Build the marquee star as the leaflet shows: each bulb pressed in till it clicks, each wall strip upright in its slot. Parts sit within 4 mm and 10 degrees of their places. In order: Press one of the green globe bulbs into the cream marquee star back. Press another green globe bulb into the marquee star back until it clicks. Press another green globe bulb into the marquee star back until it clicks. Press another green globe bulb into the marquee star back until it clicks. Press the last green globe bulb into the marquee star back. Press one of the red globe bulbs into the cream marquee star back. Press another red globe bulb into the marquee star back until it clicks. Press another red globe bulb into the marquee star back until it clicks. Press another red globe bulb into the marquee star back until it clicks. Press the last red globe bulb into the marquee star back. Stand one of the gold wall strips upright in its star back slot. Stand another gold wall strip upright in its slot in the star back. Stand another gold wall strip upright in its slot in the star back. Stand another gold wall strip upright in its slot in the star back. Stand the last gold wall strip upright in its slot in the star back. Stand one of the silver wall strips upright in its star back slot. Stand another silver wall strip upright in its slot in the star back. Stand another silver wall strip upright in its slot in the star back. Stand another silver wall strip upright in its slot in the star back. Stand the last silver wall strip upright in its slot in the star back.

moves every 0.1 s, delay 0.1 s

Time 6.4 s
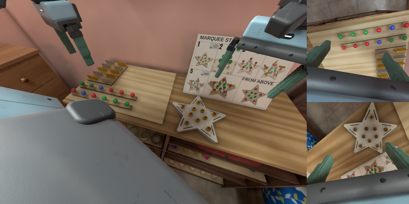C550 R557543303500600500424500565110e591503234 L444540331500600500424500565110e378503295

hold
B500498501
B499492503
B498483506
B497476509
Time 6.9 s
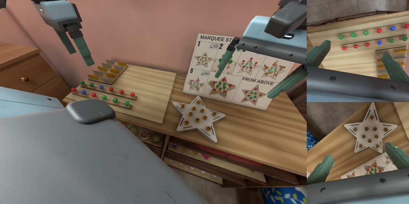C550 R558543303500600500424500565110e591503234 L444540331501600500424500565110e378503296

B496471511
B496469511
B496470511
B497474510
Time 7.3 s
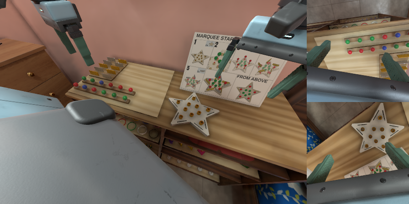C550 R558543303500600500424500565110e590503235 L444540331500600500424500565110e377503297

B498479508
B498486505
B499494502
hold
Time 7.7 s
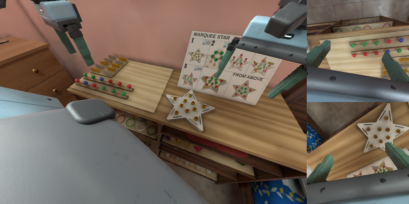C550 R557543303500600500424500565110e590503235 L444540331500600500424500565110e377503296

hold
hold
hold
hold
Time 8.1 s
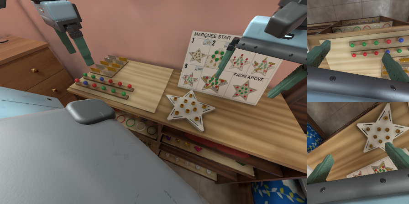C550 R557543303500600500424500565110e591503234 L444540331500600500424500565110e378503295

hold
hold
R505498497 L496503505500500500460
R511496491500501500500 L491506511500500500460
R518492482500503500500 L483511520500499500460e496504496
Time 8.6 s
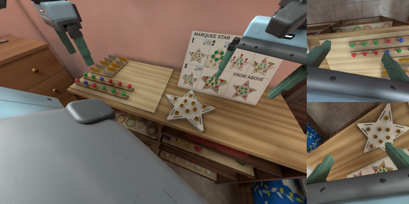C550 R558543303500600500424500564110e591503234 L444541332500600500424500565102e377503295

R523489473500504500500 L476515529500498500460e496500492
R524487464500505500500 L471518534500498500469e496504496
R522487459500506500500 L470519536e496509502
R520487457499507500500 L469520537500499500500
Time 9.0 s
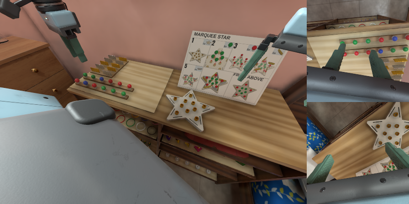C550 R567539292500600501427500569110e599501223 L434547344501600500423501563044e376505294

R518487455499506500500 L469520538501498500500
R515488454500506501500 L469520539
R513488453500506500500e514498457 L468520538500498501500
R512488453499506500500e510497457 L469521538500498501500
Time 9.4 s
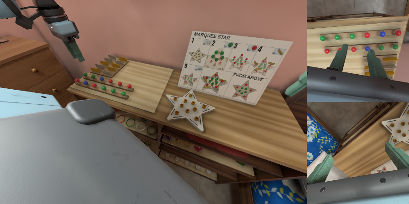C550 R575533273500600501434499575110e608500205 L421555360501600500421501562042e375510297

R511488453499507500500e508499457 L469521538501498500500
R510488453499507500500e507502458 L469520538
R509488453499506500500e506504459 L469520538500499500500
R509489455499505501500e504506461 L470523538500498501500
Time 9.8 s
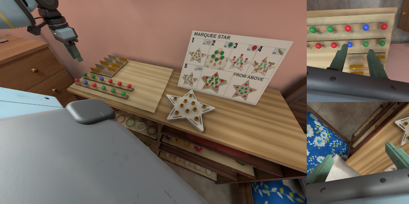C550 R580528252500600501442499582110e612500186 L407564376501600500420501560042e377516305

R508490460499505501500 L472527535501498501500
R505493471 L479534527501498500500
R503495482 L485537518
R502498492499501500500 L492531510
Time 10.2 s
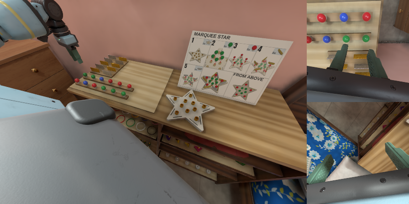C550 R584524235500600501448499585110e614503172 L395576390501600500418501558042e381527314

L497520505
R500500500500500500500 L500510502
hold
hold
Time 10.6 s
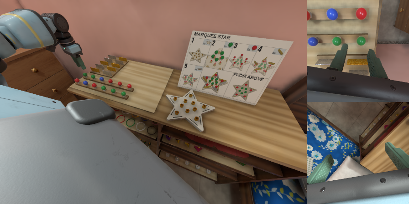C550 R584523233500600500448500586110e614503170 L393586392500600500418500557042e381530316

L500499500500499500500
hold
hold
L499503500
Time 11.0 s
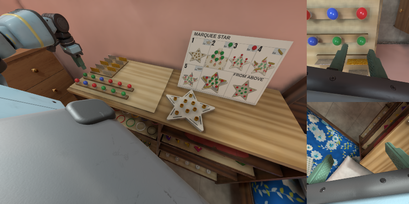C550 R584523233500600500448500585110e614503170 L393586392500600500418500557042e381530316

L497507501
L495513501
L495517501
L496514501
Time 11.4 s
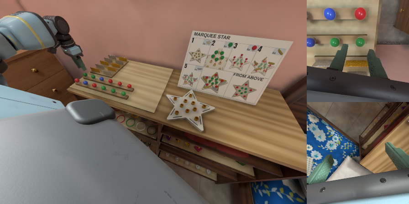C550 R584523233500600500448500585110e614503170 L392589393500600500418500557042e381531316

L498510501
hold
hold
L500500500
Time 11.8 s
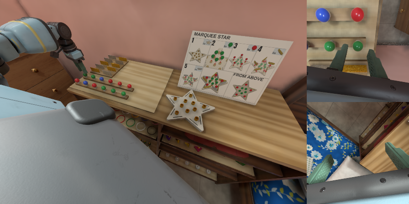C550 R584523233500600500448500585110e614503170 L391593393500600500418500557042e382532316

hold
L500501500
L500506500
L500513500
L500516500
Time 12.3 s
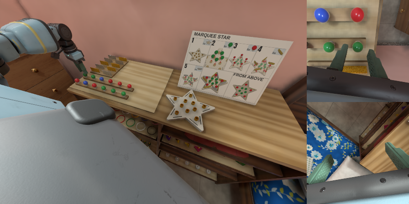C550 R584523233500600500448500585110e614503170 L391595393500600500418500557042e382532316

L500515500500500501500
L500510500
L500505500
hold
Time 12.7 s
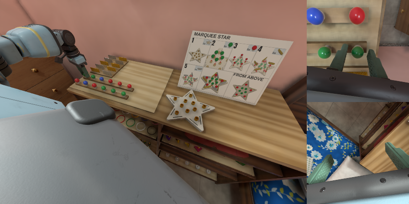C550 R584523233500600500448500585110e614503170 L391601393500600500418500557042e382533317

hold
L500500500500500500476
hold
hold
hold
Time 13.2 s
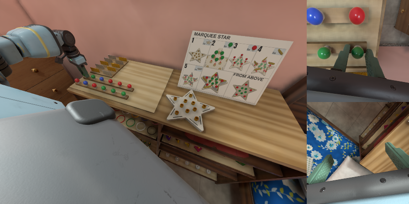C550 R584523233500600500448500585110e614503170 L391601393500600500418500557027e382533317

L500499500
L500493500
L501485499500500500493
L506472498500500500504
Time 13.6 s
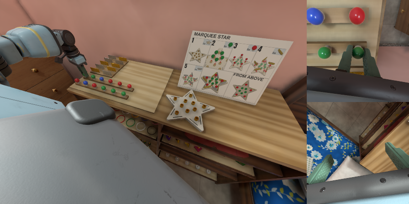C550 R584523233500600500448500585110e614503170 L391600393500600500418500557023e382533317

L514463495
L529470489
L543483485
L550493483
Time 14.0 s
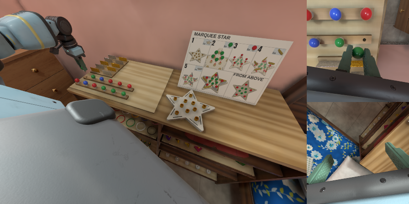C550 R584523233500600500448500585110e614503170 L398587391499600500418499557023e381529315

L552498482
L553500482
L553501482
L552501483499500500500
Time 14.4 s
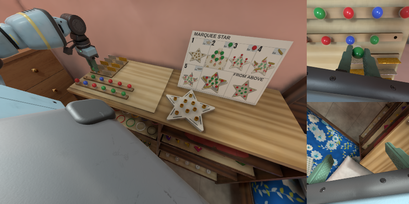C550 R584523233500600500448500585110e614503170 L420585383500600500418499557023e381529316

L551501483
L551501483e522547521
L552500482e529541522
Re502502502 L553500482e531529521
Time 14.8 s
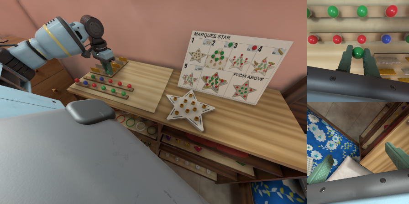C550 R584523233500600500448500585110e614503170 L443585375500600500417500556023e388546323

L552501482e532517520
L552501483e531507519
L552500483e534504519
L552500482e535499518
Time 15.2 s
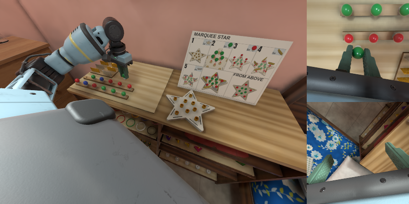C550 R584523233500600500448500585110e614504171 L466585367500600500417500556023e402555332

L553501482e536495517
L553500483e538491516
L552500483e538489514
L552500482e539486512
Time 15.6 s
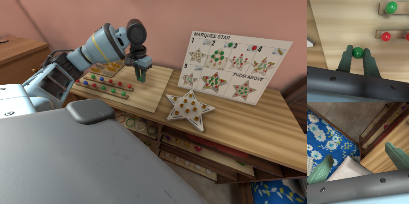C550 R584523233500600500448500585110e614504171 L489585360500600500418500557023e418553340

L552500482e543487510
L553500482e545489507
L553500482e546490504
L552500483e549493501
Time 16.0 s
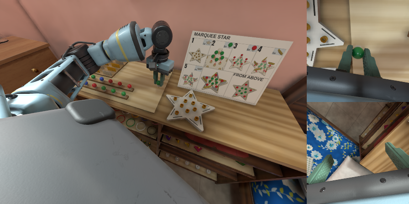C550 R584523233500600500448500585110e614504171 L512586352500600499418500557023e437548344

L552500483e550496498
L550500483
L546501484
L533505489
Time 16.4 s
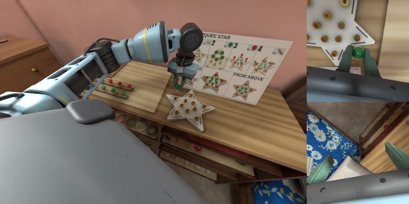C550 R584523233500600500448500585110e614504171 L531585345500600499418500557023e458545344

L518507494
L507505498
hold
hold
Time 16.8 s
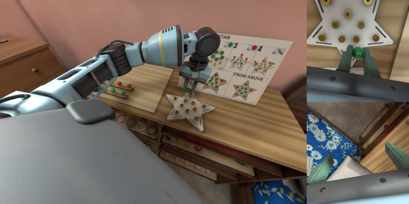C550 R584523233500600500448500585110e614504171 L544587341500600499418501557023e467546341

hold
L500504499
L501509498
L501515498
L502518498501500500500
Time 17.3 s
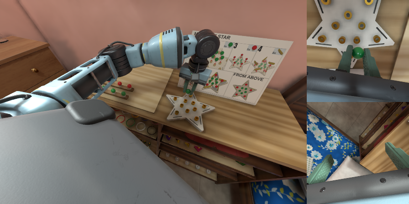C550 R584523233500600500448500585110e614504171 L544588340500600499418501557023e468547341

L501516499
L500511499
L500507500
L500506500
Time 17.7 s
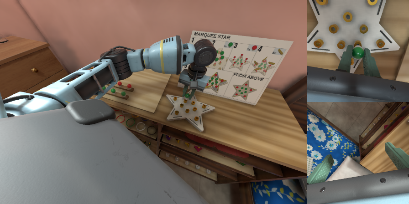C550 R584523233500600500448500585110e614504171 L544596340500600500418500557023e467551341

L500505500
L500504500
hold
hold
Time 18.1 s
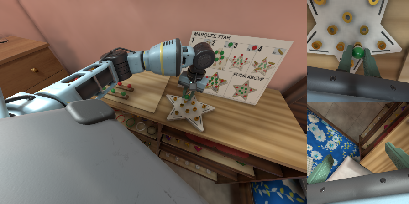C550 R584523233500600500448500585110e614504171 L544598340500600500418500557023e467552341

hold
L500502500
L500506501
L500509501
L500511500
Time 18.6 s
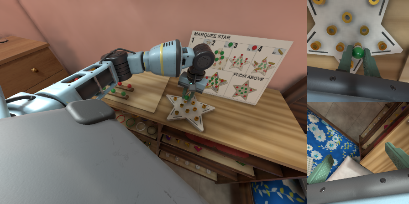C550 R584523233500600500448500585110e614504171 L544599340500600500418500557023e467552341

L500512500
hold
hold
L500514500500500500490
L500515500
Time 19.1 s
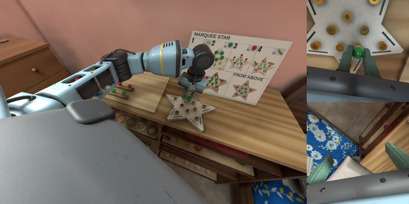C550 R584523233500600500448500585110e614504171 L545599340501600500418501557023e468553341

L500515500
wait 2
L500509500
L500503500499500501510
L500502500
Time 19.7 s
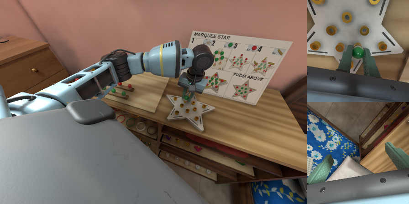C550 R584523233500600500448500585110e614504171 L545599340501600501418501557023e467553341

hold
hold
L500498500
L500493500
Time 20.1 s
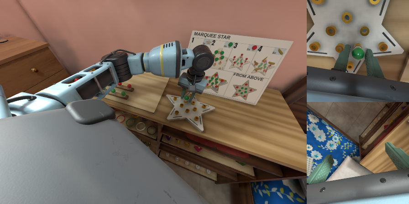C550 R584523233500600500448500585110e614504171 L544600340500600500418500557033e467553341

L499486500e499490501
L491476501e491484504
L480470502500500500510e482485506
L465478504
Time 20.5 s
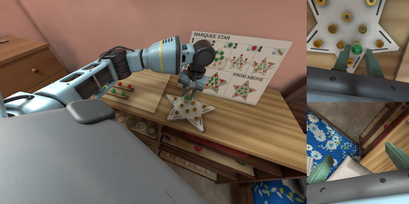C550 R584523233500600500448499585110e614504171 L543594340501600500418500557033e466549342

L454490505
L448499505
L448500505
L448500505
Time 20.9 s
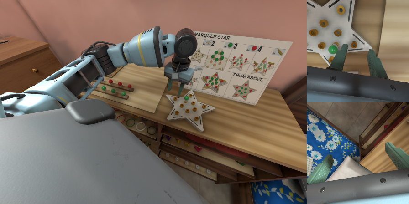C550 R584523233500600500448500585110e614504171 L525588342501600500417500557043e449548344

L448500505
L448501506e447496492
L448500506e450493489
L448500505e449494485
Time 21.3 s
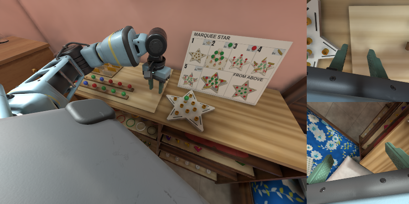C550 R584523233500600500448499585110e614504171 L505588344501600500418501557043e426548343

L448500505e450494481
L448500505
L449502505499500501500
L452505505
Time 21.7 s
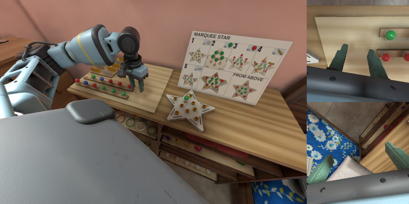C550 R584523233500600500448499585110e614504171 L479588347501600500418500557043e403545334

L458510504
L472512503
L487512502
L496508501
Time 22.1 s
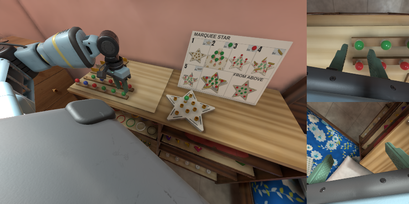C550 R584523233500600500448500585110e614504171 L462591348500600500418500557043e389542324

hold
hold
hold
L502502500
L504505501
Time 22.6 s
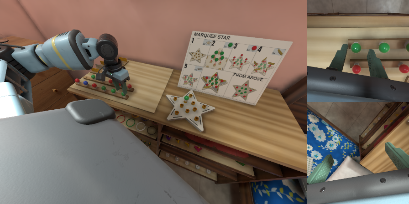C550 R584523233500600500448500585110e614504171 L461594349500600499418500557043e388542323

L503511501501500500500
L502515501
L501513500
L500509500
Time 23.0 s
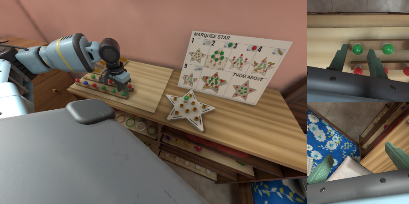C550 R584523233500600500448500585110e614504171 L462597349500600500418500557043e388543324

L500505500
L500503500
hold
hold
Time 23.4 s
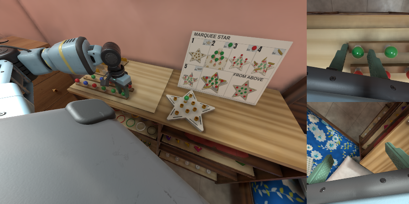C550 R584523233500600500448500585110e614504171 L462600349500600500418500557043e389543324

L500500500500500500472
hold
hold
hold
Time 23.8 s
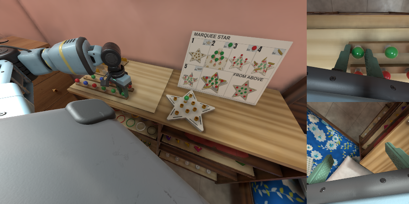C550 R584523233500600500448500585110e614504171 L462601349500600500418500557025e389543324

L500499500
L500493500
L501485499
L507473498
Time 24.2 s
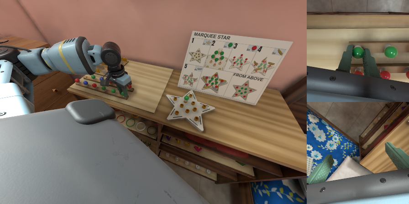C550 R584523233500600500448500585110e614504171 L462599349500600500418500557023e388543324

L517466496
L533473493
L547486490e540505528
L553495489
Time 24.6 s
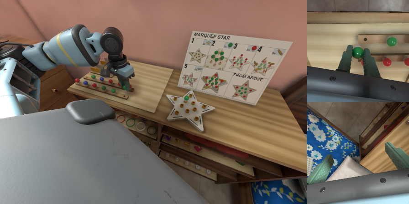C550 R584523233500600500448500585110e614504171 L470587347500600500418500557023e395544329

L554498489
L554500488
L554500488
L555501488e554503513
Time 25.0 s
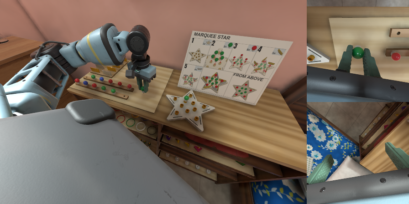C550 R584523233500600500448500585110e614504171 L493586342500600500418500557023e417546340

L555500488e554500509
L554500488e554500505
L553500489e553501501
L552501489e552500497
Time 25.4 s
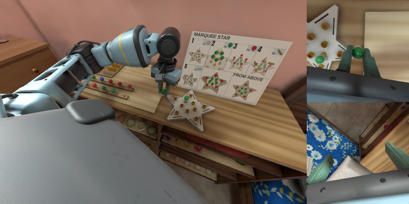C550 R584523233500600500448500585110e614504171 L517586337500600500418500557023e442547345

L547502490e545500495
L534505493
L519507496
L508504498
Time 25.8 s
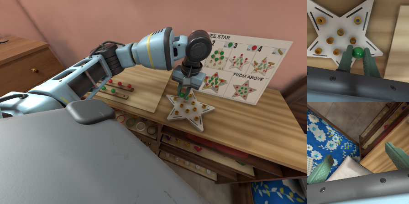C550 R584523233500600500448500585110e614504171 L536587332499600500418500557023e461547343

hold
L500501500500500499500
hold
hold
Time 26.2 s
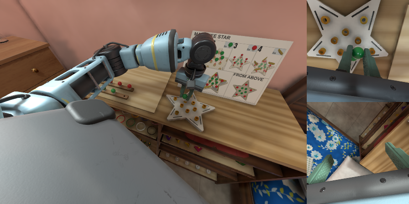C550 R584523233500600500448500585110e614504171 L538588332501600500418500557023e463548342

L499507500
L499514500
L500517500
L501516501
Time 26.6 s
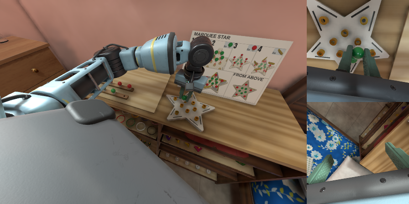C550 R584523233500600500448500585110e614504171 L538591332501600500418501557023e462550342

L500513500
L500509500
L500508500
L500510500
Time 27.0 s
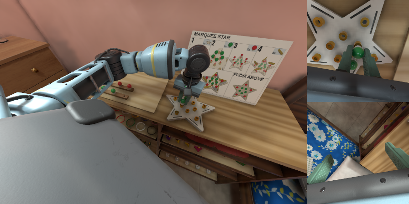C550 R584523233500600500448500585110e614504171 L538597332501600500418501557023e462552342

L500512500
L500514500
L500516500
hold
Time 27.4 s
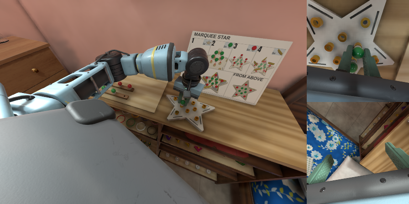C550 R584523233500600500448499585110e614504171 L538599332501600501418501557023e462554343

hold
L500508500
L500503500499500501510
L500502500
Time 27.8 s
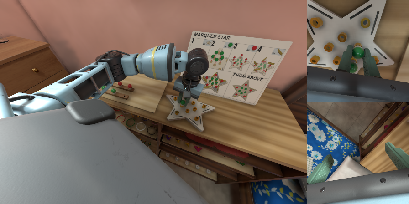C550 R584523233500600500448500585110e614504171 L538599332501600501418500557023e462554342

L500502500500500500500
L500499500
L500498500
L500493500
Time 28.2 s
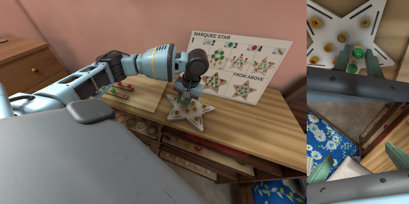C550 R584523233500600500448500585110e614504171 L538600332500600500418500557033e462554342

L499486501e500490501
L492476502500499500500e493485503
L481470504500498500509
L467478508500496500500
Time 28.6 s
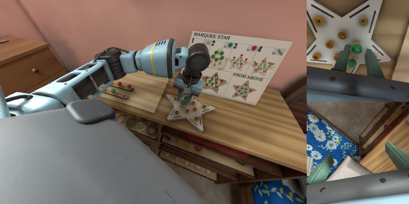C550 R584523233500600500448499585110e614504171 L537594332501600500417500556033e461551343

L456490511500494500500
L450498512500493500500
L449499512500492500500
L450500512499492500500
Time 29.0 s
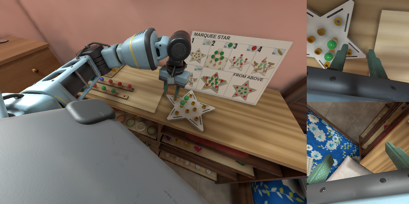C550 R584523233500600500448500585110e614504171 L520588337501600501413501549042e444549345

L450500512499492500500e450494493
L450501512500493501500
L450500512500493501500
L450500512500492500500
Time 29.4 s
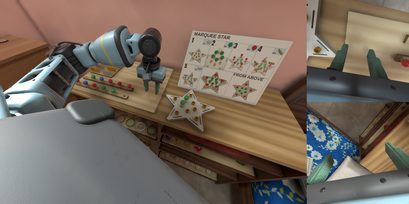C550 R584523233499600500448500585110e614504171 L497588342501600500408501539042e421547342

L450500512500492500500
L450500513500493501500
L450500513500493501500
L450501512500493500500
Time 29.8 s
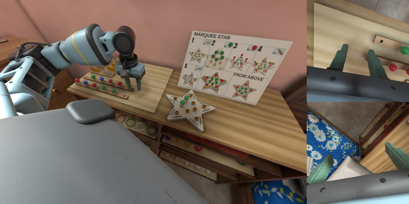C550 R584523233500600500448499585110e614504171 L476587348501600501404500528042e400544333

L451501511500493500500
L454505511500495500500
L459509510
L473512507
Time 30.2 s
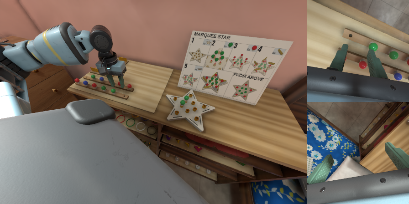C550 R584523233500600500448500585110e614504171 L454588353501600501402501519042e384540320

L487511504
L496507502
hold
hold
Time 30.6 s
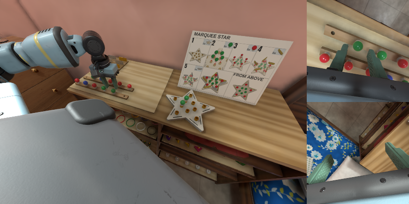C550 R584523233500600500448500585110e614504171 L447593355501600501402500519042e380538315

hold
L500503500
L500507500
L500512500
L500515500
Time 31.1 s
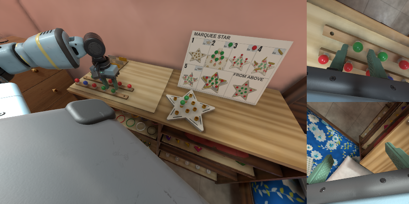C550 R584523233500600500448500585110e614504171 L447595355501600501402500519042e380538315

L500513500
L500509500
L500505500
L500503500
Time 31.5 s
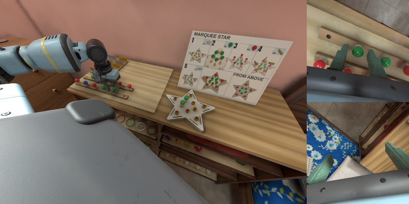C550 R584523233500600500448500585110e614504171 L447600355500600501402500519042e380538315

hold
hold
L500500500500500500473
hold
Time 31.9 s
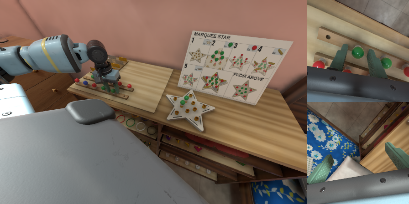C550 R584523233500600500448500585110e614504171 L447600355501600501402500519042e380538315

hold
hold
L500499500
L500493500
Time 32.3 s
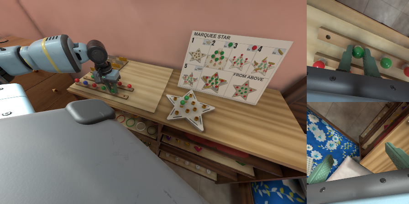C550 R584523233500600500448500585110e614504171 L446600355500600501402500519023e380538315

L501485499
L507473497
L516466494
L531473490
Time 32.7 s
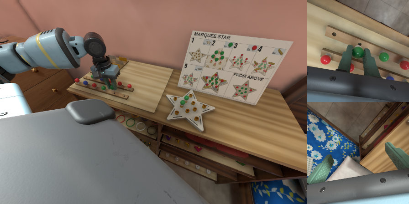C550 R584523233500600500448500585110e614504171 L449592354501600501402500519023e380538315

L545486486
L552495484e535511533
L553499484e539508531
L553500483e545507530
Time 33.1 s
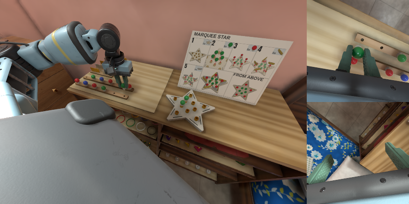C550 R584523233500600500448500585110e614504171 L468586348500600501402500519023e391542326

L553500483
L552500484
L553500484
L553500483
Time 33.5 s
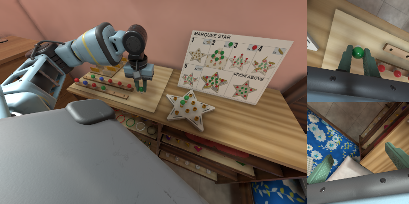C550 R584523233500600500448500585110e614504171 L491585340500600501402500518023e412545338

L553500483
L552500484
L552500484e554500504
L553500483e552491501
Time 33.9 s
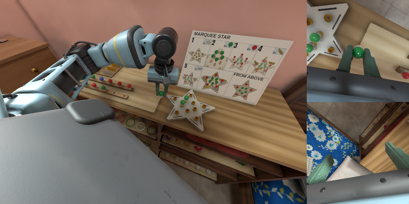C550 R584523233500600500448500585110e614504171 L514585333500600500402500518023e436548344

L553500483e550487498
L550501484e550492494
L545501485e546498491
L532505490e532502492
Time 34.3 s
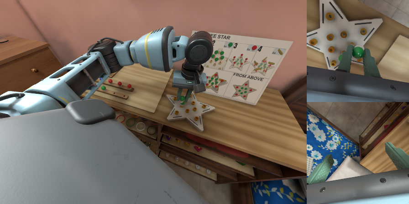C550 R584523233500600500448500585110e614504171 L536586326500600500402500519023e459544343

L518508494e517503495
L508506498e507500498
Le500500500
hold
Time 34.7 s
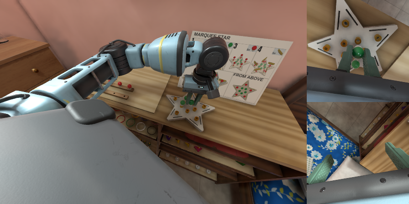C550 R584523233500600500448500585110e614504171 L544588323501600501402501519023e469545341

hold
L499507500
L499514501
L500518501
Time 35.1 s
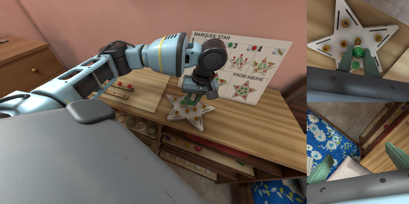C550 R584523233500600500448500585110e614504171 L543589323501600500402501519023e468546341

L500517500
L500513500
L500508500
L500508500
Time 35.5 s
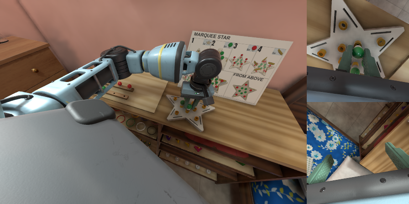C550 R584523233500600500448500585110e614504171 L543597324501600500402501519023e468549341

L500510500
L500512500
L500514500
L500514501
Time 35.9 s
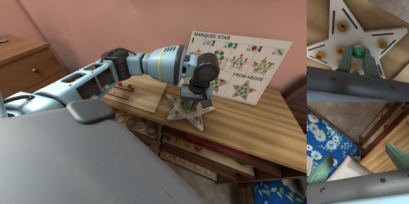C550 R584523233500600500448500585110e614504171 L544599324501600501402501519023e468551341

hold
hold
L500508500
L500503500499500500510
R501500501 L500501500499500500509
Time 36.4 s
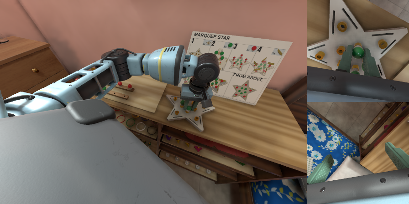C550 R584523233500600500448500585110e614504171 L544599324501600501402501519023e468551341

hold
hold
L500498500
L500493500
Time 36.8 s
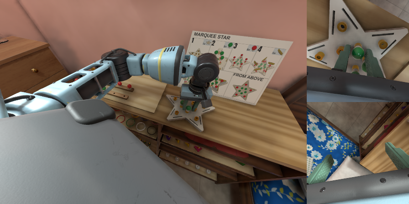C550 R584523233500600500448500585110e614504171 L543600323501600500402501519032e468551341

L499486501
L491476503500502500500e492485504
L481471506500504500510
L467478510500508501500
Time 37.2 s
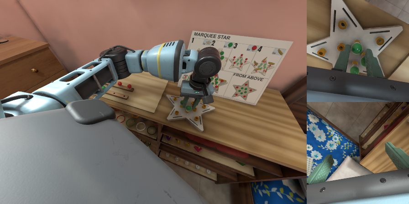C550 R584523233500600500448500585110e614504171 L542593324501600500402501520032e466548342

L456490514500512501500
L451498516500514500500
L450500516500514500500
L450500516500514501500e447498500
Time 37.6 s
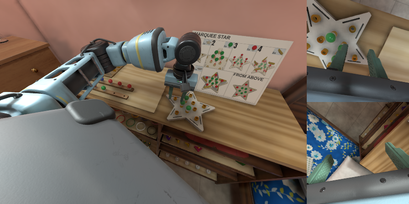C550 R584523233500600500448499585110e614504171 L525587330501600500406501535042e449546345

L451500516500514501500e449496496
L451501516500514501500e449497492
L451501516500514500500
L450501516499514500500
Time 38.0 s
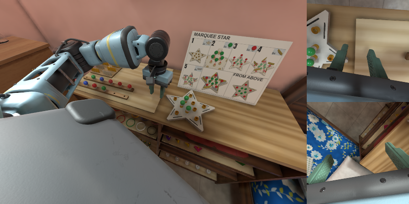C550 R584524233500600500448499585110e614504171 L503588337501600501416500554042e427545343

L450500516500514501500
L451500516500514501500
L451500516500514500500
L451500516500514500500
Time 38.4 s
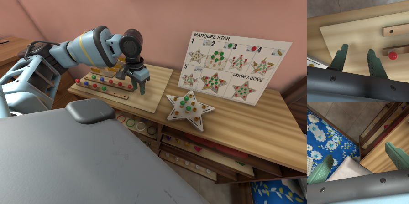C550 R584524233500600500448500585110e614504171 L482589344501600500429500571042e405544335

L451500516500514501500
L451500516500514500500
L451500516500514500500
L451500516500514500500e472495473
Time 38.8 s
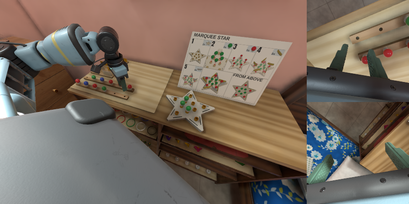C550 R584524233500600500448499585110e614504170 L460589351501600500446500584042e388541323

L452501515500513500500e476498474
L454505515500508500500
L460508513501504500500
L473512508
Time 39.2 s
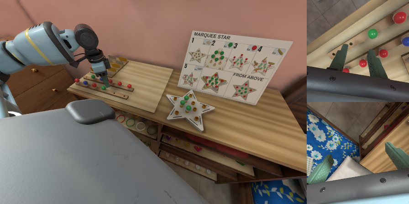C550 R584523233500600500448500585110e614504171 L439588358501600500461500592042e377538311

L487512504500500501500
L496508502
hold
hold
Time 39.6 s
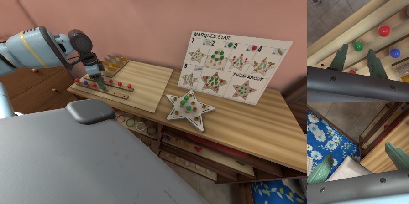C550 R584523233500600500448500585110e614504171 L431593360500600500462500592042e374538307

hold
L500506500
L500513501
L500516501
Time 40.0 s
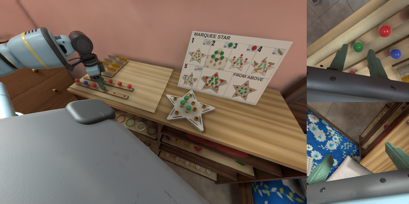C550 R584523233500600500448500585110e614504171 L431595360500600501462500592042e374538308

L500515501
L500510500
L500505500
hold
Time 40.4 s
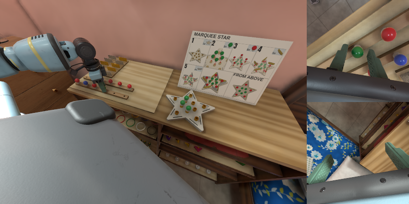C550 R584523233500600500448500585110e614504171 L431600361500600500462500592042e375538308

hold
L500500500500500500473
hold
hold
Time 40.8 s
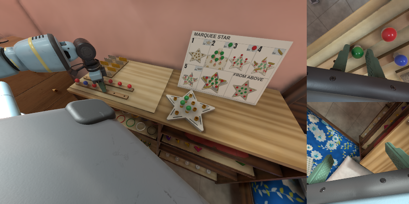C550 R584523233500600500448500585110e614504171 L431600361500600500462500592028e375538308

hold
L500499500
L500493500
L501485499
L507473498
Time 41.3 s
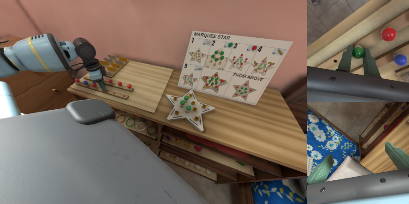C550 R584523233500600500448500585110e614504171 L431600361500600500462500592023e374537308

L516466496
L531473493
L545486491
L553495490
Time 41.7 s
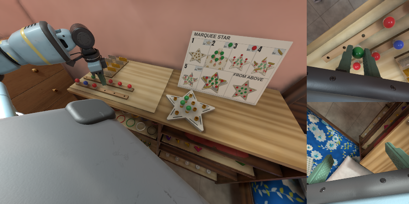C550 R584523233500600500448500585110e614504171 L439587359500600501462499592023e377538312

L554498490
L554500490
L554500490e537506531
L554500489
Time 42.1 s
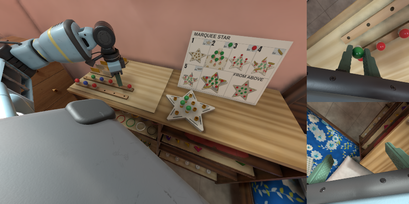C550 R584523233500600500448500585110e614504171 L462586354500600500462500592023e390542326

L554499490
L554501490
L553501490
L554500489e549501517
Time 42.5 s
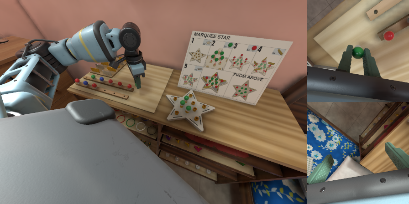C550 R584523233500600500448500585110e614504171 L485586350500600500462500592023e410544338

L554499489
L554499490
L553501489
L554500489
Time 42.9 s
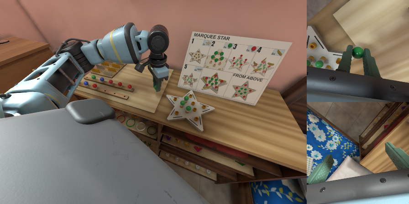C550 R584524233500600500448500585110e614504171 L509587345500600500462500592023e433546344

L554500489e551496500
L554500490e552495496
L553499490
L551500490
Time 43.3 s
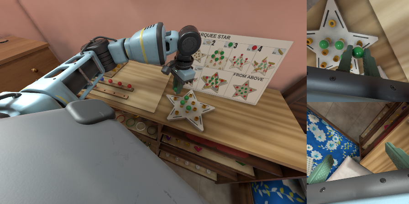C550 R584523233500600500448500585110e614504171 L532586340500600500462500592023e456544344

L546502490
L533505493
L519507497
L508506499
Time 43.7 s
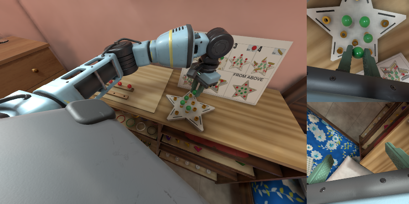C550 R584523233500600500448500585110e614504171 L552587336500600500462500592023e475544339

hold
hold
hold
L500507501
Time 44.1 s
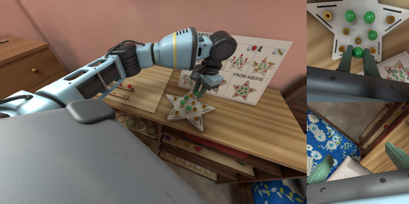C550 R584523233500600500448500585110e614504171 L554588336501600500462500592023e477545338

L500515501
L500518501
L501516501
L500513500
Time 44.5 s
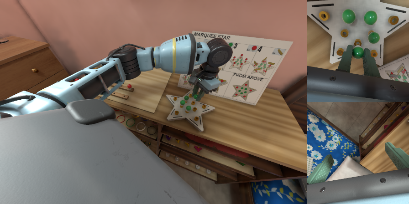C550 R584523233500600500448500585110e614504171 L554594336501600500462500592023e477547338

L500509500
L500508500
L500510500e500502500
L500513500e499502500
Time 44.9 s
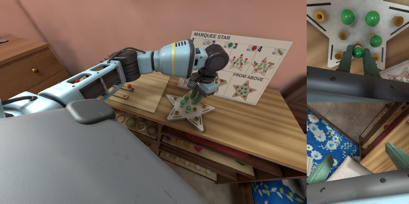C550 R584523233500600500448500585110e614504171 L554599336501600500462500592023e476550338

L500513501
L500515501
hold
hold
L500508501
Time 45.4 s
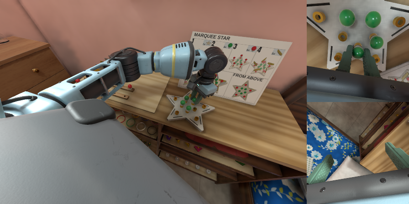C550 R584523233500600500448499585110e615504171 L554600337501600500462500592023e477550338

L500502501500500500510
L500501501500500500509
hold
hold
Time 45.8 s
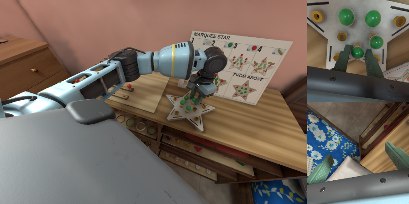C550 R584523233500600500448500585110e614504170 L554600336501600500462500592032e476550338

L500498499
L501493500
L499485501
L490476503500499500500
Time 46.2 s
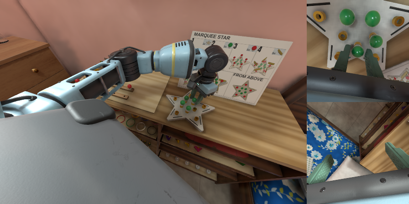C550 R584523233500600500448500585110e614504171 L554598336501600500462500592032e476549338

L479471506500498500510
L466478512499496500500
L455491516499495500500
L450499518500494501500e452500511
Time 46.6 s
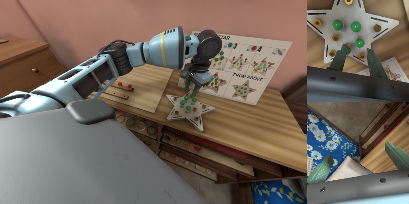C550 R584523233500600500448499585110e614504171 L543588340501600500458501591042e468546341

L449500517500494501500e452499508
L450500517500494500500e450499505
L450500517500494500500e452499502
L450500517500494500500e451500498
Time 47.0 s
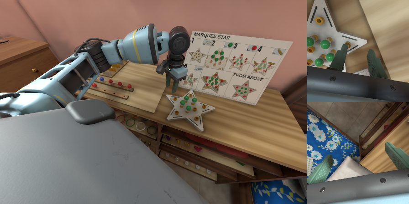C550 R584523233499600500448499585110e614504171 L521588348501600501450500587042e446545345

L450500517499494500500e453499495
L450501517499494501500
L450501517500494501500
L450500518500494500500
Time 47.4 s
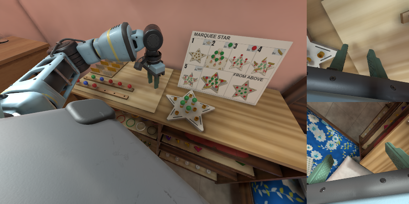C550 R584523233500600500448500585110e614504171 L499588355501600500442501582042e426545343

L450500517500494500500
L450500517500494500500
L450500517500494500500
L450500517500494501500
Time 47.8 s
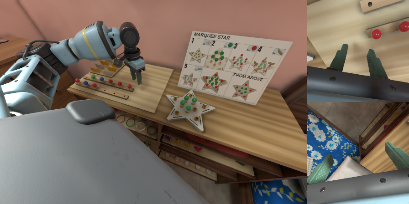C550 R584523233500600500448500585110e614504171 L477588363501600500435501576042e407544336

L450500517500494501500
L450500517500494500500
L450500517500494500500
L450500517500493500500
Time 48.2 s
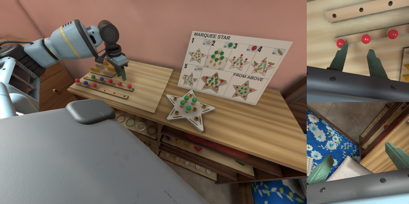C550 R584523233500600500448500585110e614504171 L455588370501600500428500570042e393542328

L451500517500493500500
L451500517500494500500
L450500517500494500500
L450500518500494500500
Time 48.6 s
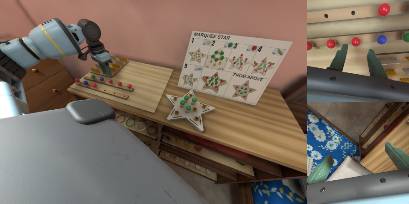C550 R584523233500600500448500585110e614504171 L433588378501600500422501563042e384540320

L451501517500495500500
L454505516500496501500e493500493
L459508514e495503497
L473511510
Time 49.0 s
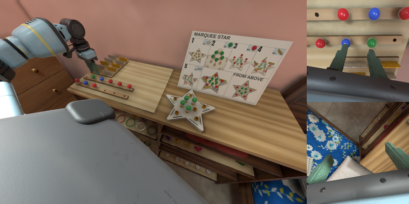C550 R584523233500600500448500585110e614504171 L412589385501600500418500557042e380538315

L486511505
L495508502
hold
hold
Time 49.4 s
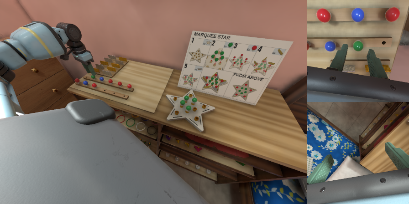C550 R584523233500600500448500585110e614504171 L406593387500600500418500557042e379539315

hold
L500503500
L500507500
L499512500
L499515500
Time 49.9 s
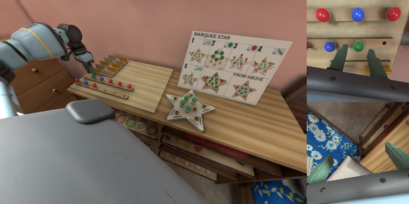C550 R584523233500600500448500585110e614504171 L407594387500600500418500557042e379539315

L499513500
L500509500
L500505500
L501503500
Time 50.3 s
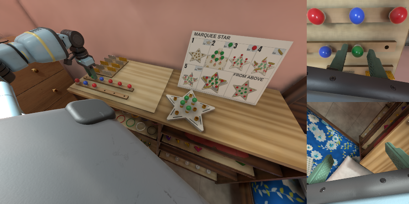C550 R584523233500600500448500585110e614504171 L406600387500600500418500557042e379539315

hold
L500500500
L500500500501500500473
hold
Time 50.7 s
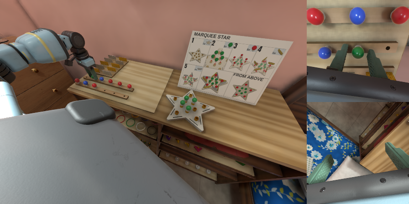C550 R584523233500600500448500585110e614504171 L406600387500600500418500557042e379539315

hold
hold
L499499500
L499493500
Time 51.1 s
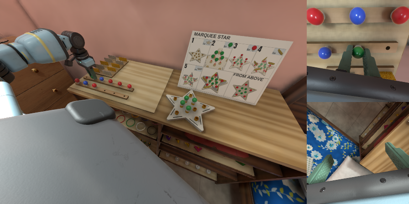C550 R584523233500600500448500585110e614504171 L406600387500600501418499557023e379539314

L501485499500500500490
L507474497
L515467493
L529473488
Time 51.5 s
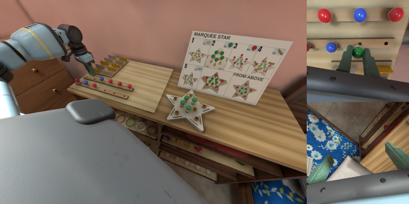C550 R584523233500600500448500585110e614504171 L408594387500600501418499557023e379539314

L542485483499500500500
L549494480
L550499479
L550500479
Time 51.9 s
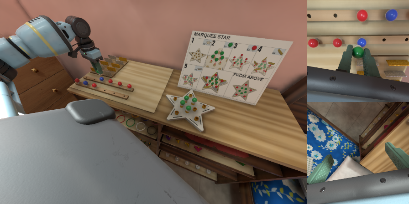C550 R584523233500600500448500585110e614504171 L427586379500600501418500557023e380539316

L550500479
L550500480500500500500
L550501480
L550500480e523504521
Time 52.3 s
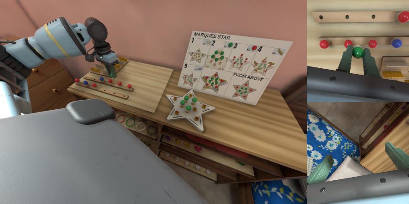C550 R584523233500600500448500585110e614504171 L446586371500600501418500557023e386541322

L550500479e526503521
L550500479e529503521
L550500480e532504521
L550500480e537504521
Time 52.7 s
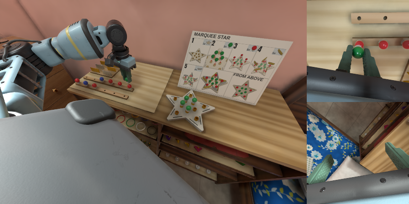C550 R584523233500600500448500585110e614504171 L470586360500600501418500557023e397542331

L550500480e540504520
L550500479e541503518
L550500479
L550500480
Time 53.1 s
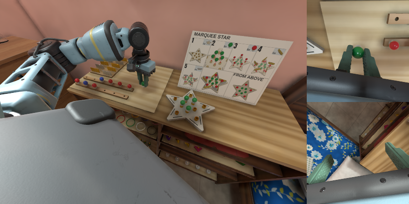C550 R584523233500600500448500585110e614504171 L492586351500600501418500557023e414544339

L550500480
L550500479
L550500479e549498505
L550500480
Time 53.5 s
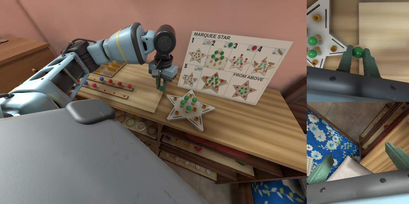C550 R584523233500600500448500585110e614504171 L514586342501600500418500557023e435546344

L550499480
L551499479
L550500479
L548501480
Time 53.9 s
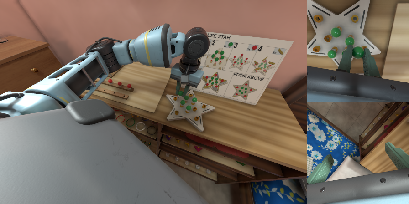C550 R584523233500600500448500585110e614504171 L536585333500600500418500557023e458545344

L543502482
L530504488
L517506493e514498494
L507505497e506500497
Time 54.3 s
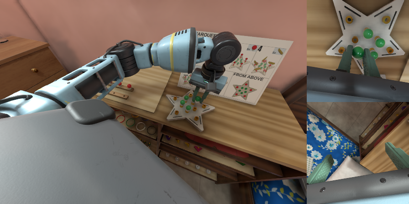C550 R584523233500600500448500585110e614504171 L552587326501600500418500557023e475545339

L502502499e502501499
Le500501500
hold
hold
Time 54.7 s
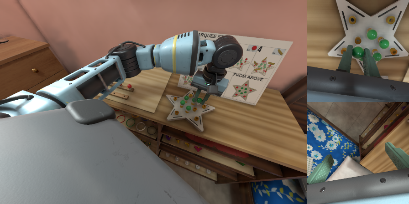C550 R584523233500600500448500585110e614504171 L553588326501600500418501557023e477545338

hold
L500507501
L500515501
L500518500
L500517500
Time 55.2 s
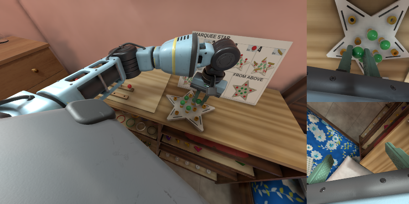C550 R584523233500600500448500585110e614504171 L553592326501600500418501557023e477547338

L500513500
L500509500
L500508500
L500509500
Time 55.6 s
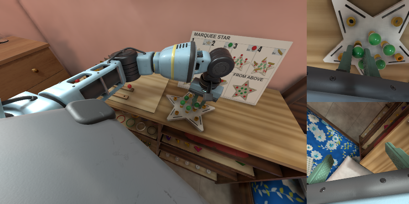C550 R584523233500600500448500585110e614504171 L553597326501600500418501557023e477550338

L501512500
L501514500
L500515500
hold
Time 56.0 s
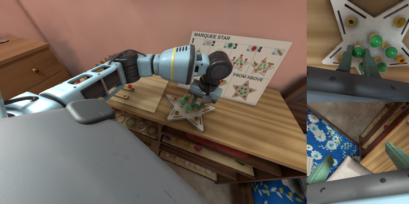C550 R584523233500600500448499585110e615504171 L554599327502600501418501557023e477552338

hold
hold
L500508500
L500503500499500501510
L500501500
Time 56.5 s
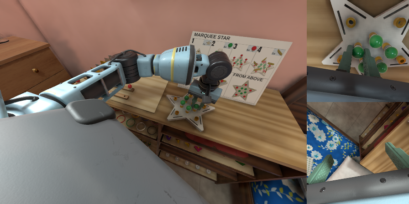C550 R584523233500600500448500585110e615504171 L554599326501600501418501557023e477552338

L500501500500500500500
hold
L500498500
L500493500e500493501
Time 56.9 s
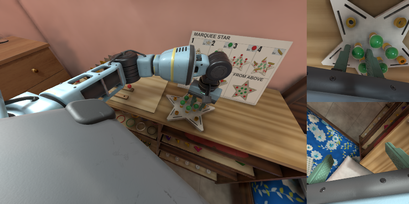C550 R584523233500600500448500585110e614504171 L553600326501600500418501557033e476552338

L499486501
L492476504
L482471507500500500510
L469479514
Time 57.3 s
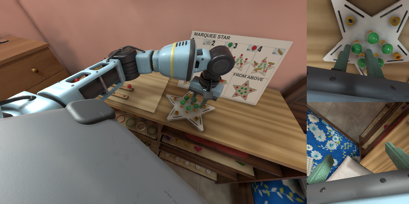C550 R584523233500600500448500585110e614504171 L552594327501600500418501557033e475548338

L458490518
L453498521e453498512
L452500521
L452500520
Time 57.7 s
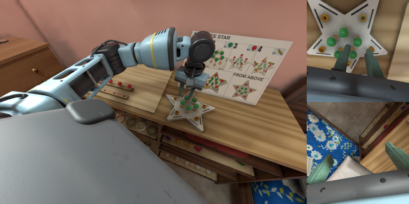C550 R584523233500600500448500585110e614504171 L536588334501600501418501557033e459546343

L453500520
L453500520500500501500
L453500521
L453500521e455496494
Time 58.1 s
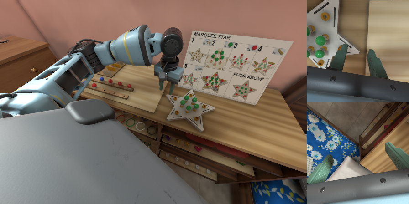C550 R584523233500600500448499585110e614504171 L517587342501600500418501557043e438546345

L453501520e455495491
L453500520e455496488
L453500521
L453501520
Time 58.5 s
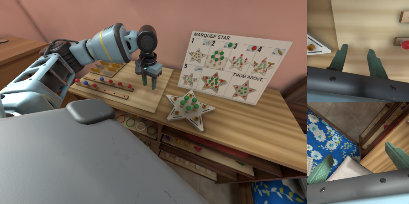C550 R584524233500600500448499585110e614504171 L494588352501600501418500557043e418545341

L453502520
L456505519
L462508517
L475511511
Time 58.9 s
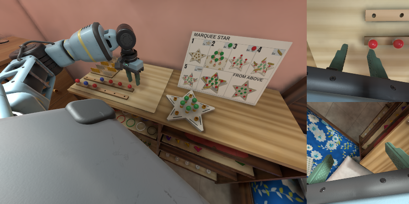C550 R584524233500600500448500585110e614504171 L474589361501600501418500557043e402544334

L488512506
L496508502
hold
hold
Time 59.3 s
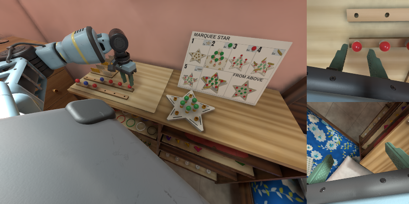C550 R584524233500600500448500585110e614504171 L467593364500600501418500557043e397544331

L501503500
L501507500
L501512500
L502515500
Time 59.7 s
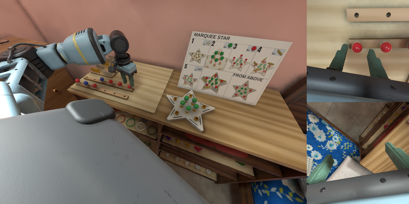C550 R584524233500600500448500585110e614504171 L467595364500600501418500557043e397545331

L502514501
L500509501
L500505500
L500503500
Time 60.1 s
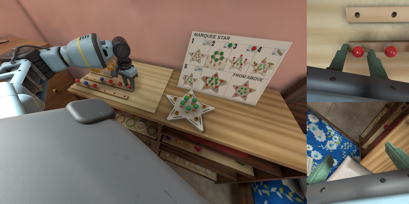C550 R584524233500600500448500585110e614504171 L468601364500600501418500557043e398546331

hold
hold
L500500500500500500472
hold
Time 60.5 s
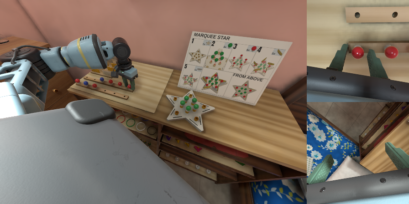C550 R584524233500600500448500585110e614504171 L468601364500600501418500557042e398546331

hold
hold
L500499500
L500493499
L501485499
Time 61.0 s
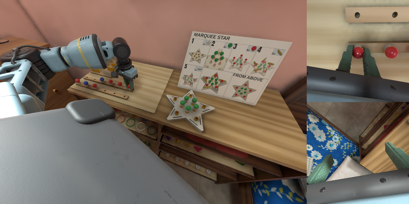C550 R584524233500600500448500585110e614504171 L468601364500600501418500557023e398546331

L506474499
L515466497
L531472495e524494515
L545484492e537498520
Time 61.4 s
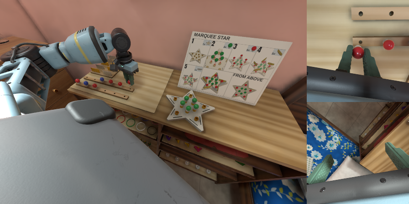C550 R584524233500600500448500585110e614504171 L471591364500600501418500557023e400545333

L552493492e543503520
L554499491e547503518
L554501491
L553500491
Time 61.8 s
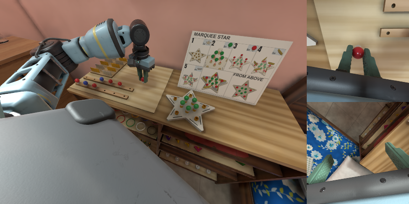C550 R584523233500600500448500585110e614504171 L492586360500600500418500557023e418544341

L553499491
L554500491500500499500
L554500492
L553500492e551495499
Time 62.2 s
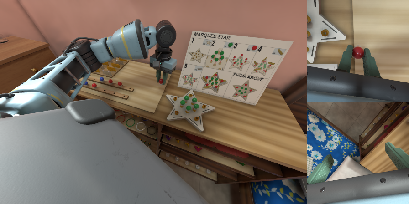C550 R584523233500600500448500585110e614504171 L515586356500600500418500557023e440545345

L553500491
L553500491
L551501491
L546502492500500499500
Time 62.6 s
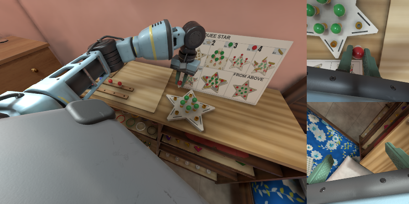C550 R584523233500600500448500585110e614504171 L538586352500600500418500557023e462543343

L533504494
L519506497
L507505499
L502502500
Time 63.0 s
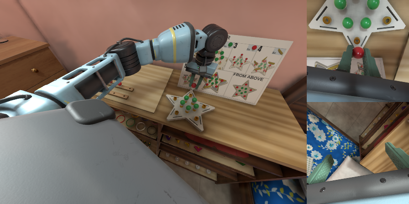C550 R584523233500600500448500585110e614504171 L553587350501600500418501557023e477544338

hold
hold
L499508501
L499515501
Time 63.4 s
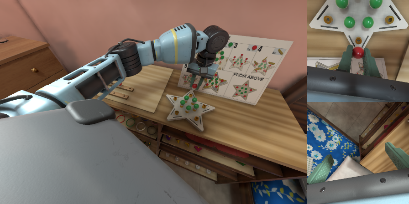C550 R584523233500600500448500585110e614504171 L554588349501600500418501557023e478544338

L500519501
L500517501
L500513500
L500509500e499501500
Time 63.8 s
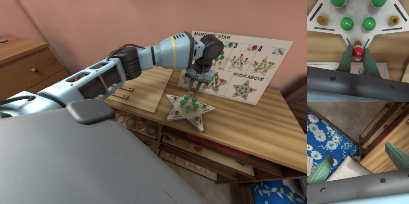C550 R584523233500600500448500585110e614504171 L554596350501600500418501557023e477548338

L500508500
L500508500
L500513500
L500514500
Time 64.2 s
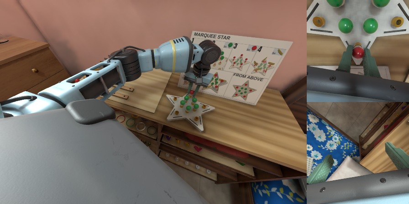C550 R584523233500600500448500585110e614504171 L554599350501600500418501557023e477549338

L500515500
hold
hold
L500516500
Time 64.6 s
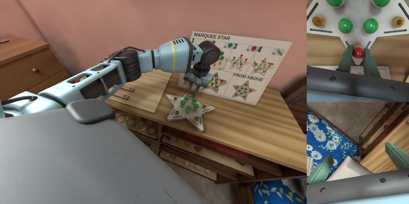C550 R584523233500600500448499585110e615504171 L554600350502600501418501557023e477550338

L500517500
L500518500
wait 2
L500510500
L500503500499500501510
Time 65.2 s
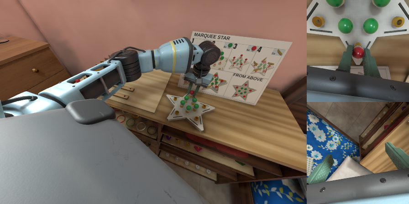C550 R584523233500600500448499585110e615504171 L554600350502600501418501557023e477550338

L500502500
L500501500
hold
L500498500
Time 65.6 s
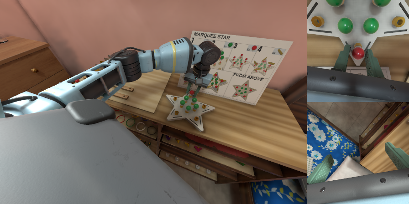C550 R584523233500600500448500585110e614504171 L554600350501600500418500557033e477550337

L500492500
L498484500500500500509
L489475502
L476470505
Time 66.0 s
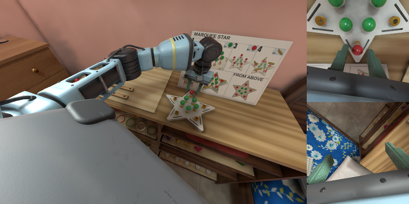C550 R584523233500600500448500585110e614504171 L553595350501600500418501557042e477548338

L461479508e462489514
L450492510
L445499511
L445500511
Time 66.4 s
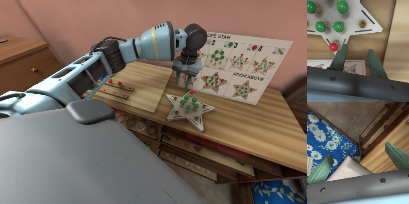C550 R584523233500600500448500585110e614504171 L535587354501600500418501557042e462544343

L446500510
L446500510
L445501510e448499496
L445500511e450496493
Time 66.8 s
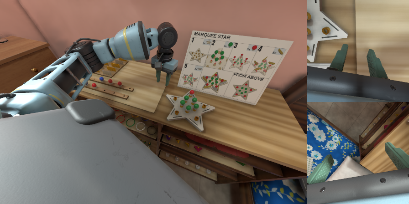C550 R584523233500600500448499585110e614504171 L511587358501600500418501557042e438546345

L446500511500500501500e451496490
L446501510
L446500510
L446500511
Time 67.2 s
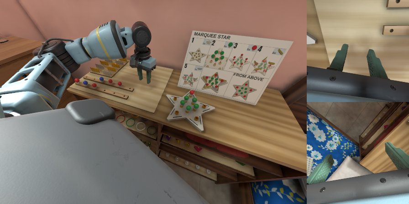C550 R584523233500600500448500585110e614504171 L487588363501600501418500557042e417544340

L446501511
L447501510
L449504510
L454508509
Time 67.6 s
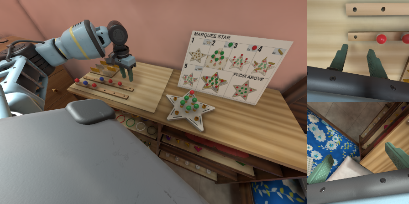C550 R584523233500600500448499585110e614504171 L464588368500600501418500557042e398543332

L469512506
L484512503
L495508501
L499503501
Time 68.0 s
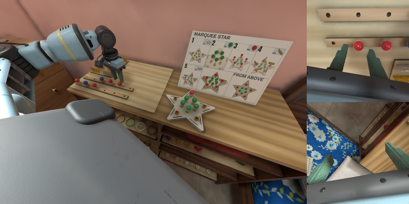C550 R584523233500600500448500585110e614504171 L452593370500600500418500557042e390542325

hold
L500500500
L500501500
L500507500
L500513500
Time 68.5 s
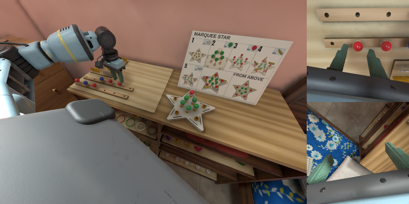C550 R584523233500600500448500585110e614504171 L452593370500600500418500557042e389542325

L499516500
L499515501
L500510500
L501505500
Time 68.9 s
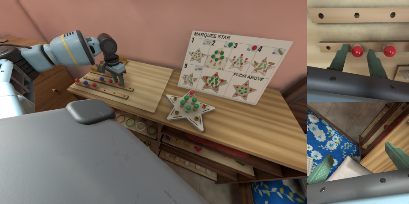C550 R584523233500600500448500585110e614504171 L452600370500600500418500557042e389543325

hold
hold
L500500500500500500473
hold
hold
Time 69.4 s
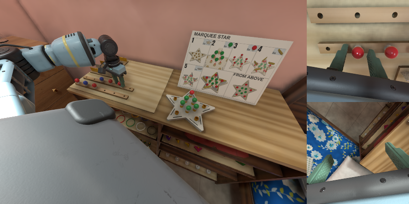C550 R584523233500600500448500585110e614504171 L452600370500600500418500557041e389543325

hold
L500499500
L500493500
L501486499
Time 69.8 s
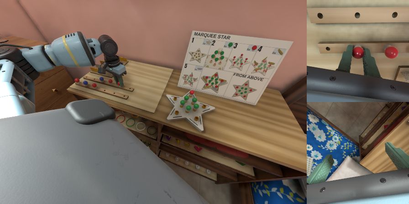C550 R584523233500600500448500585110e614504171 L452600370500600500418500557023e389543325

L505475498
L512468496
L527473491
L541483486e523499518
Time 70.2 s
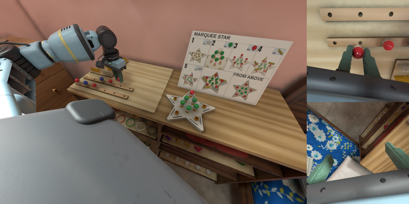C550 R584523233500600500448500585110e614504171 L454592369500600501418500557023e391542326

L548492485
L550498485
L550501484
L549500484
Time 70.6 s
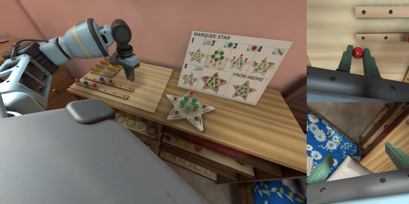C550 R584523233500600500448500585110e614504171 L471586364500600500418500557023e403543334

L550500484
L550500484e541501514
L550500484e544498512
L550500484
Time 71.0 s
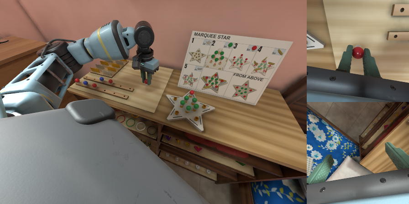C550 R584523233500600500448500585110e614504171 L496586356500600500418500557023e421545342

L550500484
L549500485
L547501485
L542502486
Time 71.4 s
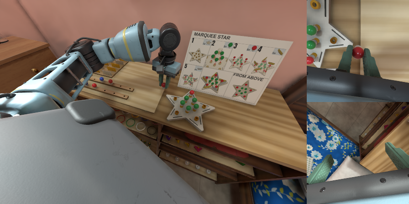C550 R584523233500600500448500585110e614504171 L518586349500600500418500557023e442545345

L529504490
L516507495
L506506498
hold
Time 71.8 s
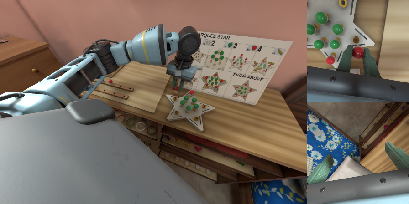C550 R584523233500600500448500585110e614504171 L530587344500600500418500557023e454546344

hold
L500507500
L501514500e498503500
L501518500
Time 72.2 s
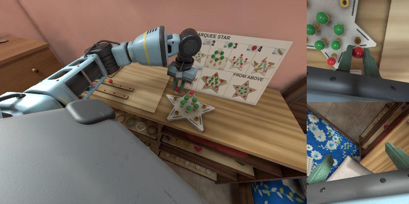C550 R584523233500600500448500585110e614504171 L532590344500600500418500557023e455547344

L500516501
L500513500
L500508500
L500507500
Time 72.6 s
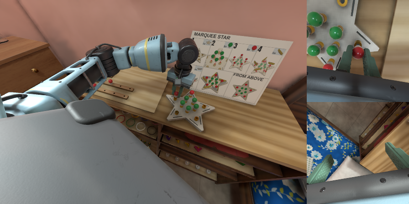C550 R584523233500600500448500585110e614504171 L532596344500600500418500557023e454550344

L500510500
L500514500
L500516500
L500517500
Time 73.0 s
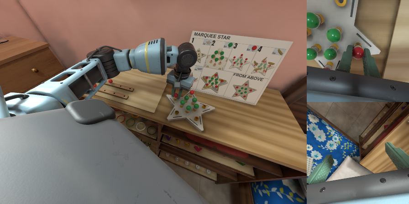C550 R584523233500600500448500585110e614504171 L532599344501600500418500557023e454551344

hold
L500517500
hold
L500516500
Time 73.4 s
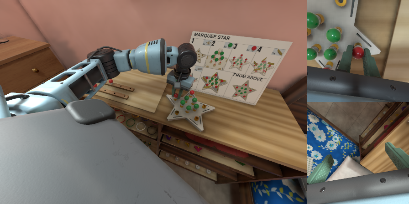C550 R584523233500600500448499585110e615504171 L532600345501600501418500557023e455552344

L500509500
L500503500499500500510
L500501500
hold
hold
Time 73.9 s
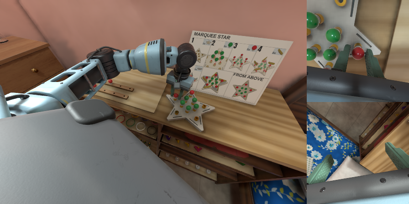C550 R584523233500600500448500585110e614504170 L532600344501600500418501557033e454552343

L500498500
L500493500
L499485501500500500509
L490475503
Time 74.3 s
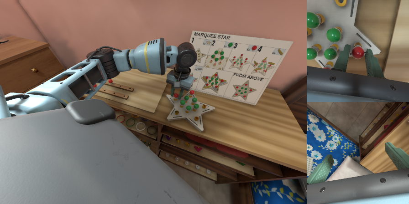C550 R584523233500600500448500585110e614504171 L532599344501600500418501557033e454551344

L479470506e482484503
L465478511e467487503
L453491515e456494501
L448499517
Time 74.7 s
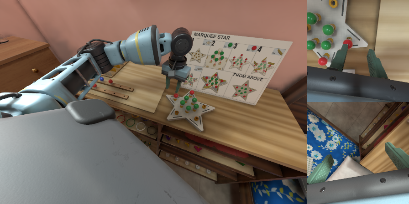C550 R584523233500600500448499585110e614504171 L523588347501600500418501557042e446546345

L449500518
L449500517
L449500517
L449501517
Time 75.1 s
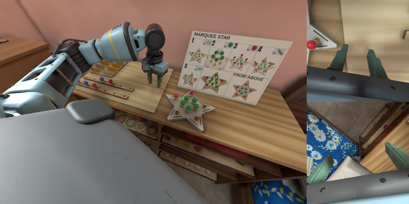C550 R584523233500600500448499585110e614504171 L501587355501600500418501557042e425546343

L449500517
L449500516
L449500517
L449500517
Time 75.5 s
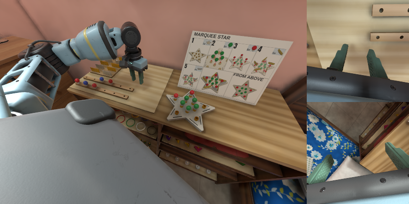C550 R584523233500600500448499585110e614504171 L478588362501600500418501557042e406545336

L449501517
L449501517
L450501516
L452504516
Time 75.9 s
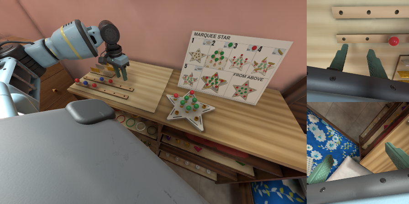C550 R584523233500600500448500585110e614504171 L456588369501600500418500557042e392542327

L457509514
L472512510
L486512505
L495508502
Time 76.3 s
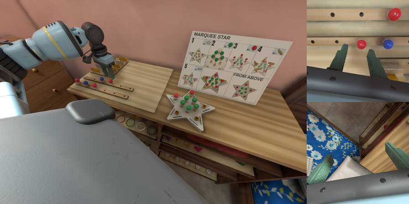C550 R584523233500600500448500585110e614504171 L438591375501600500418500557042e384540320

hold
hold
hold
L501507500
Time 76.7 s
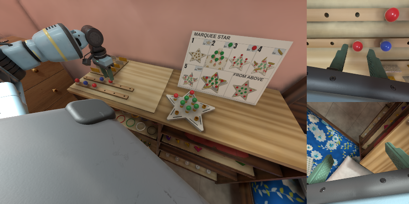C550 R584523233500600500448500585110e614504171 L437593376500600500418500557042e384540319

L500513500
L500516500
L500515500
L500510500
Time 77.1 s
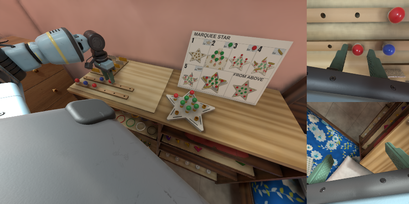C550 R584523233500600500448500585110e614504171 L437598376500600500418500557042e384541319

L500504500
L500501500
hold
L500500500501500500473
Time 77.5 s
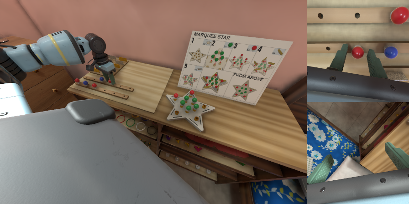C550 R584523233500600500448500585110e614504171 L437600376500600500418500557042e384541319

hold
L500500500500500500500
hold
L500497500
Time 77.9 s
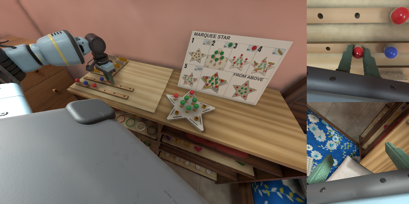C550 R584523233500600500448500585110e614504171 L437600376500600501418500557023e383541319

L500491500
L503480498
L508469495
L518469488
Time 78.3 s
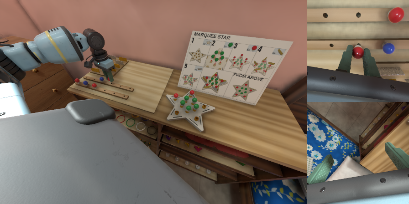C550 R584523233500600500448500585110e614504171 L438594375500600501418500557023e383540319

L532478481
L541489476
L545496474
L546499474e520503518
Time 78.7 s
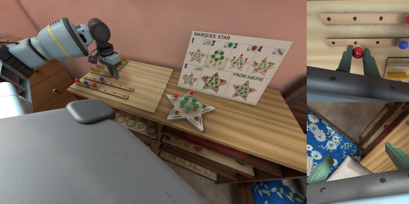C550 R584523233500600500448500585110e614504171 L452586367500600501418499557023e387541323

L546500474e523501519
L546500474e526502519
L546501473e531504520
L546500473
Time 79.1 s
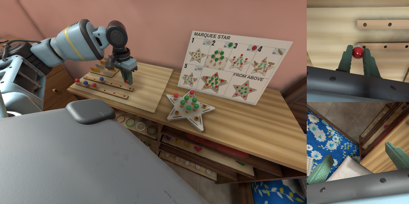C550 R584523233500600500448500585110e614504171 L472586355500600501418500557023e397542331

L546500473
L546500474
L546500474
L546500474e545500514
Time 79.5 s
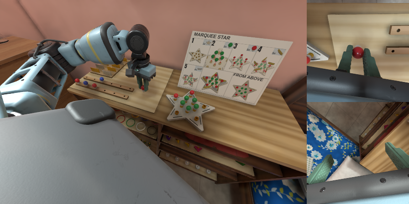C550 R584523233500600500448500585110e614504171 L490586345501600501418500557023e414545339

L546500474
L546500473
L546500473
L544501475
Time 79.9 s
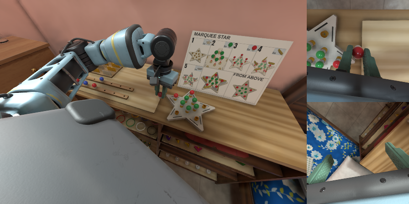C550 R584523233500600500448500585110e614504171 L512586331501600500418500557023e435545344

L542501476
L534503480
L521507488
L509508495
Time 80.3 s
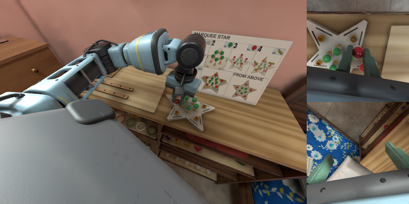C550 R584523233500600500448500585110e614504171 L529587322501600500418500557023e454546344

L503504498
Le500496500
hold
hold
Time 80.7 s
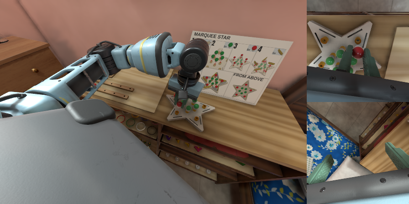C550 R584523233500600500448500585110e614504171 L530589321501600500418501557023e457547344

hold
L499507500
L500514500
L500518500
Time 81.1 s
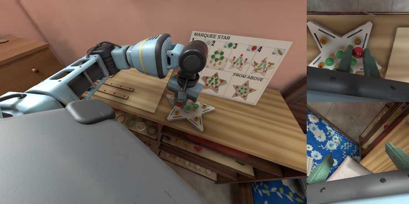C550 R584523233500600500448500585110e614504171 L530591321501600500418501557023e457547344

L500517500
L500513500
L500508501
L500508500
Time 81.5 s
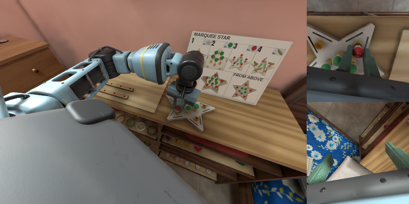C550 R584523233500600500448500585110e614504171 L530597321501600500418501557023e456551343

L500510500
L501514500
L501518500
L500519500
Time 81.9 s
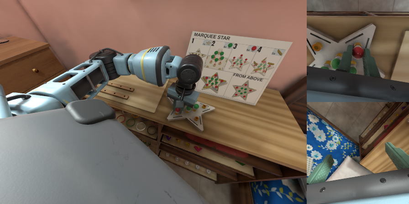C550 R584523233500600500448499585110e615504171 L530599321501600501418501557023e456552344

L500519501
hold
hold
L500511501
L500504501499500501510
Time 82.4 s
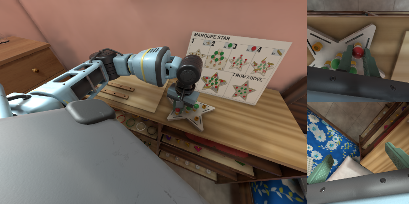C550 R584523233500600500448499585110e615504171 L531599322502600501418501557023e456553344

L500502500
hold
hold
L500498500
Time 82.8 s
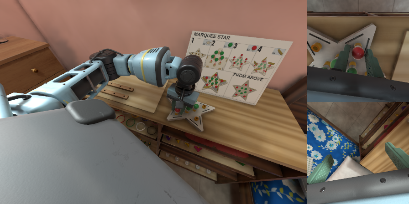C550 R584523233500600500448500585110e614504171 L530600321501600500418501557033e456553343

L500493500
L499485501500500500509
L491475504
L479470508e481483504
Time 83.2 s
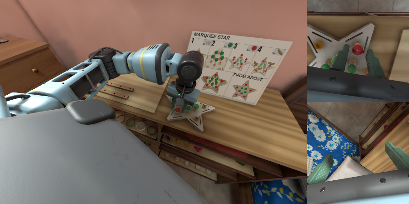C550 R584523233500600500448500585110e614504171 L530595321501600500418501557042e456551343

L465479513e465486504
L454490518
L450498520
L450500520
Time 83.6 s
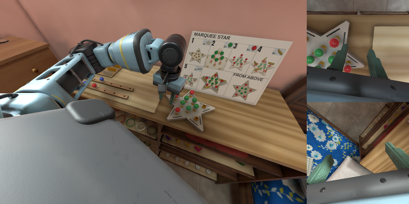C550 R584523233500600500448499585110e614504171 L513587328501600500418501557042e442546345

L450500519
L450500519
L450500520
L449501520
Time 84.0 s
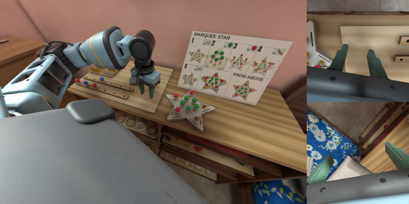C550 R584523233500600500448499585110e614504171 L494587335502600500418501557042e418546341

L450501520
L450500519
L450500519
L450500519
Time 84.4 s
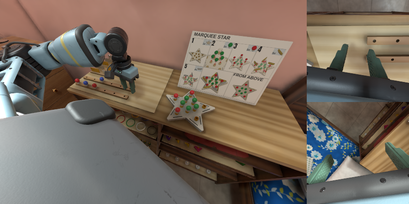C550 R584523233500600500448499585110e614504171 L470587345501600500418501557042e396543330

L451500520
L450500520
L450500519e474493472
L450500519e479496474
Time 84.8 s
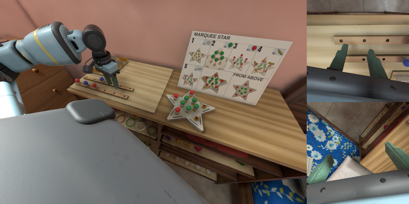C550 R584523233500600500448500585110e614504171 L448588354501600500418500557042e381539317

L451500520e483497477
L451501520
L454505518
L459509516
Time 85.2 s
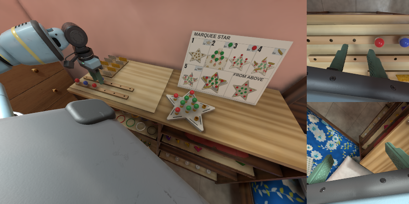C550 R584523233500600500448500585110e614504171 L426588362501600501418500557042e374537306

L472512511
L486513506
L496508502
hold
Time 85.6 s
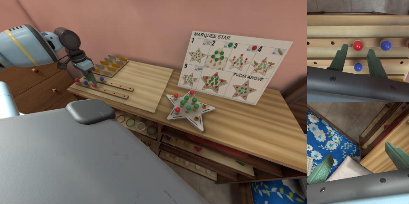C550 R584523233500600500448500585110e614504171 L416593366500600501418500557042e371536303

hold
L500507500
L500514500
L501516500
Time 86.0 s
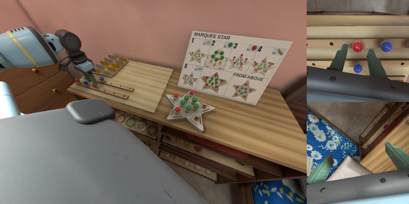C550 R584523233500600500448500585110e614504171 L416595366500600501418500557042e371536303

L501514500
L500510500
L500505500
hold
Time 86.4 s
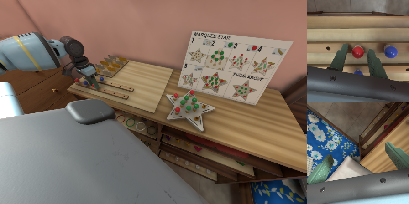C550 R584523233500600500448500585110e614504171 L416600366500600501418500557042e371536303

hold
L500500500500500500473
hold
hold
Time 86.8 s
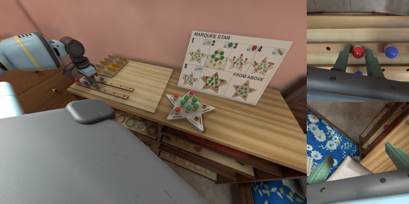C550 R584523233500600500448500585110e614504171 L416600366500600501418500557034e372536303

hold
L500499500
L500494500
L501486499e498503497
L506474497500500500490
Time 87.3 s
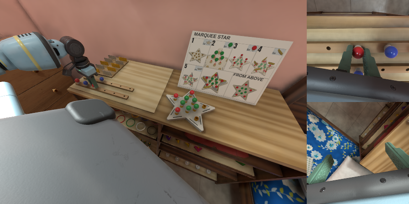C550 R584523233500600500448500585110e614504171 L416599366500600501418500557023e372536303

L513466494
L528472488
L542484484
L549494481
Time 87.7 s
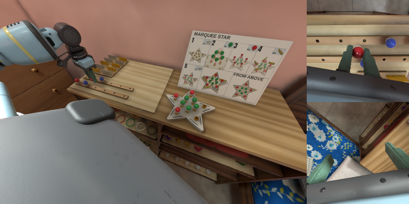C550 R584523233500600500448500585110e614504171 L423587363500600501418500557023e372536304

L550499480
L550500480
L550500481
L550500481
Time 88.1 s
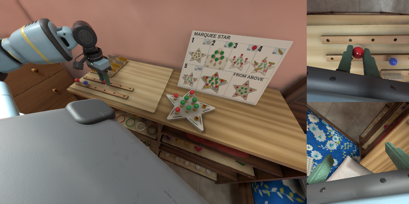C550 R584523233500600500448500585110e614504171 L444585355500600501418500557023e379538313

L550500481
L550500481e534507531
L550500480e539504530
L550500480
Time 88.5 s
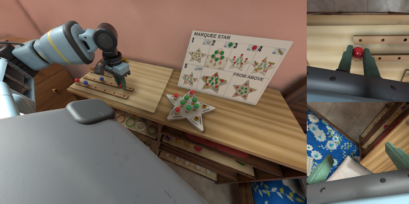C550 R584523233500600500448500585110e614504171 L466586346500600501418500557023e392542327

L550501480
L550500481
L550500481
L550500481
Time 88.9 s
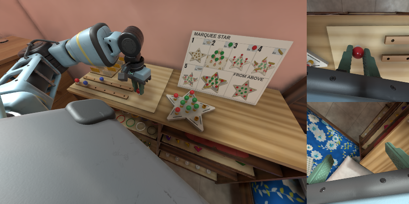C550 R584523233500600500448500585110e614504171 L488586337501600500418500557023e411544338

L551500480
L550500480e554500509
L550500481
L550499481
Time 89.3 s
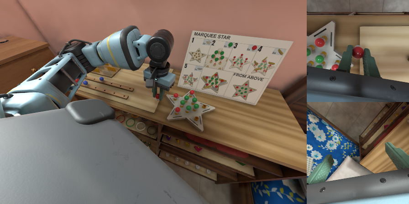C550 R584523233500600500448500585110e614504171 L510586329500600500418500557023e435546344

L550500480
L550500480
L550500480
L548500481e549495487
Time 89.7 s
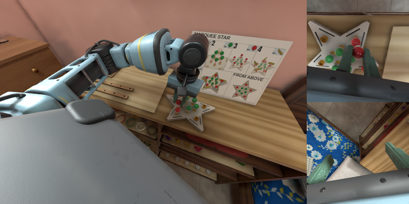C550 R584523233500600500448500585110e614504171 L532586320500600500418500557023e459546343

L543502483
L530504488
L517507494
L507505498
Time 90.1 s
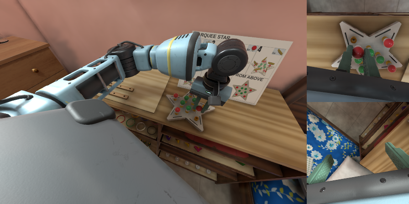C550 R584523233500600500448500585110e614504171 L548586313501600500418500557023e477545338

hold
L500500500
hold
L500501500
L500508501
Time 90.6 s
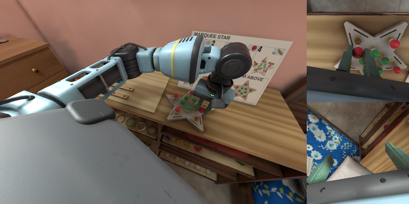C550 R584523233500600500448500585110e614504171 L551588312501600500418501557023e479546337

L501515501
L501518501
L500517500
L500513500
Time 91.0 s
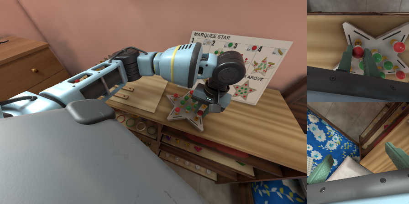C550 R584523233500600500448500585110e614504171 L552594313501600500418501557023e478549337

L500509500
L500508500
L500510500
L500514501
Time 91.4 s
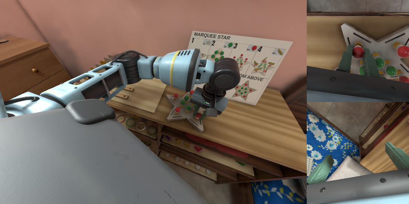C550 R584523233500600500448500585110e614504171 L552599312501600500418501557023e478551337

L500517501
L500519501
hold
hold
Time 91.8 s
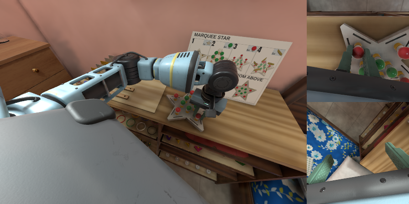C550 R584523233500600500448499585110e615504171 L552599313502600501418501557023e479553337

L500510501e500501500
L500503501499500501510e499497501
L500502500
hold
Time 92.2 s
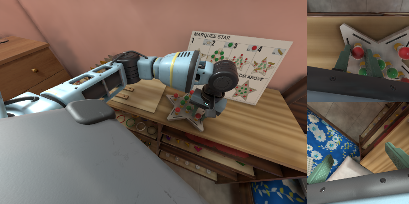C550 R584523233499600500448500585110e614504170 L552600313501600500418501557033e478552337

hold
L500497500
L500492501
L498484501500500500510
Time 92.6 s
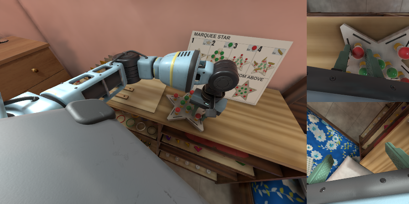C550 R584523233500600500448500585110e614504171 L552599313501600500418501557033e478551337

L488475504
L476471509
L462480515
L453492519
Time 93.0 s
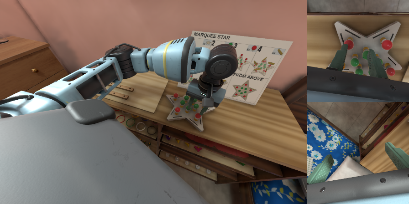C550 R584523233500600500448499585110e614504171 L544589315501600500418501557043e473547339

L448499520500500500500e447500512
L447500520e443498509
L448500520e443498505
L448500520
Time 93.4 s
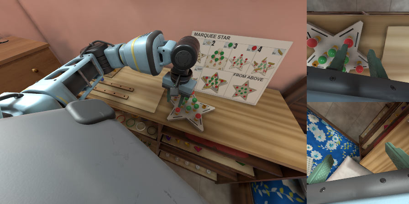C550 R584523233500600500448500585110e614504171 L522588324502600500418501557043e451547344

L448500521
L448501520
L448501520
L448500520
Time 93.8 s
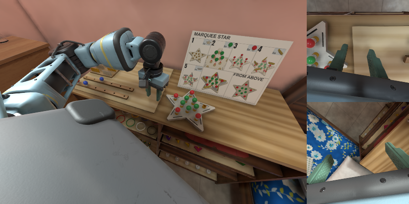C550 R584523233500600500448499585110e614504171 L499588333502600500418501557043e426546343

L448500520
L448500520
L448500520
L448500520
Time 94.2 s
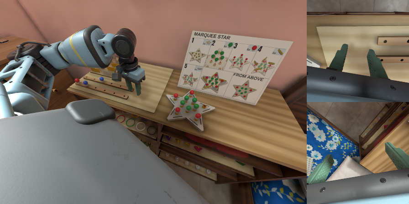C550 R584523233500600500448499585110e614504171 L477588342501600500418501557043e402544334

L448500521
L448500520
L448500520
L448500520
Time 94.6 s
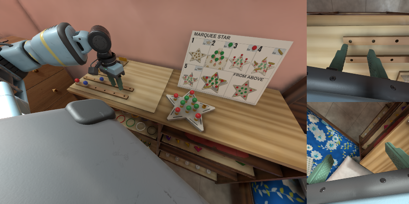C550 R584523233500600500448500585110e614504171 L454588351501600500418501557043e385540320

L448500520e478494473
L449500520e482498476
L449500521
L448501521
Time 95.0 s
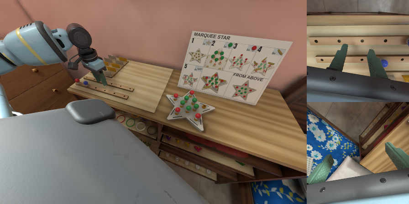C550 R584523233500600500448499585110e614504171 L431588360501600500418500557043e375538308

L448501520
L448500520
L448499520
L449500520
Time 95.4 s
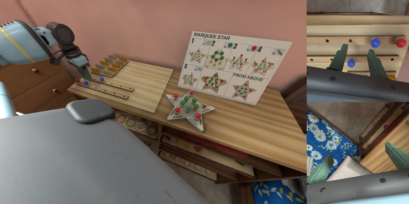C550 R584524233500600500448500585110e614504171 L411588368500600500418500557043e371536302

L451504519501500500500e499504499
L457508518e501504502
L471511513
L485512506
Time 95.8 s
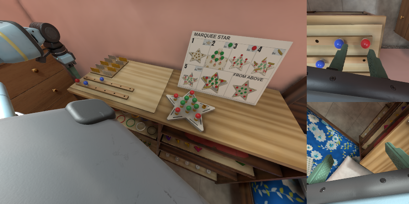C550 R584523233500600500448500585110e614504171 L388590377501600501418500557043e370536301

L495508502
hold
hold
hold
L500503500
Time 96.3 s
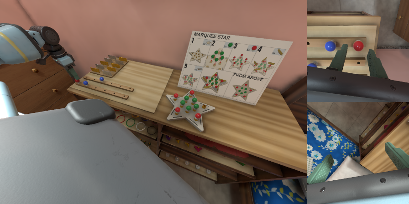C550 R584523233500600500448500585110e614504171 L386593378500600501418500557043e371536301

L499507500
L499512500
L499515500
L500513501
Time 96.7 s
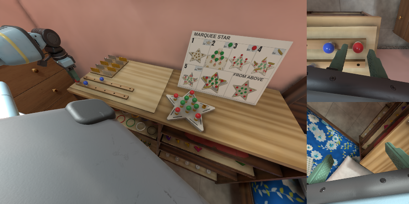C550 R584523233500600500448500585110e614504171 L385596378500600501418499557043e371536301

L500509501
L500505500
L500503500
hold
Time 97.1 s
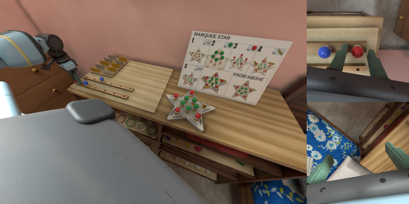C550 R584523233500600500448500585110e614504171 L385600378500600501418500557043e371536302

hold
L500500500500500500472
hold
hold
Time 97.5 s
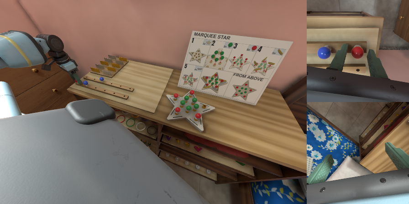C550 R584523233500600500448500585110e614504171 L385600378500600501418500557040e371536302

hold
L500499500
L500493500
L501485499
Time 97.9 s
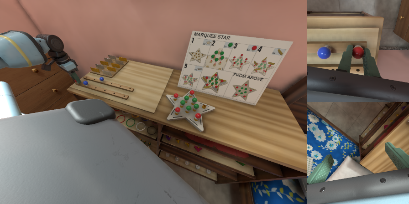C550 R584523233500600500448500585110e614504171 L385600378500600501418500557023e371536302

L508474497
L517466495
L532473491e500502500
L545485488
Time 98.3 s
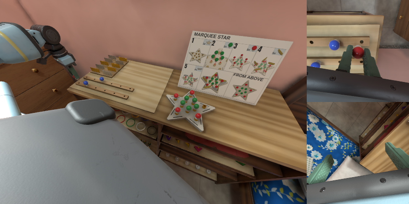C550 R584523233500600500448500585110e614504171 L388592377500600501418499557023e371535301

L552494487
L553499486499500500500
L554501486
L554500486
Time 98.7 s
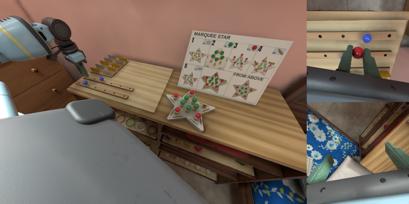C550 R584523233500600500448500585110e614504171 L410586371500600501418499557023e372535303

L554500486
L553500486
L553500486
L553500486
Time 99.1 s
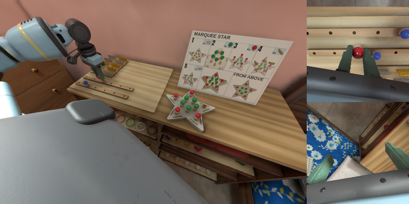C550 R584523233500600500448500585110e614504171 L434586365500600501418500557023e377537312

L554500487500500500500
L554500487
L554500486e533506530
L553500486
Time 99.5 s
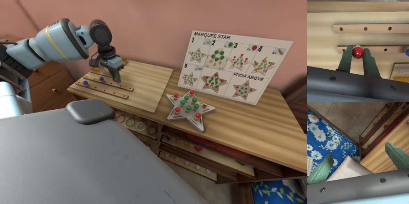C550 R584523233500600500448500585110e614504171 L457586359500600501418500557023e388541324

L553499487
L553501486
L554500486
L554500487
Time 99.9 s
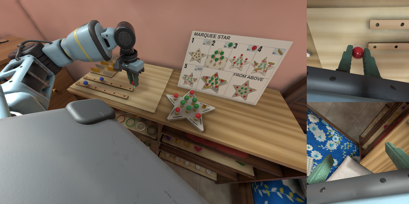C550 R584523233500600500448500585110e614504171 L480586353500600501418500557023e406544336

L553500487e549503516
L553500486e551500513
L554500486e552500510
L554500486
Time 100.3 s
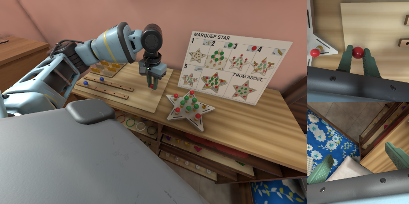C550 R584523233500600500448500585110e614504171 L504586347500600500418500557023e428546343

L554499486
L553500486
L553500486
L553500486
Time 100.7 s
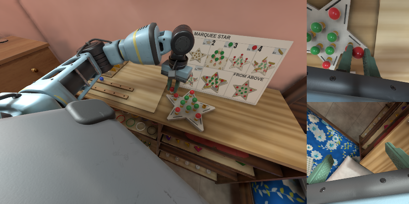C550 R584523233500600500448500585110e614504171 L527586340500600500418500557023e451546344

L554500486e551495487
L554500486e551493483
L551500487e547493481
L546502488
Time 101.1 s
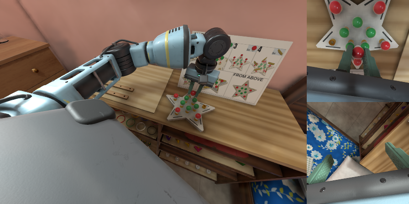C550 R584523233500600500448500585110e614504171 L551586334500600500418500557023e475545339

L533505491
L520506495500500499500
L508505499
hold
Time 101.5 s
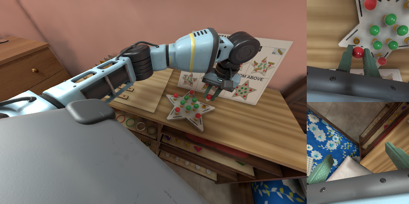C550 R584523233500600500448500585110e614504171 L565587330500600501418500557023e489544332

hold
hold
L500508500
L500515501
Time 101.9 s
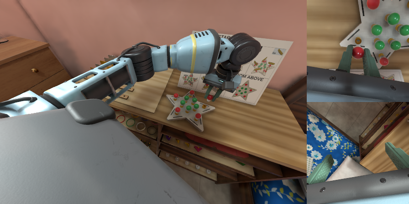C550 R584523233500600500448500585110e614504171 L566588330501600500418501557023e489544331

L500519501
L500517501
L500513501
L500509500
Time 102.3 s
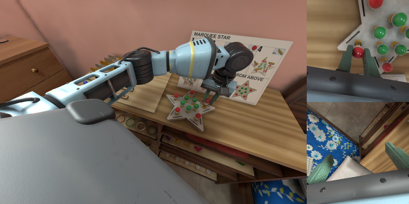C550 R584523233500600500448500585110e614504171 L566594330501600500418501557023e489548331

L500508500
L500510500
L500514501
L500517500
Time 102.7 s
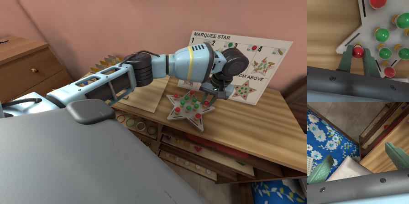C550 R584523233500600500448500585110e614504171 L566599330501600500418501557023e489550331

L500518500
L500518500
hold
hold
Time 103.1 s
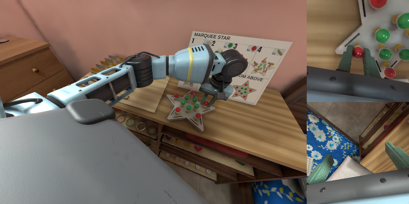C550 R584523233500600500448500585110e615504171 L567600331502600501418501557023e489551332

L500510500
L500503500499500501510
L500502500
L500500500
hold
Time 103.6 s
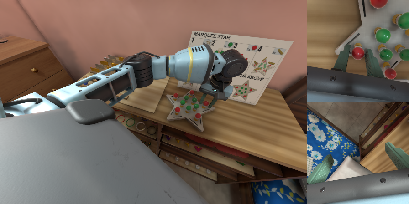C550 R584523233499600500448500585110e614504170 L566600330500600500418500557033e489551331

L500498500
L500494500e499493501
L500487500
L500477500
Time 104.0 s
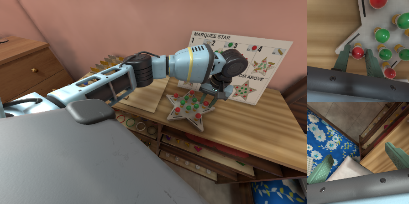C550 R584523233500600500448500585110e614504171 L566599330501600500418500557033e489550331

L500471499
L501474499
L500483500
L500492500
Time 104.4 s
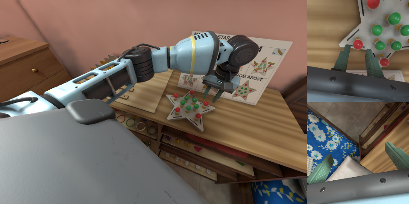C550 R584523233500600500448500585110e614504171 L566588330501600500418501557033e489544331

hold
L500500500
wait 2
B500503499
B501507497
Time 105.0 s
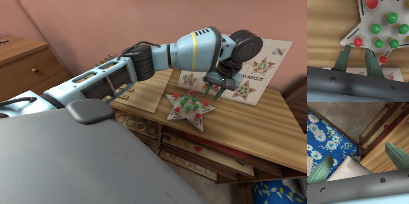C550 R584523233500600500448500585110e614504171 L566586330501600500418500557033e490543331

B502513494
B503518492
B503522490
B504526488
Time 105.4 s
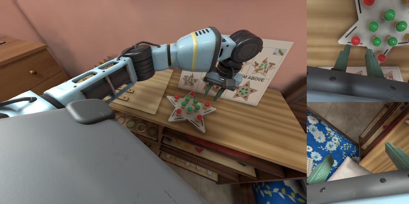C550 R584523233499600500448499585110e614504171 L566586330501600500418500557033e489543331

B504529487
B504532485
B505535484
B506536484
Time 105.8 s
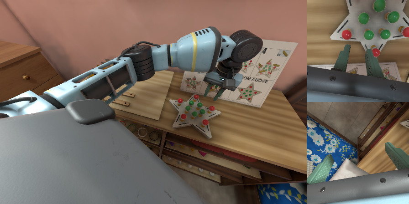C550 R584523233500600500448499585110e614504171 L566586330501600500418500557033e489543331

B506536484
B505536483
B505536483
B505534485
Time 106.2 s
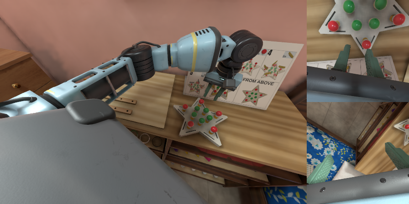C550 R584523233500600500448500585110e614504170 L566586330501600500418500557033e489543331

B505532486
B504529487
B503525488
B503521490
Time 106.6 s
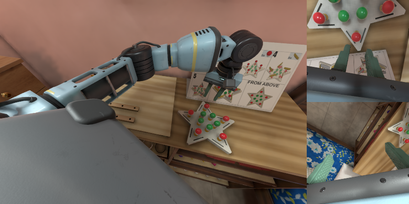C550 R584523233500600500448500585110e614504170 L566586330501600500418500557033e490543331

B502517492
B502512495
B501507497
hold
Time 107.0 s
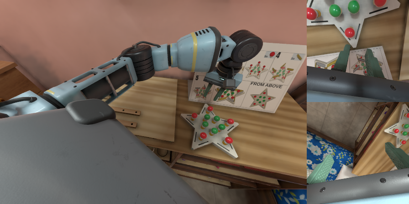C550 R584523233500600500448500585110e614504170 L566586330501600500418501557033e490543331

hold
hold
hold
hold
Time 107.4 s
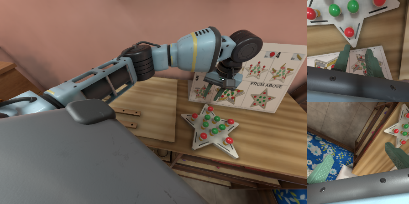C550 R584523233500600500448500585110e614504171 L566586330501600500418500557033e489543331

L493500502500501500491
L484501503500502500500
L471501507500505500500
L460502510500509500500
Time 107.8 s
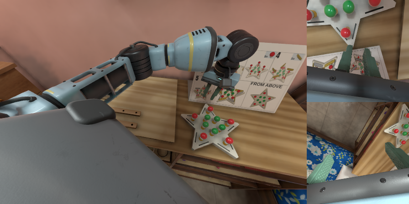C550 R584523233500600500448499585110e614504171 L563586331501600500418500558024e486544333

L452502512500511500500
L449503512500512500500
L448503512500513501500e450502514
L448502512499513501500e449499511
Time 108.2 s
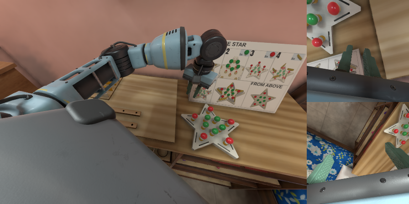C550 R584523233500600500448499585110e614504171 L544587336501600501428501570024e467547341

L448502512499513501500
L448503512500513500500
L448502512500512500500
L448502512500512501500
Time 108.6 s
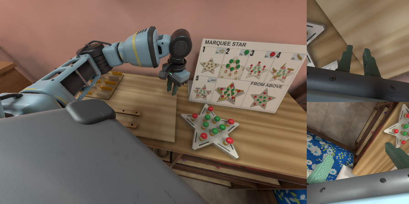C550 R584523233500600500448500585110e614504171 L521588341501600500444500583024e444548345

L448502512500513501500
L448503512499513501500
L448502512499512500500
L449502512500512500500e451492483
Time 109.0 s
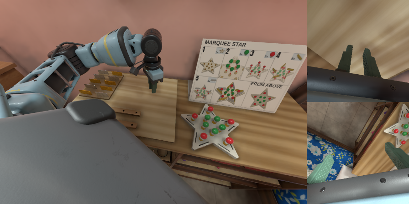C550 R584523233500600500448499585110e614504171 L498589346501600500460500592024e422548342

L449502512500513500500e454491480
L449502512500513500500e456493477
L448503512500512501500e458491475
L448503512500512501500
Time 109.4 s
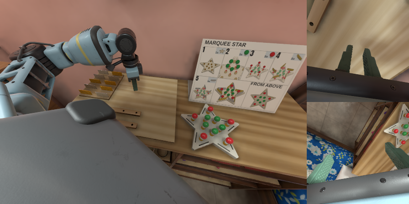C550 R584523233500600500448499585110e614504171 L476590352501600500478500598024e401545333

L448502512500513500500
L448502512500513500500
L448502512500513500500
L449502512500513500500
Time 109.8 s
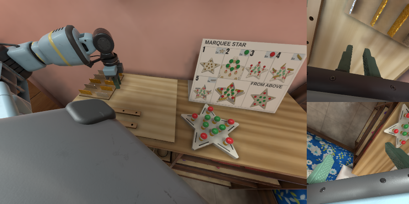C550 R584523233500600500448500585110e614504171 L453591357501600500497500600024e384540320

L451502511500512500500
L456502510500511500500
L467502508500507500500
L480501505500503500500
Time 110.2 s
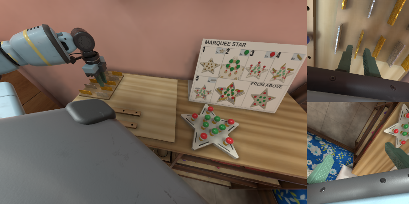C550 R584523233500600500448500585110e614504171 L432592362501600500515500599024e375536309

L491500502
hold
L500500500
hold
L500501500
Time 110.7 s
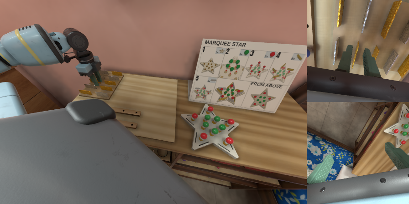C550 R584523233500600500448500585110e614504171 L426592363501600500518500598024e373535306

L502503500
L503507500
L504513500500501500500
L503517500
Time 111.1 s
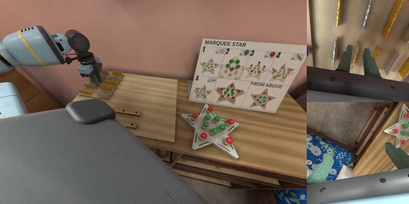C550 R584523233500600500448500585110e614504171 L427595363501600500518500598024e374535307

L502515500
L501511500
L500506500
L500503500
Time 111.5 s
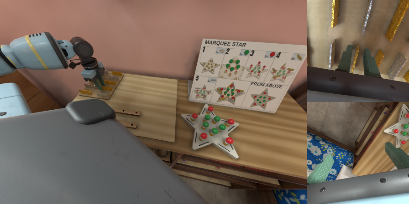C550 R584523233500600500448500585110e614504171 L428600363501600500519500598024e374536307

hold
hold
L500500500500500500476
hold
hold
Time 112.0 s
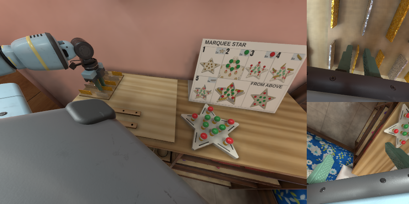C550 R584523233500600500448500585110e614504171 L428601363501600500519500598024e374536308

hold
L500499500
L500493500e499503499
L501485500
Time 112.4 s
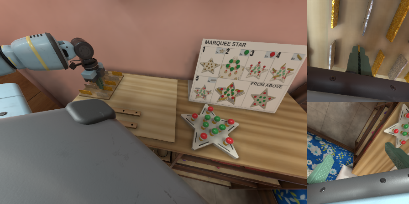C550 R584523233500600500448500585110e614504171 L428601363501600500519500598002e374536308

L505472498
L513465495500499501500
L529473490500494501500
L545487486500489500500
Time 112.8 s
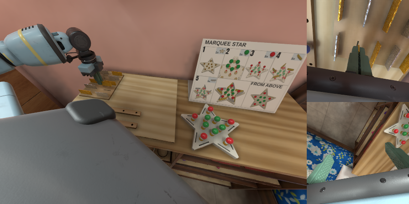C550 R584523233500600500448500585110e614504171 L430590362500600500518500598002e375536308

L553497484500487500500
L554500484500487500500
L553500483500487500500
L553500483499486500500
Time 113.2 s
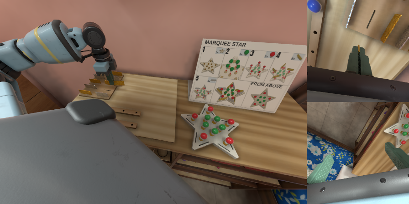C550 R584523233500600500448500585110e614504171 L452587356500600501500499600002e383540319

L554500483500486500500e538509531
L554500483500486500500e542507529
L554500484500486499500e543506526
L553501483500487499500
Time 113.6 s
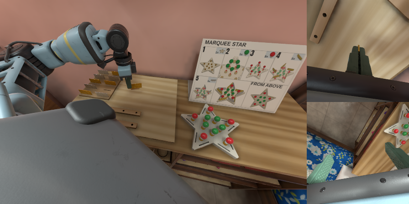C550 R584523233500600500448500585110e614504171 L475586348500600500480500598002e400544333

L553500483500487500500
L554500483500486500500
L554500484500486500500
L553500483500487499500
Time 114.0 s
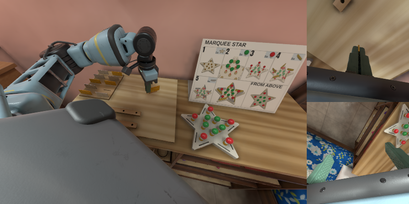C550 R584523233500600500448500585110e614504171 L498587341500600500460500592002e423547342

L553500483500487499500e555501505
L553500483501486499500e553497502
L554499483501486499500e554496498
L554499483500487500500e552489495
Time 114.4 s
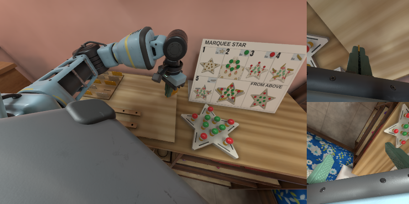C550 R584523233500600500448500585110e614504171 L519587334500600500445500583002e447548345

L554500483500487500500e551487491
L553500483500486499500
L551500484500487499500
L547502485500489499500
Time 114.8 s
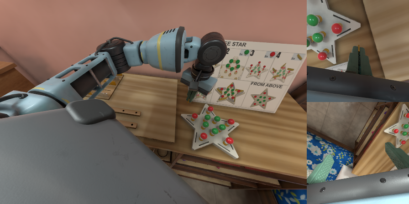C550 R584523233500600500448500585110e614504171 L545586326500600500427500568002e470544341

L534504489500492499500
L519506494
L508505499
hold
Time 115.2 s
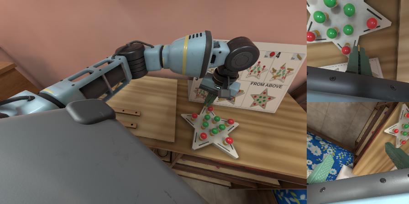C550 R584523233500600500448500585110e614504171 L560588321501600500419500559002e484544334

hold
hold
L500504499
L500510498
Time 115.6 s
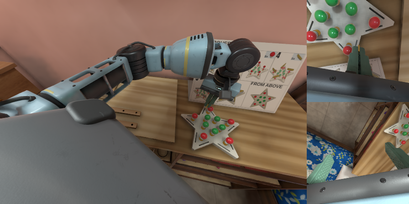C550 R584523233500600500448500585110e614504171 L561589321501600500419501559002e485544334

L500519498
L500524499
L500520500e499507500
L501514500
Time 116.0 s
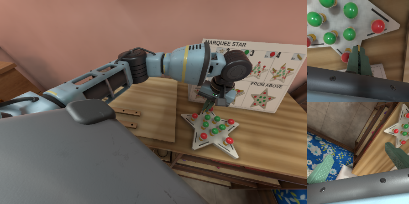C550 R584523233500600500448500585110e614504171 L561597320501600500420501559002e485548334

L500508500
L500506500
L500504501
L500503500
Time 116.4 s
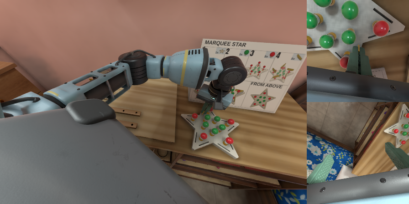C550 R584523233500600500448500585110e614504171 L561601320501600500420501559002e484550334

L500503500
hold
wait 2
L500501500
L500503500500500500510
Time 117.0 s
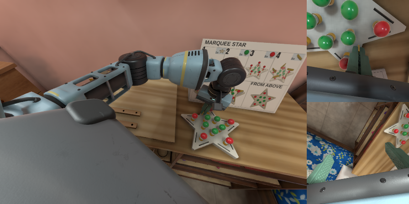C550 R584523233500600500448500585110e614504171 L561601320501600500420501559002e484551334

L500503500500500500508
hold
hold
L500499500
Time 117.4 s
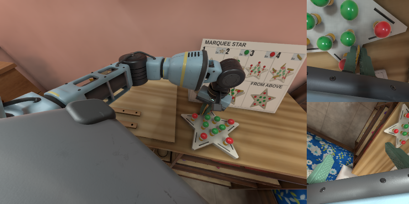C550 R584523233500600500448500585110e614504171 L561602320501600500420501559010e484551334

L500492500
L499483500500500500515
L491472502500502500500
L480465504500505500500
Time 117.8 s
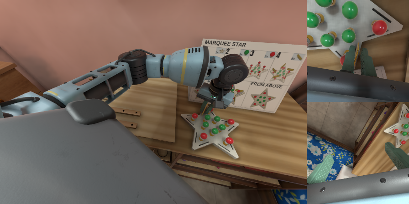C550 R584523233500600500448500585110e614504171 L560597320501600500420501560021e484549334

L465473508500508500500
L452488511500510501500e455493519
L446497512500511501500
L445500512500512500500
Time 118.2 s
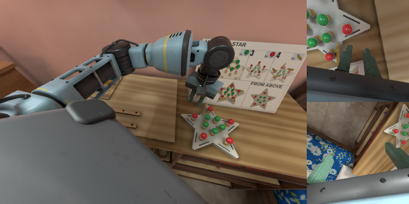C550 R584523233499600500448500585110e614504171 L544588324501600501428500569025e472544340

L444501512500512500500
L444501512499512501500
L445501512499512501500
L445501512500512501500e443498498
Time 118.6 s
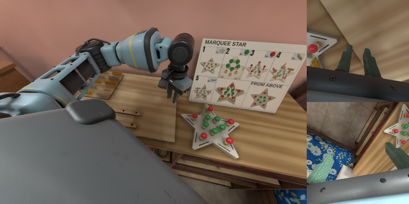C550 R584523233500600500448499585110e614504171 L520588329501600500441501581025e448545345

L445500512500512501500e443495494
L445500512500512501500e443496489
L445501512500511501500
L445500512500511500500
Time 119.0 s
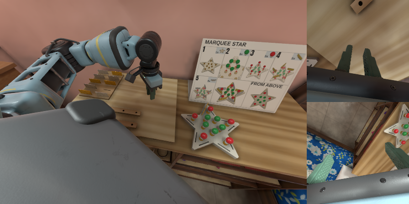C550 R584523233500600500448500585110e614504171 L499588334501600500455500589025e422545342

L446501512499512500500
L446500512499512501500
L446500512500512501500
L446500512500512500500
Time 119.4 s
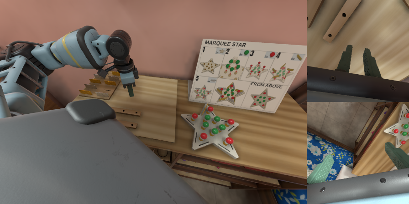C550 R584523233500600500448500585110e614504171 L472588340501600500474500596025e398543331

L445500511500512500500
L445500511500512500500
L446500512500512500500e468493461
L446500512500512501500e474496463
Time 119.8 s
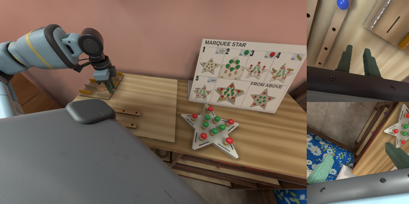C550 R584523233500600500448499585110e614504171 L448588345501600500491500600025e379538315

L446500512500511501500e477496464
L446500512500512500500
L446500512500512500500
L446501511500511500500
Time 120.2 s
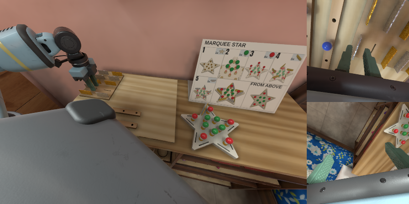C550 R584524233500600500448500585110e614504171 L425588351501600500509500600025e369537299

L448504511500508500500e490498475
L453508510501505500500e494500482
L469510508e496502489
L484511504e499501497
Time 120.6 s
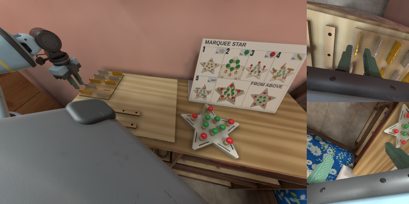C550 R584523233500600500448500585110e614504171 L403590355501600500519500598025e365535288

L494508502500500501500
hold
hold
hold
hold
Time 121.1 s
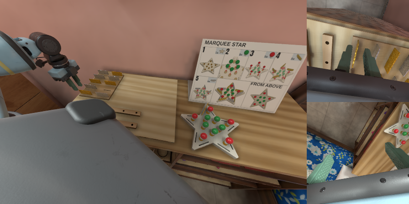C550 R584524233500600500448500585110e614504171 L401593356500600500519500598025e364535287

L500503500
L500507499
L500512499
L501515500
L501513500
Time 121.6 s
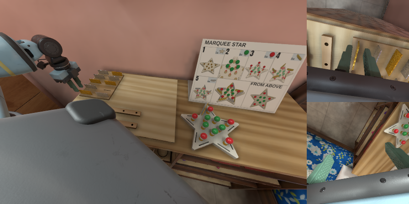C550 R584524233500600500448500585110e614504171 L401596355500600500519500598025e364535287

L500509500
L500506500
hold
L500501501
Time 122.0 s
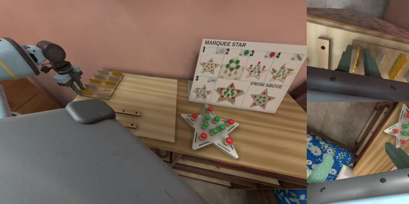C550 R584524233500600500448500585110e614504171 L401601355500600500519500598025e365535287

L500500500500500500476
L500500500
hold
hold
hold
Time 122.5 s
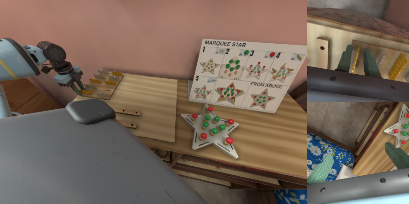C550 R584524233500600500448500585110e614504171 L401601356500600500519500598024e365535288

hold
hold
hold
L500499500
L500493500
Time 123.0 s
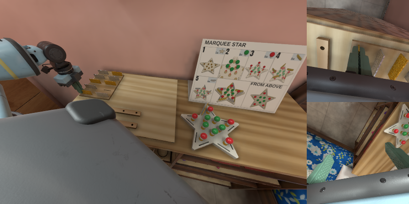C550 R584524233500600500448500585110e614504171 L401601356500600500519500598002e365535288

L501485499
L505473498
L512465495500501500500e500501500
L529473489500505500500e502503506
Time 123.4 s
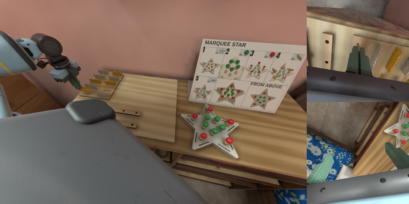C550 R584523233500600500448500585110e614504171 L402592355500600500519499598002e365534287

L544487484500510500500e504503512
L552497482499512500500e506502518
L553500481499512500500e509502523
L553500481500512500500e512503527
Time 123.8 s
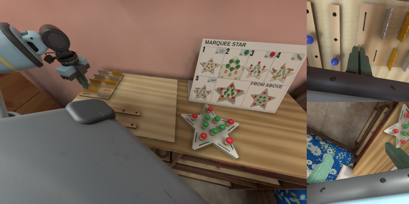C550 R584523233500600500448500585110e614504171 L421586348500600500533500594002e366535292

L552500482500512500500e516505532
L552500482500512500500
L553500482500512500500
L553501481500512500500
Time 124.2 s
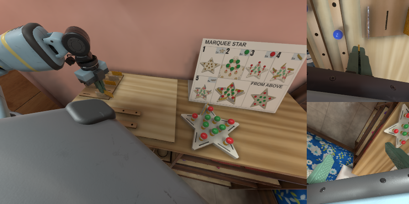C550 R584523233500600500448500585110e614504171 L444586340500600501549500587002e373537305

L553500481500512499500
L553500482500512499500
L552500482500512500500e546509541
L553500482500513500500e551505538
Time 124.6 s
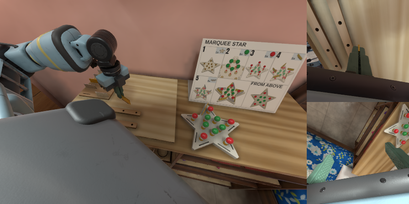C550 R584523233500600500448500585110e614504171 L467586331500600501564499576002e388541324

L553500482500513500500
L553500481500512500500
L553500481500512500500
L553500482500512499500
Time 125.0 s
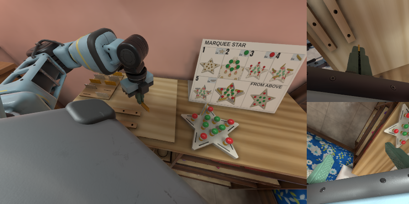C550 R584524233500600500448500585110e614504171 L491587323500600501578500563002e413544339

L553500481500512499500e562502512
L553500481500512500500e560499508
L553500481500512500500
L553500481500512499500
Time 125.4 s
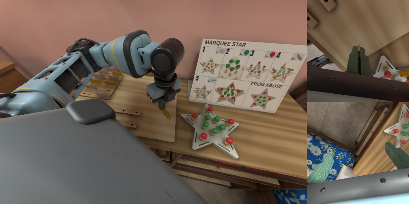C550 R584523233500600500448500585110e614504171 L514586315500600500588500548002e440545345

L552500481500512499500
L552499482500512500500
L553499482500512500500
L553500481500512499500e550495482
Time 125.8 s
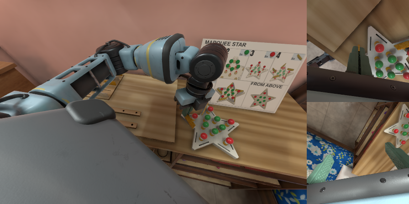C550 R584523233500600500448500585110e614504171 L537586307500600500595500531002e466545342

L553500481500512499500e547495479
L553500481500512499500e547494475
L552500481500512499500
L550500482500512499500
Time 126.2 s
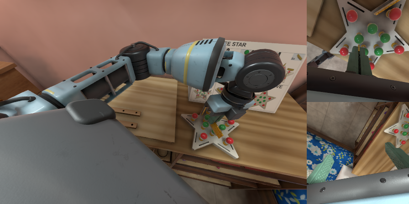C550 R584523233500600500448500585110e614504171 L560586298500600500599500513002e488543332

L546501484500511499500
L534504489500507499500
L520506494500503499500
L508505499
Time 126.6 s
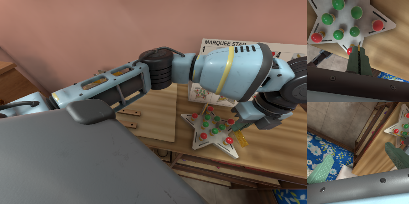C550 R584523233500600500448500585110e614504171 L577587292500600500600500500002e504542320

L502502500
L500500501500500500500
hold
L500501500
L500505500
L500511500
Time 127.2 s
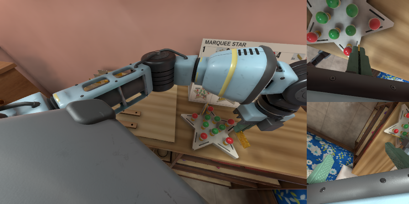C550 R584523233500600500448500585110e614504171 L578588292501600500600499499002e505543318

L500518500
L500523500499500500500
L500520500
L500514500
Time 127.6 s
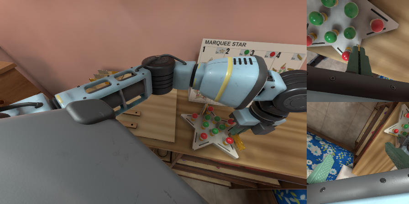C550 R584523233500600500448500585110e614504171 L578594291501600500600499499002e505547318

L500509500
L500506500
L500504500
L500503500e500498500
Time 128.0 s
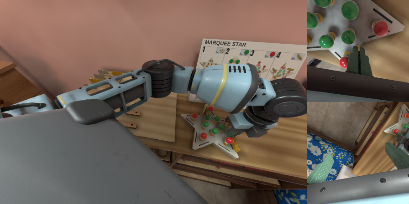C550 R584523233500600500448500585110e614504171 L578600291501600500600499499002e505549318

hold
hold
hold
L500502500
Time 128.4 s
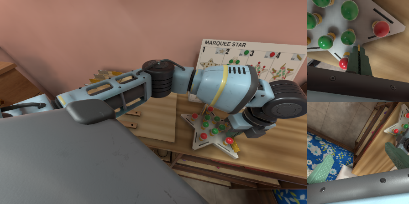C550 R584523233500600500448500585110e614504171 L578601291501600500600499499002e505549318

L500504500500500500510
L500503500500500500508
hold
hold
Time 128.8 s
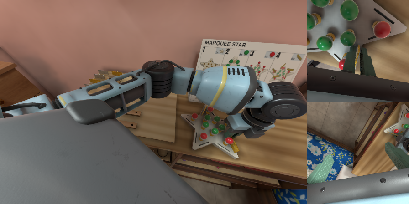C550 R584523233500600500448500585110e614504171 L578602291501600500600499499011e505550318

L500499500
L500493500
L499484501500500500515
L493473504500498500500
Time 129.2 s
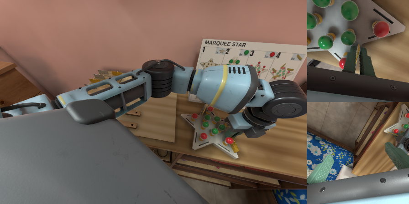C550 R584523233500600500448500585110e614504171 L578600291501600500600499499012e505549318

L484466508500495500500
L471474516500491500500
L459486523500488500500e464496531
L453496527500487501500e458499532
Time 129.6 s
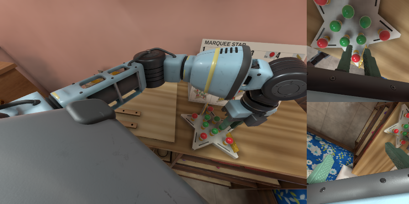C550 R584524233500600500448499585110e614504171 L569589297501600500600499510025e499544324

L453499527500487501500e456500529
L453501527500486500500
L452500527500486500500
L452500527500487501500
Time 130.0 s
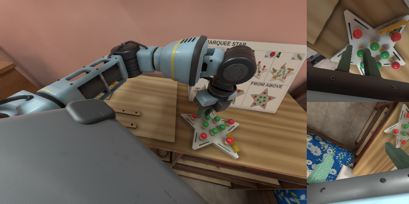C550 R584523233499600500448499585110e614504171 L548588308502600500596498530025e480544337

L452501527500487501500
L453501526500486501500
L453500526499486501500e449499508
L453500526499487500500e445498505
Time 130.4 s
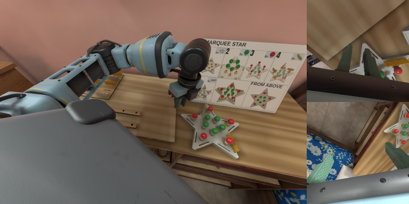C550 R584523233500600500448499585110e614504171 L528588320501600500587499548025e458546344

L453500527500487500500e446498501
L452501526500487501500e448499497
L453500526500486501500e447498494
L453500526500486500500e449498490
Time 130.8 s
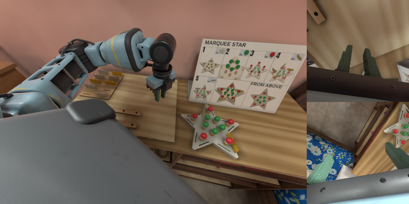C550 R584523233500600500448499585110e614504171 L507588332501600500576500565025e434546344

L453500527500487500500e450498487
L453500527500487500500e454496484
L453500526500487501500e457495482
L453499526500486500500
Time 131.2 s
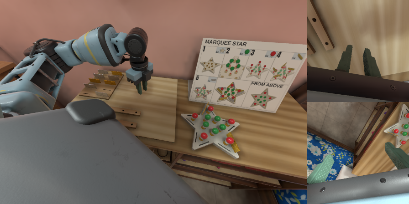C550 R584523233500600500448500585110e614504171 L489587342501600500563499578025e412544338

L453501526500486500500
L453500526500487500500
L453500526500487501500
L453500527500486501500
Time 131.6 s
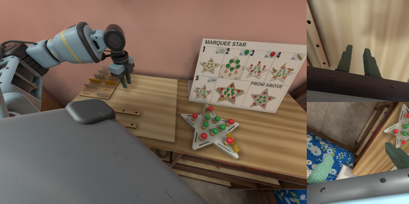C550 R584523233500600500448500585110e614504171 L466588355501600500544500590025e395542329

L454500527500486500500
L453500526500487500500
L453501526500488500500
L456503525500491500500
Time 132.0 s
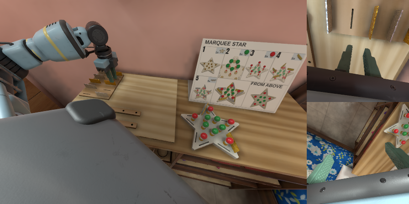C550 R584523233500600500448500585110e614504171 L445588367501600500525500597025e385540320

L461506522
L473510515
L486511508
L495507503
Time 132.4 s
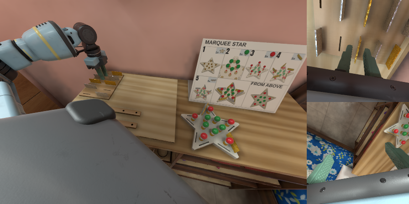C550 R584523233500600500448500585110e614504171 L431591375501600499519500598025e381539316

L499502501501499500500
hold
hold
hold
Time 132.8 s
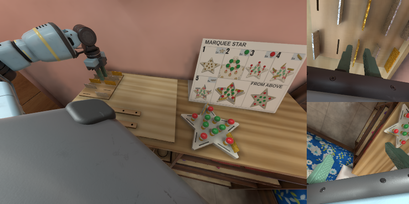C550 R584523233500600500448500585110e614504171 L430592375501600500518500598025e380539315

hold
hold
L501500500
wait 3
L500503500
L500508500
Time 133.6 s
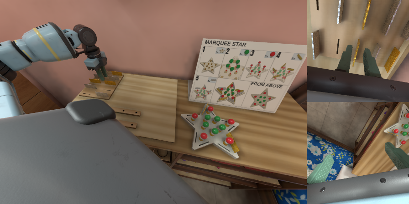C550 R584523233500600500448500585110e614504171 L430592375501600500518500598025e380539315

L500514500
L500517501
L500515501
L500510500
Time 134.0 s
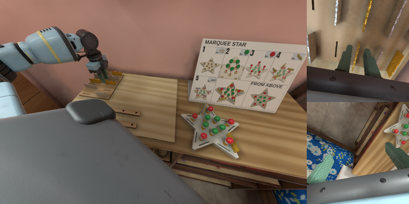C550 R584523233500600500448500585110e614504171 L430597375501600500518500598025e380539316

L500505500
L500503500
hold
hold
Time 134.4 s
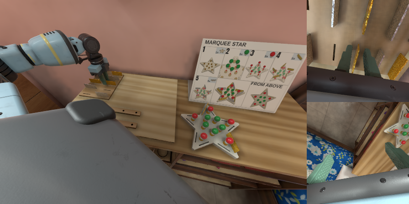C550 R584523233500600500448500585110e614504171 L430601375501600500519500598025e380539316

L499500500500500500476
hold
L500500500
hold
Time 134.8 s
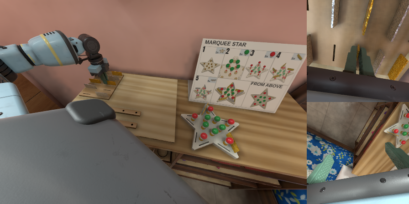C550 R584523233500600500448500585110e614504171 L430601375501600500519500598008e380539316

L500499500
L500493500
L501485500
L505472498
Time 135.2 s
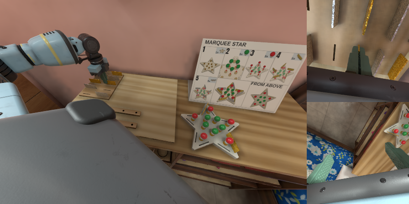C550 R584523233500600500448500585110e614504171 L430600375501600500519500598002e380539316

L512464494
L527473488499501501500
L542487482499502501500
L551496479
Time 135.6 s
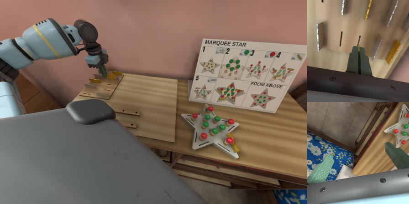C550 R584523233500600500448500585110e614504171 L436587373500600500519500598002e382539318

L552499478500501500500
Re500500501 L551501478e524503521
L551500479500501500500
L552499479500502499500
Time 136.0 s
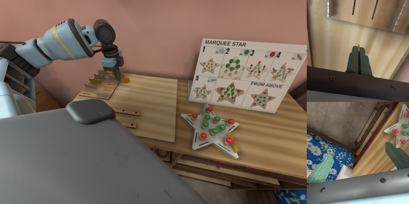C550 R584523233500600500448500585110e614504171 L458587363500600500521500598002e391542326

L551501478
L551501479500501500500
L552500479500502500500
L552500478e544502518
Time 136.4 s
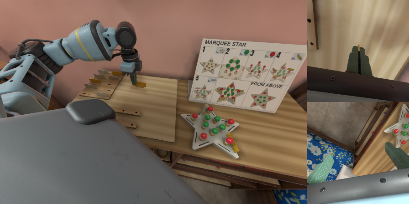C550 R584523233500600500448500585110e614504171 L481586354500600500523500597002e406544336

L551500479500501500500e547500516
L551500479500501500500
L551500478500502499500
L552499479
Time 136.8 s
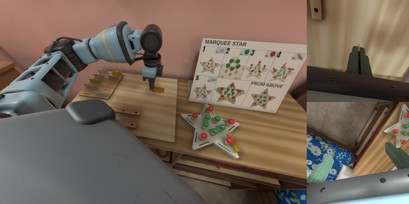C550 R584523233500600500448500585110e614504171 L503586344499600500525500597002e427544343

L551500479500501500500
L551500478500501500500
L552500478e553498495
L552500478500502499500e550494492
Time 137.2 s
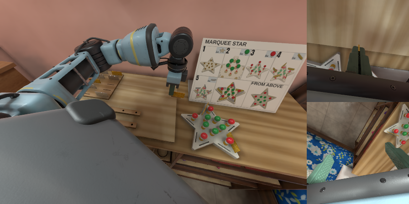C550 R584523233500600500448500585110e614504171 L525586335500600500527500596002e450545345

L551500478
L551500478500501500500
L551500479500501500500
L551500479500502499500
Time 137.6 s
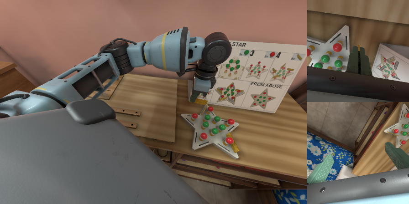C550 R584523233500600500448500585110e614504171 L548586325500600500529500596002e473544340

L551500478
L549500479
L545501481501501499500
L533504487
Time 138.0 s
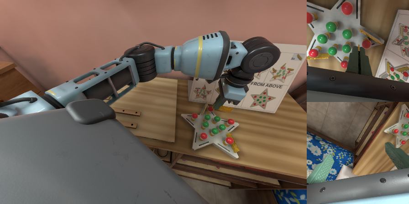C550 R584523233500600500448500585110e614504171 L570587316500600499530501595002e494543328

L519506493500501500500e517497484
L508505498
L502501500
hold
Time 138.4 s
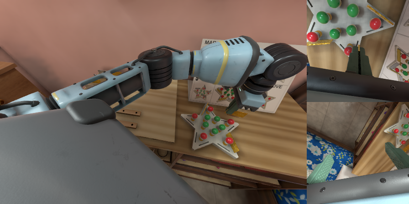C550 R584523233500600500448500585110e614504171 L580589312500600500531500595002e503542320

hold
hold
hold
L499500500
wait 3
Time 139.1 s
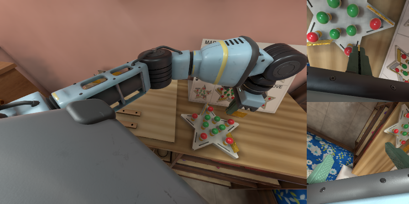C550 R584523233500600500448500585110e614504171 L580589312500600500532500595002e503542320

L500505500
L500511500
L501519501500500499500
L501523501
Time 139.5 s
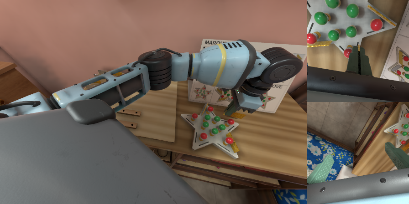C550 R584523233500600500448500585110e614504171 L580592312500600500532500595002e503543320

L500521501
L500514500
L500508500
L500505500
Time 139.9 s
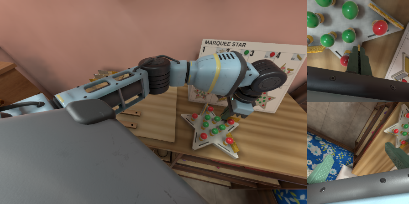C550 R584523233500600500448500585110e614504171 L580600312501600500532500595002e502548321

L500504500
L500504500
hold
hold
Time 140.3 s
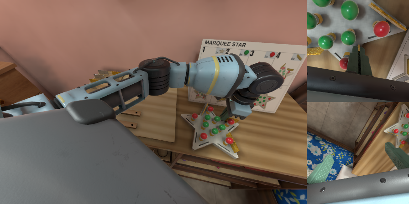C550 R584523233500600500448500585110e614504171 L580601312501600500532500595002e502549320

hold
L500502500
L500504500500500500510
L500503500500500500508
hold
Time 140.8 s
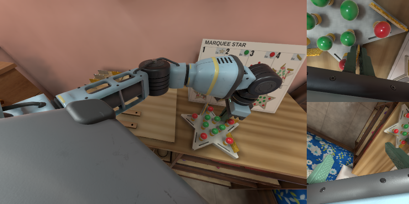C550 R584523233500600500448500585110e614504171 L580602312501600500532500595012e502550320

hold
L500499500
L500493500
L499484501500500500515
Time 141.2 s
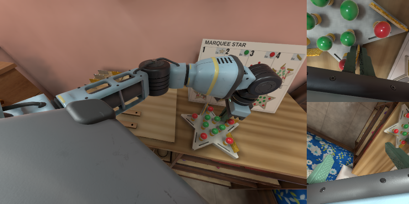C550 R584523233500600500448500585110e614504171 L580602312501600500532500595010e502550320

L492472503
L482465507e484481516
L467474514500499500500e471486526
L454487519500498501500
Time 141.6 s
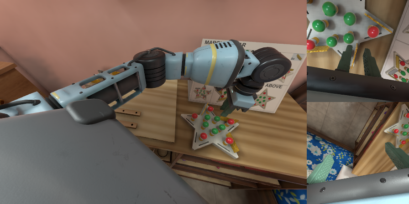C550 R584523233500600500448500585110e614504171 L574590314502600500531500595025e499544324

L449496521
L448499521500499500500
L448501521500499500500
L448501521500498501500e450502519
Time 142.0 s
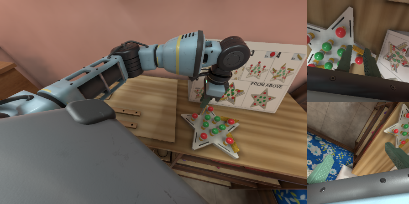C550 R584523233500600500448499585110e614504171 L553588323502600500529499596025e480545337

L448501521e450501515
L448501521e447500512
L448501521500499501500
L448500521500498501500
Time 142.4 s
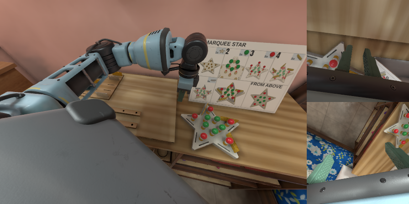C550 R584523233499600500448500585110e614504171 L530588332501600500528499596025e457545344

L449500520
L449501520499499500500
L449500521
L448500521500498500500
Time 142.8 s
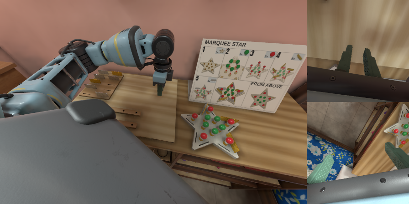C550 R584523233500600500448499585110e614504171 L508588341501600500526500597025e434546344

L449500520e451494487
L449500520500499501500e453493484
L449500521500499501500e455494481
L449500521500499500500
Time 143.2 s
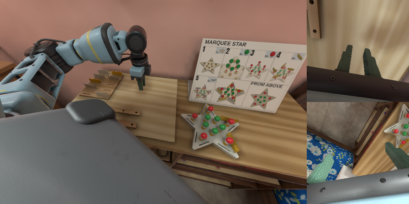C550 R584523233500600500448499585110e614504171 L485588350501600500524500597025e412544339

L449501520500498500500
L449500520
L449499521500499500500
L449500521500499500500
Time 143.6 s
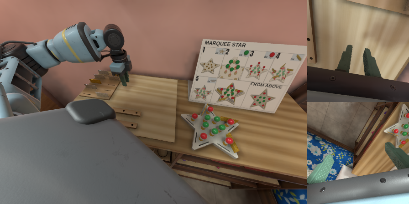C550 R584524233500600500448500585110e614504171 L463588360501600500522499598025e394543329

L449500520500498501500
L449500520
L449500521500499500500
L450501521500499500500e484498483
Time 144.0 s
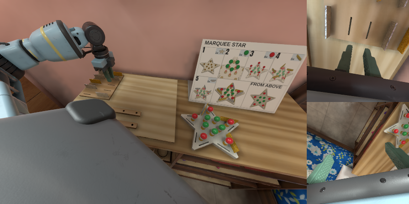C550 R584524233500600500448499585110e614504171 L440589369500600500520500598025e383540319

L452504519500499500500e489499487
L456507517e491499489
L470510512e494500493
L485512507
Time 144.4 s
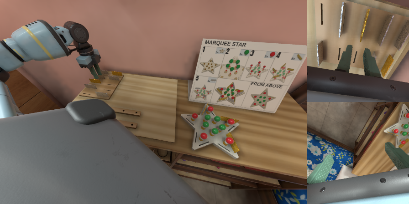C550 R584523233500600500448500585110e614504171 L420590377501600500519500598025e378538312

L495507503
hold
hold
L500500500
hold
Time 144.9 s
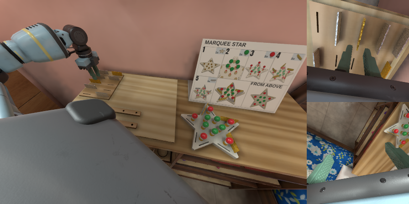C550 R584523233500600500448500585110e614504171 L418593378500600500519500598025e377539312

L500502500
L500505500
L500510500
L500515500
L500515500
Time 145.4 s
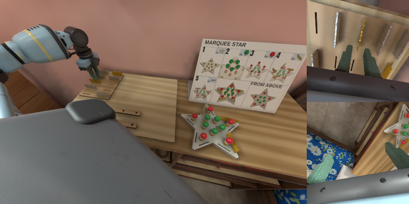C550 R584523233500600500448500585110e614504171 L418595378500600500519500598025e377539312

L500512500
L500507500
L500504500
L500502500
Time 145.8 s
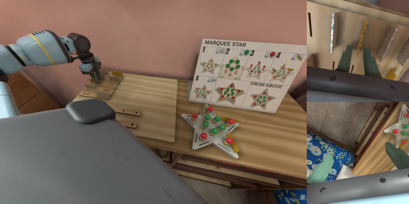C550 R584523233500600500448500585110e614504171 L418600378500600500519500598025e377539312

hold
L500500500500500500476
hold
hold
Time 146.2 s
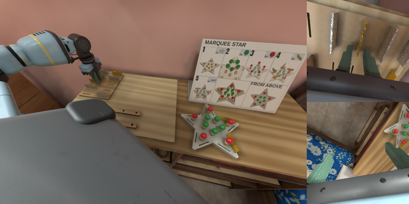C550 R584523233500600500448500585110e614504171 L418601378500600500519500598016e377539312

hold
L500499500
L500494500
L501486499
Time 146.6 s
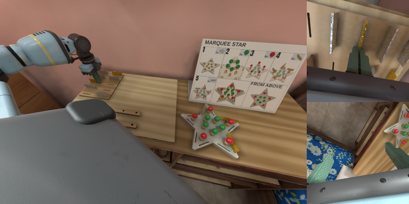C550 R584523233500600500448500585110e614504171 L418601378500600500519500598002e377539312

L505473497
L511465493500501500500
L526473485500504500500
L540487478500506500500
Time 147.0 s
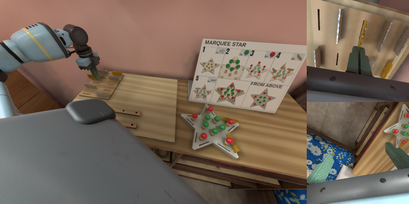C550 R584523233500600500448500585110e614504171 L420590376500600500520499598002e377538312

L547496475500508501500
L548500474499508500500
L548501473499508500500
L548500473500508500500
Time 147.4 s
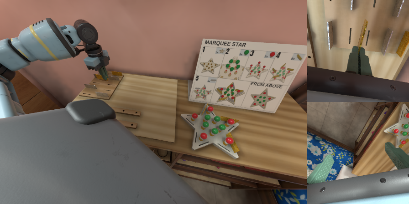C550 R584523233500600500448500585110e614504171 L439587366500600500530500595002e380539316

L548500473500509500500
L548500474500509499500
L548500474500508499500e527504524
L548500474500508500500
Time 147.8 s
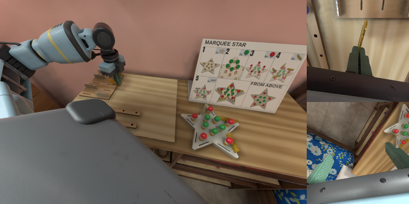C550 R584523233500600500448500585110e614504171 L460587354500600501542499591002e389541325

L548500474500508500500
L548501473499508500500
L548500473500509500500
L548500473500509500500e546502520
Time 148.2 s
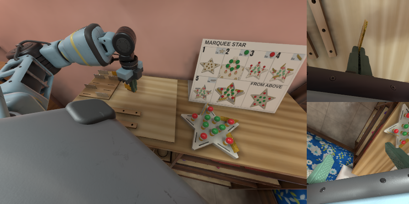C550 R584523233500600500448500585110e614504171 L481587342500600500553500585002e405544335

L548500474500508499500
L548500474500508499500
L548500473500508500500
L548500473500508500500
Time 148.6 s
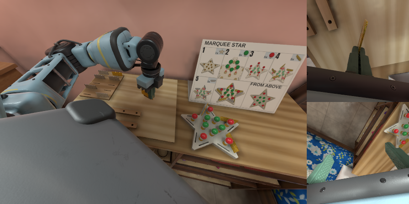C550 R584524233500600500448500585110e615504171 L502588330501600500563499578002e427546343

L548500473500509500500e555499503
L548500474500509499500e554497499
L548499474500508499500e553498495
L548499473500508499500e553498491
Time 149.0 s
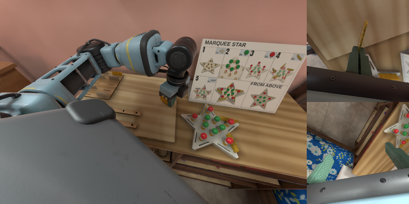C550 R584524233500600500448500585110e614504171 L521587320500600500572500570002e451546345

L546500474500508500500
L542502476500507500500
L530504483500505499500
L517506491
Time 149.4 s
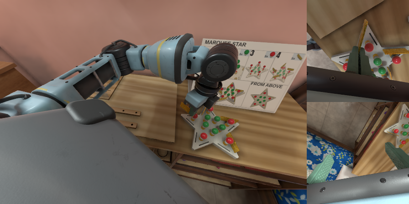C550 R584523233500600500448500585110e614504171 L543587307500600500580500560002e474545339

L507505497
L502502499
hold
hold
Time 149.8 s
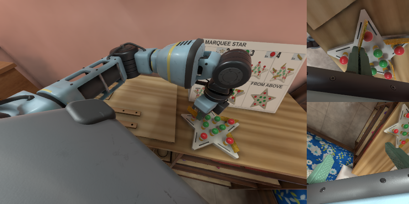C550 R584523233500600500448500585110e614504171 L548589305501600500581499558002e478546337

L500504500
L500510499
L500518499
L500522499499500500500
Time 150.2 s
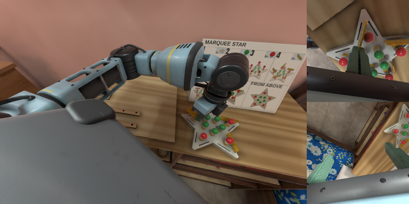C550 R584523233500600500448500585110e614504171 L548592304501600500581499558002e478547337

L500519500
L500513500
L500509500
L500506500
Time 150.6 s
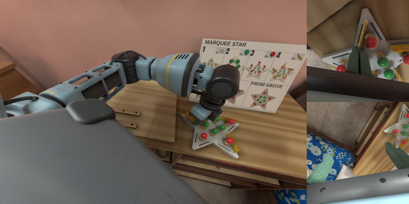C550 R584523233500600500448500585110e614504171 L548599304501600499581499558002e477551337

L500504500
L500503500
L500502500
hold
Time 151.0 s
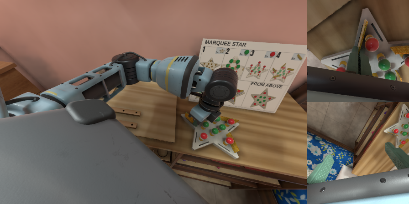C550 R584523233500600500448500585110e614504171 L548601304501600499581499558002e477553337

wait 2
L500502500
L500504500500500500510
L500503500500500500508
hold
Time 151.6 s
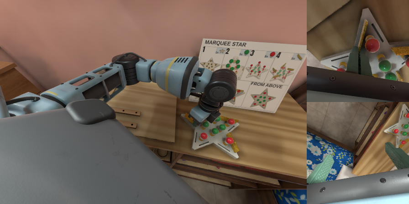C550 R584523233500600500448500585110e614504171 L548602304501600499581499558003e477553337

hold
L500499500
L500492500
L499484501500500500515
L494472505500498500500e495482504
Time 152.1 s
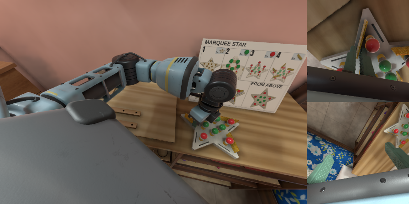C550 R584523233500600500448500585110e614504171 L548601304501600499581499558010e477553337

L486465512500496500500
L475473523500494500500
L464487533500492501500
L460496537500491501500
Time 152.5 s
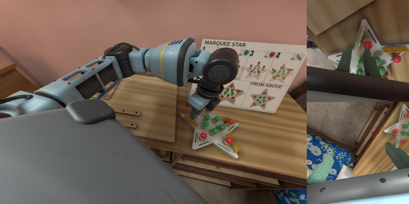C550 R584524233500600500448499585110e614504171 L542589310501600500578499563025e471546340

L459499537500491500500
L459500537500491500500e449498507
L460500537500490500500e453497503
L460500537500490501500e454498500
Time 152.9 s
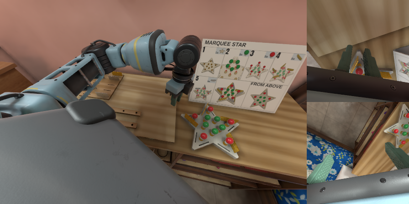C550 R584523233500600500448500585110e614504171 L524587326501600500569499573025e449546345

L459500538500491501500e455498498
L459501537500491500500e456500495
L460500537500491500500e460499493
L460499537500491500500e462496491
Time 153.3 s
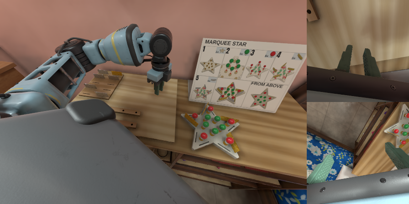C550 R584523233499600500448500585110e614504171 L506587342501600500557500582025e429545344

L459501537500490501500
L460500537500490501500
L460500537500491500500
L460500537500491500500
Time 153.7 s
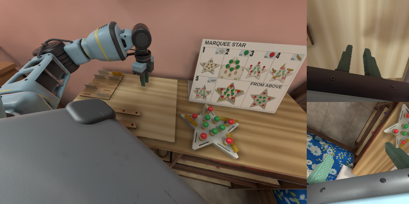C550 R584524233500600500448500585110e614504171 L489588359500600500545500589025e415545340

L460500537500491500500
L460500537500490500500
L460500537501490500500
L460500537501491500500
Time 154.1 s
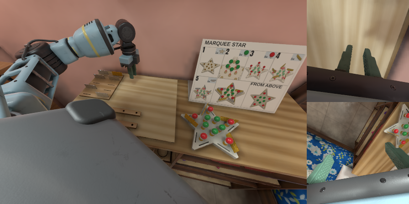C550 R584524233500600500448500585110e614504171 L471588375501600499532500595025e406544336

L460501537500491500500e494497497
L462504535500494501500e498497499
L467508532501497500500e500500500
L478512522501499500500e501501501
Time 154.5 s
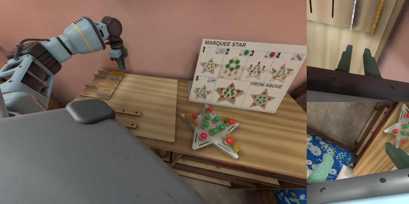C550 R584524233500600500448500585110e614504171 L454589391500600499520501598025e403543334

L489513511
L497507504
L499502501
hold
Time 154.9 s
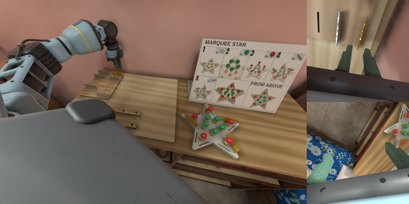C550 R584523233500600500448500585110e614504171 L447593397500600500519500598025e403544334

hold
L500504500
L500508500
L500513500
L500516500
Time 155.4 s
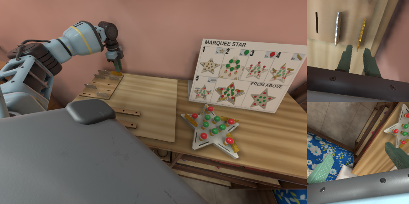C550 R584523233500600500448500585110e614504171 L447594398500600500519500598025e403544334

L500514501
L500510500
L500505500
L500503500
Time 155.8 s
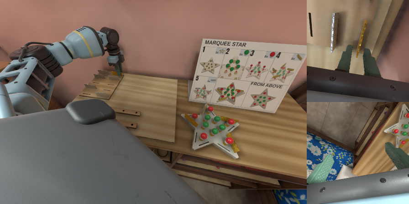C550 R584523233500600500448500585110e614504171 L447600398500600500519500598025e403546334

hold
hold
L500500500500500500476
hold
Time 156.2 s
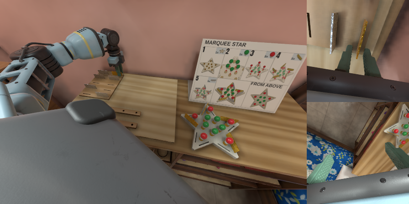C550 R584523233500600500448500585110e614504171 L447601398500600500519500598025e403546334

hold
hold
L500499500
L500493500
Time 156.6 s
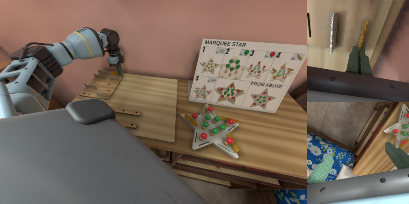C550 R584523233500600500448500585110e614504171 L447601398500600500519500598002e403546334

L501485499
L503473497
L507465493
L518472481500498500500
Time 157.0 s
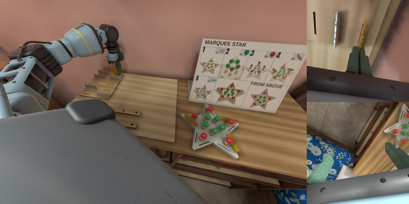C550 R584523233500600500448500585110e614504171 L448594397500600500519500598002e403544334

L530484469499496501500
L536494463499495501500
L539499462499495500500e502498501
L539500462500495500500
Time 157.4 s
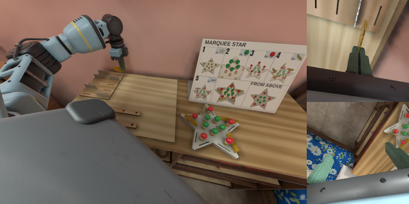C550 R584523233500600500448500585110e614504171 L459586386500600500514500599002e403543334

L539500462500495500500
L538501462499495500500
L538500462499495500500
L538500462500495500500
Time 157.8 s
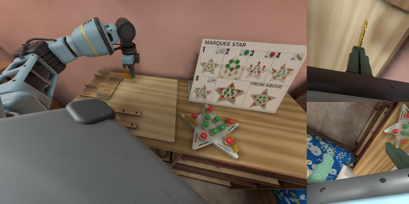C550 R584523233500600500448500585110e614504171 L476586369500600500507500600002e407544336

L539500462500495499500e524500510
L539500462499495499500e527499510
L538500462499495500500
L538500463500495500500
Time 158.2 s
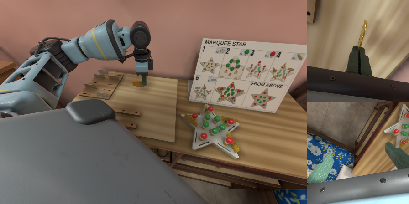C550 R584523233500600500448500585110e614504171 L493586352500600500499500600002e417544341

L539501463500495500500
L539500462500494500500
L538500462500494500500e542499505
L538500462500495499500
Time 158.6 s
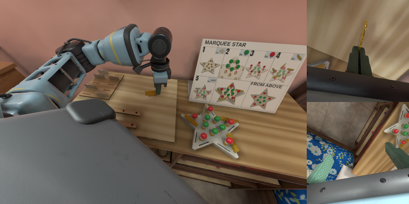C550 R584523233500600500448500585110e614504171 L510586335500600500491500600002e434546344

L539499462500495499500
L539500462500495500500
L538500462500495500500
L538500462500495499500e548498490
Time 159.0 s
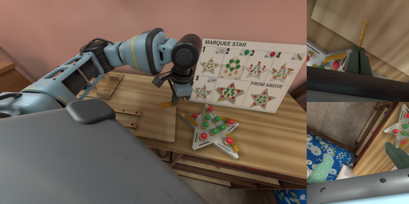C550 R584523233500600500448500585110e614504171 L526586319500600500483500599002e455545344

L538500462499495499500e547496487
L539500462499495500500
L538500462500495500500
L537501464500495499500
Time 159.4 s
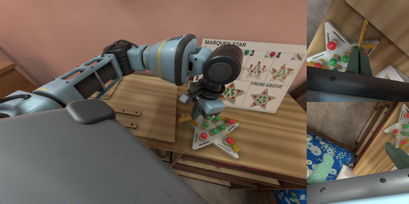C550 R584523233500600500448500585110e614504171 L543586302500600499476501597002e476544339

L533502467500496499500
L523504476
L514506487500499500500
L506505495
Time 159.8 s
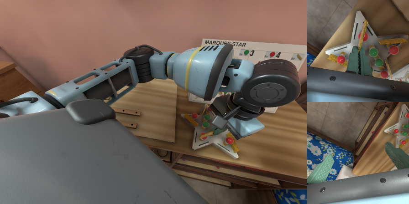C550 R584523233500600500448500585110e614504171 L556587288500600500470500595002e492545330

hold
L500500500500500499500
hold
hold
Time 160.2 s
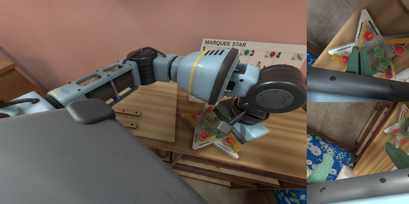C550 R584523233500600500448500585110e614504171 L558588286501600499470501595002e494545328

L500504501
L500510501
L500519500
L500524500e499509500
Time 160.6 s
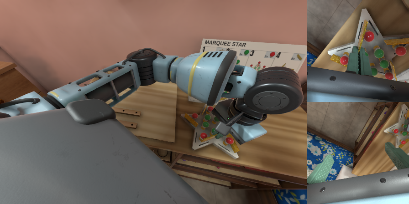C550 R584523233500600500448500585110e614504171 L558589287501600500469501595002e493547329

L500521500
L500513500
L500508500
L501506500
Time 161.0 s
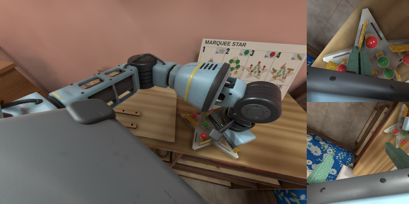C550 R584523233500600500448500585110e614504171 L558598287501600499470501595002e493550329

L501504500
L500503500
L500503500
hold
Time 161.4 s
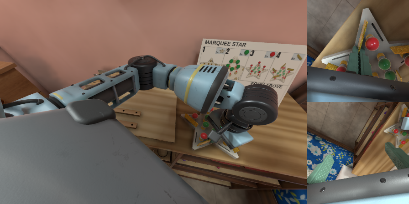C550 R584523233500600500448500585110e614504171 L558600287501600499470501595002e493551329

hold
hold
L500502500
L500503500500500500510
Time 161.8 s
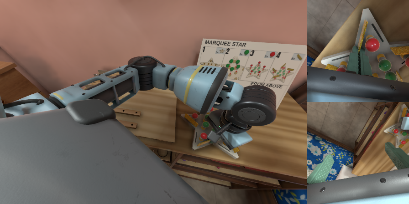C550 R584523233500600500448500585110e614504171 L558601287501600499470501595002e493551329

L500503500500500500508
hold
L500500500
L500498500
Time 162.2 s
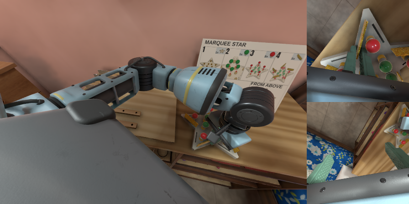C550 R584523233500600500448500585110e614504171 L558602287501600499470501595010e492552328

L500492500
L499484501500500500515
L493473504500501500500
L483466508500502500500
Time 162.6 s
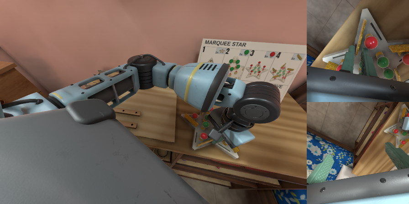C550 R584523233500600500448500585110e614504171 L558597287501600499470501595022e492550329

L469473514500504500500
L457487520500505500500e462493522
L451496524500506501500
L450499525500506501500
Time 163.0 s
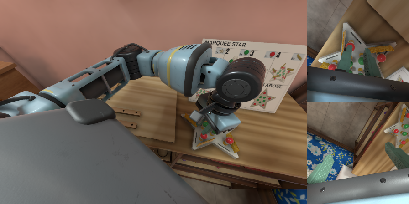C550 R584523233500600500448499585110e614504171 L543588294502600500476501597025e482546336

L450501524500505501500
L450501524500505501500
L450501524500506501500
L450500524500506500500e439498506
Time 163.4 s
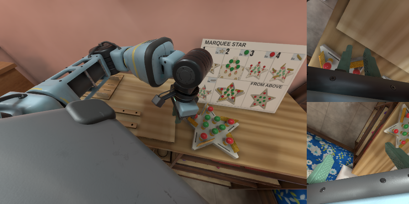C550 R584523233500600500448499585110e614504171 L521588305501600500484500599025e459547343

L450500523500506500500e438496501
L451500523500506501500e439497496
L451500524500505501500e440497490
L451501523500505501500e437496486
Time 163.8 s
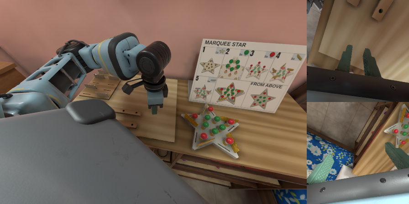C550 R584523233500600500448499585110e614504171 L503588314501600500492500600025e432546344

L450501523500506501500
L450500523500506501500
L451499524500506500500
L451500524500505500500
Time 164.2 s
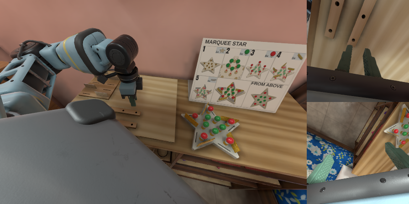C550 R584523233500600500448500585110e614504171 L478587325501600500502500600025e405543335

L450500523500505501500
L451500523500506501500
L451500523500506500500
L451500524500506500500
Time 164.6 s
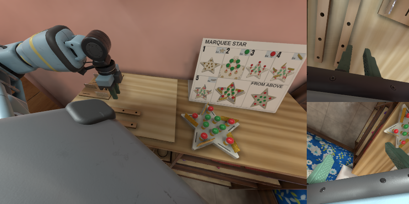C550 R584523233500600500448499585110e614504171 L457587336500600500510500600025e384540319

L451500524500506500500
L451501523500505500500
L453505522501504500500e485495473
L459509520e489500480
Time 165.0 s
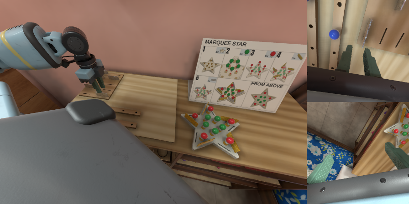C550 R584523233500600500448500585110e614504171 L435587346501600500517500598025e372535304

L473512514
L486513507
L495508502500500501500
hold
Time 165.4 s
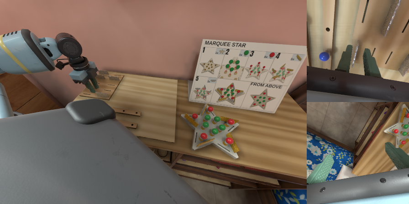C550 R584524233500600500448500585110e614504171 L425593351500600500519500598025e369536298

L501500500
hold
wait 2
L501503499
L502507499
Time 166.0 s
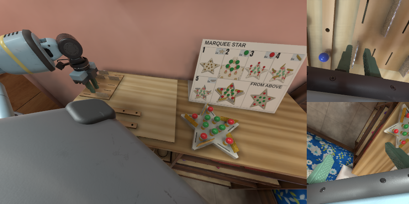C550 R584524233500600500448500585110e614504171 L425594351500600500519500598025e369536298

L502512500
L501515500
L500513500
L500509500
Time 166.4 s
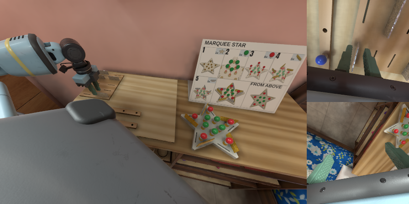C550 R584524233500600500448500585110e614504171 L426598351500600500519500598025e369536298

L500505500
L500503500
hold
hold
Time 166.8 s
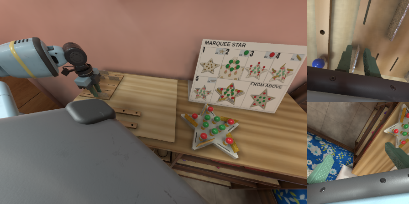C550 R584524233500600500448500585110e614504171 L426601351500600500519500598025e369536299

L500500500500500500476
hold
hold
hold
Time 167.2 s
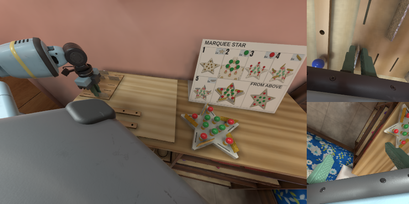C550 R584524233500600500448500585110e614504171 L426601351500600500519500598006e369536299

L500499500
L500494500
L501486500
L503474498
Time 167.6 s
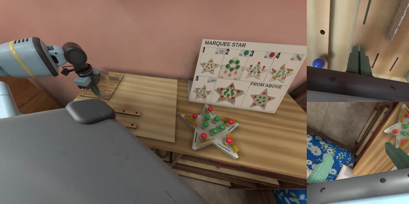C550 R584524233500600500448500585110e614504171 L426600351500600500519500598002e369535299

L508465495
L523472489500502500500e505504510
L539485482500504500500e510507520
L547494479500505500500e517506528
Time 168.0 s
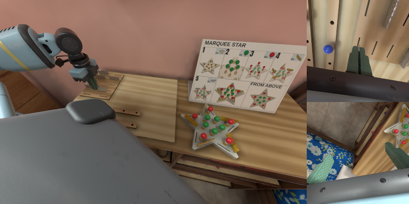C550 R584524233500600500448500585110e614504171 L431588349500600501520499598002e370535300

L548498478499506500500e520507532
L548501477499506500500
L549500478500505500500
L549501478500505500500
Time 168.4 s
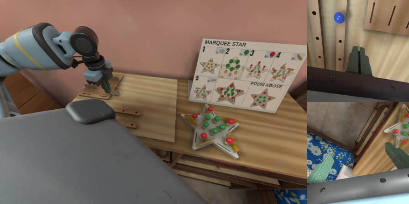C550 R584523233500600500448500585110e614504171 L451586339500600500528500596002e378538313

L548500478500505499500
L548500478500505499500
L548500478500506500500
L549500478500506500500e554507532
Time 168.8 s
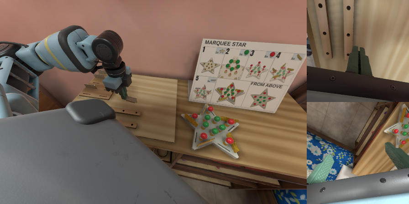C550 R584523233500600500448500585110e614504171 L472586329501600500535499594002e395542329

L549500478500505499500e557504526
L548499478500505500500e558504522
L548500477499506500500e559504517
L549501478499506500500
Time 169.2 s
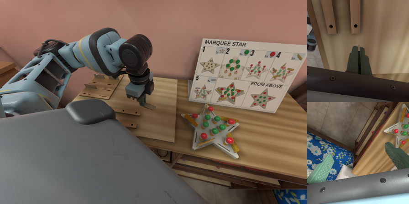C550 R584523233500600500448500585110e614504171 L491586320501600501542499591002e420545341

L549500478500505499500
L548500478500505499500
L548499477500505499500
L549499477500505499500e555495493
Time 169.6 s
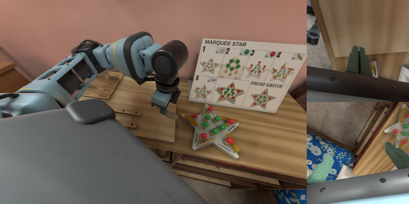C550 R584523233500600500448500585110e614504171 L514586309500600500550500587002e447546345

L549500477500506499500e552485490
L548500478500506500500e549485487
L548500478500505500500e549492483
L548499478500505499500e547496480
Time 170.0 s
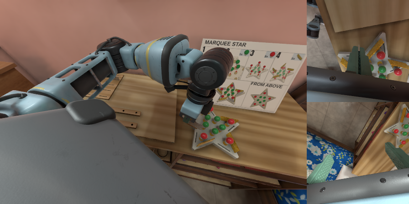C550 R584523233500600500448500585110e614504171 L536586299500600500557500582002e471542340

L547501478500505499500e545498477
L546500479500505499500
L542501481500505499500
L530504486
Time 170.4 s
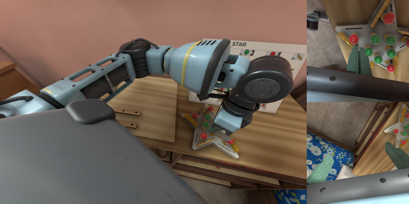C550 R584523233500600500448500585110e614504171 L554586291500600500562500578002e491541330

L517506492
L506505498
L501502500500501500500
hold
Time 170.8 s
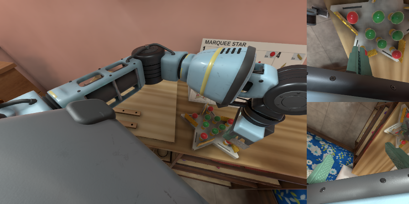C550 R584523233500600500448500585110e614504171 L565588285501600500565499576002e498541325

hold
L500504501
L500510501
L500519500
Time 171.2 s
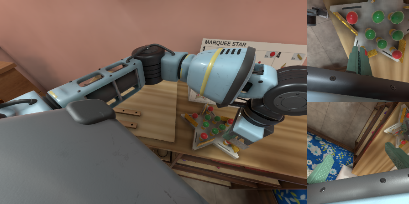C550 R584523233500600500448500585110e614504171 L565588285501600500566500576002e498542325

L500524500
L500521500
L500514500
L500509500
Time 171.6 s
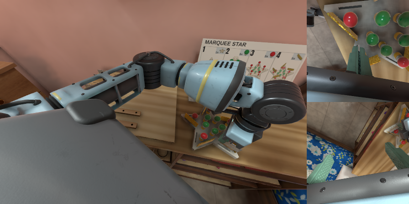C550 R584523233500600500448500585110e614504171 L565597285501600500566500576002e498547325

L500506500e500499500
L500504500
L500503500
hold
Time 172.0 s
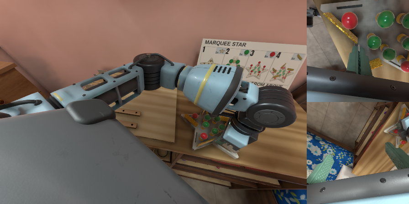C550 R584523233500600500448500585110e614504171 L565600285501600500566500575002e498548325

hold
hold
L500502500
L500504500499500500510
L500503500499500500508
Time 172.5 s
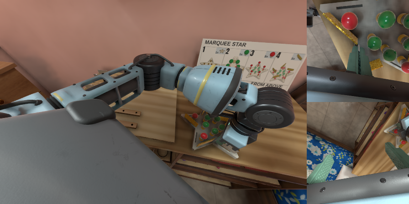C550 R584523233500600500448500585110e614504171 L565601285501600500566500575002e498548325

hold
hold
L500499500
L500493500
L499484501500499500515
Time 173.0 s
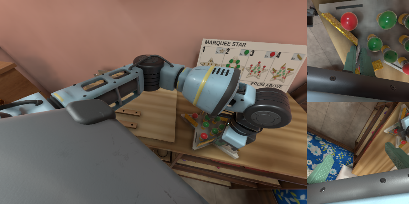C550 R584523233500600500448500585110e614504171 L565602285501600499566500575010e498549325

L493473504
L484466508501499500500
L470474515501497500500
L459487521500495500500
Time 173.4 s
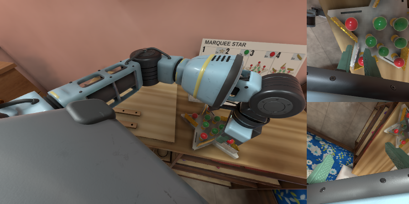C550 R584523233500600500448500585110e614504171 L562591287501600499565500576025e495544327

L453496524499495501500e455498527
L451499525500495501500
L451500524500495500500
L452501524500495500500
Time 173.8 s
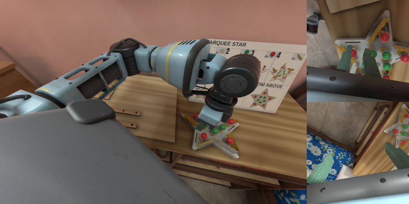C550 R584523233500600500448500585110e614504171 L545587296501600499560500580025e477542338

L451501525500496501500
L451501525500496501500
L452500524500495501500e444498506
L452500524500495501500e442497502
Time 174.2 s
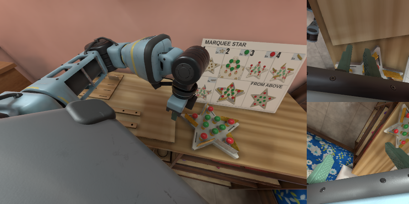C550 R584523233500600500448499585110e614504171 L521588308501600500553499585025e453544344

L452500524500495501500e439498498
L451501524500495501500
L452500524500496500500
L452500524500496500500
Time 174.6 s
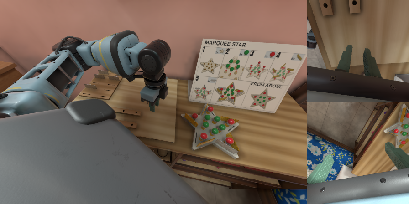C550 R584523233500600500448499585110e614504171 L500588318501600500546500589025e427543343

L452500524500495501500
L452500524500495501500
L452500524500495500500
L452500524500495500500
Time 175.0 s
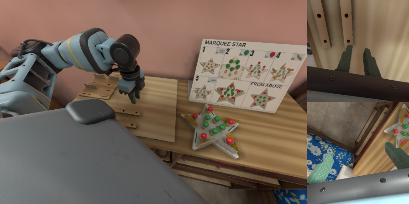C550 R584523233500600500448499585110e614504171 L479588329501600500540500592025e402543334

L452500524500495500500
L452500525500496500500
L452500525500496501500
L452500524500495501500e473497470
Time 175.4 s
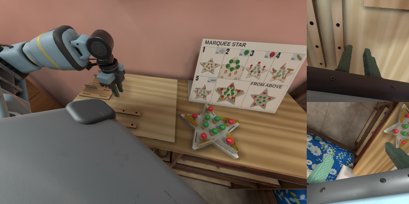C550 R584523233500600500448499585110e614504171 L458588340501600500534500594025e383540319

L452500524500495500500e478498471
L452500524500495500500e481497473
L452501524500495500500e485499477
L452500524501495500500
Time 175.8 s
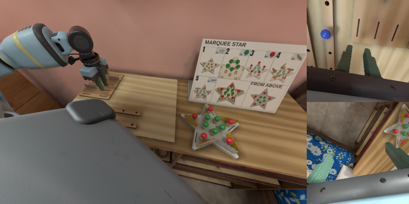C550 R584523233500600500448500585110e614504171 L437588351501600500527500596025e373538306

L452500524501495501500
L453501524500496501500
L456504523500497500500
L460508521
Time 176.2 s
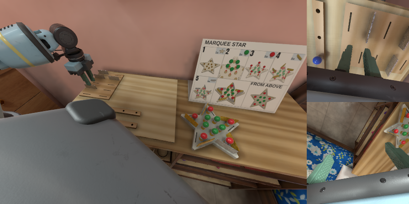C550 R584523233500600500448499585110e614504171 L419588360500600500521500598025e369537299

L472511514
L486511507e499502498
L495507502e500503500
Le500501500
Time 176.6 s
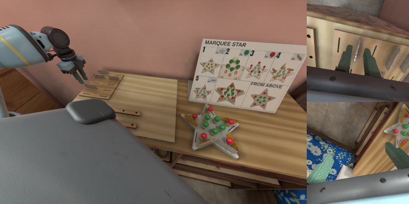C550 R584523233500600500448500585110e614504171 L404592367501600500519500598025e369537298

hold
hold
hold
hold
L500503501
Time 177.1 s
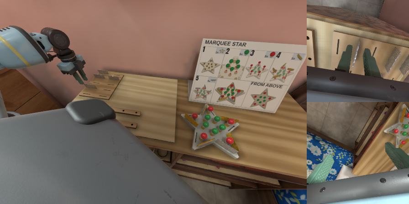C550 R584523233500600500448500585110e614504171 L403593368500600500519500598025e369537298

L500507501
L500513501
L499516500
L499514500
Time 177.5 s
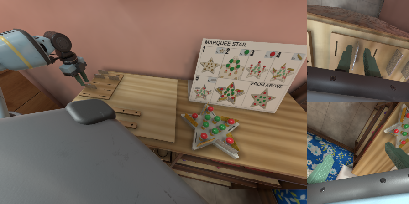C550 R584523233500600500448500585110e614504171 L403597368500600500519500598025e369537298

L500509500
L500505500
L500503500
hold
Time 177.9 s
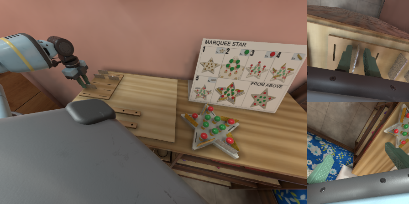C550 R584523233500600500448500585110e614504171 L403600368500600500519500598025e369537298

hold
L500500500500500500476
hold
hold
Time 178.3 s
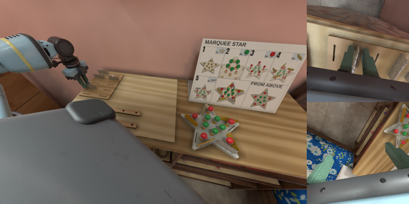C550 R584523233500600500448500585110e614504171 L403600368500600500519500598012e369537298

hold
L500499500
L500494500
L501486500
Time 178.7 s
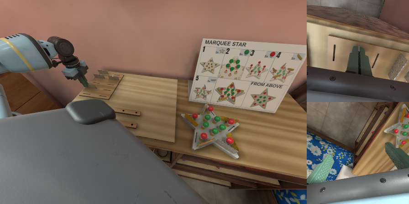C550 R584523233500600500448500585110e614504171 L403600368500600500519500598002e369537298

L504473499e499501498
L509465496e500501500
L525472490500497500500e502501504
L541485484499495500500e505502510
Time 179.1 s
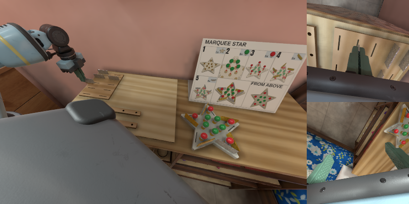C550 R584523233500600500448500585110e614504171 L406588367500600501518499598002e369537298

L549495481499495501500e507503514
L550499480500494500500
L550500480500494500500
L550500480499494500500
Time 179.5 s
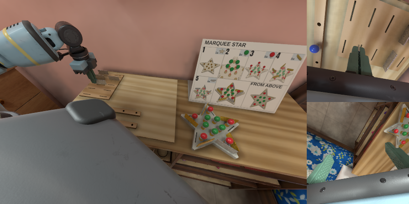C550 R584524233500600500448500585110e614504171 L424586360500600501511499599002e371538303

L551501481499494500500
L550501481500494499500
L550500481500494499500
L550499481500494500500
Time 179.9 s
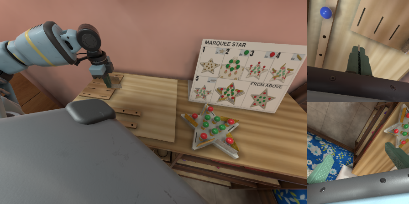C550 R584524233500600500448500585110e614504171 L449587350500600500501500600002e379539314

L550500481500494500500
L550500481500493500500
L550500481500493500500e541504531
L550500480500494500500e545502529
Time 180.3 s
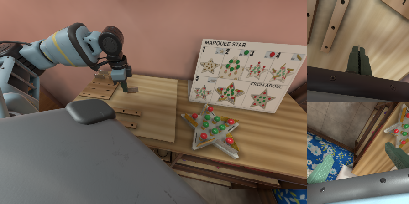C550 R584524233500600500448500585110e614504171 L471586341500600500491500600002e393542328

L551500481500494499500
L551500481499494499500
L550500481500494500500
L550500480500494500500
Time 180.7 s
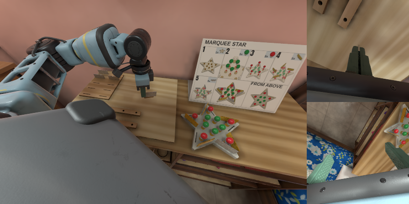C550 R584523233500600500448500585110e614504171 L493586332500600499482501598002e414543339

L550500480500494499500e554499511
L550499481500494499500e553497507
L550499481500494500500
L551500480500494500500
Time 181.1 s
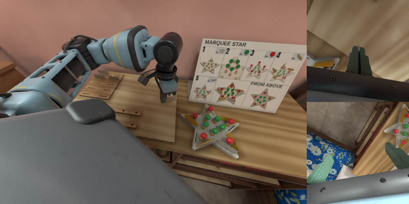C550 R584523233500600500448500585110e614504171 L515586324500600499473501596002e438543345

L551500480500494499500
L550500481500494499500
L550500481500494499500e550496488
L550500480500494499500
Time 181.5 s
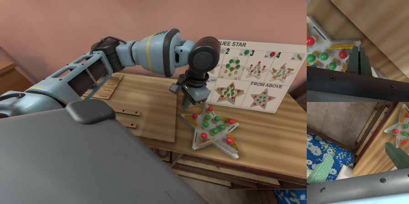C550 R584523233500600500448500585110e614504171 L537586315500600499464501593002e462543343

L550500480500494499500
L550500480500494500500
L550500480500494500500
L550500481500494499500
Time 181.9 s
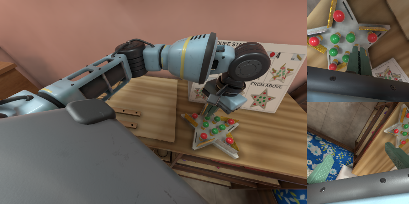C550 R584524233500600500448500585110e614504171 L556586308500600499457501590002e484542334

L548501482500494499500e540494469
L543501483500495499500
L531503488
L518506493500499499500
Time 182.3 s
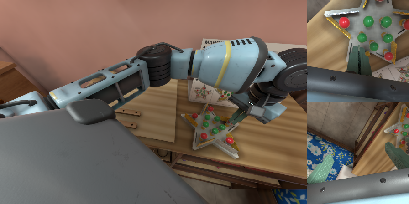C550 R584523233500600500448500585110e614504171 L578587298500600499449501586002e502540321

L508505498
hold
hold
hold
L500505501
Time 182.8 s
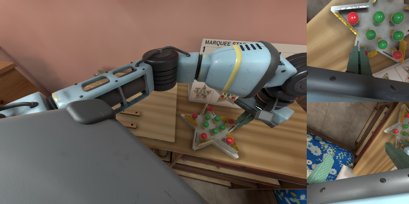C550 R584523233500600500448500585110e614504171 L582588297501600499448501586002e506541317

L500511501
L500519501501500500500
L500524501
L500521500
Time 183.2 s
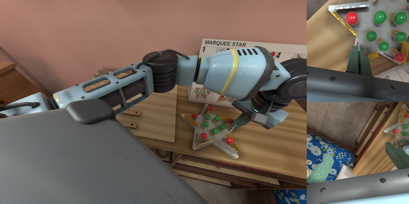C550 R584523233500600500448500585110e614504171 L582593298501600500448501586002e506543317

L500514500
L500508500
L500505501
L500504501
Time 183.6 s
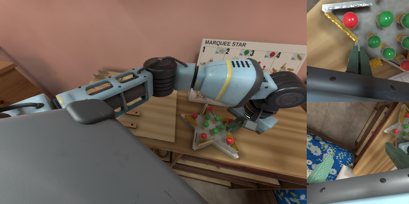C550 R584523233500600500448500585110e614504171 L582599298501600500448501586002e506547317

L500504500
hold
L500502500
hold
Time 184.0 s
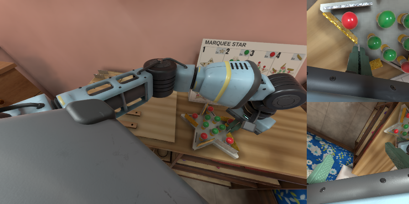C550 R584523233500600500448500585110e614504171 L582601298501600500448500586002e506548317

hold
L500502500
L500503500500500500510
L500503500500500500508
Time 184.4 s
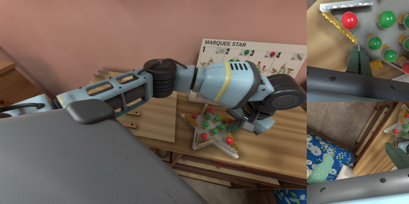C550 R584523233500600500448500585110e614504171 L582602298501600500448501586002e506548317

hold
hold
L500498500
L500492500
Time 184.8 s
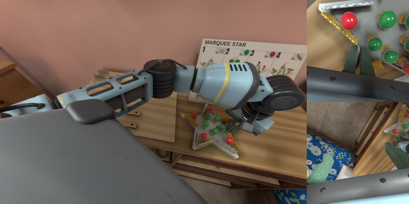C550 R584523233500600500448500585110e614504171 L582602298501600500448501586010e506548317

L499484501500500500515e499488502
L492472505500501500500
L483465510500503500500
L470474519500505500500
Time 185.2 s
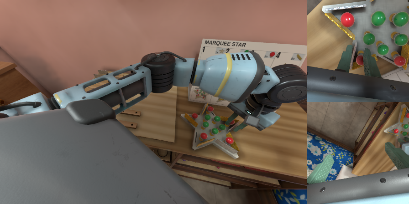C550 R584523233500600500448499585110e614504171 L579593299501600500449501586025e505544318

L460488526500507500500
L454497530500508501500e457500533
L453499530500508501500e454500530
L453500530500507500500e454501526
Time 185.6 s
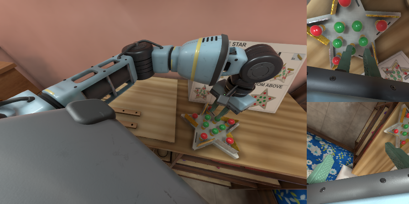C550 R584523233500600500448500585110e614504171 L562588310501600500459500591025e490542331

L453500529499507500500e451502523
L453501530499508501500e451502519
L453500530500508501500
L454500530500508501500
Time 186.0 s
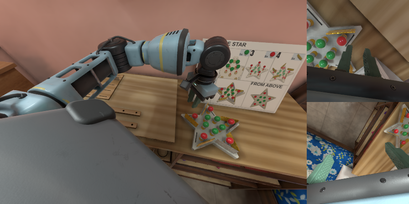C550 R584523233500600500448500585110e614504171 L542588324501600500470501595025e469542341

L454501529500508501500
L453500529500507501500
L453500530500507500500e449498502
L453500530500508500500e451497499
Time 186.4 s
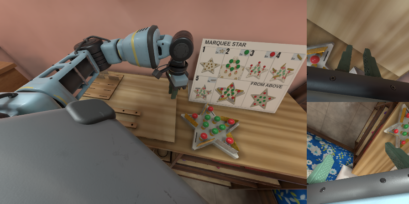C550 R584523233500600500448499585110e614504171 L521588336501600500481500598025e447544345

L453500529500508501500e455498496
L454499529500507501500e457499493
L454500530500507500500e456499490
L454501530500508500500e460499489
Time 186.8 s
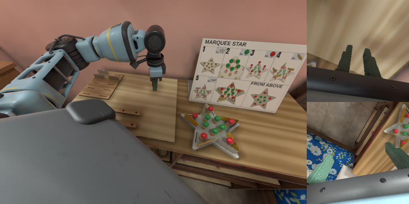C550 R584523233500600500448499585110e614504171 L501587349500600500492500600025e426543343

L453501529500508500500e461498487
L454500529500508500500
L454499530500507500500
L454500530500507501500
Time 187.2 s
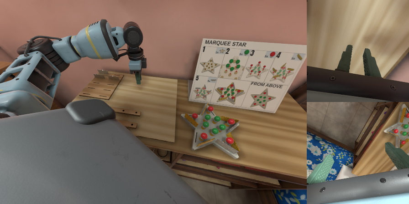C550 R584523233500600500448499585110e614504171 L481588362501600500504500600025e409542338

L453500530501508500500
L454500529501508500500
L454501529500507500500
L456504528500505500500
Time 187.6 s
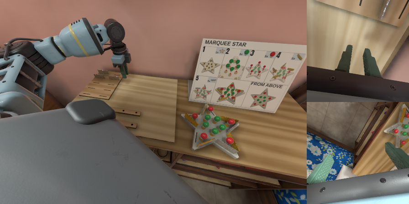C550 R584523233500600500448500585110e614504171 L460588376500600500515500599025e398542331

L461507525500503500500
L473510517
L486511509
L495507504
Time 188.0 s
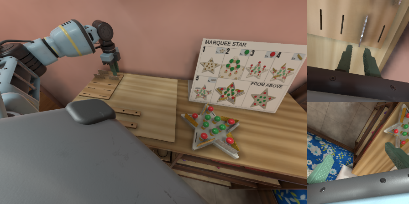C550 R584523233500600500448500585110e614504171 L446591385501600500519500598025e393542328

L499503501
hold
hold
L500503500
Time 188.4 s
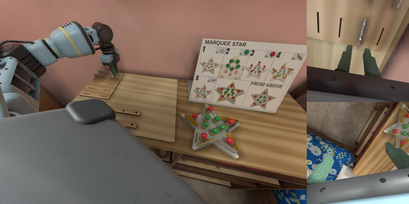C550 R584523233500600500448500585110e614504171 L445592385500600500519500598025e393542328

L500507500
L500513501
L501516501
L501514500
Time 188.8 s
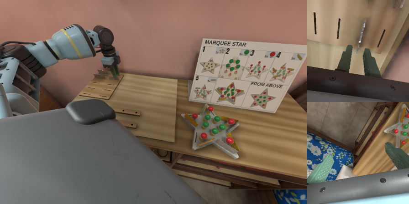C550 R584523233500600500448500585110e614504171 L445596385500600500519500598025e393543328

L500510500501500500500
L500506500
L500503500
hold
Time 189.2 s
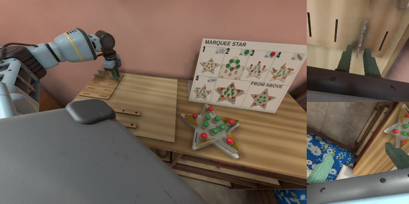C550 R584523233500600500448500585110e614504171 L445600385500600501519499598025e393544328

hold
L500500500500500500476
hold
hold
hold
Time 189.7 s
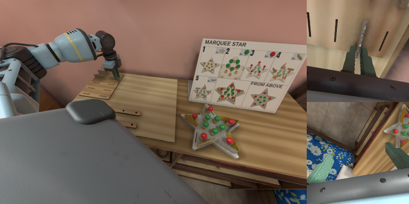C550 R584523233500600500448500585110e614504171 L445600385500600501519499598005e393544328

L500497500
L500491500
L502479499
L506467497
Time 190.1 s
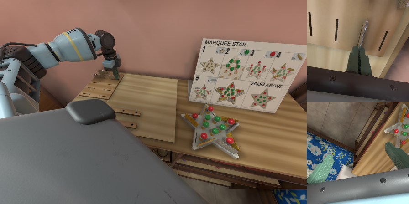C550 R584523233500600500448500585110e614504171 L445599385500600501519499598002e393543328

L517467491500503500500e506492506
L533479482499508500500
L544491477500511500500
L548498475500512500500
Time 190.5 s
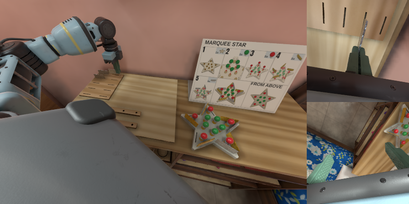C550 R584523233500600500448500585110e614504171 L453587381500600501524499597002e396541330

L548500475500513500500
L549500475500513500500
L549500475500512500500e529500515
L548500475499512500500e533498515
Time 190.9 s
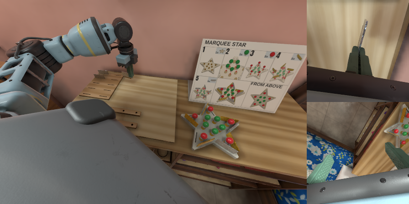C550 R584523233500600500448500585110e614504171 L474586370500600501542499591002e405542335

L548500475499513500500
L549500475500513500500
L549500475500513499500
L548500475500513499500
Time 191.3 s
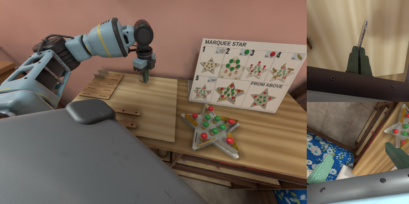C550 R584523233500600500448500585110e614504171 L495586359500600500559500581002e420542342

L548500475500512500500e543498507
L549500475500512500500e546497505
L549499475500513500500e546498502
L548500475500513500500e546500499
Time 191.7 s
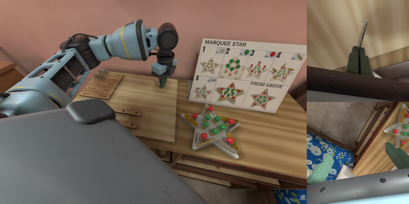C550 R584523233500600500448500585110e614504171 L516586348500600500573500569002e440542345

L548500475500513499500e546499496
L548501475500512499500
L549500475500512499500
L549500475500513500500
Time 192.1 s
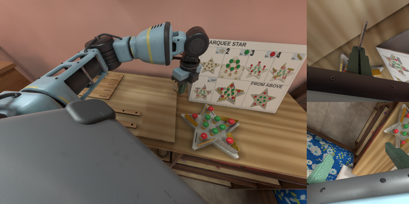C550 R584523233500600500448500585110e614504171 L537586337501600500585500553002e461542343

L549500475500513500500
L548500474500512499500e548495479
L547500475500512499500e545495476
L545500477501512499500e544496473
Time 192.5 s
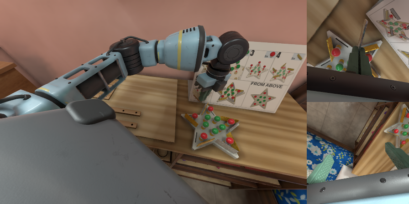C550 R584523233500600500448500585110e614504171 L559586326500600499593500536002e482541336

L536503481500509499500e533498477
L523505488500505499500
L512505494
L504503498
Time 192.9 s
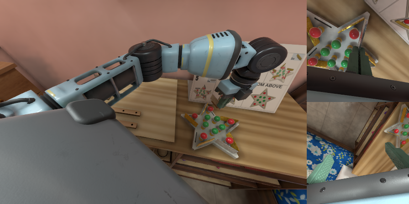C550 R584523233500600500448500585110e614504171 L574588318501600500597499523002e497540326

hold
hold
hold
L500504500
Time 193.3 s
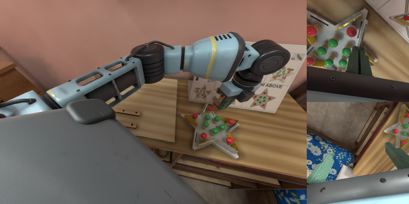C550 R584523233500600500448500585110e614504171 L575588317501600500597499523002e498541325

L500510500
L499519501
L499524501
L500521500
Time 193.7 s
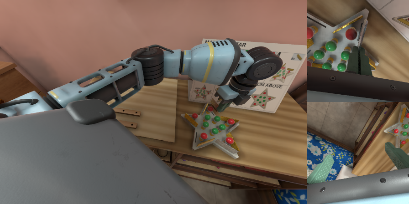C550 R584523233500600500448500585110e614504171 L575594317501600500597499523002e498543325

L501513500
L501508500
L500506500
L500504500
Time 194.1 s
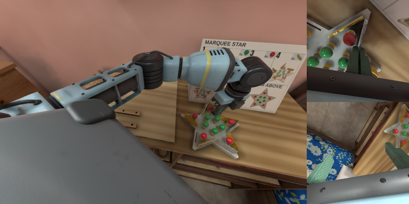C550 R584523233500600500448500585110e614504171 L575600317501600500597499523002e497547325

L500503500
L500502500
hold
hold
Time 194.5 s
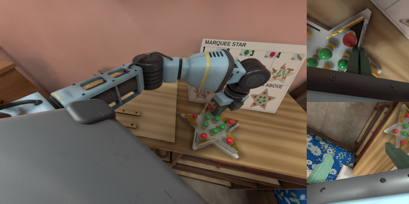C550 R584523233500600500448500585110e614504171 L575601317501600500597499523002e497548325

L500502500
L500504500500500500510
L500503500500500500508
hold
hold
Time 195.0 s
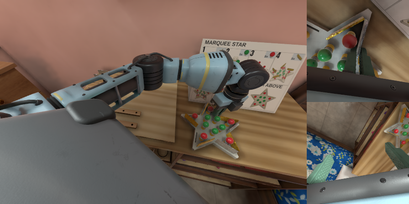C550 R584523233500600500448500585110e614504171 L575602317501600500597499523010e497548325

L500499500
L500493500
L499484501500500500515
L492473503500498500500
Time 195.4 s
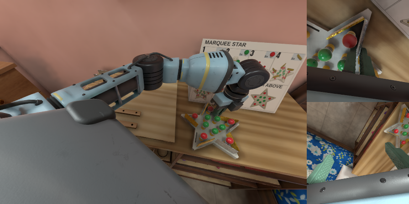C550 R584523233500600500448500585110e614504171 L575601317501600500597499523010e497548325

L483466507500496500500e485481513
L469473515500493500500
L458486521500490501500
L452496523500489501500
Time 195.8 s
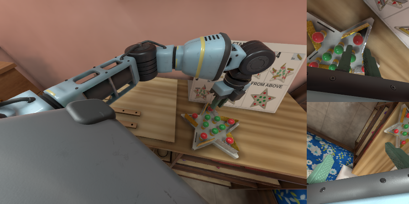C550 R584523233500600500448499585110e614504171 L568589321502600500596498529025e490541331

L451499523500489500500
L450501523500489500500e450501520
L450501523500488501500e449499516
L450500523500489501500
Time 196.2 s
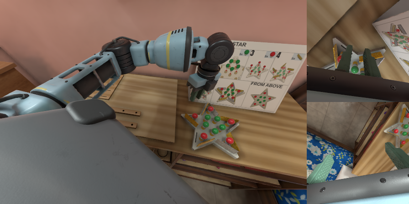C550 R584523233500600500448499585110e614504171 L546588331502600500590498544025e470542341

L451500523499489501500
L451500523499489500500
L451500523500489500500
L450500523500489501500e452498499
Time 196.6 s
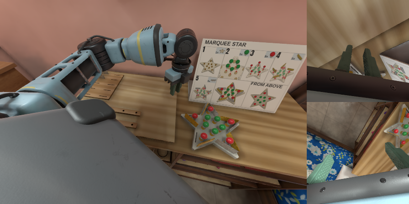C550 R584523233500600500448499585110e614504171 L525588341501600500581499559025e448543345

L451500523500489501500e453496496
L451500523500489500500
L451500523500489500500
L451501523500489501500
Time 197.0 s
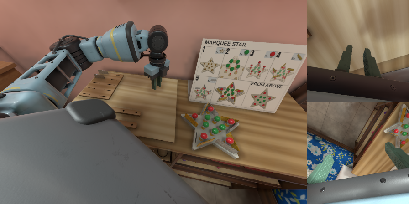C550 R584523233500600500448499585110e614504171 L506588350501600500571499570025e426543343

L451500523500489501500
L451500523500489500500
L451500523500489500500
L451500523500488500500
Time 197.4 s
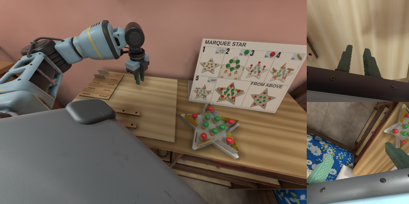C550 R584523233500600500448500585110e614504171 L482588361501600501557499582025e408543337

L451500523500488500500
L451500523500489500500
L451500523500489500500
L451500523500489500500
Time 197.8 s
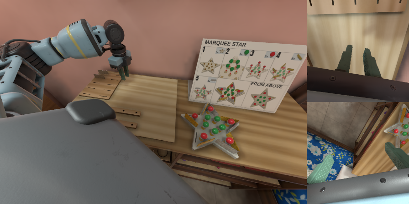C550 R584523233500600500448500585110e614504171 L460588371501600500541499591025e395542329

L451500523500489501500
L451500523500489501500
L452501522500490500500
L454504521500493500500
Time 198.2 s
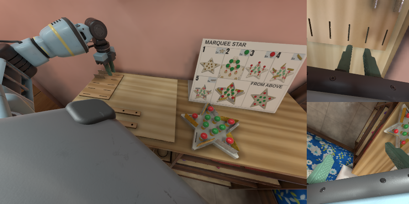C550 R584523233500600500448500585110e614504171 L441588380500600500528500596025e388541323

L459508519500496500500
L472511514
L486512507
L496507502
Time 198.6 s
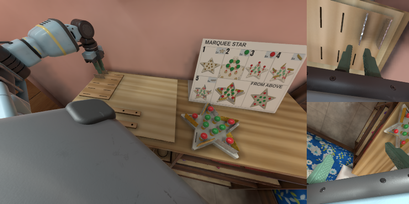C550 R584523233500600500448500585110e614504171 L422591389501600500519500598025e385541321

L499502501
L500500500
hold
hold
hold
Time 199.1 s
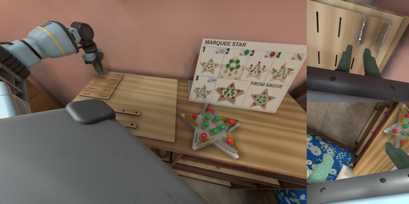C550 R584523233500600500448500585110e614504171 L420593390500600500519500598025e385541321

L500503500
L500507500
L500513500
L500517500
L500514500
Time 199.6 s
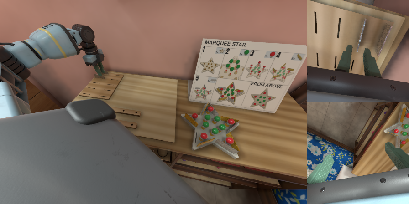C550 R584523233500600500448500585110e614504171 L420596390500600500519500598025e385541321

L500510500
L500505500
L500503501
hold
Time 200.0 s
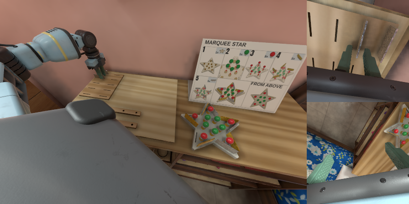C550 R584523233500600500448500585110e614504171 L420600390500600500519500598025e385542321

hold
L500500500500500500476
hold
hold
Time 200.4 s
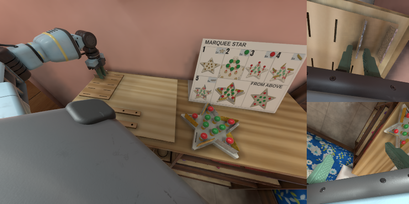C550 R584523233500600500448500585110e614504171 L420601390500600500519500598016e385542321

L500500500
L500499500
L500494500
L501486500
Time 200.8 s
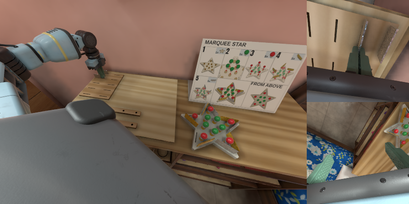C550 R584523233500600500448500585110e614504171 L420601390500600500519500598002e385542321

L503474498
L508466495
L522472487
L537485480500499501500
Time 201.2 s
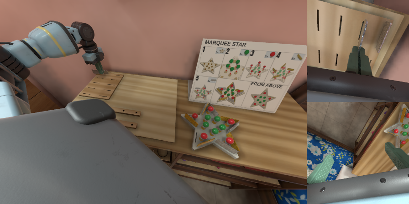C550 R584523233500600500448500585110e614504171 L422591389500600500519500598002e385541321

L545494476
L546499475499499500500
L546500475
L547500475500499499500
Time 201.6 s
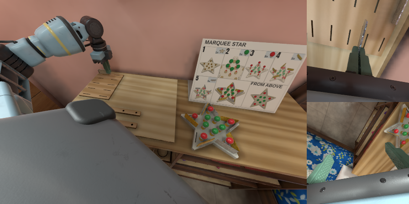C550 R584523233500600500448500585110e614504171 L437586381499600501518499598002e387541323

L547500475500499500500
L546500475e518502515
L546500475499499500500
L547500475500498499500
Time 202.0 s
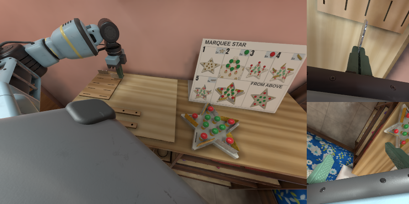C550 R584523233500600500448500585110e614504171 L460586368500600500516500599002e394543329

L547501475
L546500476500499500500
L546500475
L547500475500499500500
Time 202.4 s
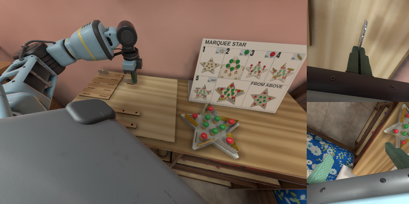C550 R584523233500600500448500585110e614504171 L480586357500600500514500599002e407545336

L547500475e540502514
L546500475500499500500e542501512
L546500475e545503510
L547500476500499499500e546503507
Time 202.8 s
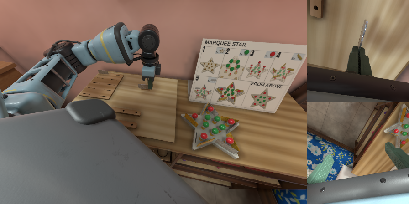C550 R584523233500600500448500585110e614504171 L501586346500600500513500599002e425546343

L547500476500499499500e547501504
L546500475e548500501
L546500475500499500500e550501498
L547500475500498500500e550501495
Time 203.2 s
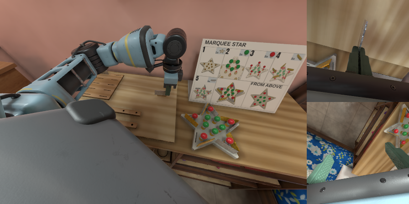C550 R584523233500600500448500585110e614504171 L519587337500600500511500599002e446547345

L547500475e548499492
L546500475500499499500e547498489
L544500476e544498487
L540502478500499499500e539499486
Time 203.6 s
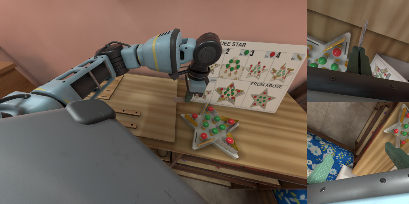C550 R584523233500600500448500585110e614504171 L542587324500600500509500600002e467547341

L528504485
L516506492
L506504497
hold
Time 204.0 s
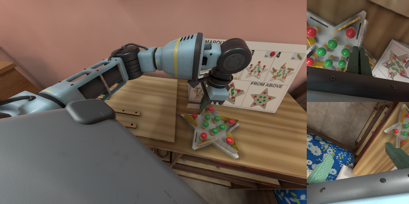C550 R584523233500600500448500585110e614504171 L554588317501600500508500600002e480547337

hold
hold
L500505500
L501511500
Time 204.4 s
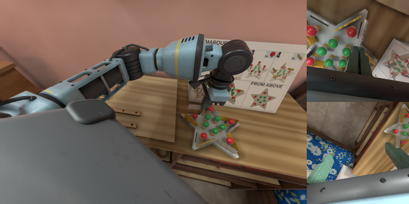C550 R584523233500600500448500585110e614504171 L555588317501600500508500600002e480547336

L501519500
L501523500
L500521500
L500514500
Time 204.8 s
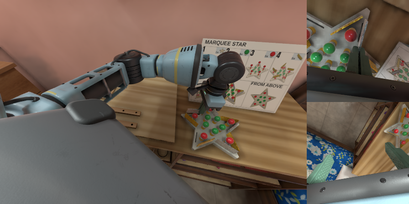C550 R584523233500600500448500585110e614504171 L555597317501600500508500600002e480551336

L500508500
L500505500
L500504500
L500504500
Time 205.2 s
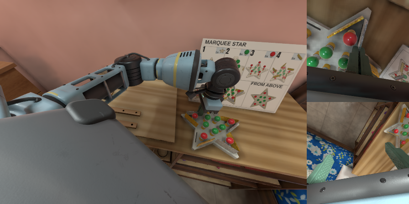C550 R584523233500600500448500585110e614504171 L555600317501600500508500600002e480553336

hold
hold
hold
L500502500
L500503500500500500510
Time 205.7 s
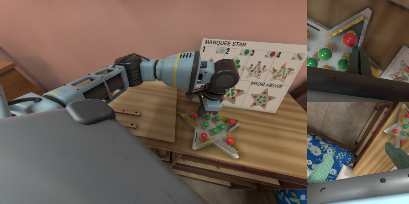C550 R584523233500600500448500585110e614504171 L555601317501600500508500600002e480554336

L500503500500500500508
hold
hold
L500499500
L500493500
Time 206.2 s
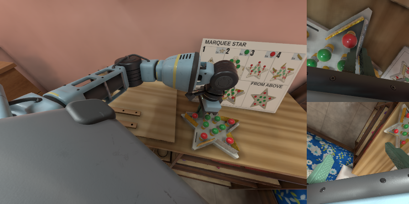C550 R584523233500600500448500585110e614504171 L555602317501600500508500600010e480554336

L499484500500500500515
L494472504e496483504
L486465509
L472472517500501500500
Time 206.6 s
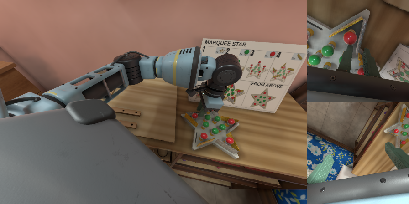C550 R584523233500600500448500585110e614504171 L554595318501600500508500600025e479551337

L460487525
L455495529
L454499530500501501500
L455500529500502501500e451497509
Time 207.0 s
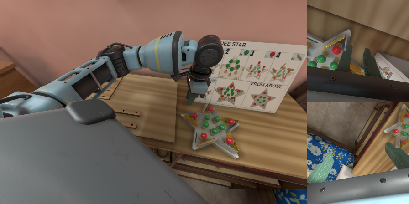C550 R584523233500600500448500585110e614504171 L539588327501600500509500600025e464548342

L455500529
L454500529
L454500529500501500500
L455501529
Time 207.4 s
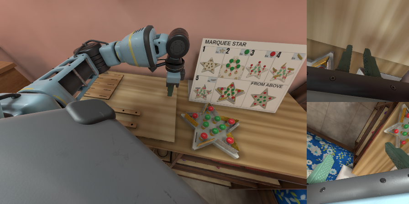C550 R584523233500600500448500585110e614504171 L519587340501600500511500599025e442547345

L455500529500501500500
L455500529499501501500
L454500529499501501500e461494490
L455500529500501500500e461493488
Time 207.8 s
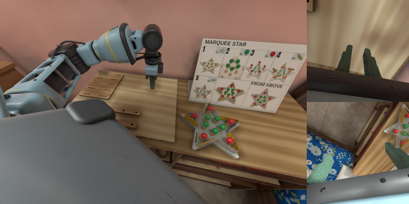C550 R584523233500600500448499585110e614504171 L499587353501600500513500599025e423547342

L455499529501501500500
L455500529500501500500
L455500530500501500500
L454500529500501501500
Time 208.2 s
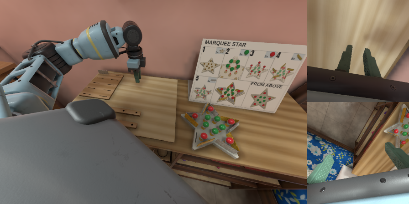C550 R584523233500600500448500585110e614504171 L479587366501600500514500599025e408545337

L455500529500501501500
L455500529500501500500
L455500529501501500500
L455500529501501500500
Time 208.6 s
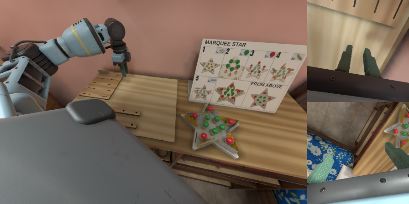C550 R584523233500600500448499585110e614504171 L459588379500600499516500599025e399544332

L455500529500501500500
L455500529500502500500
L455501529
L458505528
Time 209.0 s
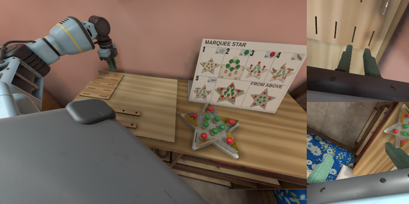C550 R584523233500600500448499585110e614504171 L442588390500600500518500598025e395543329

L463509524e503499503
L475511517e502498501
L488511509501500500500
L497508503
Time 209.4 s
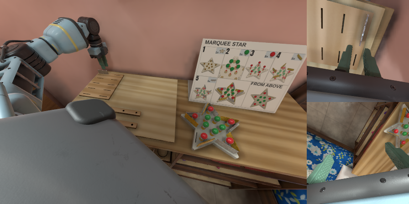C550 R584523233500600500448500585110e614504171 L424590401500600500518500598025e396543330

hold
hold
L500500500
hold
L500503500
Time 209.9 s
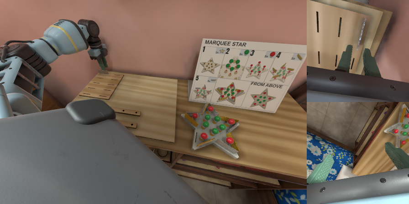C550 R584523233500600500448500585110e614504171 L423593402500600500519500598025e396543330

L500507500
L500513500
L500516501
L500514501
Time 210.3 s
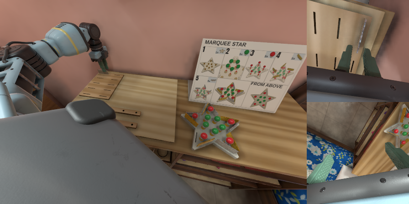C550 R584523233500600500448500585110e614504171 L422597402500600500519500598025e396544330

L500510500
L500506500
L500503500
hold
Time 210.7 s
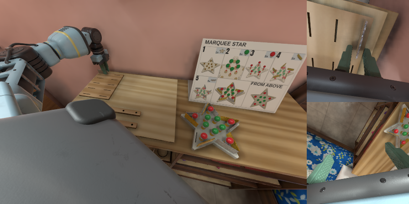C550 R584523233500600500448500585110e614504171 L422600402500600500519500598025e396545330

hold
L500500500500500501476
hold
hold
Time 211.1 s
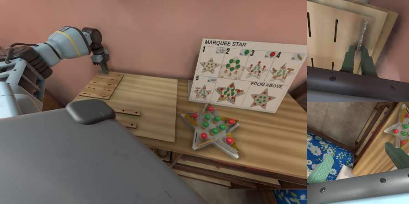C550 R584523233500600500448500585110e614504171 L422601402500600500519500598015e396545330

hold
L500499500
L500493500
L501484499
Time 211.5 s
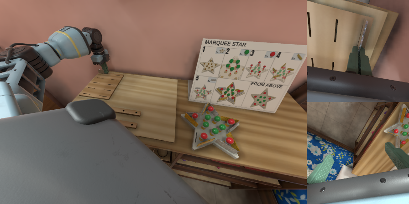C550 R584523233500600500448500585110e614504171 L422600402499600500519500598002e396545330

L504472496
L510464492500499500500
L523472481500494500500
L535486470500489500500
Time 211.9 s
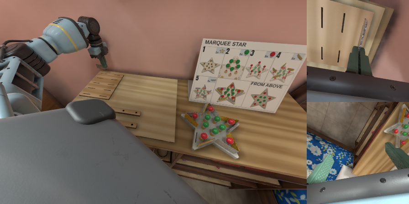C550 R584523233500600500448500585110e614504171 L426588400499600501517499599002e395543329

L541496464499487500500
L543500464499486500500
L544501464499486500500
L544501464499486500500
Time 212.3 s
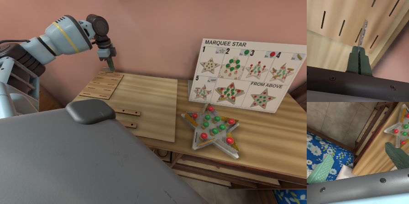C550 R584523233500600500448500585110e614504171 L444586385499600501497499600002e393542327

L544501464499486500500
L544501464499486500500e512500509
L544501464500486499500e515500510
L544500464500486499500e519501512
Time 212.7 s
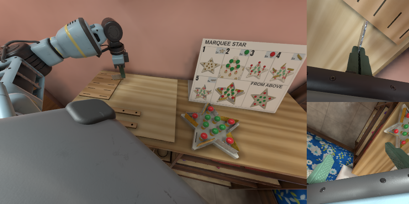C550 R584523233500600500448500585110e614504171 L463586369499600500476499597002e396543330

L543501464499486500500
L543500464499486500500
L543500465500486500500
L543500465500486500500
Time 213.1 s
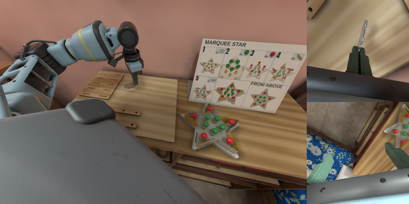C550 R584523233500600500448500585110e614504171 L482586353500600500457500590002e406544336

L543500464500486499500e538503514
L544500464500486499500e541501513
L544500465500486500500
L543500465500486500500
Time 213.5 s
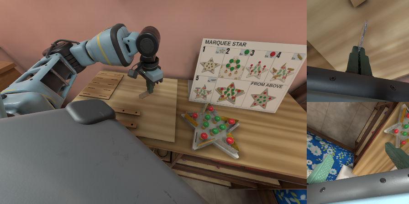C550 R584523233500600500448500585110e614504171 L501586337500600500439500579002e422546342

L543500465500486499500
L543500464500486499500
L543500464500486500500e553497499
L544500464500486500500e552487496
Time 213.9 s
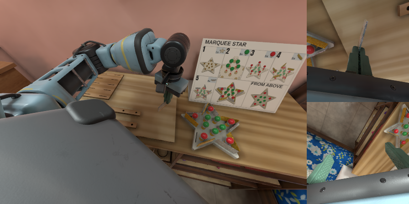C550 R584523233500600500448500585110e614504171 L519586322500600500424500565002e444547345

L544500464500486499500e550487493
L543500465500486499500e550493489
L541501466500487499500
L538501469500488499500
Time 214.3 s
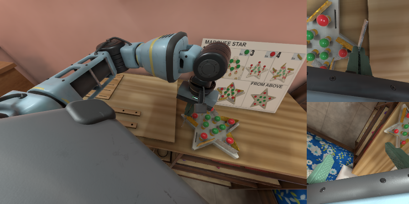C550 R584523233500600500448500585110e614504171 L538586306500600500412500548002e467543342

L527504478500492499500
L516506487500496499500
L507505494
hold
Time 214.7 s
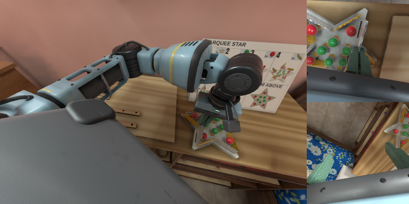C550 R584523233500600500448500585110e614504171 L548588297501600500408501538002e481544336

hold
hold
L500504500
L500510501
L499518501
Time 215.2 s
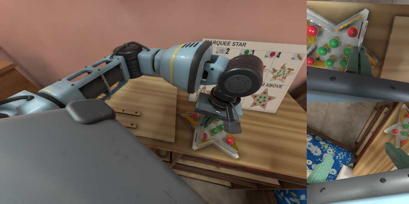C550 R584523233500600500448500585110e614504171 L549589297501600500408501538002e482545336

L499524500
L500520500
L501514500
L500508500500500501500
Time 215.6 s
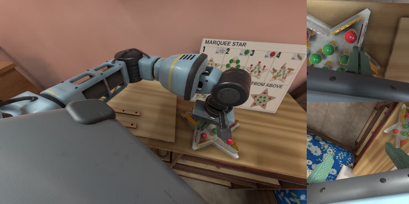C550 R584523233500600500448500585110e614504171 L548597297501600500408501539002e481549336

L500506500
L500504500
L500504500e498499501
hold
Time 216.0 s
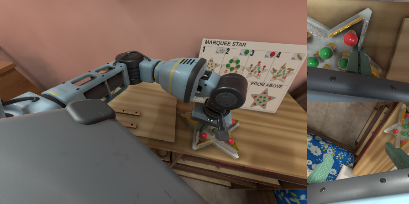C550 R584523233500600500448500585110e614504171 L549600297500600500408500539002e481551335

hold
hold
L500502500
L500504500500500500510
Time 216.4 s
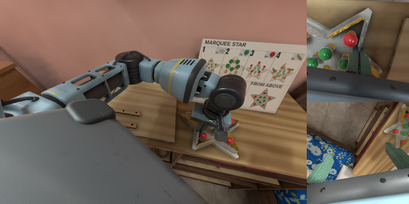C550 R584523233500600500448500585110e614504171 L549601297500600500408500539002e481551336

L500503500500500500508
hold
hold
L500499500
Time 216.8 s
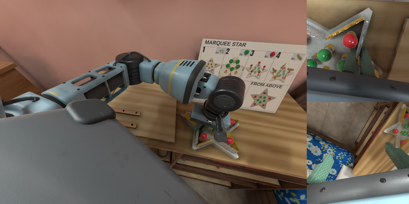C550 R584523233500600500448500585110e614504171 L549602297500600500408500539010e481551336

L500493500
L500484500
L499470500
L497459500500500500540
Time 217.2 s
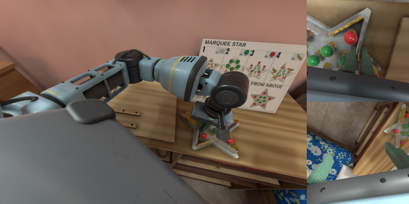C550 R584523233500600500448500585110e614504171 L548597297500600500408500539010e481550336

L486456502500500500540
L472460505500500500540e477471511
L459473508500500500540e462469515
L452485509
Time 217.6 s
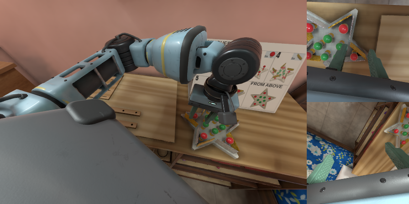C550 R584523233499600500448500585110e614504171 L540579299501600500408501538051e477539338

L448494510
L447499510
L449501510
L454501508
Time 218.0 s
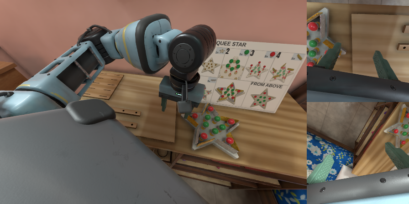C550 R584523233500600500448499585110e614504171 L518577303501600500408501539070e456536344

L466501506
L478500504
L490500502
hold
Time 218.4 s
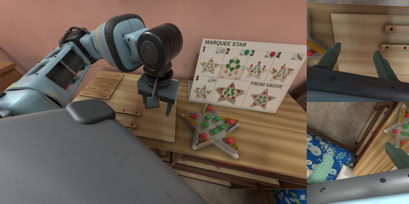C550 R584523233500600500448500585110e614504171 L505577306501600500408501539070e440537345

L500501500
hold
hold
hold
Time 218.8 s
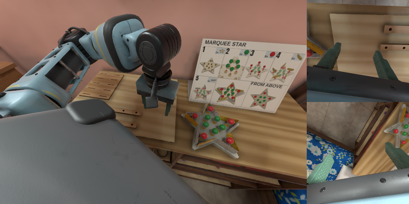C550 R584523233500600500448500585110e614504171 L505577306501600500408501539070e439537345

hold
hold
hold
hold
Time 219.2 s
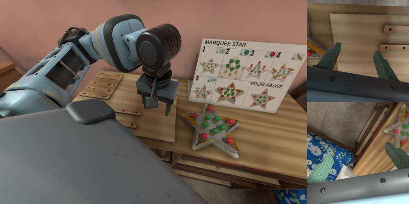C550 R584523233500600500448500585110e614504171 L505577306501600500408501538070e439537345

hold
hold
hold
hold
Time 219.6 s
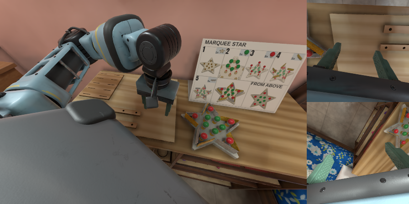C550 R584523233500600500448500585110e614504171 L505577306501600500408501538070e439537345

done
